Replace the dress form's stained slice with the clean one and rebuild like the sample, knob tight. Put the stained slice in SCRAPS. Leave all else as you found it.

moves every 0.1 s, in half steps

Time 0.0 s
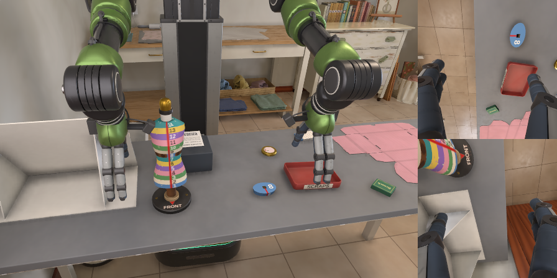C532 R453599372500600500514500401126t500425646i512574647m488574647e445513435 L563599387500600500486500599126t500575645i512426647m488426647e554513450

R500498503 L499498504
B502495502
B506483508
R497498503 B511469515
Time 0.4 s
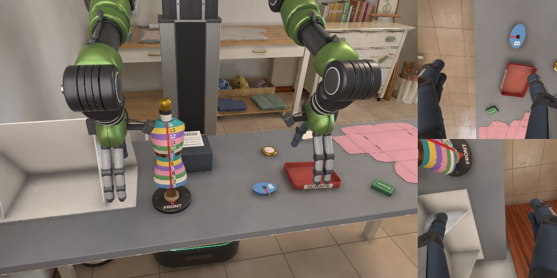C532 R453598370499600500515500401126t500425646i512574647m488574647e443512433 L562599387499600500485500599126t500575645i512426647m488426647e552513449

L493496499 B513462519
B512465516
B508479509
hold
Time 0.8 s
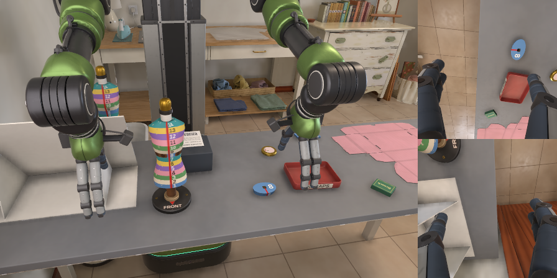C532 R444600361501600501519501402126t500425646i512574647m488574647e435512425 L553599382501600501481499598126t500575645i512426647m488426647e543512446

hold
hold
hold
hold
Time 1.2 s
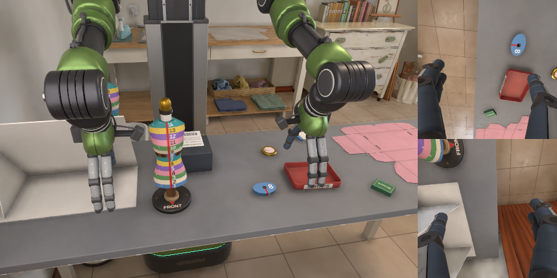C532 R449598364499600500519500402126t500425646i512574647m488574647e435513426 L558599384499600500481500598126t500575645i512426647m488426647e544513446

hold
hold
hold
hold
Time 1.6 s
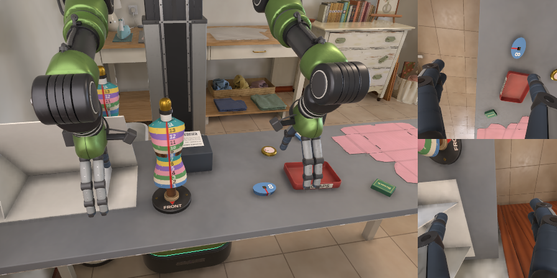C532 R446599362500600500519500402126t500425646i512574647m488574647e435512425 L555599383500600500481500598126t500575645i512426647m488426647e543512446

hold
hold
hold
hold
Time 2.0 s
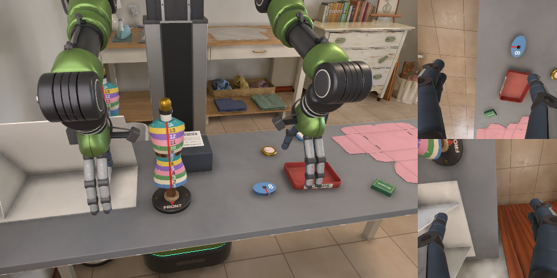C532 R447599363500600500519500402126t500425646i512574647m488574647e435513425 L556599384500600500481500598126t500575645i512426647m488426647e544513446

R499500501497492497500t500505500i500495500m500495500 L493498499494510500500t500495500i500505500m500505500
R500502500493480496500t500512500i500488500m500488500 L490500496489522500500t500488500i500512500m500512500
R506504500487462490500i500489500m500489500 L480500492482544502500t500488500i500512500m500512500
R508502500483442486500t500511499i500490499m500490499 L473496488475564503500t500489500i500511500m500511500
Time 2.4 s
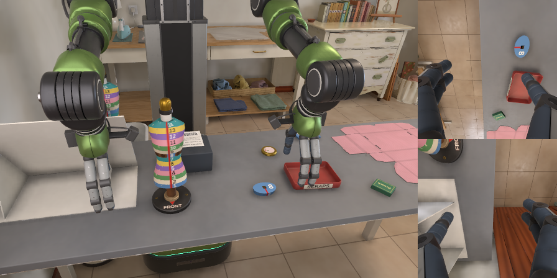C532 R448600362503600496531496405109t500436646i512562647m488562647e435515428 L554599382499600494495506600108t500563646i512438647m488438647e542515449

R511496503481424482500t500511499i500490499m500490499 L457484487468586505500t500489500i500511500m500511500
R511488505478412479500t500511500i500489500m500489500 L443470487466602506500t500489500i500511500m500511500
R509478511480406478500t500512500i500488500m500488500 L432454493468612505500t500489500i500511500m500511500
R507468518480406478500t500505501i500496501m500496501 L424440499472616506500t500489500i500511500m500511500
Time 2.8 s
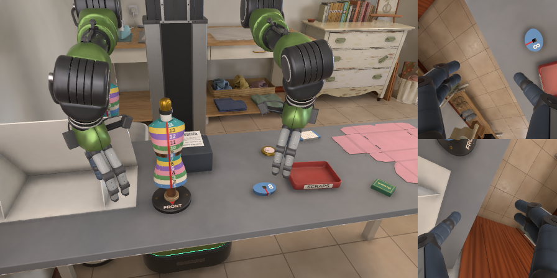C532 R450598362519598490569480430082t500450646i512549647m488549647e434523438 L545595379488597479547524585082t500550646i512451647m488451647e536525460

R503456525481406476500t500517499i500488500m500488500 L418430507476616505500t500489500i500511500m500511500
R501448534483408478500t500502500i500498500m500498500 L414422515480616503500t500489500i500511500m500511500
R497442541481408479500t500515498i500487499m500487499 L413418522483616500500t500489500i500512500m500512500
R493438548480408481500t500496500i500501500m500501500 L410416527484618499500i500507500m500507500
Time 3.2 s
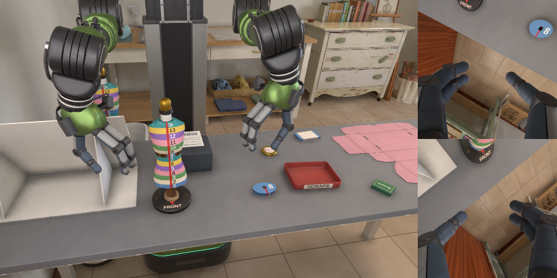C532 R450591366533594493589466469067t500458645i512543647m488543647e431530450 L533584380474595480584532544059t500539646i512462647m488462647e531530470

R487434554478408482500 L409414532487618496500t500491498i500507499m500507499
R484430560476408485500 L407414536489618492500t500497500i500503500m500503500
R482428565473406488500 L407416539488618489500t500491498i500507499m500507499
R477428570469406492500 L406420540488618486500t500480495i500516497m500516497
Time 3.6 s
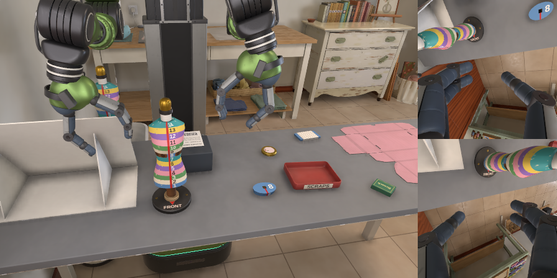C532 R448579376544590502586457527073t500455645i512544647m488544647e427535463 L516569386469595495592528474041t500529645i512471646m488471646e527533476

R476428574465406497500t500499500 L402424542490620482500t500495499i500504499m500504499
R475430578459406502500 L399428542488620478500t500506502i500497501m500497501
R476430580455406507500 L393434542485620475500
R478432578451410511500 L391442542484616473500
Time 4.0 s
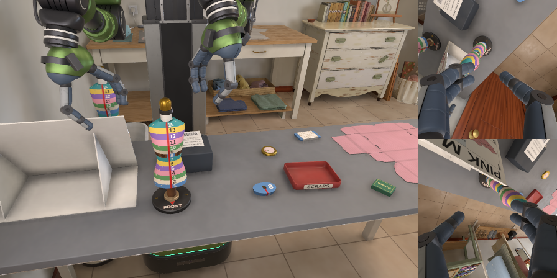C532 R444568388541591504559470575073t500454645i512544647m488544647e424539479 L500558393482598505558515420041t500529645i512471646m488471647e523534480

R479434571451418514500 L393450539482608472500
R484440563454430517500 L402458536482594475500i500499500m500499500
R488452547464448515500 L423468528485572481500
R494464533472464512500 L444478521491550486500
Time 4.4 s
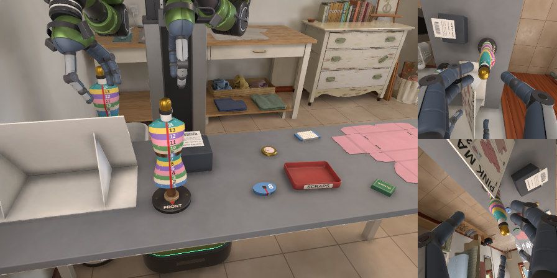C532 R441558398533594495529495596073t500454645i512544647m488544647e422540495 L485551398498600501513502401043t500530646i512470647m488470647e518535483

L469488512494528492500
R500490508492490503500
L497498503
hold
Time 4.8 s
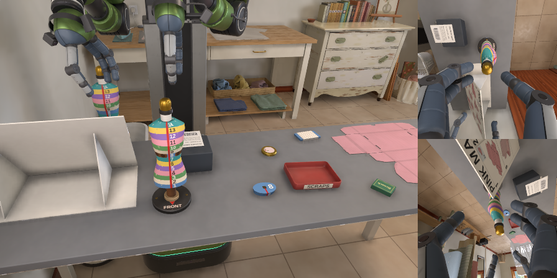C532 R441557398532595492522500597073t500454645i512544647m488544647e422539499 L482550398501600500505500400043t500531646i512470647m488470647e517535484

hold
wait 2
R502498504 L502498504
R503498506 L503498506
hold
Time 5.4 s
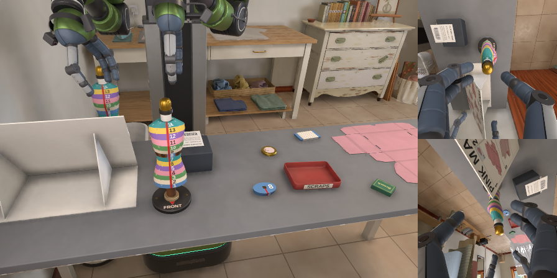C532 R441557399532595492522500597073t500454645i512544647m488544647e422539499 L482550399500600500505500400043t500531646i512470647m488470647e517535484

hold
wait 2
R499508504 L496506502
R496520504 L489516500
R490542504500502500500 L479534496501502501500
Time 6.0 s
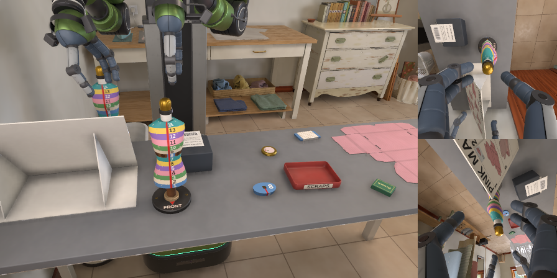C532 R441558399532595493522500597073t500454645i512544647m488544647e422539500 L481551399500600500505500400043t500531646i512470647m488470647e517535484

R487556502 L473548493
R487556502500504500500 L473556493
R490546504 L479558496499502501500
R494528503500502500500 L487556499
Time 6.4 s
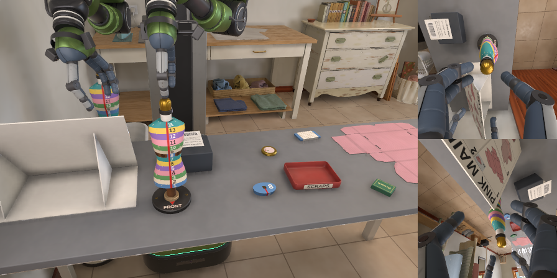C532 R439566399532595492524500597073t500454645i512544647m488544647e422539503 L477559397500600501504501400043t500531646i512470647m488470647e516535485

L496550502
L500538503
L501526501
L501514501
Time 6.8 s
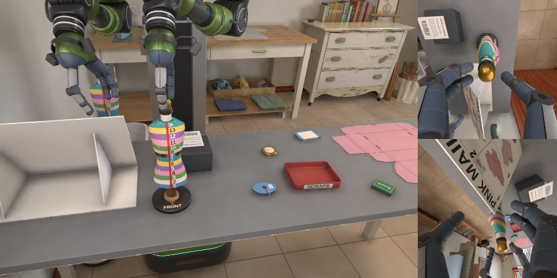C532 R438568399532595492524500597073t500454645i512544647m488544647e422539504 L476566397500600500504500400043t500531646i512470647m488470647e517535487

R500498503
L500502503
hold
hold
hold
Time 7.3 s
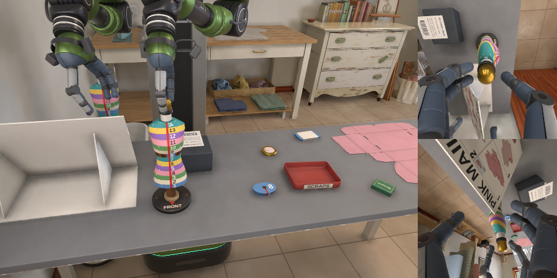C532 R438568399532595492524500597073t500454645i512544647m488544647e422539504 L476568397500600500504500400043t500531646i512470647m488470647e517536487

Lt500495500i500505500m500505500
hold
Lt500495500i500505500m500505500
Lt500495500i500505500m500505500
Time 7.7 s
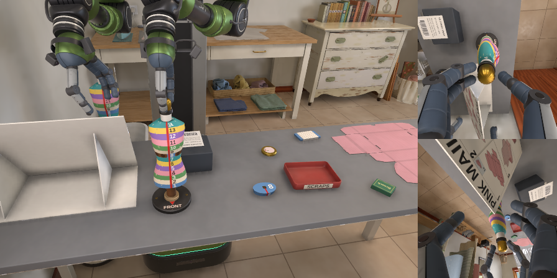C532 R438568399532595492524500597073t500454645i512544647m488544647e422539504 L476568397500600500504500400033t500525646i512475647m488475647e517536487

Lt500495500i500505500m500505500
Lt500495500i500505500m500505500
Lt500495500i500505500m500505500
Lt500495500i500505500m500505500
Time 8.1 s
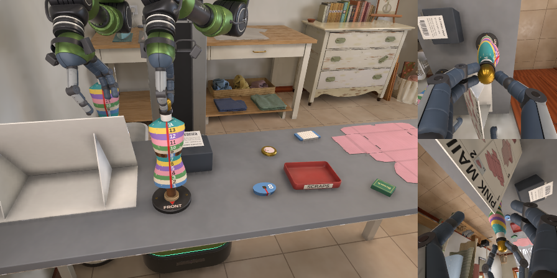C532 R438568399532595492524500597073t500454645i512544647m488544647e422539504 L476568397500600500504500400022t500520646i512480647m488481647e517536487

Lt500495500i500505500m500505500
Lt500500499i500500499m500505500
Lt500492497i500506498m500505498
L501498501500502500500t500480491i500516494m500514494
L501498501t500469484i500524490m500522490
Lt500468481i500526488m500524488
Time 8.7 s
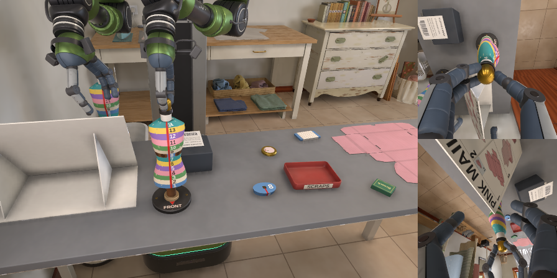C532 R438568399532595492524500597073t500454645i512544647m488544647e422539504 L476568397500600500503500400017t500517645i512482646m488484646e517536487

L503498503500492500500t500469482
L503496503499478499500t500470483m500524488
L504496504499456499500
L504496504499432499500
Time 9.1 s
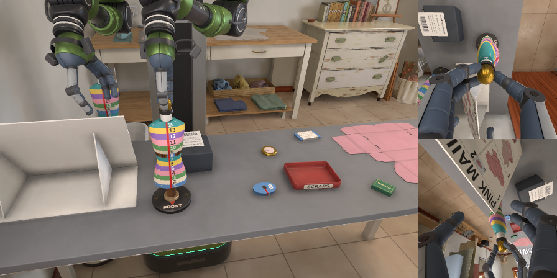C532 R438568399532595492524500597073t500454645i512544647m488544647e422539504 L476568397500600500512500401016t500516644i512483646m488484646e517535486

L504496504500410500500
L504496504500392500500
L504496504499388499500
L504496504499396499500
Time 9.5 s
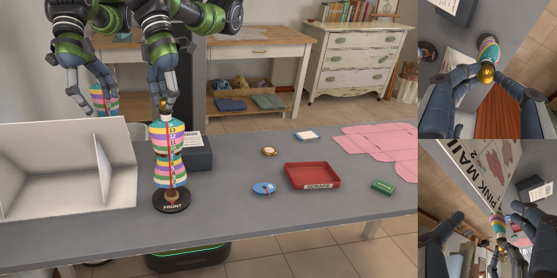C532 R438568399532595492524500597073t500454645i512544647m488544647e422539504 L477568397499600501554501416016t500516644i512483646m488484646e512533481

L503496506499420499500
L503496506499452499500
hold
hold
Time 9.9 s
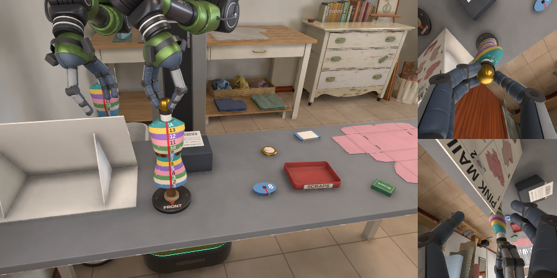C532 R438568399532595492524500597073t500454645i512544647m488544647e422539504 L477568397500600500584500446016t500516644i512483646m488484646e509531477

hold
hold
L502496504500502500500t500477488i500520492m500518492
L502494504500506500500t500492497i500507498m500507498
L502494504500520500500t500501500i500499500m500499500
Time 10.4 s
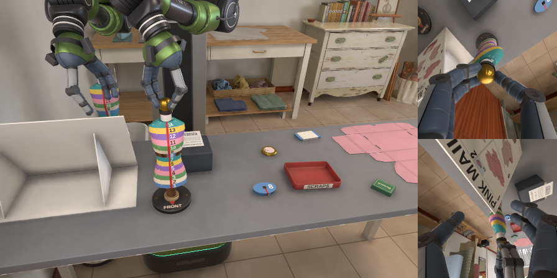C532 R438568399532595492524500597073t500454645i512544647m488544647e422539504 L477568397500600500584500446017t500517645i512483646m488484646e509531477

L503494508499534499500t500502500i500498500m500498500
L508496530500544500500t500502500i500497500m500497500
L515498545500548500500t500502500i500497500m500497500
L535500528500550500500
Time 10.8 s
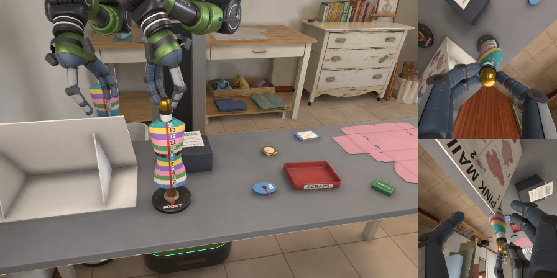C532 R438568399532595492524500597073t500454645i512544647m488544647e422539504 L478567400500600500572500430025t500522645i512479646m488481646e512533482

L548500491500550500500t500500499
L530498463499550501500m500498500
L498498453499550501500t500501500
L465498461499550501500
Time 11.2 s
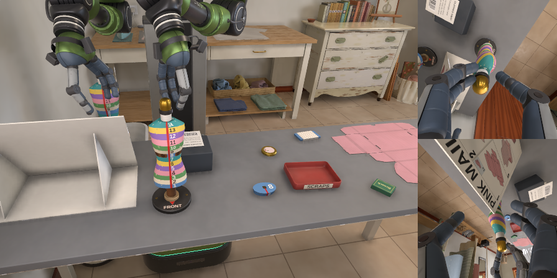C532 R438568400532595492524500597073t500454645i512544647m488544647e422539504 L482567398500600501549501413030t500522645i512478647m488473647e516535484

L448498467497548500500
L439500477497548500500m500511498
L440500490497546500500m500512497
L454500519499532501500m500510498
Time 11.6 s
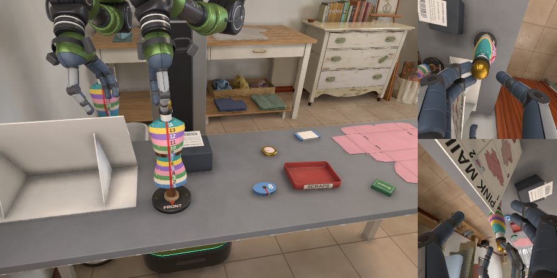C532 R438568400532595492524500597073t500454645i512544647m488544647e422539504 L474567394500600500524500403032t500523645i512469648m488477646e513533482

L478500549499518501500i500510498m500502500
L511500555i500510498m500498501
L539498546t500501500i500503499
L556498529i500499500
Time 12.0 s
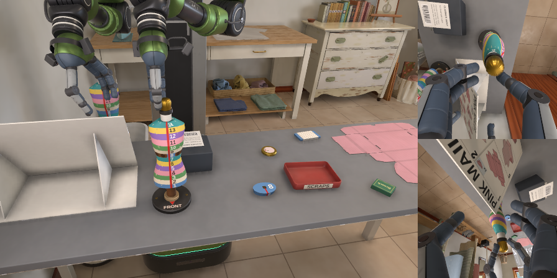C532 R438568399532595492524500597073t500454645i512544647m488544647e422539504 L473567400500600500516500401029t500525645i512479646m488479646e516535487

L565500516t500499500m500498500
L563502489t500492499
L547500462t500490498
L515498453t500494499
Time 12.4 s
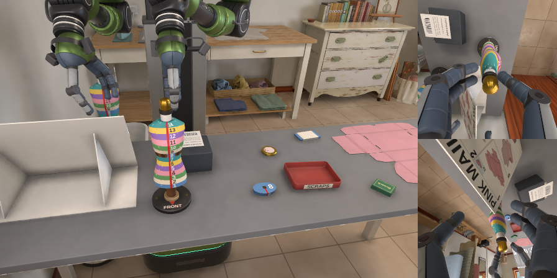C532 R438568399532595492524500597073t500454645i512544647m488544647e422539504 L482567399500600500516500401029t500524645i512478646m488477646e519536489

L481498462t500499500
L456500477t500502500
L443498484m500505500
L439500489t500501500m500510499
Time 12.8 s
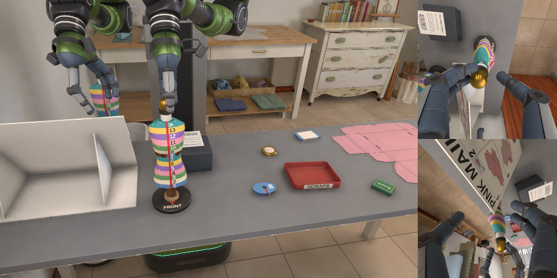C532 R439568400532595492524500597073t500454645i512544647m488544647e422539504 L478567395500600500516501401034t500524645i512477646m488468648e516534484

L443500496m500512498
L457500522m500510498
L481500548i500511499m500502500
L514498555i500510499m500499501
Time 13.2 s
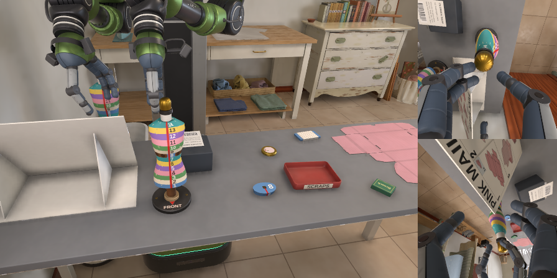C532 R438568399532595492524500597073t500454645i512544647m488544647e422539504 L471567395500600500516500401030t500524645i512474647m488480646e513534484

L541498544i500503500m500497501
L556498529i500499500m500498500
L565500516
L563502489
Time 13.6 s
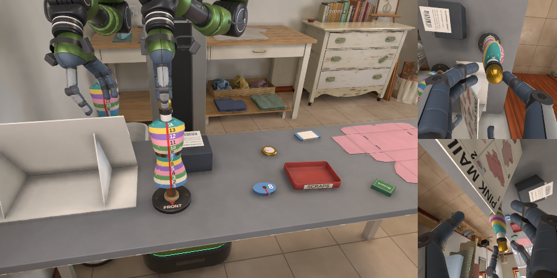C532 R438568399532595492524500597073t500454645i512544647m488544647e422539504 L477567401500600499516499401036t500531646i512478646m488478647e518536490

L547502462t500491499
L513498452
L481498462t500499500
L456498477
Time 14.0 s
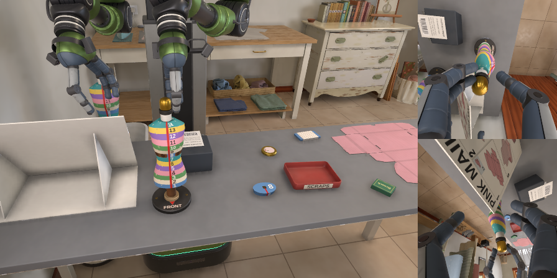C532 R439568400532595492524500597073t500454645i512544647m488544647e422539504 L482567396500600500516500401031t500523645i512477647m488472647e518535486

L445498486t500501500
L440500487m500511498
L443500496m500512498
L457500522i500507499m500510498
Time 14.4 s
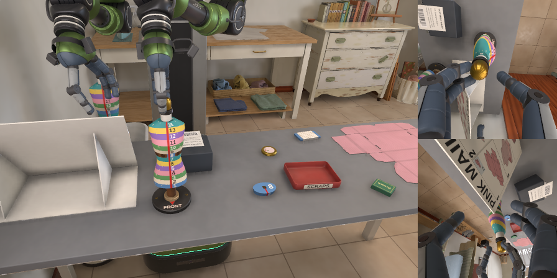C532 R438568400532595492524500597073t500454645i512544647m488544647e422539504 L474567394500600501516500401034t500524645i512468648m488477646e514534482

L480502550i500511498m500502500
L512498556i500510498m500499500
L536498543i500503500m500497501
L540496510i500499500
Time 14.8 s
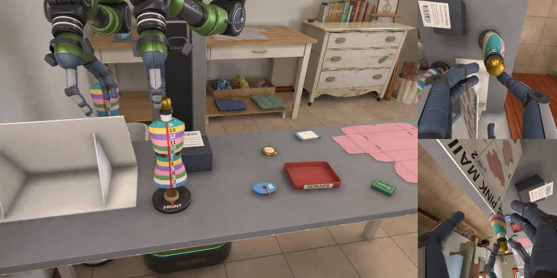C532 R438568399532595492524500597073t500454645i512544647m488544647e422539504 L473567400500600500516500401029t500525646i512479646m488479646e516535487

L532500487i500498501
L522502483t500494499
L510500487t500494499
hold
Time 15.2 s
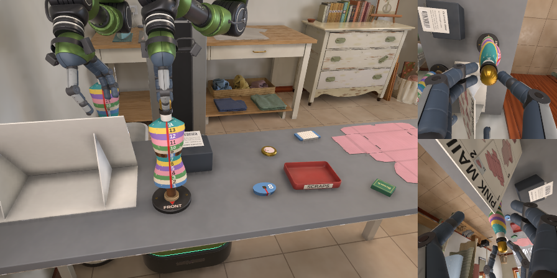C532 R438568399532595492524500597073t500454645i512544647m488544647e422539504 L477567398500600500516500401030t500524646i512477647m488477647e517535487

Lt500499500
Lt500501500
hold
hold
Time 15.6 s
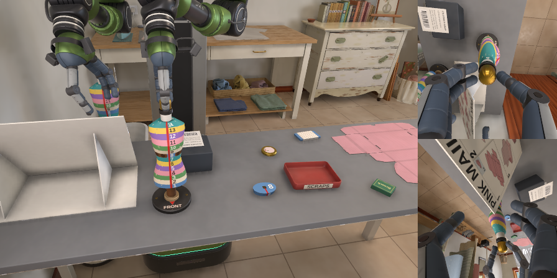C532 R438568399532595492524500597073t500454645i512544647m488544647e422539504 L477567398500600500516500401029t500524645i512477647m488477647e516535486

hold
hold
L501500501
hold
hold
L501498501
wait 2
L519496521
L536494532
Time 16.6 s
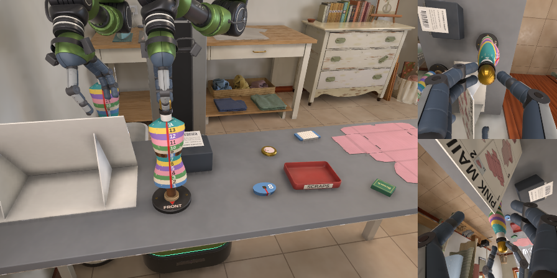C532 R438568399532595492524500597073t500454645i512544647m488544647e422539504 L477567398500600500516500401030t500524645i512477647m488477647e517535487

L545496510
L539498477
L512498459
L482498464
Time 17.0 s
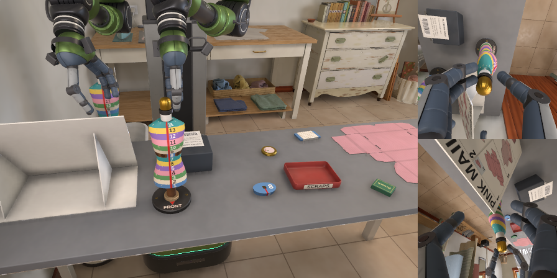C532 R438568400532595492524500597073t500454645i512544647m488544647e422539504 L483567397500600500516500401030t500524645i512477647m488477647e519536487

L457498478
L443498487499498499500m500506499
L439500489499498499500m500511498
L443500496m500513497
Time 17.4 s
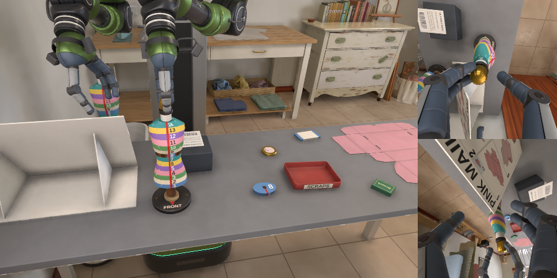C532 R439568400532595492524500597073t500454645i512544647m488544647e422539504 L477567394501600501517501401036t500524645i512471648m488471648e515534483

L455500521m500511498
L478502549i500511498m500503500
L511500555i500510498m500498501
L539498546i500503499
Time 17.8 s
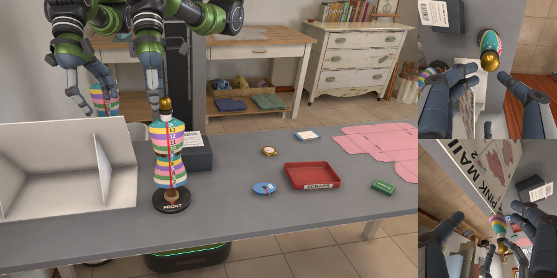C532 R438568399532595492524500597073t500454645i512544647m488544647e422539504 L471567398501600500517500401028t500524645i512478647m488480646e514535486

L557496530i500499500
L565498516
L563502489t500492499
L547500462t500490498
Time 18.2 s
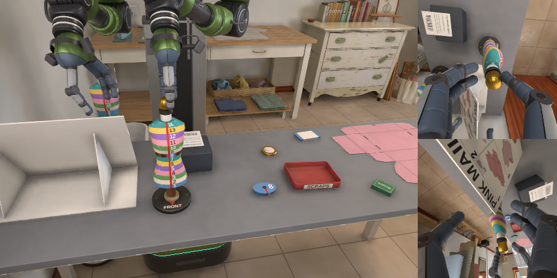C532 R438568399532595492524500597073t500454645i512544647m488544647e422539504 L479567401500600500517500401035t500530646i512478646m488478647e519537490

L515498453
L482498461t500499500
L457500475t500501500
L443500484
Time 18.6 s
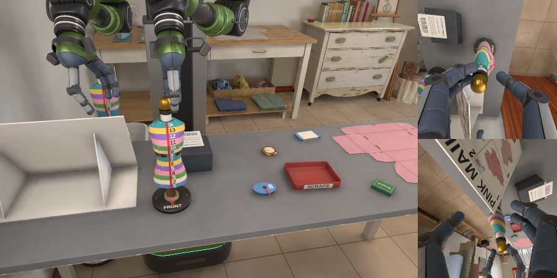C532 R439568400532595492524500597073t500454645i512544647m488544647e422539504 L481567395500600501517501401033t500523645i512477646m488468648e517535485

L439500489t500501500m500511498
L443498496m500513497
L455498521i500507499m500511497
L480500547i500511498m500502499
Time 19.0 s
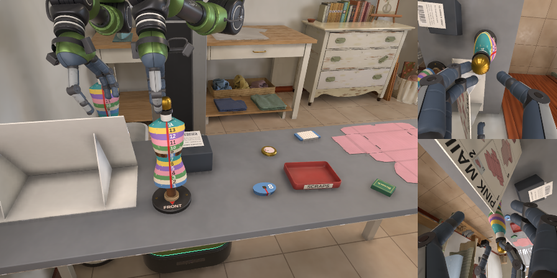C532 R438568400532595492524500597073t500454645i512544647m488544647e422539504 L472567394501600500517500401031t500524645i512471647m488479646e513533482

L512500556i500510498m500498501
L539498546i500503500
L557498530i500499500
L567498514i500498501
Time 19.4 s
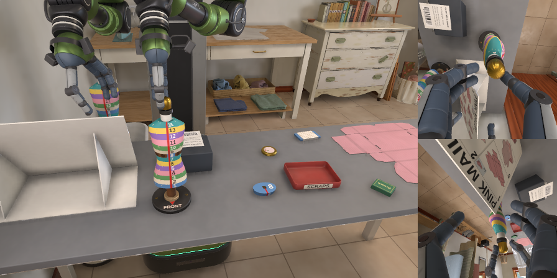C532 R438568399532595492524500597073t500454645i512544647m488544647e422539504 L474566400500600499516499401035t500531647i512479646m488478647e516536488

L563502489m500499500
L547500462t500490498
L515498453t500495499
L481498462t500499500
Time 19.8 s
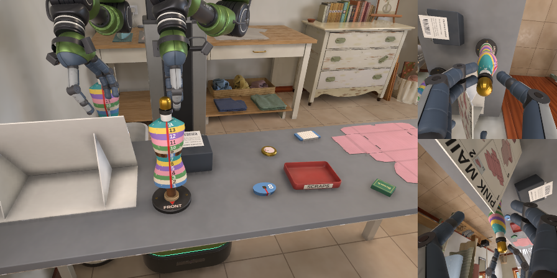C532 R439568400532595492524500597073t500454645i512544647m488544647e422539504 L483567397500600500517500401028t500523645i512477647m488477647e518536487

L456500477
L443500484t500501501
L440500487t500501500m500510498
L445498494m500512498
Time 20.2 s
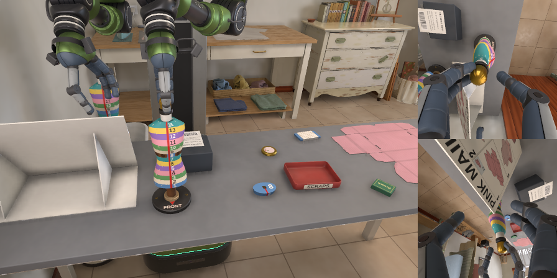C532 R438568400532595492524500597073t500454645i512544647m488544647e422539504 L477567394501600501517501401036t500524646i512470648m488471647e515534483

L457498522m500511498
L478500549i500511498m500503500
L511500555i500510497m500499500
L536498543i500503499m500497501
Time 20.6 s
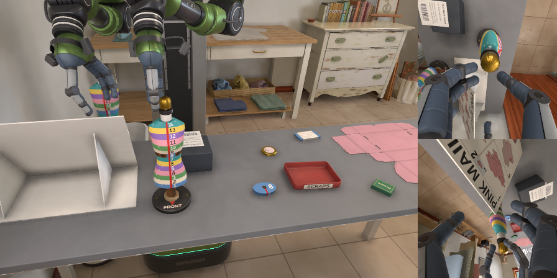C532 R438568399532595492524500597073t500454645i512544647m488544647e422539504 L471567398501600500517500401028t500524645i512478646m488480646e514535486

L540498510i500499500
L532498487t500499500
L522500483t500494499
L511500488t500495499
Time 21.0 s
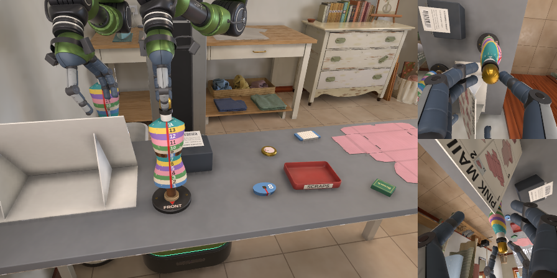C532 R438568399532595492524500597073t500454645i512544647m488544647e422539504 L476567398500600500517500401031t500526646i512477646m488478647e516535487

hold
Lt500499500
Lt500501500
hold
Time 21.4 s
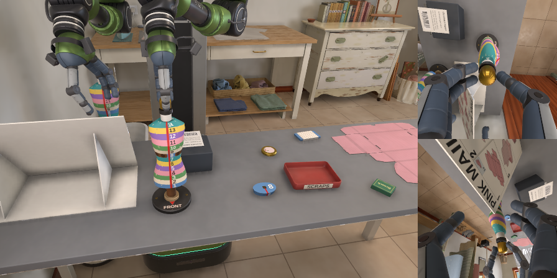C532 R438568399532595492524500597073t500454645i512544647m488544647e422539504 L477567398500600500517500401029t500523645i512477646m488478647e516535486

L509498511
L526498528
L539498520
L542498488
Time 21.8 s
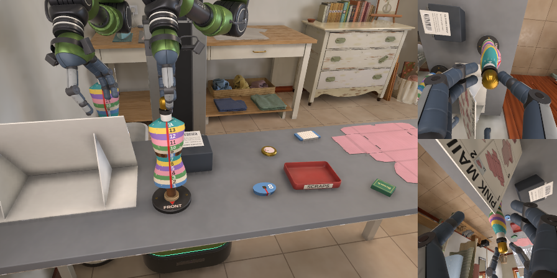C532 R438568399532595492524500597073t500454645i512544647m488544647e422539504 L479567400500600500517500401030t500525645i512477646m488478647e518536489

L525498463t500499500
L495498459
L467498471499502501500
L450498483499504501500m500504499
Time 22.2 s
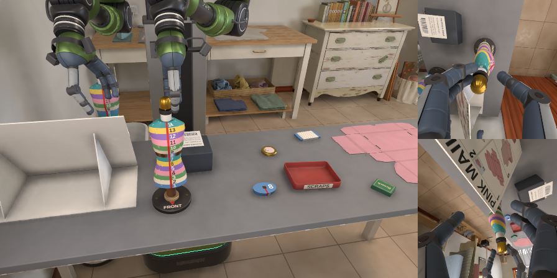C532 R439568400532595492524500597073t500454645i512544647m488544647e422539504 L481566395500600501517500401034t500524645i512477646m488469648e517535485

L440500487499506501500m500510498
L439500491500508500500m500513497
L446498510499510501500m500513497
L470500540499510501500i500511499m500505499
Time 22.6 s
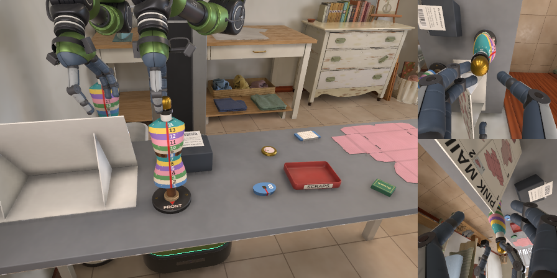C532 R438568400532595492524500597073t500454645i512544647m488544647e422539504 L472566394500600501512501401033t500524645i512469648m488479646e513533482

L501500557499510501500i500511498m500499500
L531498552499510501500i500505499m500497501
L542498526500510500500i500501500
L534498494500510500500i500498501
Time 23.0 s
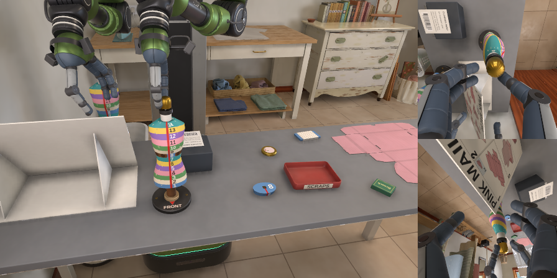C532 R438568399532595492524500597073t500454645i512544647m488544647e422539504 L474566400499600499507499400032t500527646i512479646m488478646e517536488

L522502480501508499500
Lt500494499i500499500
hold
Lt500499500
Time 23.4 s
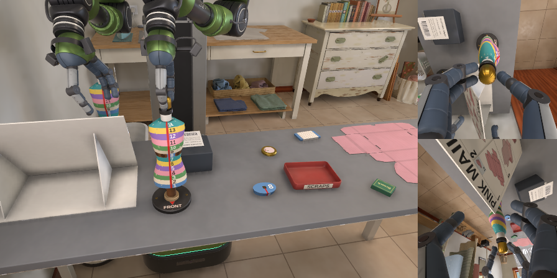C532 R438568399532595492524500597073t500454645i512544647m488544647e422539504 L476567398500600500503500400029t500524645i512477647m488478646e517536487

hold
hold
Lt500495500i500505500m500504500
hold
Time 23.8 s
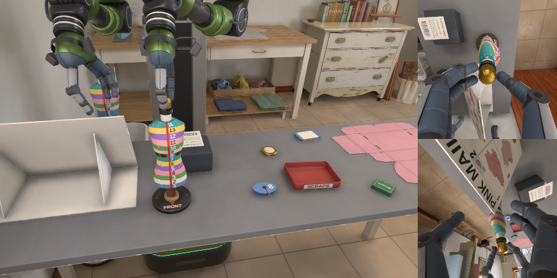C532 R438568399532595492524500597073t500454645i512544647m488544647e422539504 L476567398500600500503500400027t500523645i512478647m488478646e517536487

Lt500495500i500505500m500505500
Lt500501500i500505500m500505500
Lt500501500i500501500m500504500
Lt500498500m500500499
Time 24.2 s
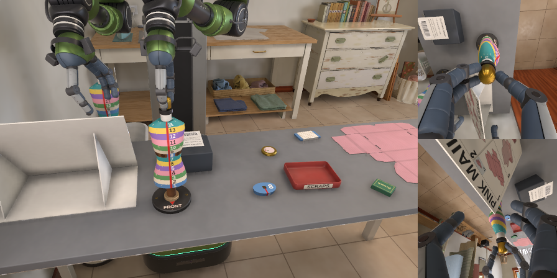C532 R438568399532595492524500597073t500454645i512544647m488544647e422539504 L476567398500600500503500400022t500521646i512482647m488483647e517536487

Lt500489496i500505498m500504498
Lt500482493i500511496m500509496
Li500512496m500510497
Lt500484493i500513495m500512496
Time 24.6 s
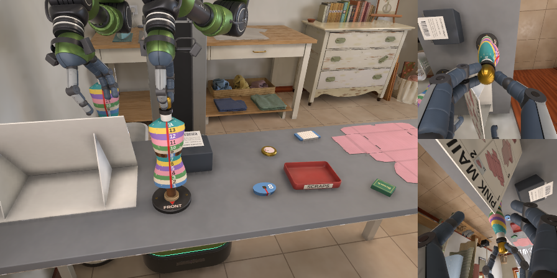C532 R438568399532595492524500597073t500454645i512544647m488544647e422539504 L476567397500600500503500400018t500518644i512483646m488483646e517536487

L500496503500488500500t500483494i500514495m500513496
L501496501500468500500
L503494500500438500500t500482493i500516494m500514495
L503492500500412500500t500480491m500515494
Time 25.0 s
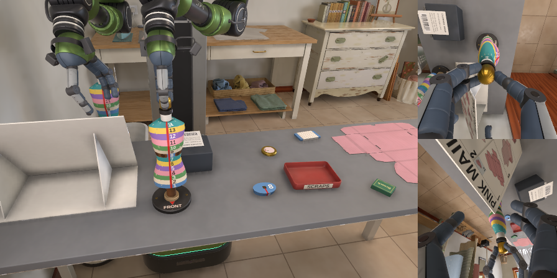C532 R438568399532595492524500597073t500454645i512544647m488544647e422539504 L476566397500600500517500401017t500518645i512483646m488484646e516535486

L503492500500392500500t500483493i500515495m500513495
L503494503499384499500t500482492i500516494m500514494
L501494501499396499500t500481492i500517493m500515494
L501496501499418499500
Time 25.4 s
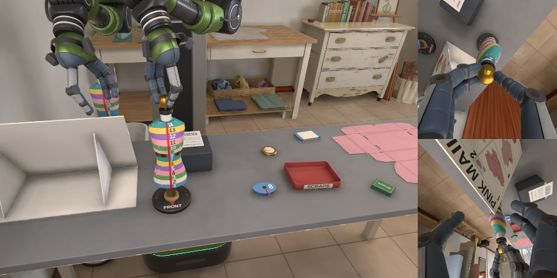C532 R438568399532595492524500597073t500454645i512544647m488544647e422539504 L477566397500600500569501428017t500517645i512483646m488484646e511532480

L501496501499446499500
L503496503500470500500
hold
L502498504500496500500
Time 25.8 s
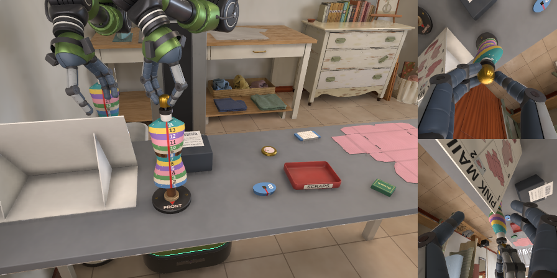C532 R438568399532595492524500597073t500454645i512544647m488544647e422539504 L477565397500600500585500447017t500517645i512483646m488484646e508530477

hold
hold
L501492501
L504486501
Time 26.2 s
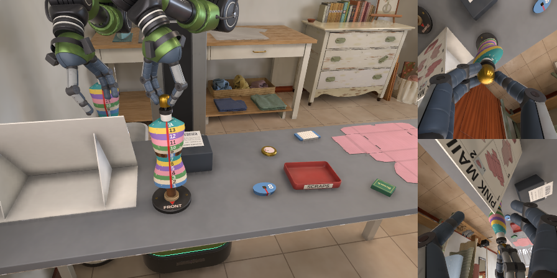C532 R438568399532595492524500597073t500454645i512544647m488544647e422539504 L477566397500600500585500447017t500517645i512483646m488484646e508530477

L517476505500504500500
L534472508500508500500
L565472516500514500500
L595478519500520500500
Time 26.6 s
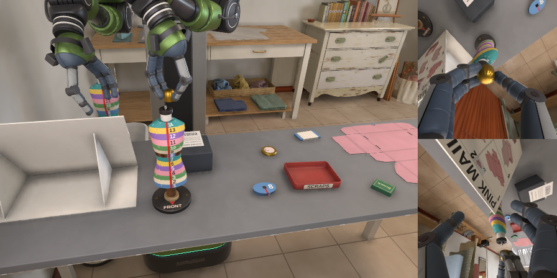C532 R438568399532595492524500597073t500454645i512544647m488544647e422539504 L481562398500600500583500444017t500517645i512483646m488484646e510531478

L616498523500526500500
L626522524500530500500
L616556523500534500500
R503498503 L601586519500534500500
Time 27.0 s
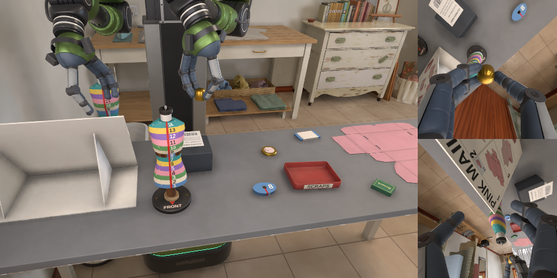C532 R438568399532595492524500597073t500454645i512544647m488544647e422539504 L500564401500600500573500432017t500517645i512483646m488484646e521536488

R511500500500496500500 L575616517499534499500
R524502498501492501500 L554636513499534499500
R549504495502482504500 L533650509497534500500
R572508491502474507500 L520656505499536501500
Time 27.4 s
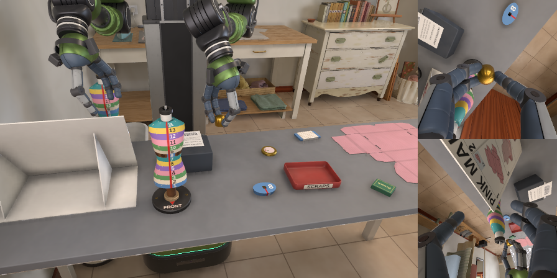C532 R440568399532595493522500598073t500454645i512544647m488544647e422539503 L509581403500600500561500420017t500517645i512483646m488484646e527539498

R599510487503466508500 L509660503499536501500
R613514486504460510500 L503662503500534500500
R614520485502460510500 L500658503499532501500
R603528488500464508500 L499652504497528500500
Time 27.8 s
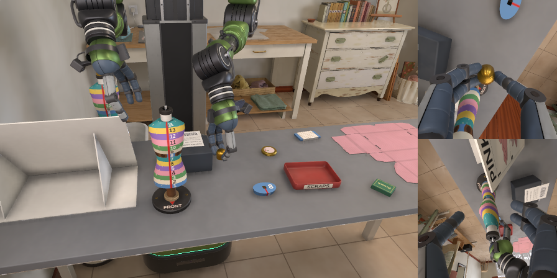C532 R458571397526596502501498600073t500454645i512544647m488544647e422540494 L511610403500600501542501409017t500517645i512483646m488484646e528539500

R582542493500472506500 L499638504497524500500
R558554497502482504500 L497622503497518500500
R535566501501490501500 L497602503
R518574501 L497580503
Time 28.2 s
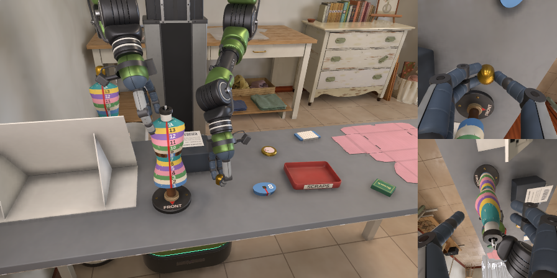C532 R468577395523597505488498599073t500454645i512544647m488544647e423540489 L511629403500600500532500405017t500517645i512483646m488484646e527538495

R510572504 L499558501
R506566503 L499540501
R504550504 L499524501500500500500
R503536503 L499514501
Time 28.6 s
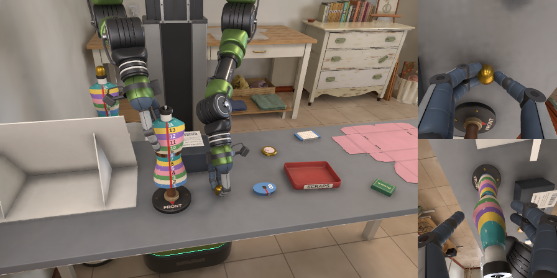C532 R470590396523597506487497599073t500454645i512544647m488544647e423540490 L511639403500600500531500405017t500517645i512483646m488484646e525537491

R502520504
hold
hold
hold
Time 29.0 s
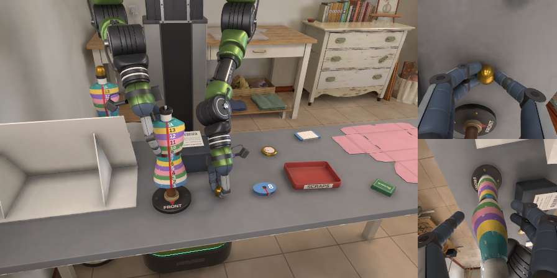C532 R471592396523597506487497599073t500454645i512544647m488544647e423540490 L511640403500600500531500405017t500517645i512483646m488484646e525537490

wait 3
R500498500 Lt500482493m500516494
hold
hold
R501500501 Lt500491497i500509497m500508497
R504500501 Lt500499500i500500501m500500501
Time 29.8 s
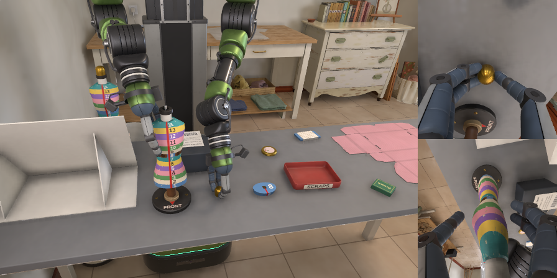C532 R471592396523597506487497599073t500454645i512544647m488544647e423540490 L511640403500600500531500405017t500518645i512483646m488484646e525537490

R511500503 Lt500501500i500498500m500498500
R517500502499498501500 Lt500502500i500497500m500497500
R521500504 L500492503t500503499i500496499m500496499
R521502504 L501482501t500508500i500492500m500491500
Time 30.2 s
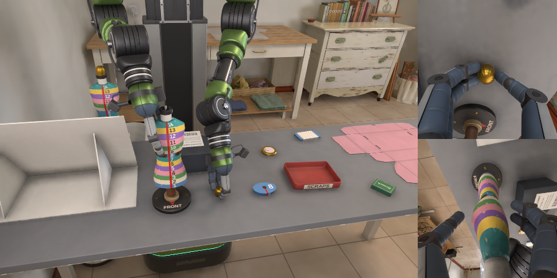C532 R473593396522597505487498599073t500454645i512544647m488544647e423540489 L511640403500600500531500405023t500521645i512480647m488481646e525537490

R518500504 L501462501t500516500i500484500m500484500
R513500504499500499500 L500442503500502503500t500517500i500483500m500483500
L496414502497504509500t500512500m500487500
L492392500497508514500t500506500
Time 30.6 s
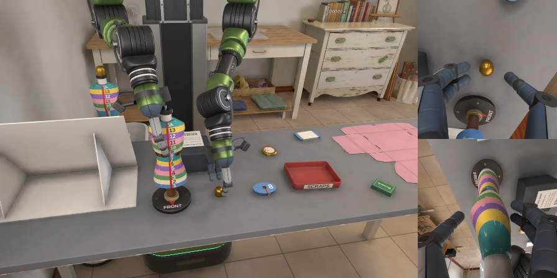C532 R475593396523597505486498599073t500454645i512544647m488544647e423540489 L511632403499600500531500405057t500537645i512464647m488464646e527538495

L487370499496512521500
L484356499495514528500
L483358500495516531500
L483370500495516531500
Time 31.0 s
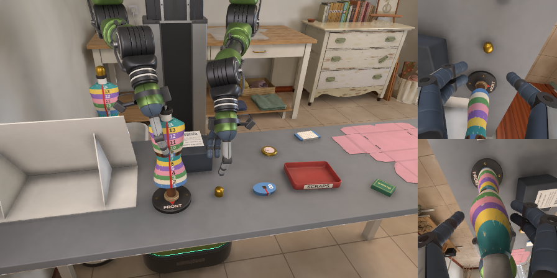C532 R475593396523597505486498599073t500454645i512544647m488544647e423540489 L509614403488599498525501403061t500539645i512461646m488461646e530539505

L486398500496514524500
L490428499498510517500
L494458500499506510500
hold
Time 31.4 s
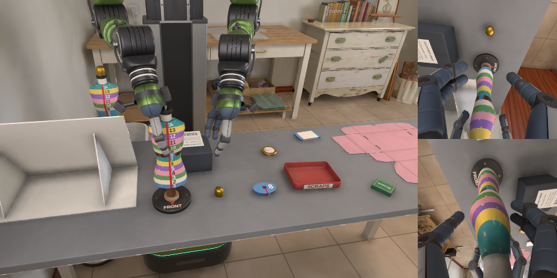C532 R475593396523597505486498599073t500454645i512544647m488544647e423540489 L506597403474597497518502402061t500539645i512461646m488461646e531540507

hold
hold
hold
Rt500504500i500496500m500496500
Rt500505500i500495500m500495500
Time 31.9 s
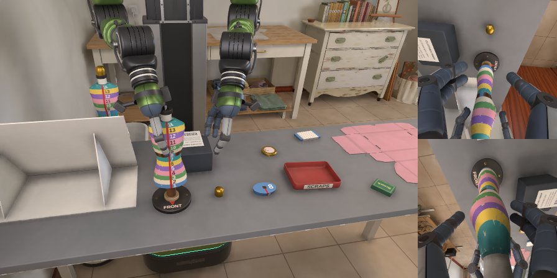C532 R475593396523597505486498599070t500456645i512543647m488543647e423540489 L506597403473596497517502401061t500539645i512461646m488461646e531540507

Rt500505500
Rt500505500i500495500m500495500
Rt500505500i500495500m500495500
Rt500505500i500495500m500495500
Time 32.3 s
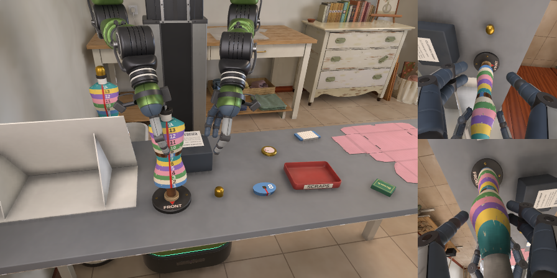C532 R475593396523597505486498599058t500462645i512537647m488537647e423540489 L506597403473596497517502402061t500539645i512461646m488461646e531540507

Rt500505500i500495500m500495500
Rt500505500i500495500m500495500
Rt500505500i500495500m500500499
Rt500499500i500499500
Rt500506499i500495499m500494499
Rt500513497i500490498m500488498
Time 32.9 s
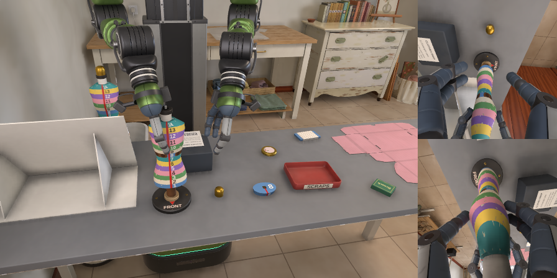C532 R475593396523597505486498599054t500464646i512534647m488537646e423540489 L506597403473596497517502402061t500539645i512461646m488461646e531540507

Rt500519495i500486497m500484498
R501494501i500486497
R501490501i500485497
R500488503m500484497
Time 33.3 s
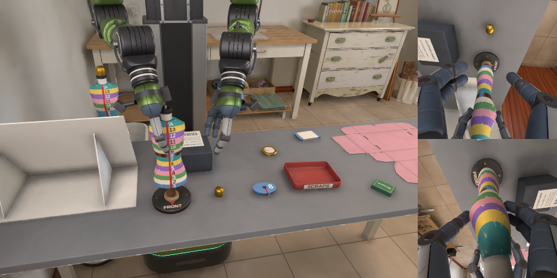C532 R475593396523597505486498599050t500467645i512533647m488535647e423540489 L506597402473596497517502402061t500539645i512461646m488461646e531540507

R499486501
hold
hold
hold
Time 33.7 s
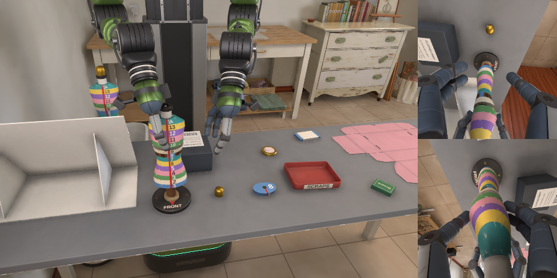C532 R475591396523597505486498599050t500467645i512533647m488535647e423540489 L506597403473596497517502402061t500539645i512461646m488461646e531540507

hold
R500494503
R500488503
R500478503
R500468503
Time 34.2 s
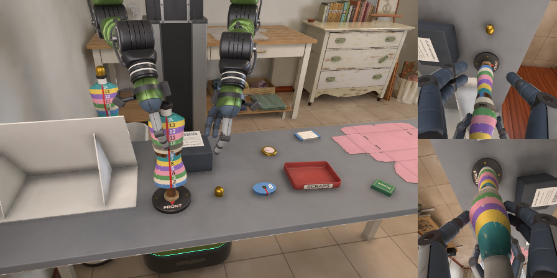C532 R475589396523597505486498599050t500467645i512533647m488535647e423540489 L506597403473596497517502402061t500539645i512461646m488461646e531540507

R500454503
R501444501
R501434501
R500428500
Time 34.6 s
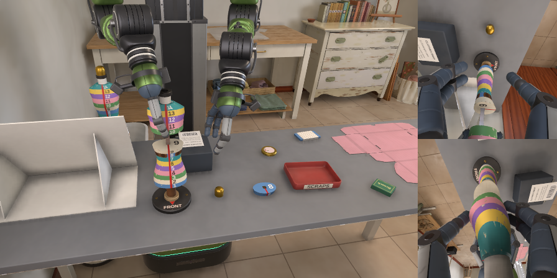C532 R475581396523597505487499599050t500467645i512533647m488535647e424540488 L506597403473596497517502402061t500539645i512461646m488461646e531540507

R499424501
R499422501
R500426503
R499432501
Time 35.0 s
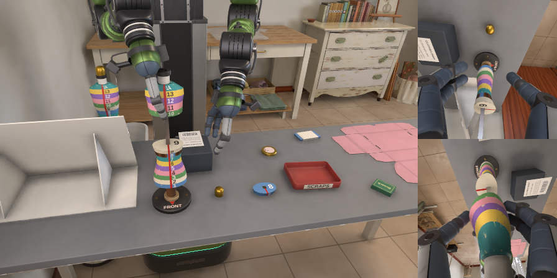C532 R475569396523597505487499599050t500467645i512533647m488535647e425540486 L506597403473596497517502402061t500539645i512461646m488461646e531540507

R496444502
R489454500501504501500 L499498501
R476466499500508500500 L492500500
R465476497500512500500 L482502499
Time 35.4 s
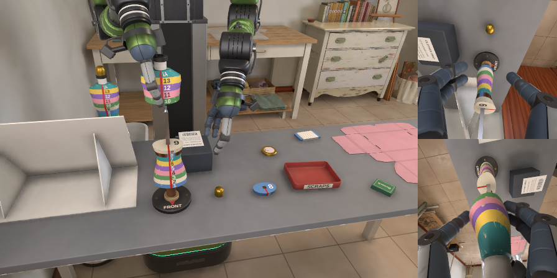C532 R474562396523597504488498599050t500467645i512533647m488535647e426539484 L506597402473596497517502402061t500539645i512461646m488461646e531540507

R450486494500518500500 L465504497
R439494491500522500500 L448506494
R428496489500526500500 L430508489
R419498489500528500500 L418510488500498500500
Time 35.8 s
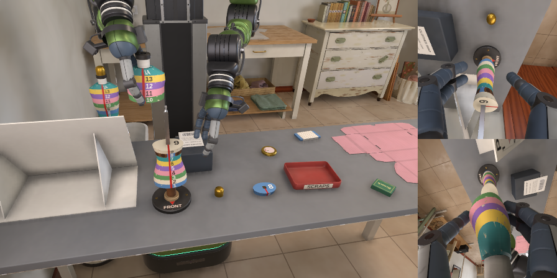C532 R464561394524597501501498600050t500467645i512533647m488535647e424540485 L497598401473596497517502402061t500539645i512461646m488461646e530540505

R415498488500530500500 L413510486
R413498486500532500500 L415510488
R413498486501532501500 L425506489
R415498488500530503500 L436504491
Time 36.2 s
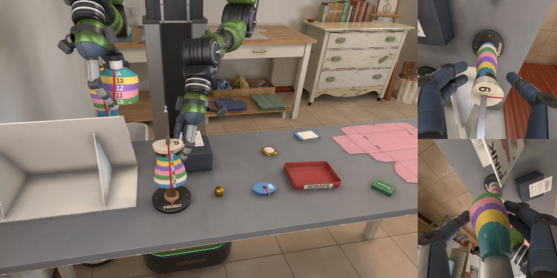C532 R450561391524597498518498598050t500467645i512533647m488535647e423540487 L484600399474596497518502402061t500539645i512461646m488461646e527539499

R419498489500528503500 L450502494
R425498492499526501500 L463500495
R436498491500524500500 L476498496
R448498494500520500500 L486498500
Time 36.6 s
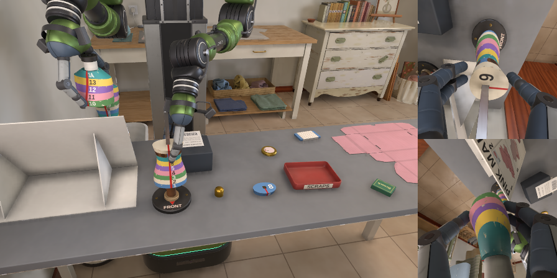C532 R438561389523597495532498595050t500467645i512533647m488535647e423540488 L478600398473596497518502402061t500539645i512461646m488461646e524538496

R463498495500514500500 L493498502
R474498498499510501500
hold
hold
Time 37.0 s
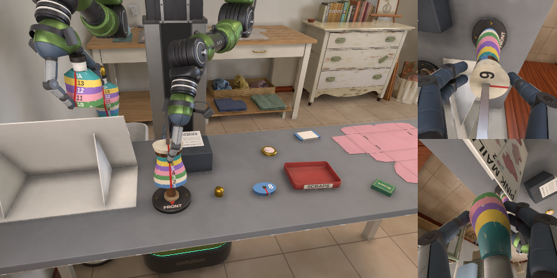C532 R434561388522597493537498593050t500467645i512533647m488535647e423540488 L477600397473596497518502402061t500539645i512461646m488461646e524538495

R499498501
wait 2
Lt500495500i500505500m500505500
hold
Lt500495500i500505500m500505500
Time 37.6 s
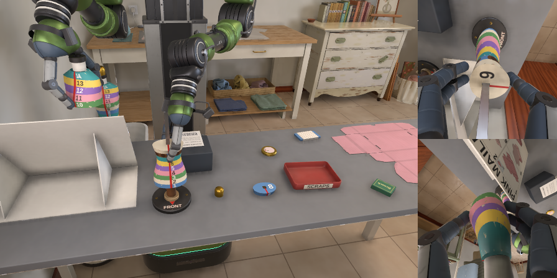C532 R433561388522597493537498593050t500467645i512533647m488535647e423540488 L477600397473596497518502402055t500536645i512464647m488464646e524538495

Lt500495500i500505500m500505500
Lt500495500i500505500m500505500
Lt500495500i500505500m500505500
Lt500495500i500505500m500505500
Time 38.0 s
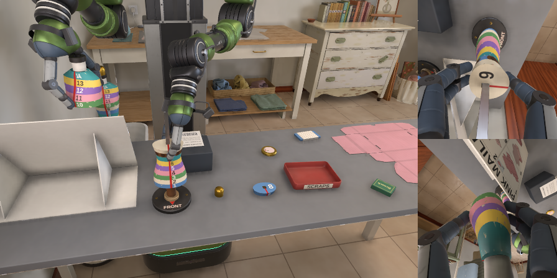C532 R433561388522597493537498593050t500467645i512533647m488535647e423540488 L477600397473596497518502402045t500531645i512469647m488469647e524538495

Lt500501500i500505500m500505500
Lt500501500i500505500m500499500
Lt500497499i500502499m500502499
Lt500490498i500503499m500504499
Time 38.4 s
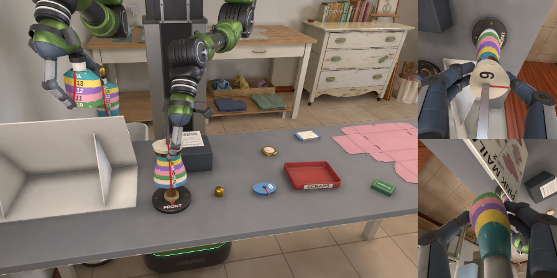C532 R433561388522597493537498593050t500467645i512533647m488535647e423540488 L477600398473596497518502402043t500531645i512472647m488471646e524538495

Lt500486497i500505498m500508498
L500496500t500488497i500507498m500508498
L500494503i500508498m500509498
L500482503t500490498
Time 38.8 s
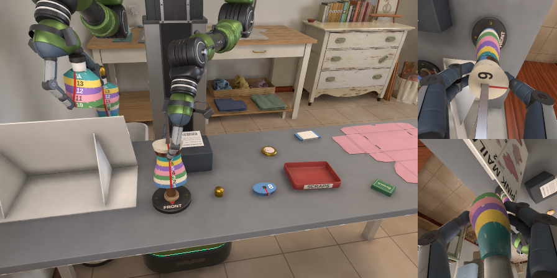C532 R433561388522597493537498593050t500467645i512533647m488535647e423540488 L477599397473596497518502402040t500529645i512472646m488471646e524538495

L500468503
L500448503
L500430503
L500416503
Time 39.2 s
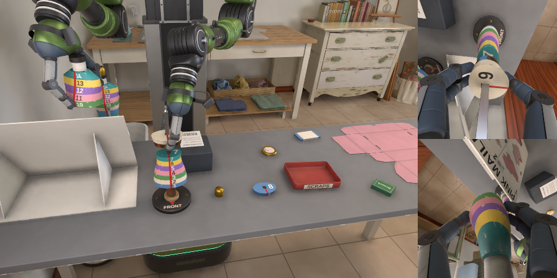C532 R433561388522597493537498593050t500467645i512533647m488535647e423540488 L477591397473596497518502402040t500529645i512472646m488471646e524538496

L500406503
L500402503
L500398503
L503400503
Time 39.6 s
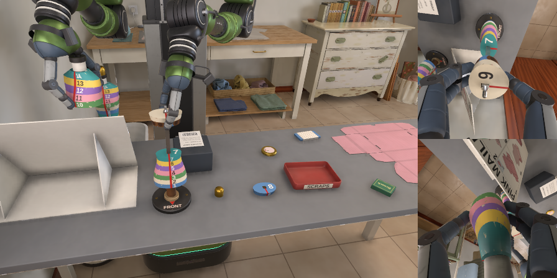C532 R433561388522597493537498593050t500467645i512533647m488535647e423540488 L477576397473596497518502402040t500529645i512472646m488471646e524538495

L504402504
L514412505
L528426508501498499500
L554450513501494499500
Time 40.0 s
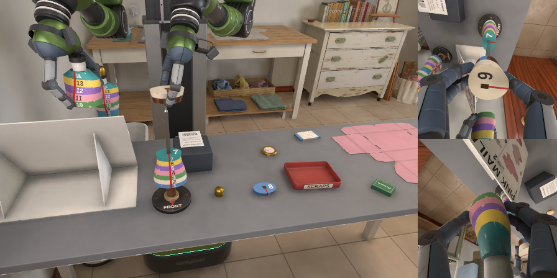C532 R433561388522597493537498593050t500467645i512533647m488535647e423540488 L480562398474596497519502402040t500529645i512472646m488471646e523537492

L581476520501490499500
L605502526500484500500
L621522527500478500500
L628540531501474499500
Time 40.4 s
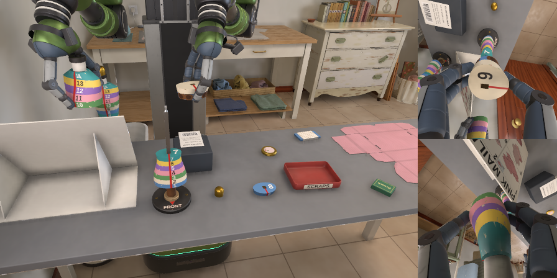C532 R433561388522597493537498593050t500467645i512533647m488535647e423540488 L496563401474596495527502404040t500529645i512472646m488471646e527539498

L625556531501470499500
L622570531500468497500
L618580530500468497500
L617586531500468497500
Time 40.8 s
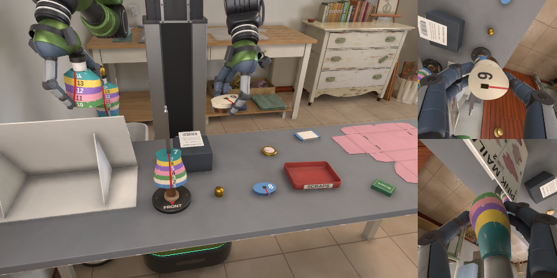C532 R433561388522597493537498593050t500467645i512533647m488535647e423540488 L516574406476597491543503410040t500529645i512472646m488471646e531540509

L617588531500468497500
R500498503 L617588531500468497500
L615588530501468496500
L615588530501468496500
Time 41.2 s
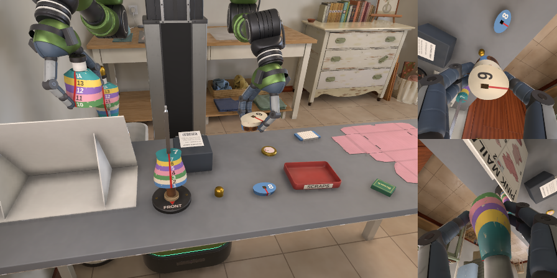C532 R433561388522597493537498593050t500467645i512533647m488535647e423540488 L534588410478597488559503419040t500529645i512472646m488471646e531540517

L614588532501468496500
L615588530500468497500
L614588532501468499500
L615588530501468499500
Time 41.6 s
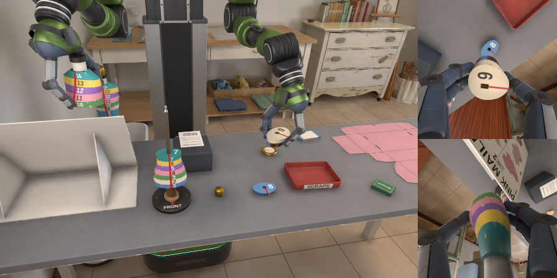C532 R433561388522597493537498593050t500467645i512533647m488535647e423540488 L553602415482597485572503431040t500529645i512472646m488471646e529539519

L614588529501468499500
L614588529500468497500
L614588529501468496500
L611582529501468496500
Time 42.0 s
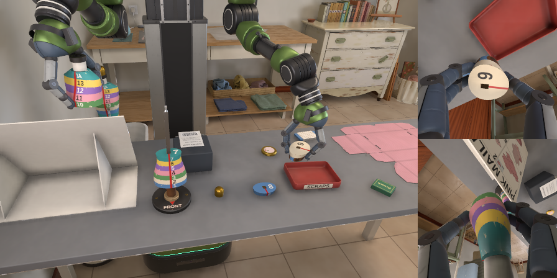C532 R433561388522597493537498593050t500467645i512533647m488535647e423540488 L571617419485597483583503444040t500529645i512472646m488471646e529540515

L601576528503470497500
L584562522501476499500
L561546517501482499500
L540528510
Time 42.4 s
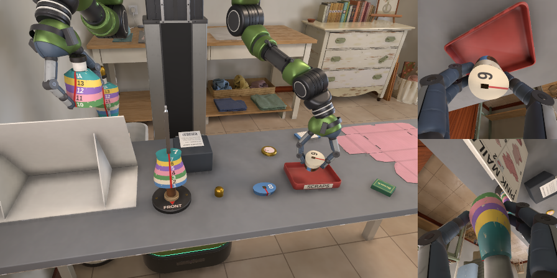C532 R434561388522597493537498593050t500467645i512533647m488535647e423540488 L584627422488598482590503456040t500529645i512472646m488471646e533540509

L520512505500494497500
hold
hold
hold
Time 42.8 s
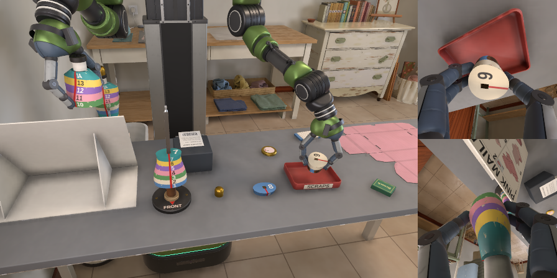C532 R434561388522597493537498593050t500467645i512533647m488535647e423540488 L586628423489598482590502457040t500529645i512472646m488471646e533540507

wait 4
L499498501
hold
hold
L499508501
L499518501
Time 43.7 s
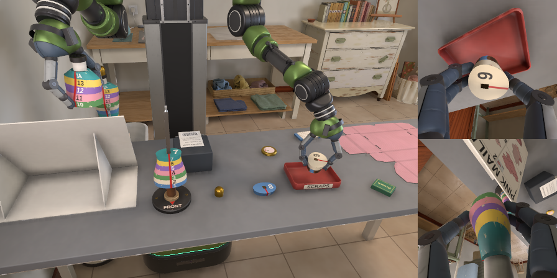C532 R434561388522597493537498593050t500467645i512533647m488535647e423540488 L586629422489598482590502457040t500529645i512472646m488471646e533540507

L499536501
L500548503499502501500
L500550503
L500544503
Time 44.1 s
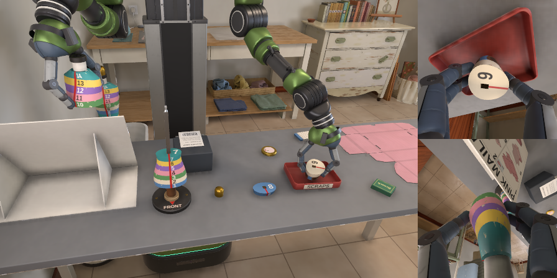C532 R434561388522597493537498593050t500467645i512533647m488535647e423540488 L586635422488598482590503457040t500529645i512472646m488471646e535539505

L500530503499500499500
L500518503
L500508503
hold
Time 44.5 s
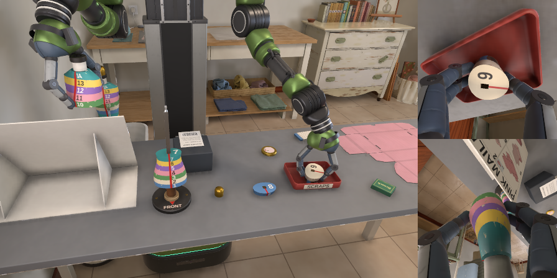C532 R434561388522597493537498593050t500467645i512533647m488535647e423540488 L586639423489598481590502457040t500529645i512472646m488471646e536539503

hold
L499500501
Rt500516497i500484496
hold
Lt500495499i500504499m500505499
Lt500499500i500500501m500501500
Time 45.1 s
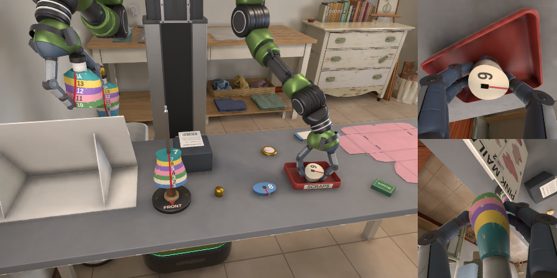C532 R434561388522597493537498593050t500466645i512532646m488535647e423540488 L586639423489598481590502457040t500529645i512472646m488471646e536539503

Lt500501500i500498500m500498500
Lt500503500i500497500m500497500
Lt500503500i500496500m500496500
Lt500508500i500491500m500492500
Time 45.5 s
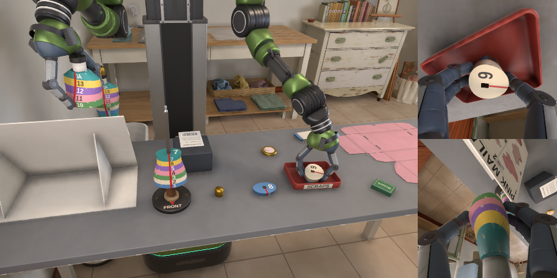C532 R434561388522597493537498593050t500466645i512532646m488534647e423540488 L586639423489598481590502457046t500532645i512470646m488468646e537539503

Lt500511500i500485500m500490500
Li500484500
Li500487500
Li500491500
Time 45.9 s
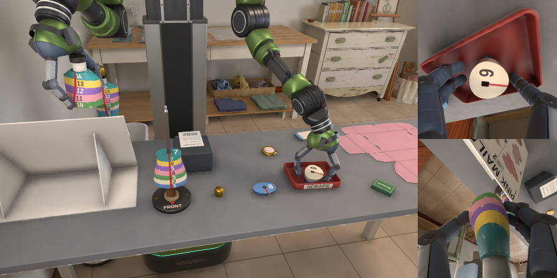C532 R434561388522597493537498593050t500466645i512532646m488534647e423540488 L586639423489598481590502457068t500542645i512455646m488459646e536539503

Li500495500
Li500499500
L500496500i500501500
L499488501i500503500
L499474501i500505500
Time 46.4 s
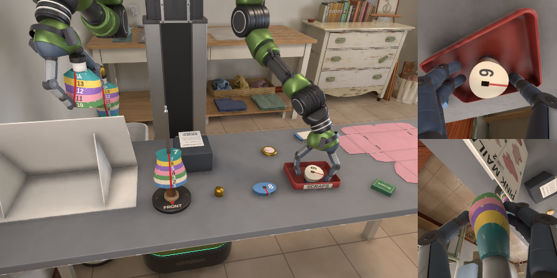C532 R434561388522597493537498593050t500466645i512532646m488534647e423540488 L586639422489598481590502457071t500543645i512452646m488458646e536539503

L500458503i500505500
L497444500500502500500i500504500
L491432497500506500500
L473436493503514500500
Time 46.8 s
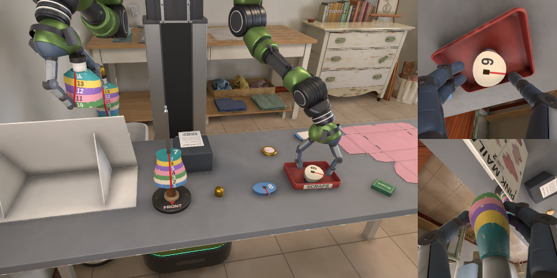C532 R434561388522597493537498593050t500466645i512532646m488534647e423540488 L586632422489598481590502456068t500543645i512457646m488458646e534540507

L450448483503526500500
L423468473504540498500
L397486463504554496500
L377500457504564496500
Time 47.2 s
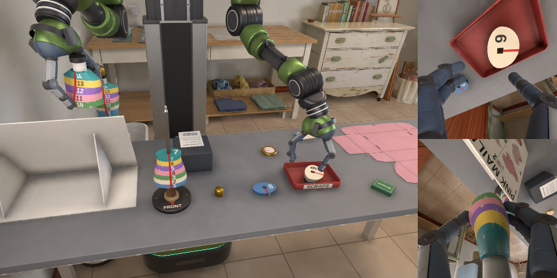C532 R434561388522597493537498593050t500466645i512532646m488534647e423540488 L575625419487598486580502440068t500543645i512457646m488458646e532540509

L366508455504570496500
L370516456504566496500
L383522460503560497500
L409530468503546497500
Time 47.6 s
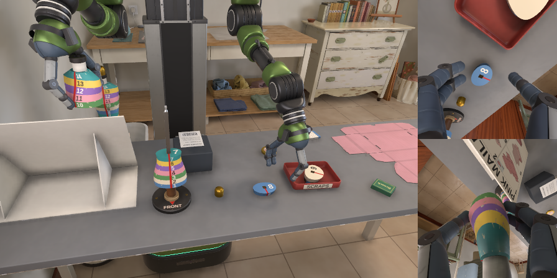C532 R433561388522597493537498593050t500466645i512532646m488534647e423540488 L555627412486599494554502416068t500543645i512457646m488458646e532540508

L437536479501532499500
L464536488500520500500
L483530495
L492522500
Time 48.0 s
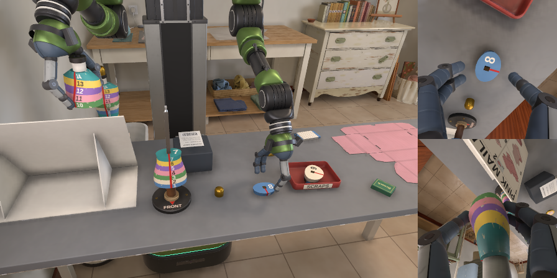C532 R433561388522597493537498593050t500466645i512532646m488534647e423540488 L547633409486599497540503409068t500543645i512457646m488458646e533539503

hold
hold
hold
hold
L501502501
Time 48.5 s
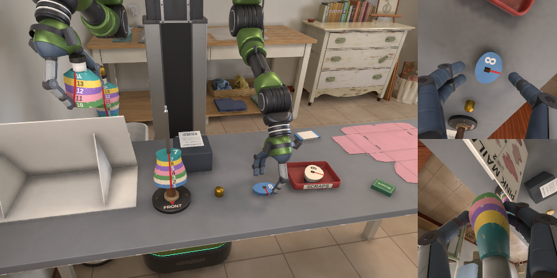C532 R433561388522597493537498593050t500466645i512532646m488534647e423540488 L546635409486599496540502408068t500543645i512457646m488458646e533539502

L501506501499502499500
L501514501499504499500
L501520501499506499500
L503526500500508500500
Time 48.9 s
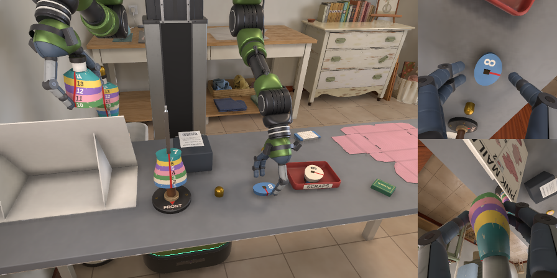C532 R433561388522597493537498593050t500466645i512532646m488534647e423540488 L547636408486599496538502408068t500543645i512457646m488458646e533539501

L501528501501508499500
L501522499
L500516500500504500500
hold
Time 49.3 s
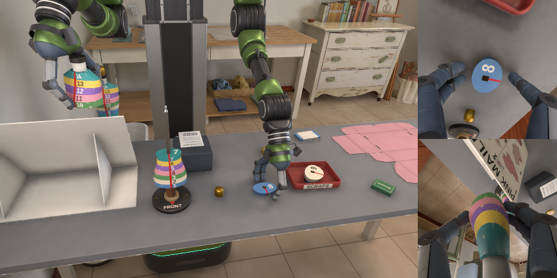C532 R433561388522597493537498593050t500466645i512532646m488534647e423540488 L547640408487599497535502406068t500543645i512457646m488458646e534539498

L500504503
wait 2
Li500501501
hold
Lt500495500i500506500m500505500
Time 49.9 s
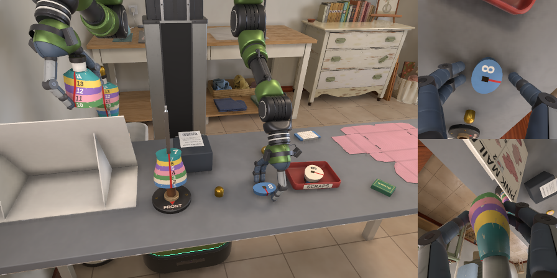C532 R433561388522597493537498593050t500466645i512532646m488534647e423540488 L547641408486599497535502406068t500543645i512457646m488458646e534539498

Li500505500
Lt500495500m500505500
Lt500495500i500505500m500505500
Lt500495500m500505500
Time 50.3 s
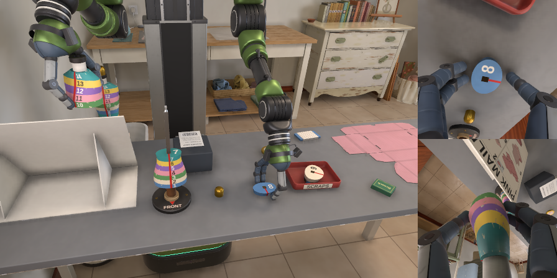C532 R433561388522597493537498593050t500466645i512532646m488534647e423540488 L547641408486599497535502406059t500538645i512460646m488463646e534539498

Lt500495500m500505500
Lt500495500i500505500m500505500
Lt500495500m500505500
Li500505500m500505500
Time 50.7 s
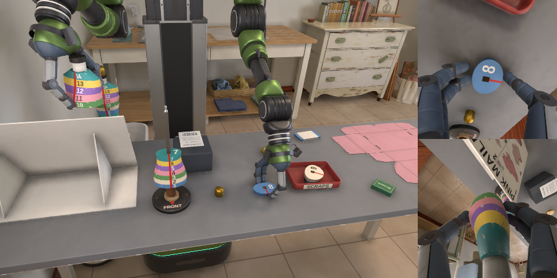C532 R433561388522597493537498593050t500466645i512532646m488534647e423540488 L547641408486599497535502406050t500533645i512463646m488469647e534539498

Lt500495500i500505500m500505500
Lt500501500m500499500
Lt500501500i500505500m500499500
Li500505500
Rt500517496i500486497
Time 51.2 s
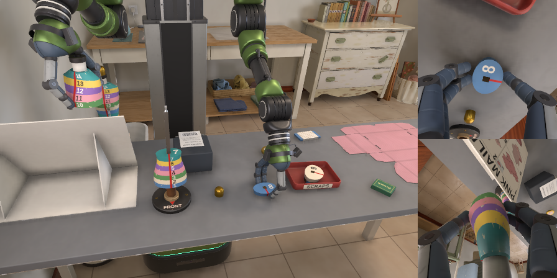C532 R433561388522597493537498593050t500466645i512532646m488534647e423540488 L547641408486599497535502406048t500533645i512466646m488469647e534539498

hold
Li500505500
hold
hold
Li500504500
Li500504500
Li500505500
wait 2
Li500504500
Li500504500
Li500504500
Li500504500
Li500504500
Li500501500
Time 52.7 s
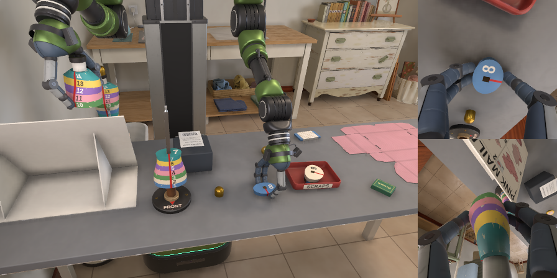C532 R433561388522597493537498593050t500466645i512532646m488534647e423540488 L547641408486599497535502406045t500533645i512473646m488469647e534539498

Lt500496499i500502499m500504499
Lt500492499i500506499m500507499
Lt500489498i500508499m500509498
L500500503i500508499
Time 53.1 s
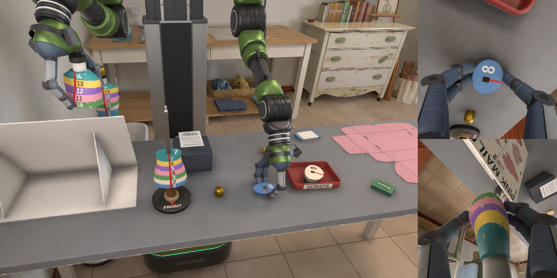C532 R433561388522597493537498593050t500466645i512532646m488534647e423540488 L547641408486599497535502406041t500530645i512474646m488471647e534539498

L500498503t500490498i500509498m500509498
L500488503m500510498
L499474501
L494450500
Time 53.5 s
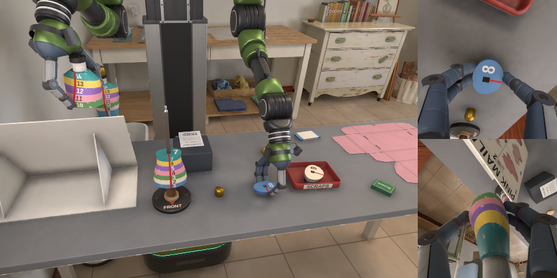C532 R434561388522597493537498593050t500466645i512532646m488534647e423540488 L547639408486599497535502406040t500530645i512475646m488471646e534539499

L489426500
L477400498
L466380498500502500500
L455364495500502500500
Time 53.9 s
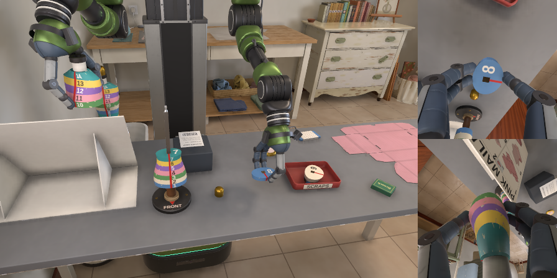C532 R433561388522597493537498593050t500466645i512532646m488534647e423540488 L543623408486599497534502406040t500530645i512475646m488471646e532540506

L450356494
L446350495500502500500
L445348494
L442350494
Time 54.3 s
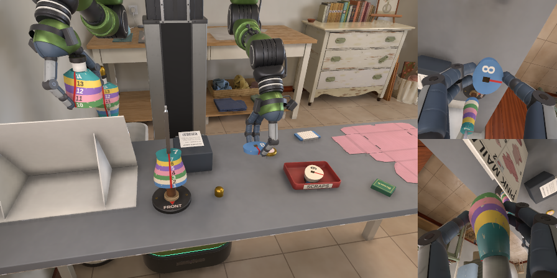C532 R433561388522597493537498593050t500466645i512532646m488534647e423540488 L535599406487599497533501406040t500530645i512475646m488471646e531540511

L440352493501502501500
L431358492
L418370490
L401388488500502500500
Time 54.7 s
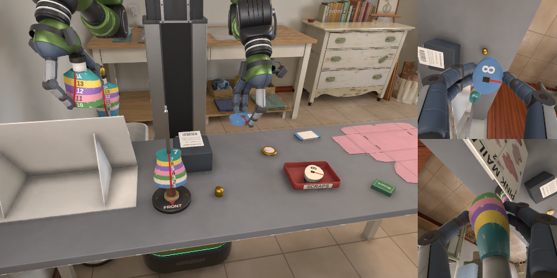C532 R433561388522597493537498593050t500466645i512532646m488534647e423540488 L523577405487599497533502406040t500530645i512475646m488471646e531540508

L382406484
L370422483
L362434482501502501500
L364450483
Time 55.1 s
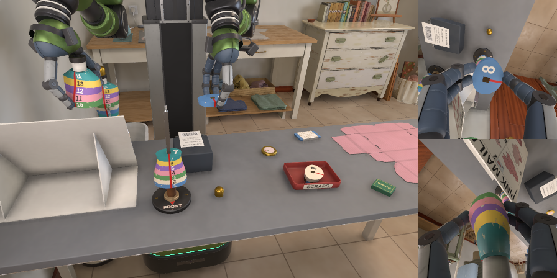C532 R433561388522597493537498593050t500466645i512532646m488534647e423540488 L506566402487599497532501405040t500530645i512475646m488471646e528539499

L370466483
L382480484
L398494488
L419502492
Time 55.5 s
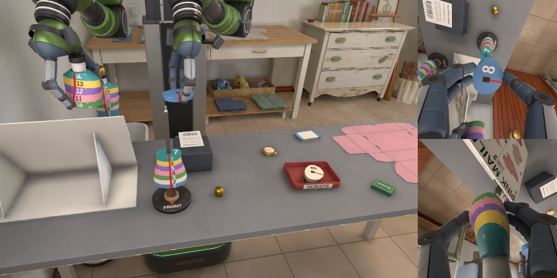C532 R433561388522597493537498593050t500466645i512532646m488534647e423540488 L484562399487599498532502405040t500530645i512475646m488471646e522537490

L443506496
L466504498499500501500
hold
L494498500
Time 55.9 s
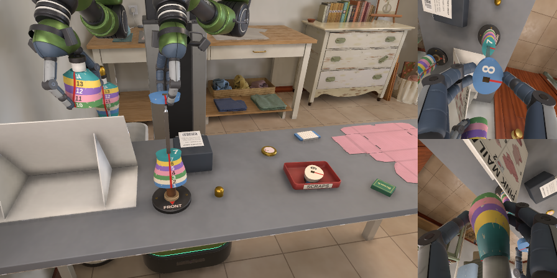C532 R433561388522597493537498593050t500466645i512532646m488534647e423540488 L478563398486599498532502405040t500530645i512475646m488471646e519536488

hold
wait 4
L503500503
L504500504
hold
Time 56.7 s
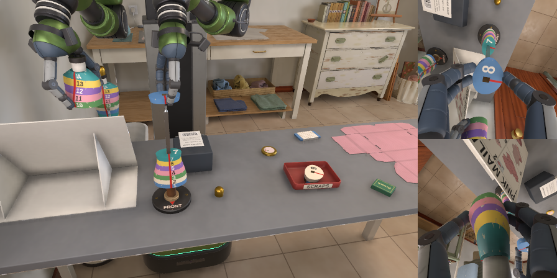C532 R433561388522597493537498593050t500466645i512532646m488534647e423540488 L478563398486599497531502405040t500530645i512475646m488471646e519536488

hold
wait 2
L500500503500502500500
L500502503
L500508503503504500500
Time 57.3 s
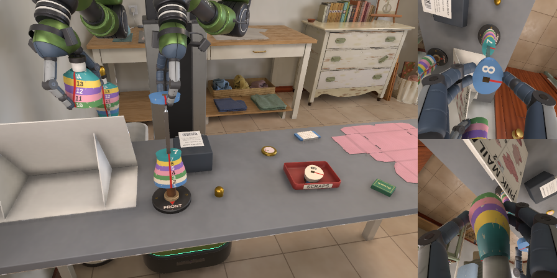C532 R433561388522597493537498593050t500466645i512532646m488534647e423540488 L478563398486599498531502405040t500530645i512475646m488471646e519536488

L500514503503506500500
L499518501503506500500
L499522501503506500500
L500526503
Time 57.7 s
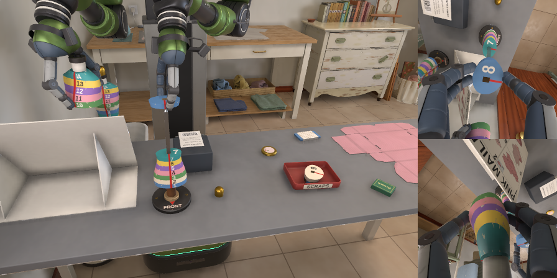C532 R433561388522597493537498593050t500466645i512532646m488534647e423540488 L478566398486599500528504404040t500530645i512475646m488471646e519536488

L501530501
L503536503499500501500
L503542503499500504500
L503550503497500506500
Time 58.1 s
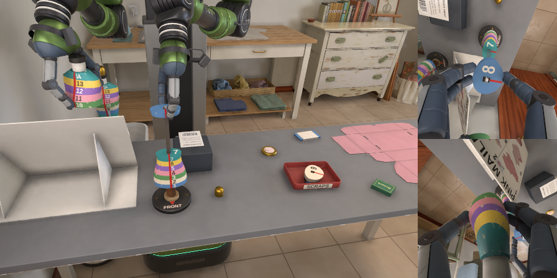C532 R433561388522597493537498593050t500466645i512532646m488534647e423540488 L478572398485599500527504404040t500530645i512475646m488471646e520536489

L503558503497500509500
L503566503497500509500
L503572503496500510500
L502576504497500509500
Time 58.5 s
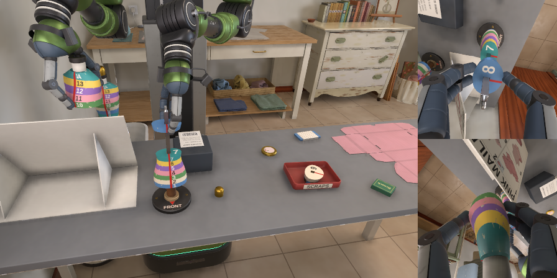C532 R433561388522597493537498593050t500466645i512532646m488534647e423540488 L478583398481598499527504404040t500530645i512475646m488471646e522537492

L502576504496500507500
L500570503497500506500
L503564503
L503554503499500504500
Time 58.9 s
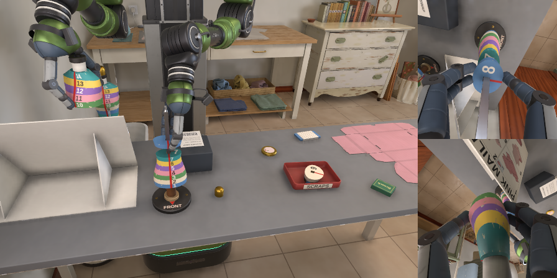C532 R433561388522597493537498593050t500466645i512532646m488534647e423540488 L478594398478598498527504404040t500530645i512475646m488471646e523538494

L503542503
L500526503
L500514503
hold
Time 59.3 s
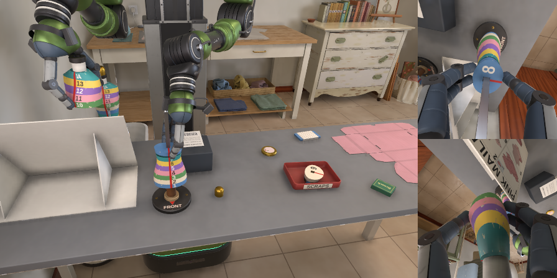C532 R433561388522597493537498593050t500466645i512532646m488534647e423540488 L478599398477597498527504404040t500530645i512475646m488471646e523538494

L500502503
hold
hold
Lt500495499i500504499m500504499
Lt500499500i500500501m500500501
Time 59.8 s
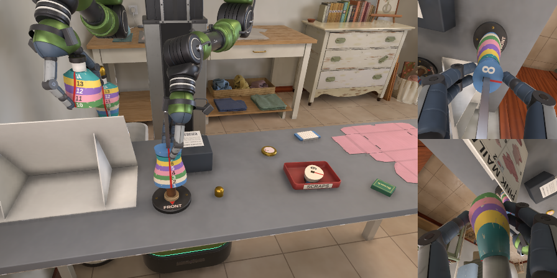C532 R433561388522597493537498593050t500466645i512532646m488534647e423540488 L478599398477597498527504404040t500530645i512475646m488471646e523538494

Lt500502500i500498500m500498500
Lt500503500i500497500m500497500
Lt500504500i500496500m500497500
Lt500508500i500490500m500493500
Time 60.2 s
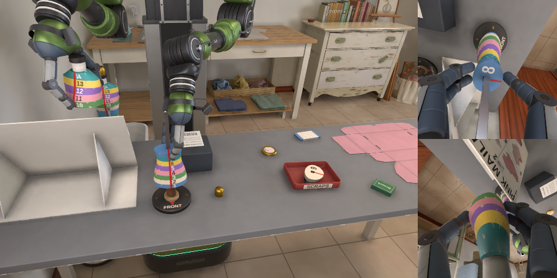C532 R433561388522597493537498593050t500466645i512532646m488534647e423540488 L478599398477597498527504404047t500534645i512472646m488468647e523538494

Lt500510500i500486500m500489499
Li500488500
Li500492500m500494500
hold
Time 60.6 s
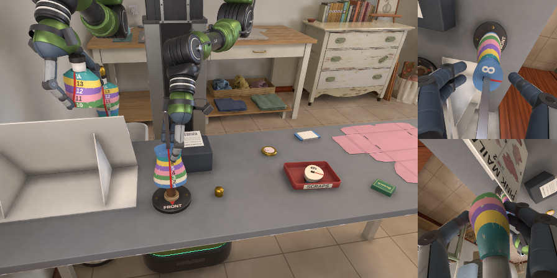C532 R433561388522597493537498593050t500466645i512532646m488534647e423540488 L478599398477597498527504404067t500543645i512459646m488458646e523538494

hold
hold
L506498503
L511494505
L526488508
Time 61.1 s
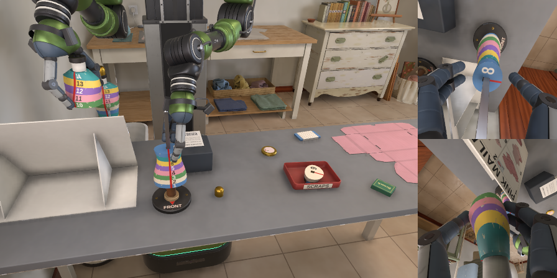C532 R433561388522597493537498593050t500466645i512532646m488534647e423540488 L479599398477597498527504404069t500543645i512457646m488457647e524538495

L543478513
L564474520500496500500
L588474526499490499500
L608482532499484499500
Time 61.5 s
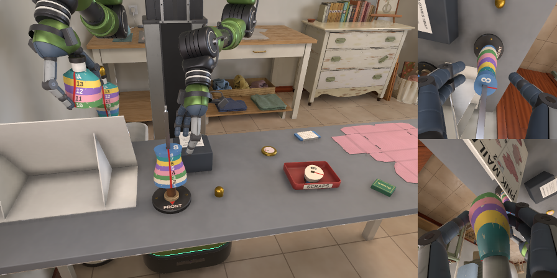C532 R433561388522597493537498593050t500466645i512532646m488534647e423540488 L490595401477597497529504404069t500543645i512457646m488457647e527539500

L627494536499476499500
L637510537499470499500
L644524538497466497500
L645536537497464497500
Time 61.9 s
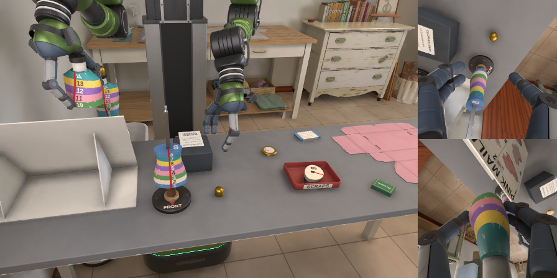C532 R433561388522597493537498593050t500466645i512532646m488534647e423540488 L511597406478597492544503410069t500543645i512457646m488457647e531540510

L646544535497462494500
L645546534497462494500
L645548534497462494500
L646548535498462496500
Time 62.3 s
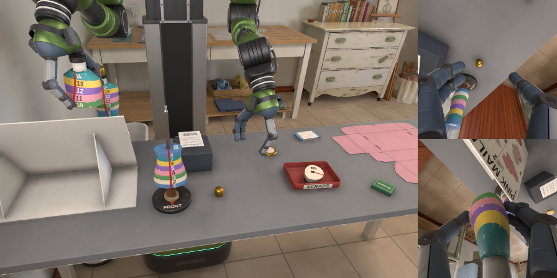C532 R433561388522597493537498593050t500466645i512532646m488534647e423540488 L535604411482598487562500422069t500543645i512457646m488457647e531539518

L648548534498462496500
L648548534498462496500
L645548534497462494500
L645548534497462494500
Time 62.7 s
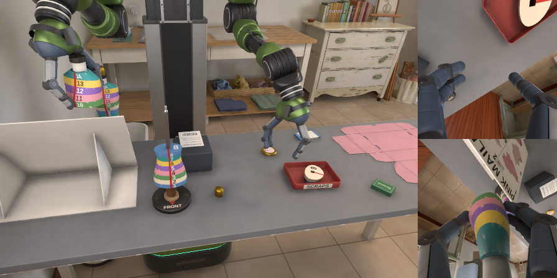C532 R433561388522597493537498593050t500466645i512532646m488534647e423540488 L558612416487598483577499436069t500543645i512457646m488457647e529539519

L645548534497462494500
L638550530498464496500
L624552527500468494500
L599552521500474494500
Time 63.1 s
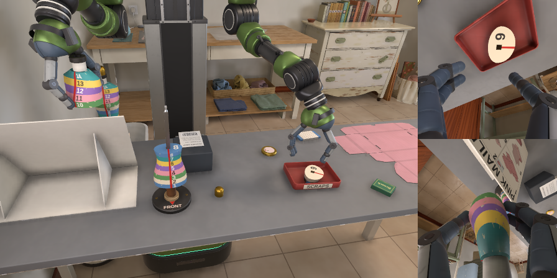C532 R433561388522597493537498593050t500466645i512532646m488534647e423540488 L580620421492598480588497452069t500543645i512457646m488457647e530540514

L570552517501482496500
L541546509500488497500
L520536505
L507522504
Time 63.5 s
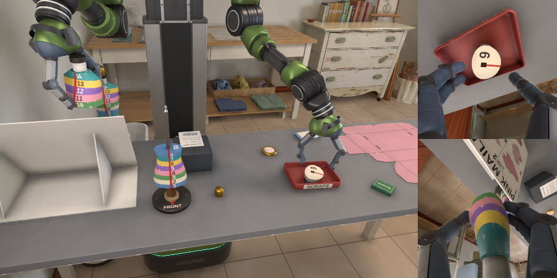C532 R434561388522597493537498593050t500466645i512532646m488534647e423540488 L587628422495598480591496458069t500543645i512457646m488457647e532540509

L501510501
hold
hold
hold
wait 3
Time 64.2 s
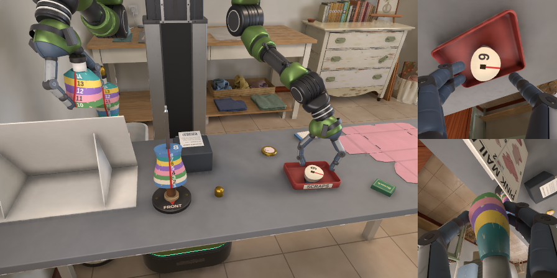C532 R434561388522597493537498593050t500466645i512532646m488534647e423540488 L587629422495598480591496458069t500543645i512457646m488457647e533540509

L499498501
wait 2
L499504501
L499508501
L496516502500502500500
L496522502
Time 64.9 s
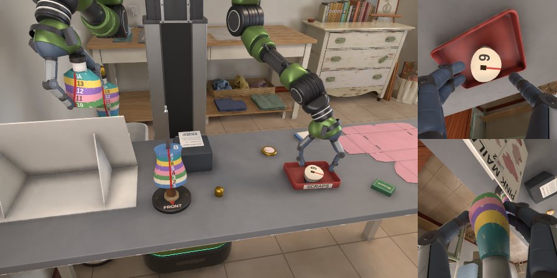C532 R434561388522597493537498593050t500466645i512532646m488534647e423540488 L587630422495598480591496458069t500543645i512457646m488457647e533540508

L496526502500504500500
L496528502
L497524503
L499518501
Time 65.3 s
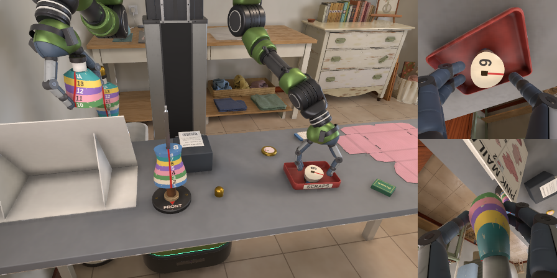C532 R434561388522597493537498593050t500466645i512532646m488534647e423540488 L586634422495598480590496457069t500543645i512457646m488457647e534540507

hold
hold
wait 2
Lt500495500i500504500m500504500
Li500505500m500505500
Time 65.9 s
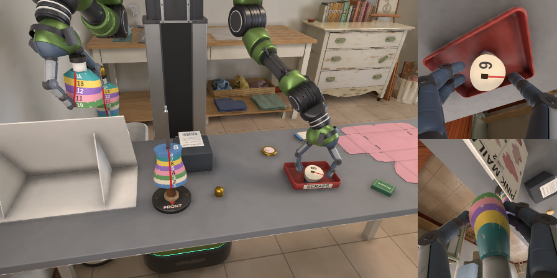C532 R434561388522597493537498593050t500466645i512532646m488534647e423540488 L586636422495598480590496457068t500543645i512458646m488458647e534540506

Lt500495500i500505500m500505500
Lt500495500i500505500m500505500
Lt500495500i500505500m500505500
Lt500495500i500505500m500505500
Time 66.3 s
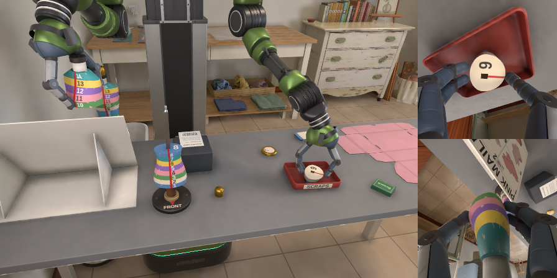C532 R434561388522597493537498593050t500466645i512532646m488534647e423540488 L586636422495598480590496457055t500536645i512464646m488464647e534540506

Lt500495500i500505500m500505500
Lt500500501i500505500m500501500
Lt500498500i500501500m500502500
Lt500494499i500503499m500504499
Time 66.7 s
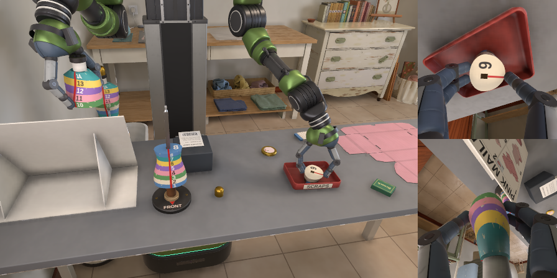C532 R434561388522597493537498593050t500466645i512532646m488534647e423540488 L586635422495598480590496457052t500535646i512467647m488466647e534540506

Lt500490498i500505499m500507499
Li500506499
Lt500491498i500507499m500508499
L499494501
L499490501
L499486501
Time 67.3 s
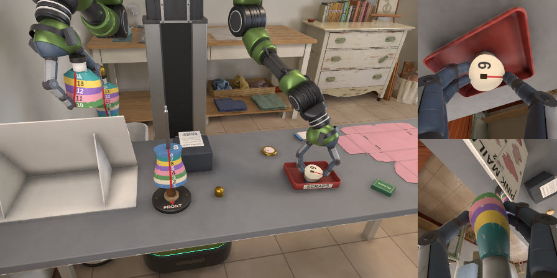C532 R434561388522597493537498593050t500466645i512532646m488534647e423540488 L586635422495598480590496457050t500533645i512467646m488466647e534540506

L499486501
hold
hold
L500496503
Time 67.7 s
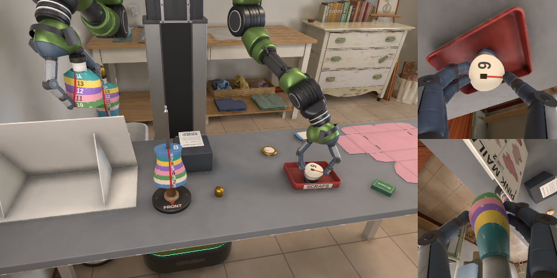C532 R434561388522597493537498593050t500466645i512532646m488534647e423540488 L586633422495598480590496457050t500533645i512467646m488466647e534540507

hold
hold
hold
L499492501
L497480500500502500500
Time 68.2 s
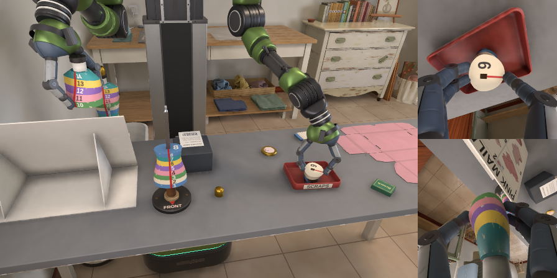C532 R434561388522597493537498593050t500466645i512532646m488534647e423540488 L586633422495598480590496457050t500533645i512467646m488466647e533540507

L490460499500504500500
L479436496500508500500
L459410494499516501500
L442390488499522501500
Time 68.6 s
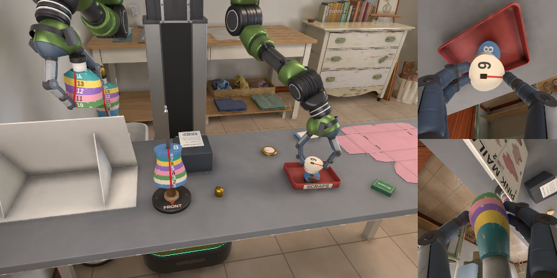C532 R434561388522597493537498593050t500466645i512532646m488534647e423540488 L583625421494598480588496453050t500533645i512467646m488466647e531540511

L425376486500528500500
L415368482500532500500
L408364481500536500500
L406362479499536501500
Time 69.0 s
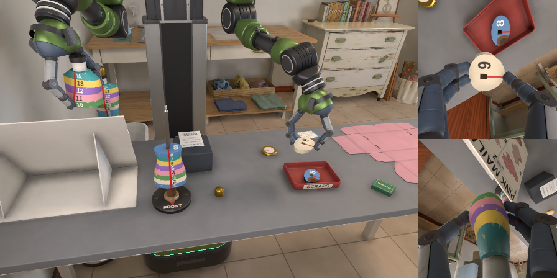C532 R433561388522597493537498593050t500466645i512532646m488534647e423540488 L571605419491598481580495440050t500533645i512467646m488466647e528539519

L405362481499538501500
L403364479499536501500
L398374480501536501500
L389386477501536501500
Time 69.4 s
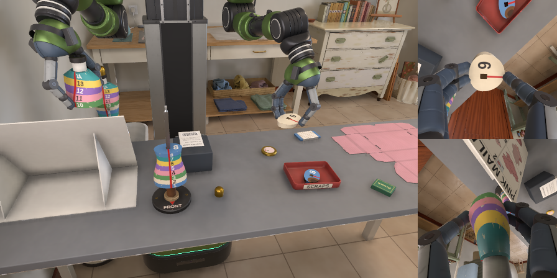C532 R433561388522597493537498593050t500466645i512532646m488534647e423540488 L556583415488598483566495425050t500533645i512467646m488466647e528539521

L376406473501536501500
L364424469499536501500
L354440468499536501500
L347452466500536503500
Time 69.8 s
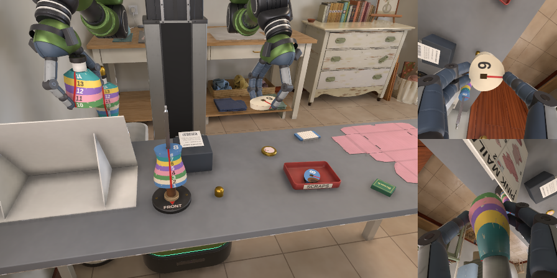C532 R433561388522597493537498593050t500466645i512532646m488534647e423540488 L535570411485598486550495413050t500533645i512467646m488466647e531540517

L342458465501536501500
L341462464501536501500
L342464462499534501500
L345466465499532501500
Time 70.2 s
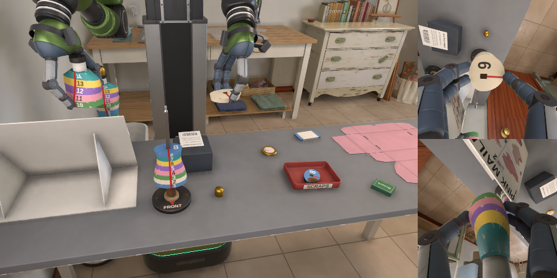C532 R433561388522597493537498593050t500466645i512532646m488534647e423540488 L510563405483598489532495405050t500533645i512467646m488466647e530540507

L354476468500526503500
L365484473500520503500
L384496477
L402504484499506501500
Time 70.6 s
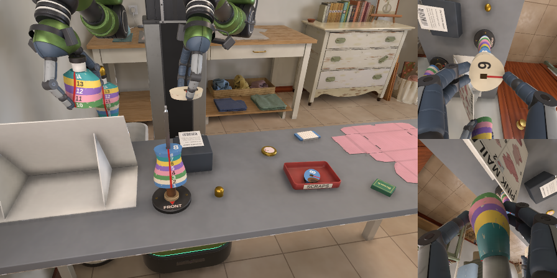C532 R433561388522597493537498593050t500466645i512532646m488534647e423540488 L490560400481598492520496402050t500533645i512467646m488466647e525538496

L428506489
L452504493
L474502498
hold
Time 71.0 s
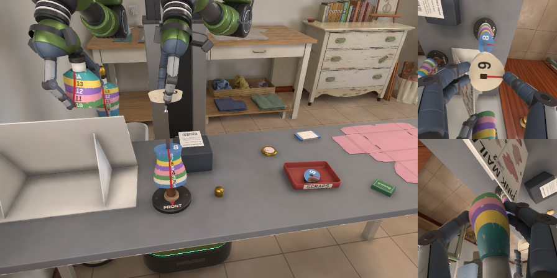C532 R433561388522597493537498593050t500466645i512532646m488534647e423540488 L478561398481598492519495402050t500533645i512467646m488466647e522537492

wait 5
L503500503
hold
hold
L503500503
L501502501
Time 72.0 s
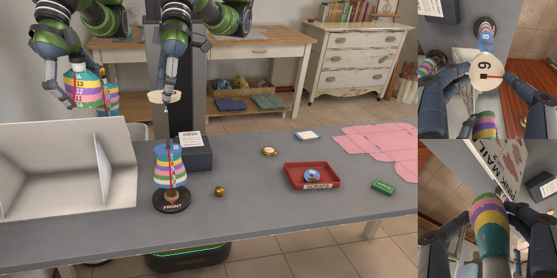C532 R433561388522597493537498593050t500466645i512532646m488534647e423540488 L477562398481598491519495402050t500533645i512467646m488466647e522537492

L503508500
L503514497501502499500
L503520497
L503524497
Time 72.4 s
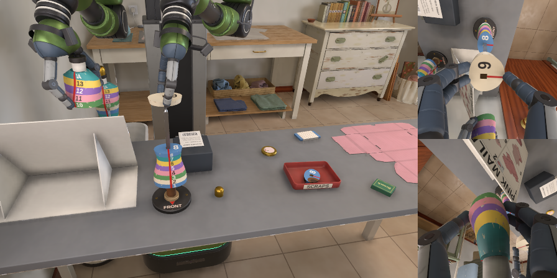C532 R433561388522597493537498593050t500466645i512532646m488534647e423540488 L478564397481598492518496402050t500533645i512467646m488466647e522537492

L501528499
L501532501
L500538503500500503500
L502546504
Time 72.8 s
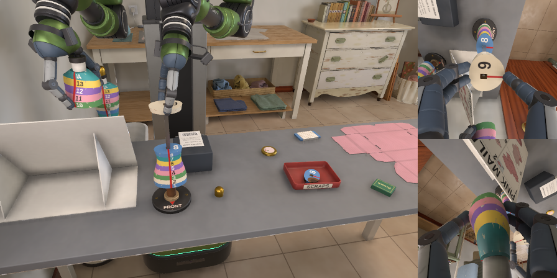C532 R433561388522597493537498593050t500466645i512532646m488534647e423540488 L478569397481598492518496402050t500533645i512467646m488466647e522538493

L503556503
L503564503499500504500
L503574503
L502578504499500504500
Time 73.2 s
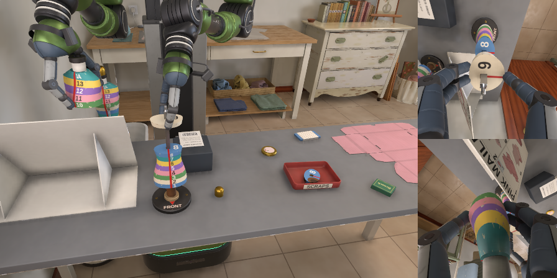C532 R433561388522597493537498593050t500466645i512532646m488534647e423540488 L478579397479597493518496402050t500533645i512467646m488466647e524538495

L502576504
L502572504
L503560503499500501500
L503548503
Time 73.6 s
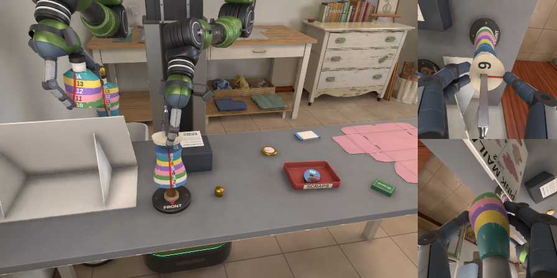C532 R433561388522597493537498593050t500466645i512532646m488534647e423540488 L478591397478597492518496402050t500534645i512467646m488466647e524538497

L503530503
L500518503
hold
hold
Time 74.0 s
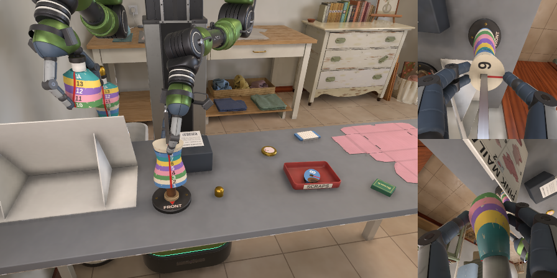C532 R433561388522597493537498593050t500466645i512532646m488534647e423540488 L478595397478597492518496402050t500534645i512467646m488466647e524538497

hold
hold
Lt500496500i500503500m500504500
Lt500499500i500501500m500501500
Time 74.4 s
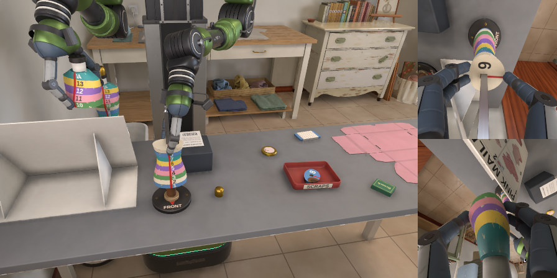C532 R433561388522597493537498593050t500466645i512532646m488534647e423540488 L478595397478597492518496402051t500534645i512467646m488466647e524538497

Lt500501500i500498500m500499500
Lt500503500i500497500m500497500
Lt500504500i500496500m500496500
Lt500507500i500494500m500494500
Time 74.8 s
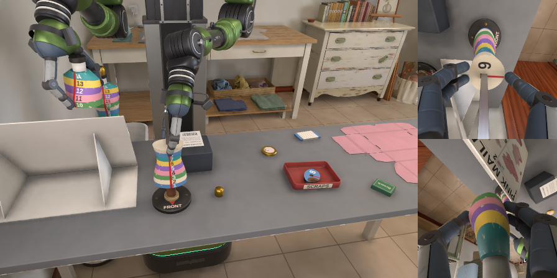C532 R433561388522597493537498593050t500466645i512532646m488534647e423540488 L478595397478597492518496402056t500537645i512464647m488463647e524538497

hold
Li500496500
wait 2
L506498503
L513494504
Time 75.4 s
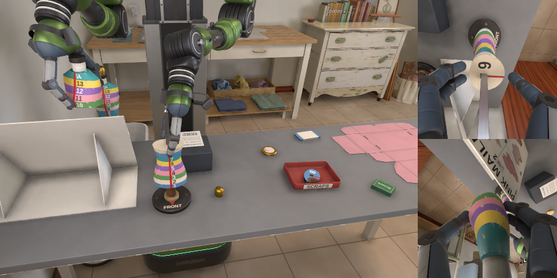C532 R433561388522597493537498593050t500466645i512532646m488534647e423540488 L478595397478597492518496402066t500542645i512459647m488459647e524538497

R503498503 L526488508
R509498503500498500500 L541480509
R519498507500494500500 L561476514501498499500
R528498508500490500500 L582474515501496496500
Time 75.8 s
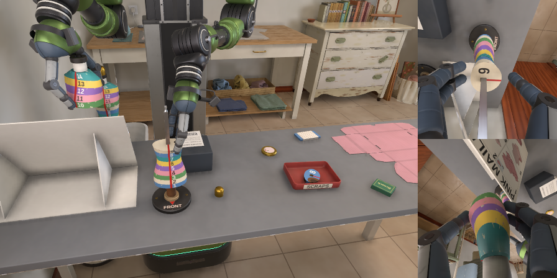C532 R434561388522597493537498593050t500466645i512532646m488534647e423540488 L482593397478597492518496402066t500542645i512459647m488459647e526539499

R543500510500484500500 L597488521504494493500
R554500513499480499500 L602508520504492487500
R568500516500476497500 L594542521507492484500
R577502518500472497500 L580576518507490481500
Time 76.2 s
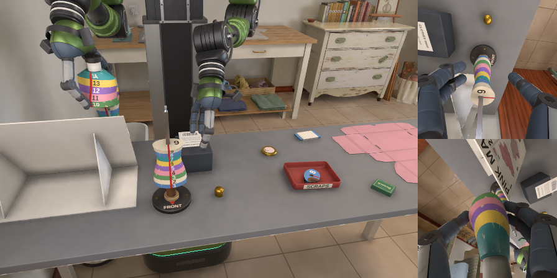C532 R441561389523597495529498596050t500466645i512532646m488534647e423540489 L497592400482598493521497402066t500542645i512459647m488459647e529539504

R582502518500470497500 L563606516508488480500
R585502518500470497500 L550626515508488480500
R587502517500470497500 L538632512508488480500
R588502518500468497500 L531630511507490484500
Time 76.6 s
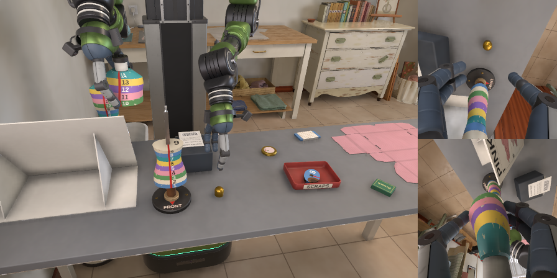C532 R455562392524597499511498599050t500466645i512532646m488534647e423540488 L508612403494600498528500404066t500542645i512459647m488459647e529539503

R585502518499468499500 L523614508505492489500
R580500518499470499500 L517594508503496491500
R570500517501474499500 L509568505503498494500
R558500514501478499500 L504546504
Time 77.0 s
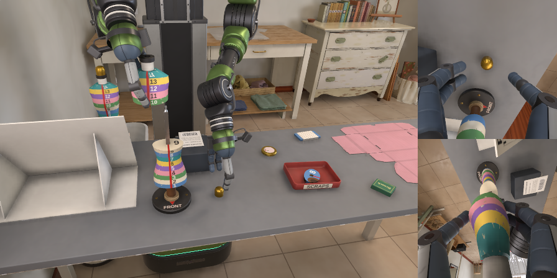C532 R468562395525597503494498600050t500466645i512532646m488534647e424540486 L512628404500600501531501405066t500542645i512459647m488459647e527539497

R545500510501484499500 L501526501
R531500508499488499500
R521500507
hold
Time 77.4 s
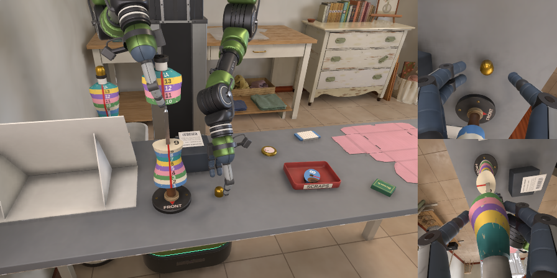C532 R475563396525597505486498599050t500466645i512532646m488534647e425539484 L512632404500600501531501405066t500542645i512459647m488459647e527538495

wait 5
L499498501
hold
hold
R500500503 Lt500491500i500508500m500508499
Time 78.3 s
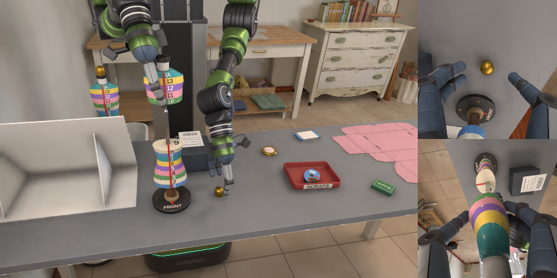C532 R475563396525597505486498599050t500466645i512532646m488534647e425539484 L512632404500600501531501405066t500542645i512459647m488459647e527538495

R500502503 Lt500488500i500512500m500512499
R499508501 Lt500488500i500512500m500512500
R499514501 Lt500498500i500502500m500502500
R499520501 Lt500495499i500504499m500504499
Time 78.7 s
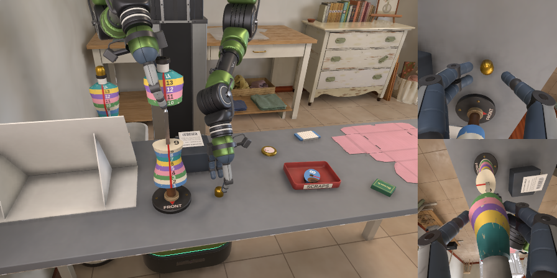C532 R475563396525597505486498599050t500466645i512532646m488534647e425540485 L512632404500600501531501405044t500531645i512469647m488470646e527538495

R500524503 Lt500499500i500501500m500501500
R500526503 Lt500496500i500504500m500504500
R500528503 Lt500499501m500502501
R499528501 Lt500498500i500502500m500501500
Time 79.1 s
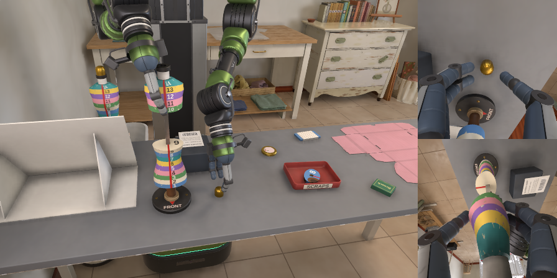C532 R475568396525597505486498599050t500466645i512532646m488534647e425540486 L512632404500600501531501405039t500528645i512472646m488472646e527538495

R499530501 Lt500494499i500504499m500504499
R500532503 Lt500499500i500501500m500501500
R500536503 Lt500501500
R500540503 Li500499501
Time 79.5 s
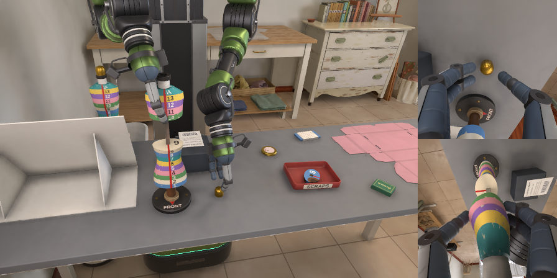C532 R475573396525597505486498599050t500466645i512532646m488534647e424540487 L512632404500600501531501405035t500526645i512474646m488474646e527538495

R500544503
R500546503
R500546503 L499500501
R500546503 L497504500
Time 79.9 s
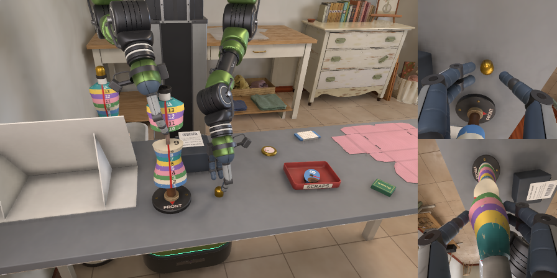C532 R475580396525597505486498599050t500466645i512532646m488534647e423540489 L512632404500600501531501405037t500528645i512473647m488473646e527538495

R500546503 L496508499497498500500
R500546503 L496518499
R500542503 L496526499
R500536503 L496534499
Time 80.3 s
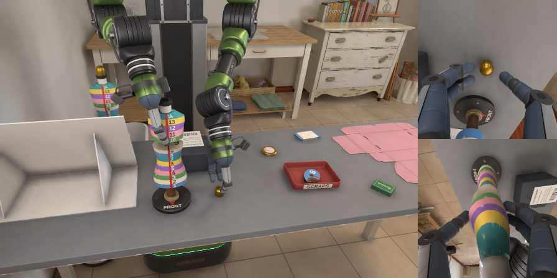C532 R475588396525597505486498599050t500466645i512532646m488534647e423540489 L511634403500600500532500405037t500528645i512473647m488473646e526538494

R500530503 L497536500
R499520501 L499530501
R499512501 L501520501
L501512501
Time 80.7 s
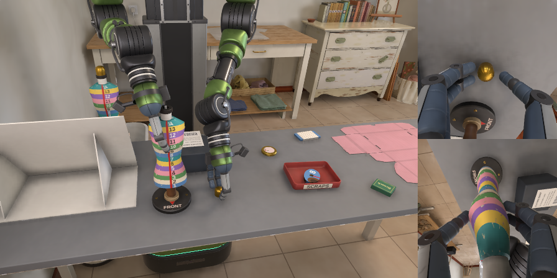C532 R475593396525597505486498599050t500466645i512532646m488534647e423540490 L511639403500600500532500405037t500528645i512473647m488473646e525537490

R500500503
hold
hold
hold
Rt500509498i500493499m500492498 Lt500496500i500506500m500505500
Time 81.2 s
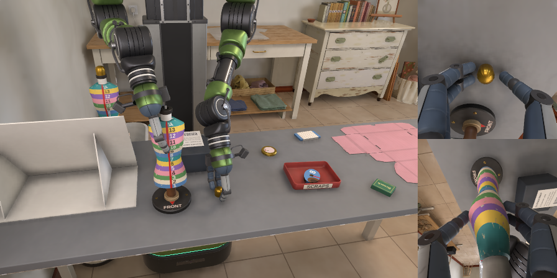C532 R475593396525597505486498599050t500466645i512532646m488534647e423540490 L511640403500600500532500405037t500528645i512473647m488473646e525537489

Rt500499500i500499500m500499500
Rt500499500i500501500m500502500 L500498503t500496500i500506499m500505500
Rt500498500i500503500m500503500 Lt500496500i500506499m500505500
Rt500497500i500504500m500504500 Lt500496500i500505500m500505500
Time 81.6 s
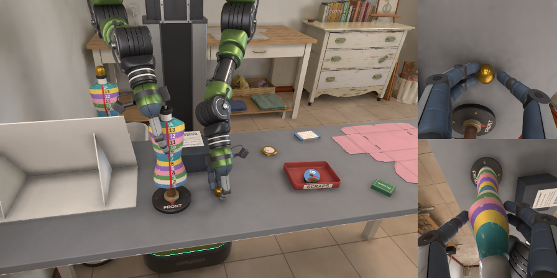C532 R475593396525597505486498599054t500464645i512534647m488536647e423540490 L511640403500600500532500405027t500523645i512479646m488479647e525537489

Rt500492500i500509500m500507500 Lt500496500i500505500m500505500
Rt500490500i500510500m500508500 Lt500496500i500505500m500505500
Rt500493500m500506500 Lt500501500i500500499m500505500
Lt500499500i500501500m500501500
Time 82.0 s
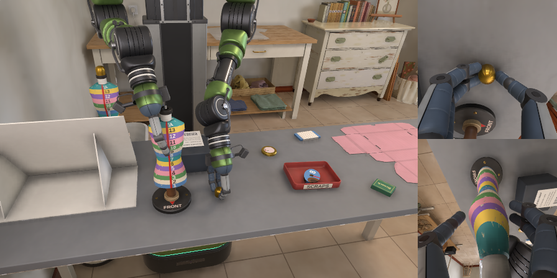C532 R475593396525597505486498599071t500455645i512543647m488544647e423540490 L511640403500600500532500405021t500521646i512482647m488483647e525537489

Lt500495499i500504499m500502499
Ri500501500 Lt500491497i500507498m500504498
Lm500505498
R499500501 L499494501i500507498m500506498
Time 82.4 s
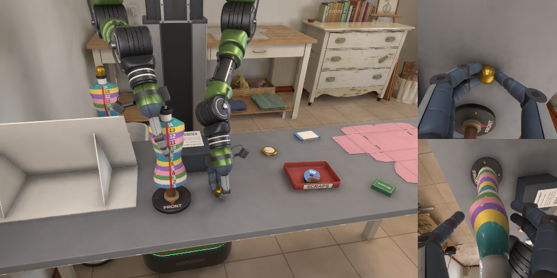C532 R475593396525597505486498599073t500454645i512544647m488545647e423540490 L511640403500600500532500405019t500519645i512483647m488484646e525537489

R492498500 L499488501
R484492499 L499474501
R474482498 L500456503499498501500
R470464496 L499432501499494501500
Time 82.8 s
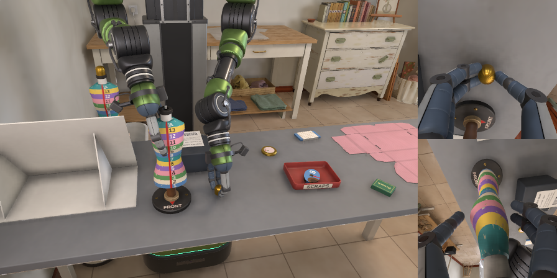C532 R473592396525597505486498599073t500454645i512544647m488545647e423540490 L511637403500600500532500405019t500519645i512483647m488484646e526538492

R470442496 L496404502500488500500
R470422499500502500500 L492380500500482500500t500492497i500508497m500507497
R469408501500504500500 L487360499500476500500t500490497i500509497m500508497
R459410505501510499500 L486348500500472500500i500510497
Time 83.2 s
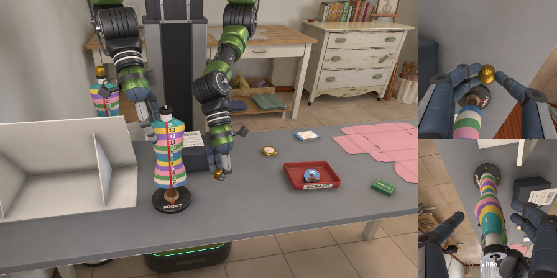C532 R468582395525597505487499599073t500454645i512545647m488545647e423540491 L510620403500600499540499408018t500519645i512483647m488484646e527539498

R442422508500520497500 L484342502500470500500
R418442513500528494500 L484340502500468500500
R394460518498538493500 L484338502501468501500
R386472521498540493500 L483338500503468500500
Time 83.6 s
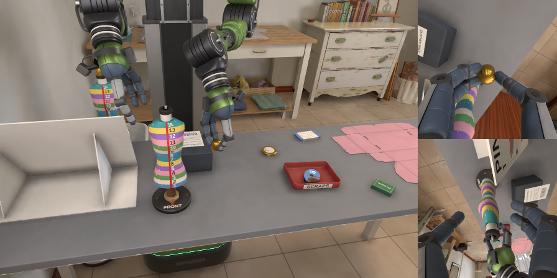C532 R457571396528596501500499600073t500454645i512545647m488545647e422540495 L507595403500600499555499416018t500519645i512483647m488484646e527539500

R389480521498540493500 L483340500503468500500
R406486518498534493500 L474350498501468499500
R431492514498526496500 L459364494500468500500
R456494508499518499500 L435390490500468500500
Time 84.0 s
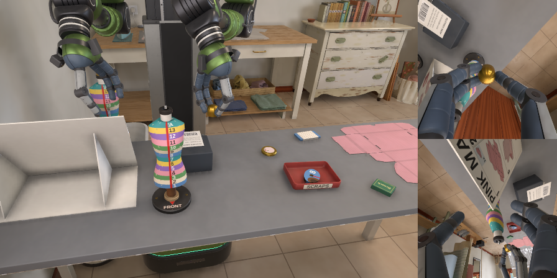C532 R441568399532595494520499598073t500454645i512545647m488545647e422539502 L503571402500600499568499427018t500519645i512483647m488484646e524538493

R477498506 L406420485500468500500
L388450484501468499500
L381476483500472500500
R500498503 L395494485500476500500
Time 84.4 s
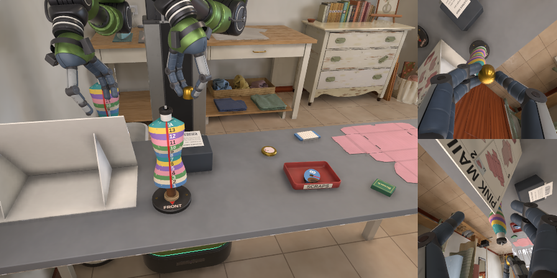C532 R438568399532595493524500597073t500454645i512545647m488545647e422539504 L488561399500600499580499440018t500519645i512483647m488484646e514533481

L422508489501484501500
L453512494501490501500
L477514498
L493510502
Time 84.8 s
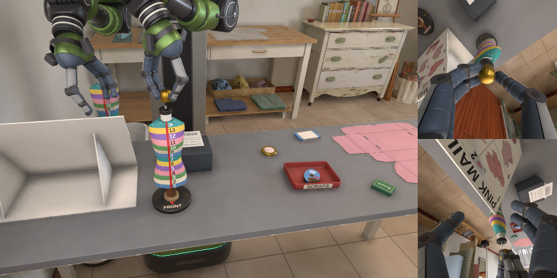C532 R438568399531595493524500597073t500454645i512545647m488545647e422539504 L477563398500600500584500446018t500519645i512483647m488484646e508530477

hold
hold
hold
hold
hold
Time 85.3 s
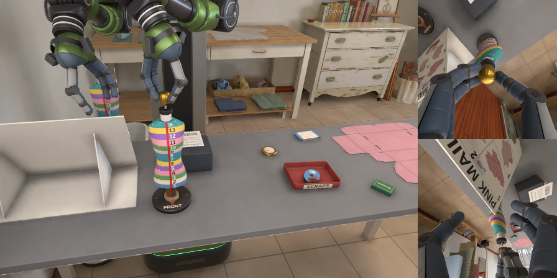C532 R438568399531595493524500597073t500454645i512545647m488545647e422539504 L477564398500600500584500446018t500519645i512483647m488484646e508530477

hold
L503498503
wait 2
L503502503502498504500t500484494i500514495m500512496
L501508501503498506500t500479490i500519492m500517493
L501510501503498506500t500478490
L501510501
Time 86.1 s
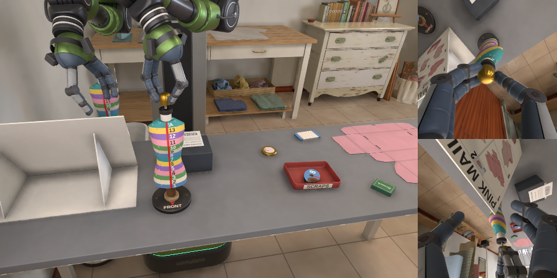C532 R438568399531595493524500597073t500454645i512545647m488545647e422539504 L477565398498600501585503447017t500518644i512483647m488485646e509530477

L501508501t500480491i500520491m500517493
L503508503
L501506501
L501506501500504500500
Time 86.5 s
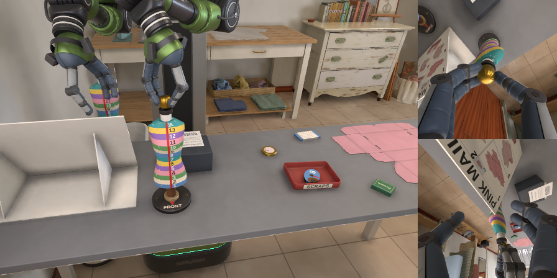C532 R438568399531595493524500597073t500454645i512545647m488545647e422539504 L477566397497600501585503447017t500518644i512484647m488485646e509530477

L501504501500516500500
L503500503500536500500
L503500503500560500500
L503500503500584500500
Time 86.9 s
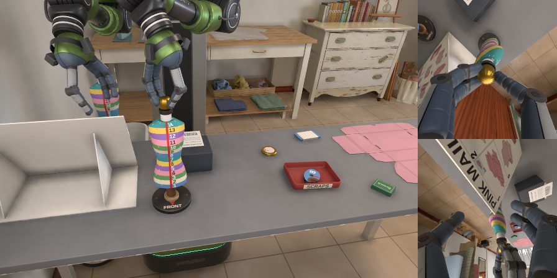C532 R438568399532595493524500597073t500454645i512545647m488545647e422539504 L477567397497600502576504435016t500518644i512484646m488485646e510531478

L501500501500602500500
L500500503500612500500
L501500501500604500500
L503498503497588500500
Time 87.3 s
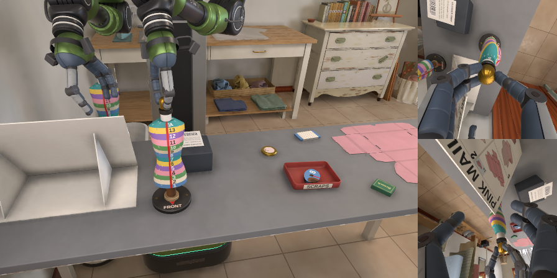C532 R438568399532595493524500597073t500454645i512545647m488545647e422539504 L476567397499600504529504404016t500518644i512484646m488485646e515534483

L503494503499558501500
L503490503
L503490503
hold
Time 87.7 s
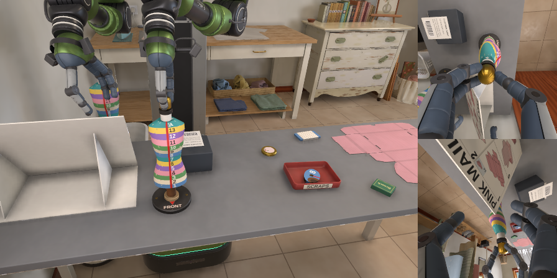C532 R438568399532595493524499597073t500454645i512545647m488545647e422539504 L476567397500600504504504400017t500518644i512484646m488485646e517535485

L503490503
hold
hold
L503494503494498500500t500489497i500510497m500509497
L503498503490494499500t500499500i500501500m500501500
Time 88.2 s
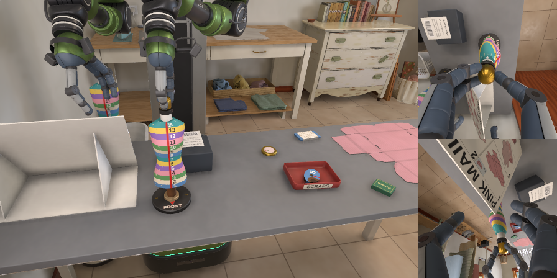C532 R438568399532595493524500597073t500454645i512545647m488545647e422539504 L476567397500600503504503400018t500519645i512483647m488484646e517535485

L503500503490484499500t500501500i500499500m500499500
L500500503494474500500t500502500i500497500m500497500
L479500513497476500500t500503499i500497499m500497499
L461500518500484500500
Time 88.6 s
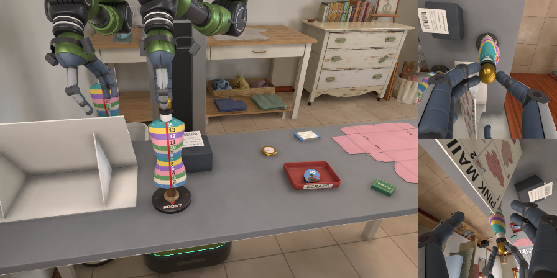C532 R438568399531595493524500597073t500454645i512545647m488545647e422539504 L475567398500600500515500401025t500523645i512481646m488481646e516535486

L459500494i500498500m500498500
L475500465
L505498460i500497500m500497500
L532498475t500500501m500497500
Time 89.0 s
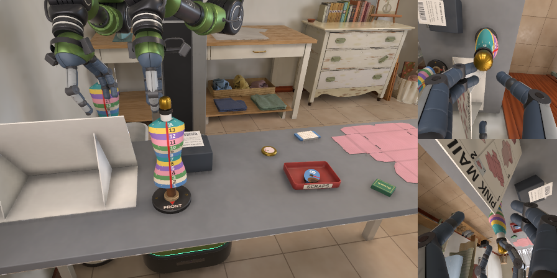C532 R438568399532595493524500597073t500454645i512545647m488545647e422539504 L471567394500600500517500401029t500523644i512474647m488479646e513533482

L551498493
L562498504i500506499
L564500509i500511498
L558500514i500513498
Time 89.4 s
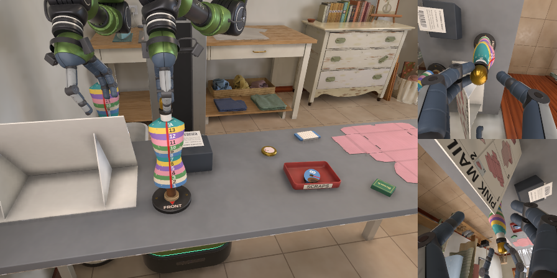C532 R438568400532595493524500597073t500454645i512545647m488545647e422539504 L479566395500600500517500401034t500523645i512475647m488469648e516535484

L537500533i500510498m500508499
L507500554i500502500m500512498
L473498549i500498500m500511498
L451498531i500497501m500503500
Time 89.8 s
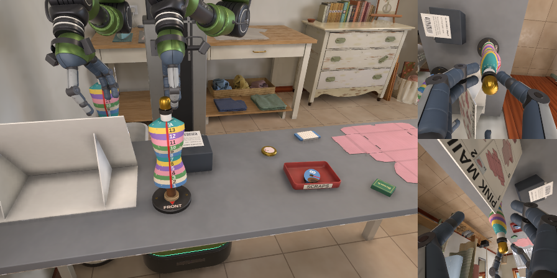C532 R438568399531595493524500597073t500454645i512545647m488545647e422539503 L480567401500600500517500401027t500523645i512479646m488480646e519536490

L439498508t500501500m500499500
L436500494m500497501
L447502469t500493499
L471500450t500491498
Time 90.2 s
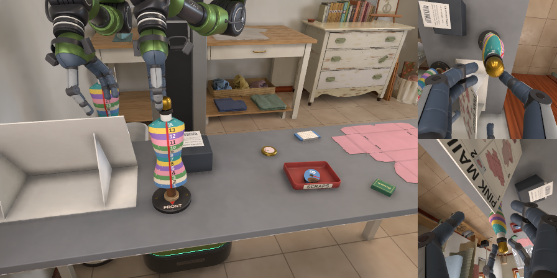C532 R438568399531595493524500597073t500454645i512545647m488545647e422539504 L472567399500600500517500402033t500527646i512477647m488478647e515535486

L505498452
L532498472t500499500
L552500495t500501501
L562500504
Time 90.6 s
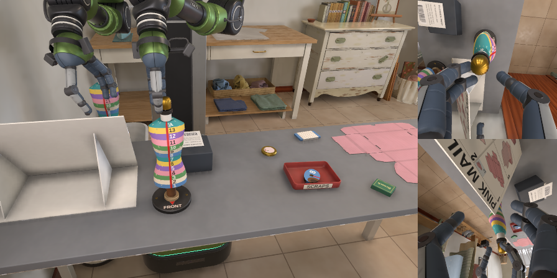C532 R437568399532595493524500597073t500454645i512545647m488545647e422539504 L475567394500600500517500401034t500524645i512468648m488477647e514534482

L567500509i500510498
L558500514i500512498
L536500535i500510498m500507499
L504502554i500502500m500511498
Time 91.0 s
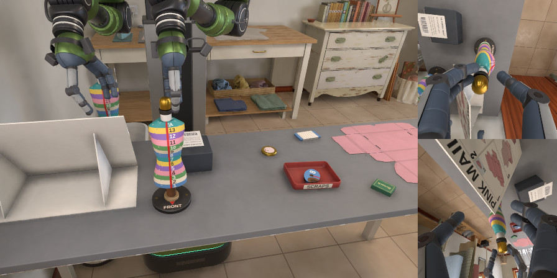C532 R438568399532595493524500597073t500454645i512545647m488545647e422539504 L482567396500600500517500401032t500524646i512479646m488471648e518536486

L473498549i500498500m500510498
L451498531m500503499
L441498507m500499500
L436498491
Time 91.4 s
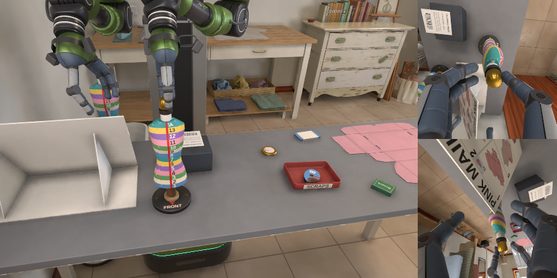C532 R439568399531595493524500597073t500454645i512545647m488545647e422539504 L476567401500600499518499402036t500531647i512477646m488478646e517536489

L447500469t500493498
L471500450t500491498
L505498452
L533498471t500499500
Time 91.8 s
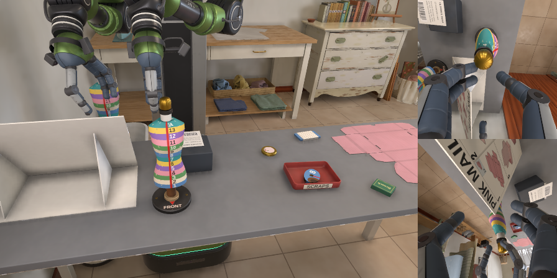C532 R437568399532595493524500597073t500454645i512545647m488545647e422539504 L471567394500600500517500401029t500523645i512475647m488477646e513533482

L552500495t500501500
L562500504
L565500510i500511499
L558500514i500512498
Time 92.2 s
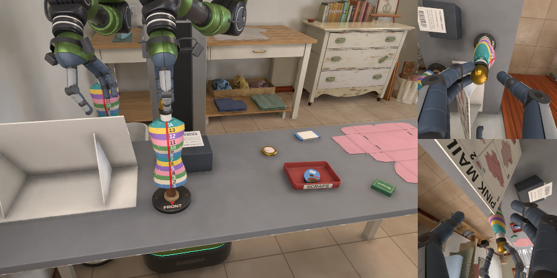C532 R438568400532595493524500597073t500454645i512545647m488545647e422539504 L479566395500600500517500401035t500524645i512475647m488469648e516535484

L537500533i500510498m500507499
L505502552i500502499m500511498
L473498549i500498500m500509498
L455498529i500497501m500503500
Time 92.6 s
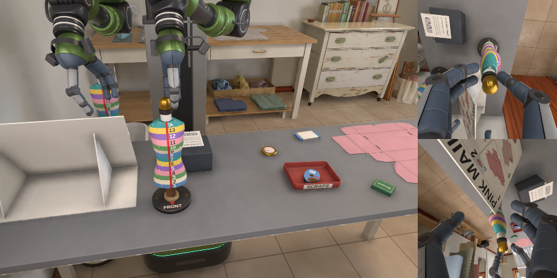C532 R438568399531595493524500597073t500454645i512545647m488545647e422539503 L480567401500600500517500401028t500524645i512479646m488479646e519536490

L463498498m500499501
L477500478t500499500
L488500478t500495499
L497500486t500495500m500499500
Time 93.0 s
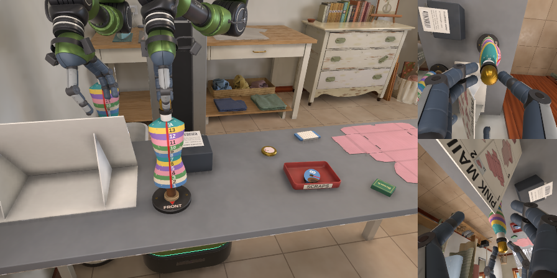C532 R438568399531595493524500597073t500454645i512545647m488545647e422539504 L476567398500600500517500401030t500525645i512477647m488477647e516535487

hold
Lt500499500
Lt500501500
hold
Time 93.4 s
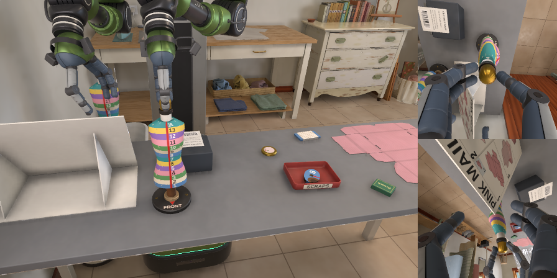C532 R438568399531595493524500597073t500454645i512545647m488545647e422539504 L477567398500600500517500401029t500524646i512477647m488477647e516535486

L490500507
L468502516
L458502504
L465500472
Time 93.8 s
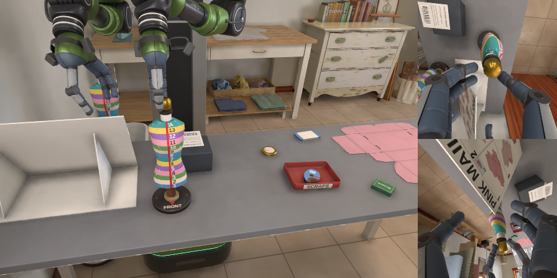C532 R438568399531595493524500597073t500454645i512545647m488545647e422539504 L472567398500600500517500401031t500525646i512477647m488477647e515535486

L492500456
L520498464
L544500486
L557498502
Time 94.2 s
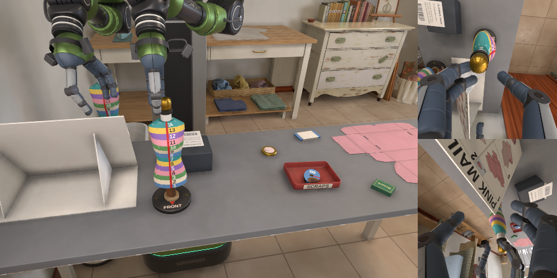C532 R437568399532595493524500597073t500454645i512545647m488545647e422539504 L473567393500600500517500401036t500525646i512467648m488477647e513533482

L564500509i500510498
L565500510i500514498
L550502523i500514497m500504499
L522502546i500507499m500511498
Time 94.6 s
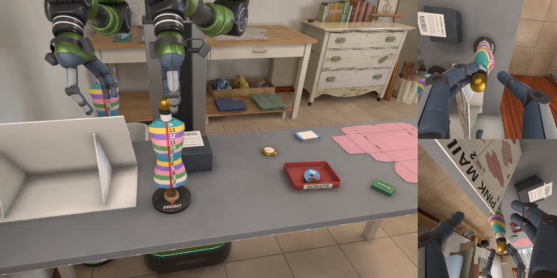C532 R438568399531595493524500597073t500454645i512545647m488545647e422539504 L482567396500600500517500401032t500525646i512480646m488471648e518535486

L487502554i500499500m500513498
L461498540m500507499
L445496520m500501500
L438498501m500498500
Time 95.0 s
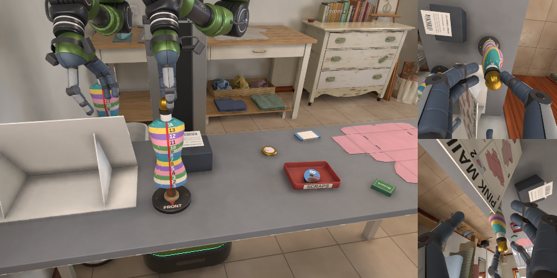C532 R438568399531595493524500597073t500454645i512545647m488545647e422539504 L479567401501600500517499402032t500528646i512478646m488480646e518536489

L442500480t500496499i500499500
L458500454t500491498
L489498448t500492498
L520498461t500498499
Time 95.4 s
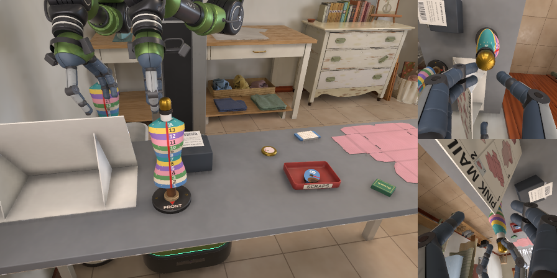C532 R438568399532595493524500597073t500454645i512545647m488545647e422539504 L471567395501600500517500401029t500523645i512476646m488477646e513534483

L544500484499500501500t500501500
L558498500i500503500
L565500507i500509499
L565500510i500513498
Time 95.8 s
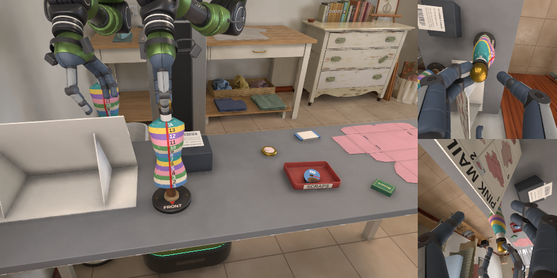C532 R438568400532595493524500597073t500454645i512545647m488545647e422539504 L478567394499600500517500401036t500524645i512472648m488470647e516534484

L550500523i500513498
L522502546i500506499m500511499
L488500553i500499500m500512498
L461500540
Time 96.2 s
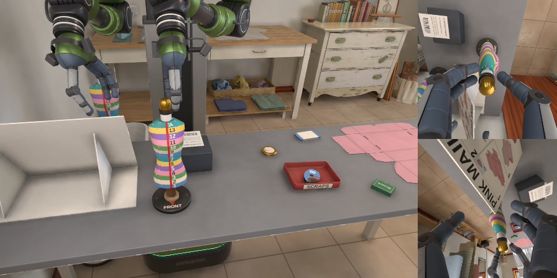C532 R438568399531595493524499597073t500454645i512545647m488545647e422539503 L481567400500600500517500401028t500524645i512479646m488478646e519536489

L445498520m500501500
L438498501m500498500
L442500480t500496500
L457500456t500492499
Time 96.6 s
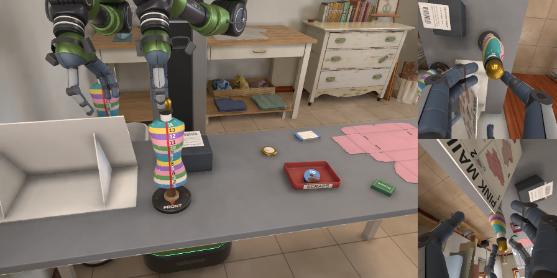C532 R438568399531595493524500597073t500454645i512545647m488545647e422539504 L473567399500600500517499402032t500527646i512477646m488477646e516535487

L488500447t500492499
L519498460t500498499
L544498484
L558498500t500501500
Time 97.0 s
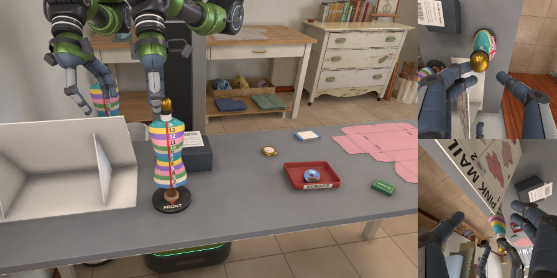C532 R437568399532595493524500597073t500454645i512545647m488545647e422539504 L473567394500600500517500401034t500523645i512468648m488477646e513533482

L565500507i500509499
L565500510i500513498
L550500523i500513498m500504500
L522502546i500507499m500511499
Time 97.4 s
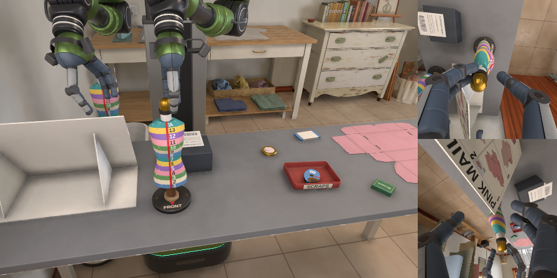C532 R438568399532595493524500597073t500454645i512545647m488545647e422539504 L482567396500600500517500401032t500524645i512479646m488471648e518535486

L488500553i500499500m500512498
L461500540
L458498512m500501500
L470498485m500498500
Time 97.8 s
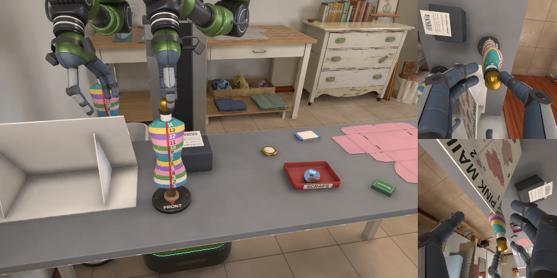C532 R438568399531595493524500597073t500454645i512545647m488545647e422539504 L478567401500600499517499402032t500528646i512478646m488479646e518536490

L484500476
L494500480
Lt500497499
Lt500499500
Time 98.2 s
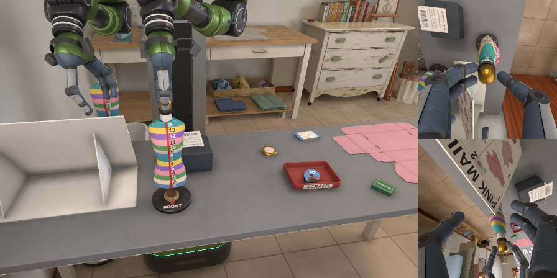C532 R438568399532595493524500597073t500454645i512545647m488545647e422539504 L476567397500600500517500401029t500524645i512477646m488477646e516535486

hold
L503498503
L499498504
L479498513
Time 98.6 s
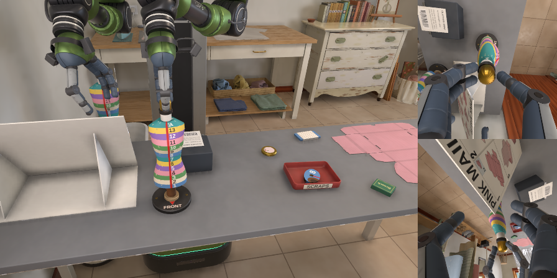C532 R438568399531595493524500597073t500454645i512545647m488545647e422539504 L476567398500600500517500401029t500524645i512477646m488477646e516535486

L459500519
L459500494
L475500462
L508498457
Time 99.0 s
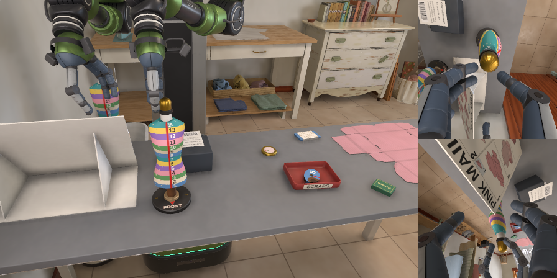C532 R438568399531595493524500597073t500454645i512545647m488545647e422539504 L471567396500600500517500401030t500524645i512477646m488477646e514534484

L533498474501496501500
L552500497500480500500
L565500510500462500500i500507499
L568500521499450499500i500511498
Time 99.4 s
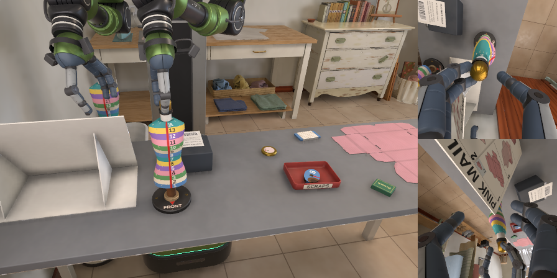C532 R438568399532595493524500597073t500454645i512545647m488545647e422539504 L477567394499600500529500404034t500524645i512469648m488475646e515534483

L559500531500444500500i500513498
L529500547500440497500i500512498
L486500555500440500500i500503500m500510499
L454498536500438500500i500498500m500510499
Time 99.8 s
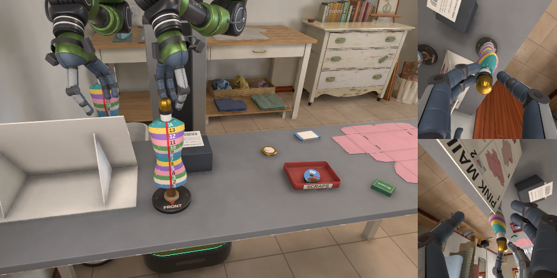C532 R438568399531595493524500597073t500454645i512545647m488545647e422539504 L481568400499600500554500416029t500524645i512481646m488475647e516535486

L446498507500440500500m500504500
L468498481501440499500m500499500
L495498470500442500500m500498500
L505498474500458500500
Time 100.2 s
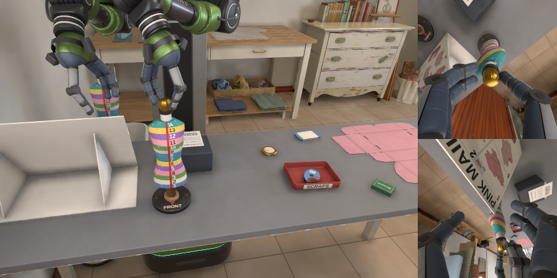C532 R438568399531595493524500597073t500454645i512545647m488545647e422539504 L476568400500600500579500439032t500527646i512478646m488478646e510532480

Lt500496499
hold
Lt500499500
Lt500501500
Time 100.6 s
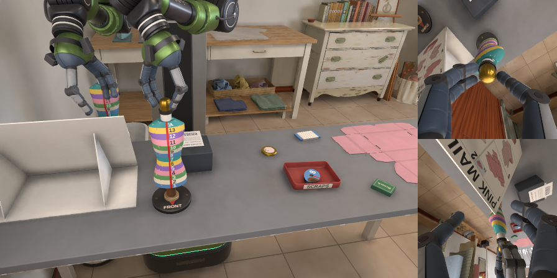C532 R438568399532595493524500597073t500454645i512545647m488545647e422539504 L476567397500600500585500447029t500523645i512478646m488477646e508530477

Lt500501500
hold
Lt500496500i500503500m500504500
Li500504500m500505500
Lt500496500
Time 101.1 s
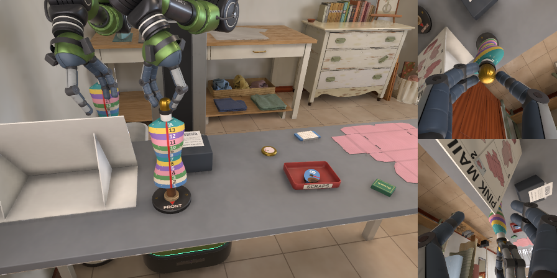C532 R438568399531595493524500597073t500454645i512545647m488545647e422539504 L476567397500600500585500447025t500522645i512480646m488480646e508530477

Lt500496500i500504500m500505500
Lt500501500i500504500m500505500
Li500504500m500505500
Lt500493498i500504499m500504499
Lt500480492i500512495m500512495
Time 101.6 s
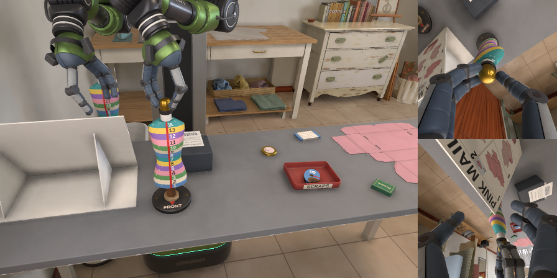C532 R438568399531595493524500597073t500454645i512545647m488545647e422539504 L476567398500600500585500447021t500522646i512483647m488484647e508530477

Lt500469484i500521490m500521490
Lt500468482i500524489m500523488
L502498504500502500500t500469483m500523489
L503498503500516500500t500470484i500524489
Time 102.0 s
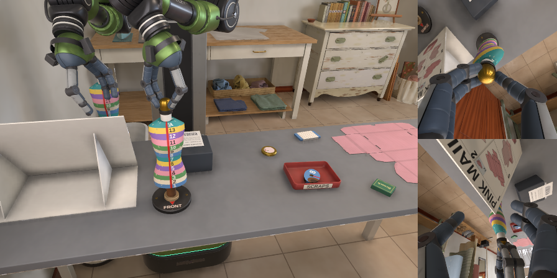C532 R438568399531595493524500597073t500454645i512545647m488545647e422539504 L477568397500600500585500447016t500518644i512483646m488486646e509531477

L503498503499532499500
L504498501499544499500
L504498501499550499500
L503498500500550500500
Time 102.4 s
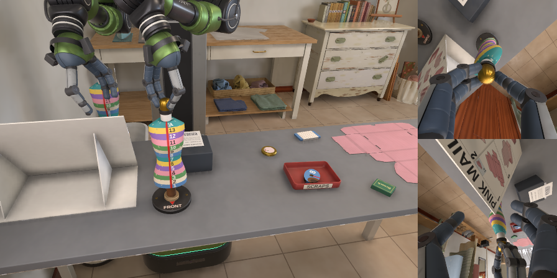C532 R438568399532595493524500597073t500454645i512545647m488545647e422539504 L477568397500600500575500434016t500518644i512483646m488486646e510532479

L503498500500550500500
L503498500499542499500
L501498501497532500500
L503498503497524500500
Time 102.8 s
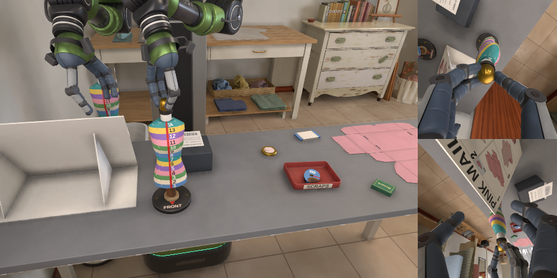C532 R438568399531595493524500597073t500454645i512545647m488545647e422539504 L476568397500600500555500417016t500517644i512483646m488486646e512533482

L501498501500496500500t500471485i500526488
L503498503
hold
hold
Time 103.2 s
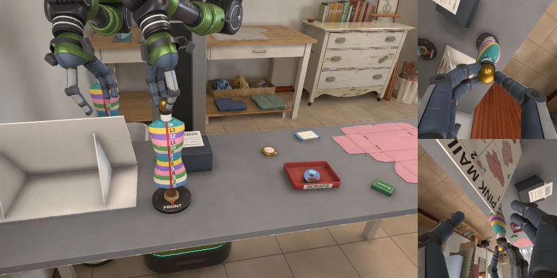C532 R438568399531595493524500597073t500454645i512545647m488545647e422539504 L476568397500600501557501418016t500517644i512483646m488486646e512533482

hold
Lt500479490i500519492m500516493
Lt500494498i500506498m500505498
Lt500501500i500499500m500499500
Lt500502500i500498500m500498500
Lt500503500i500497500m500497500
L503500503t500504500i500496500m500495500
Lt500512501i500489500m500486500
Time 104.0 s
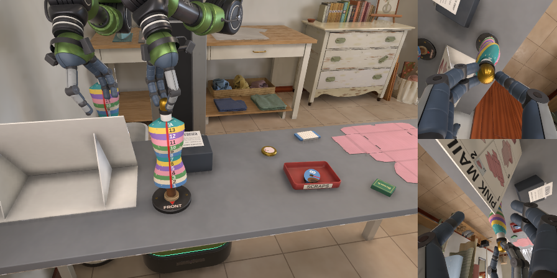C532 R438568399531595493524500597073t500454645i512545647m488545647e422539504 L477568397500600501557500418024t500521644i512478646m488482646e512533482

Lt500509501i500491500m500484500
Li500494500m500491500
Lt500502500
L500496503m500501500
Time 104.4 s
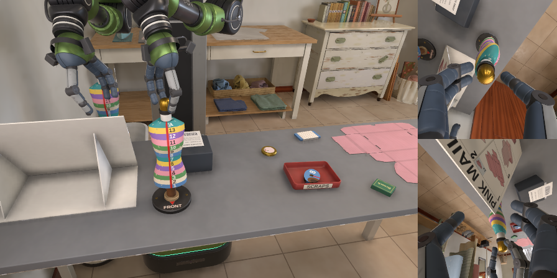C532 R438568399531595493524500597073t500454645i512545647m488545647e422539504 L477568397500600501557500418043t500530645i512470647m488469646e512533482

L500490503t500501500
R502498504 L500482503
R502496507 L503468503
R499494513 L506454506
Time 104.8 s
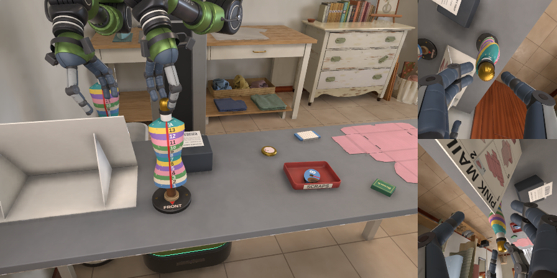C532 R438568400531595493524500597073t500454645i512545647m488545647e422539504 L477565397500600501557500418044t500531645i512470647m488470646e512533481

R498488523 L516448515
R496484533 L530450529
R495478543 L549462547
R494474547 L566474561
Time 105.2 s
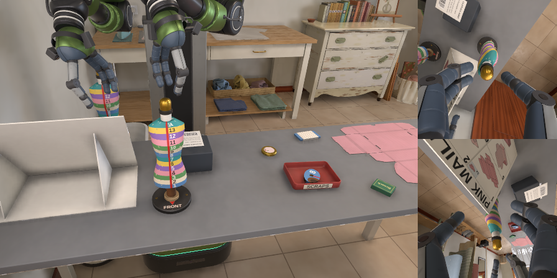C532 R437566404532595493524500597073t500454645i512545647m488545647e422538508 L481557401500600500557500418044t500531645i512470647m488470646e513534483

R494476547 L579486573
R495478543 L585494579
R495484534 L582498576
R496488524 L574500568
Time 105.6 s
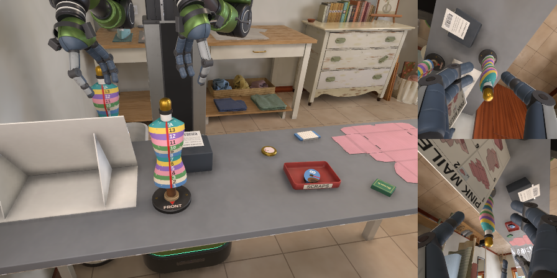C532 R436562411531595492524500597073t500454645i512545647m488545647e423537513 L494556413500600500557500418044t500531645i512470647m488470646e521538494

L556500551
L539500537
R500498503
hold
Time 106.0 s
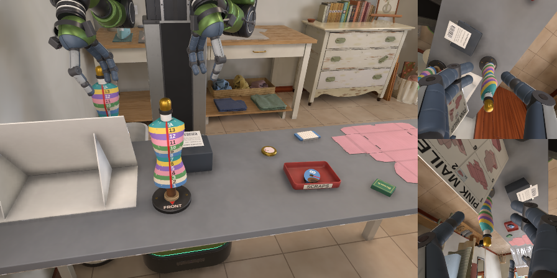C532 R436562412531595493524500597073t500454645i512545647m488545647e423537515 L500557419500600500557500418044t500531645i512470647m488470646e526539502

hold
hold
hold
hold
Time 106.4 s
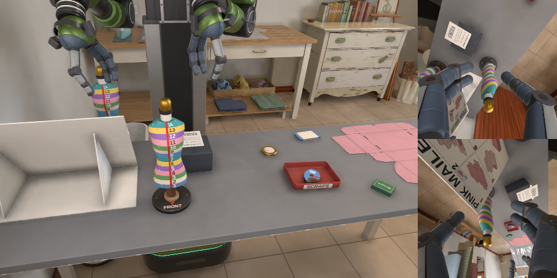C532 R436562411531595493524500597073t500454645i512545647m488545647e423537515 L501557419500600500557500418044t500531645i512470647m488470646e526539502

hold
hold
hold
hold
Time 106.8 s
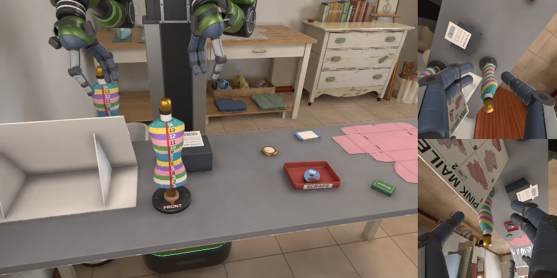C532 R436562411531595493524500597073t500454645i512545647m488545647e423537515 L501557419500600500557500418044t500531645i512470647m488470646e526539502

done
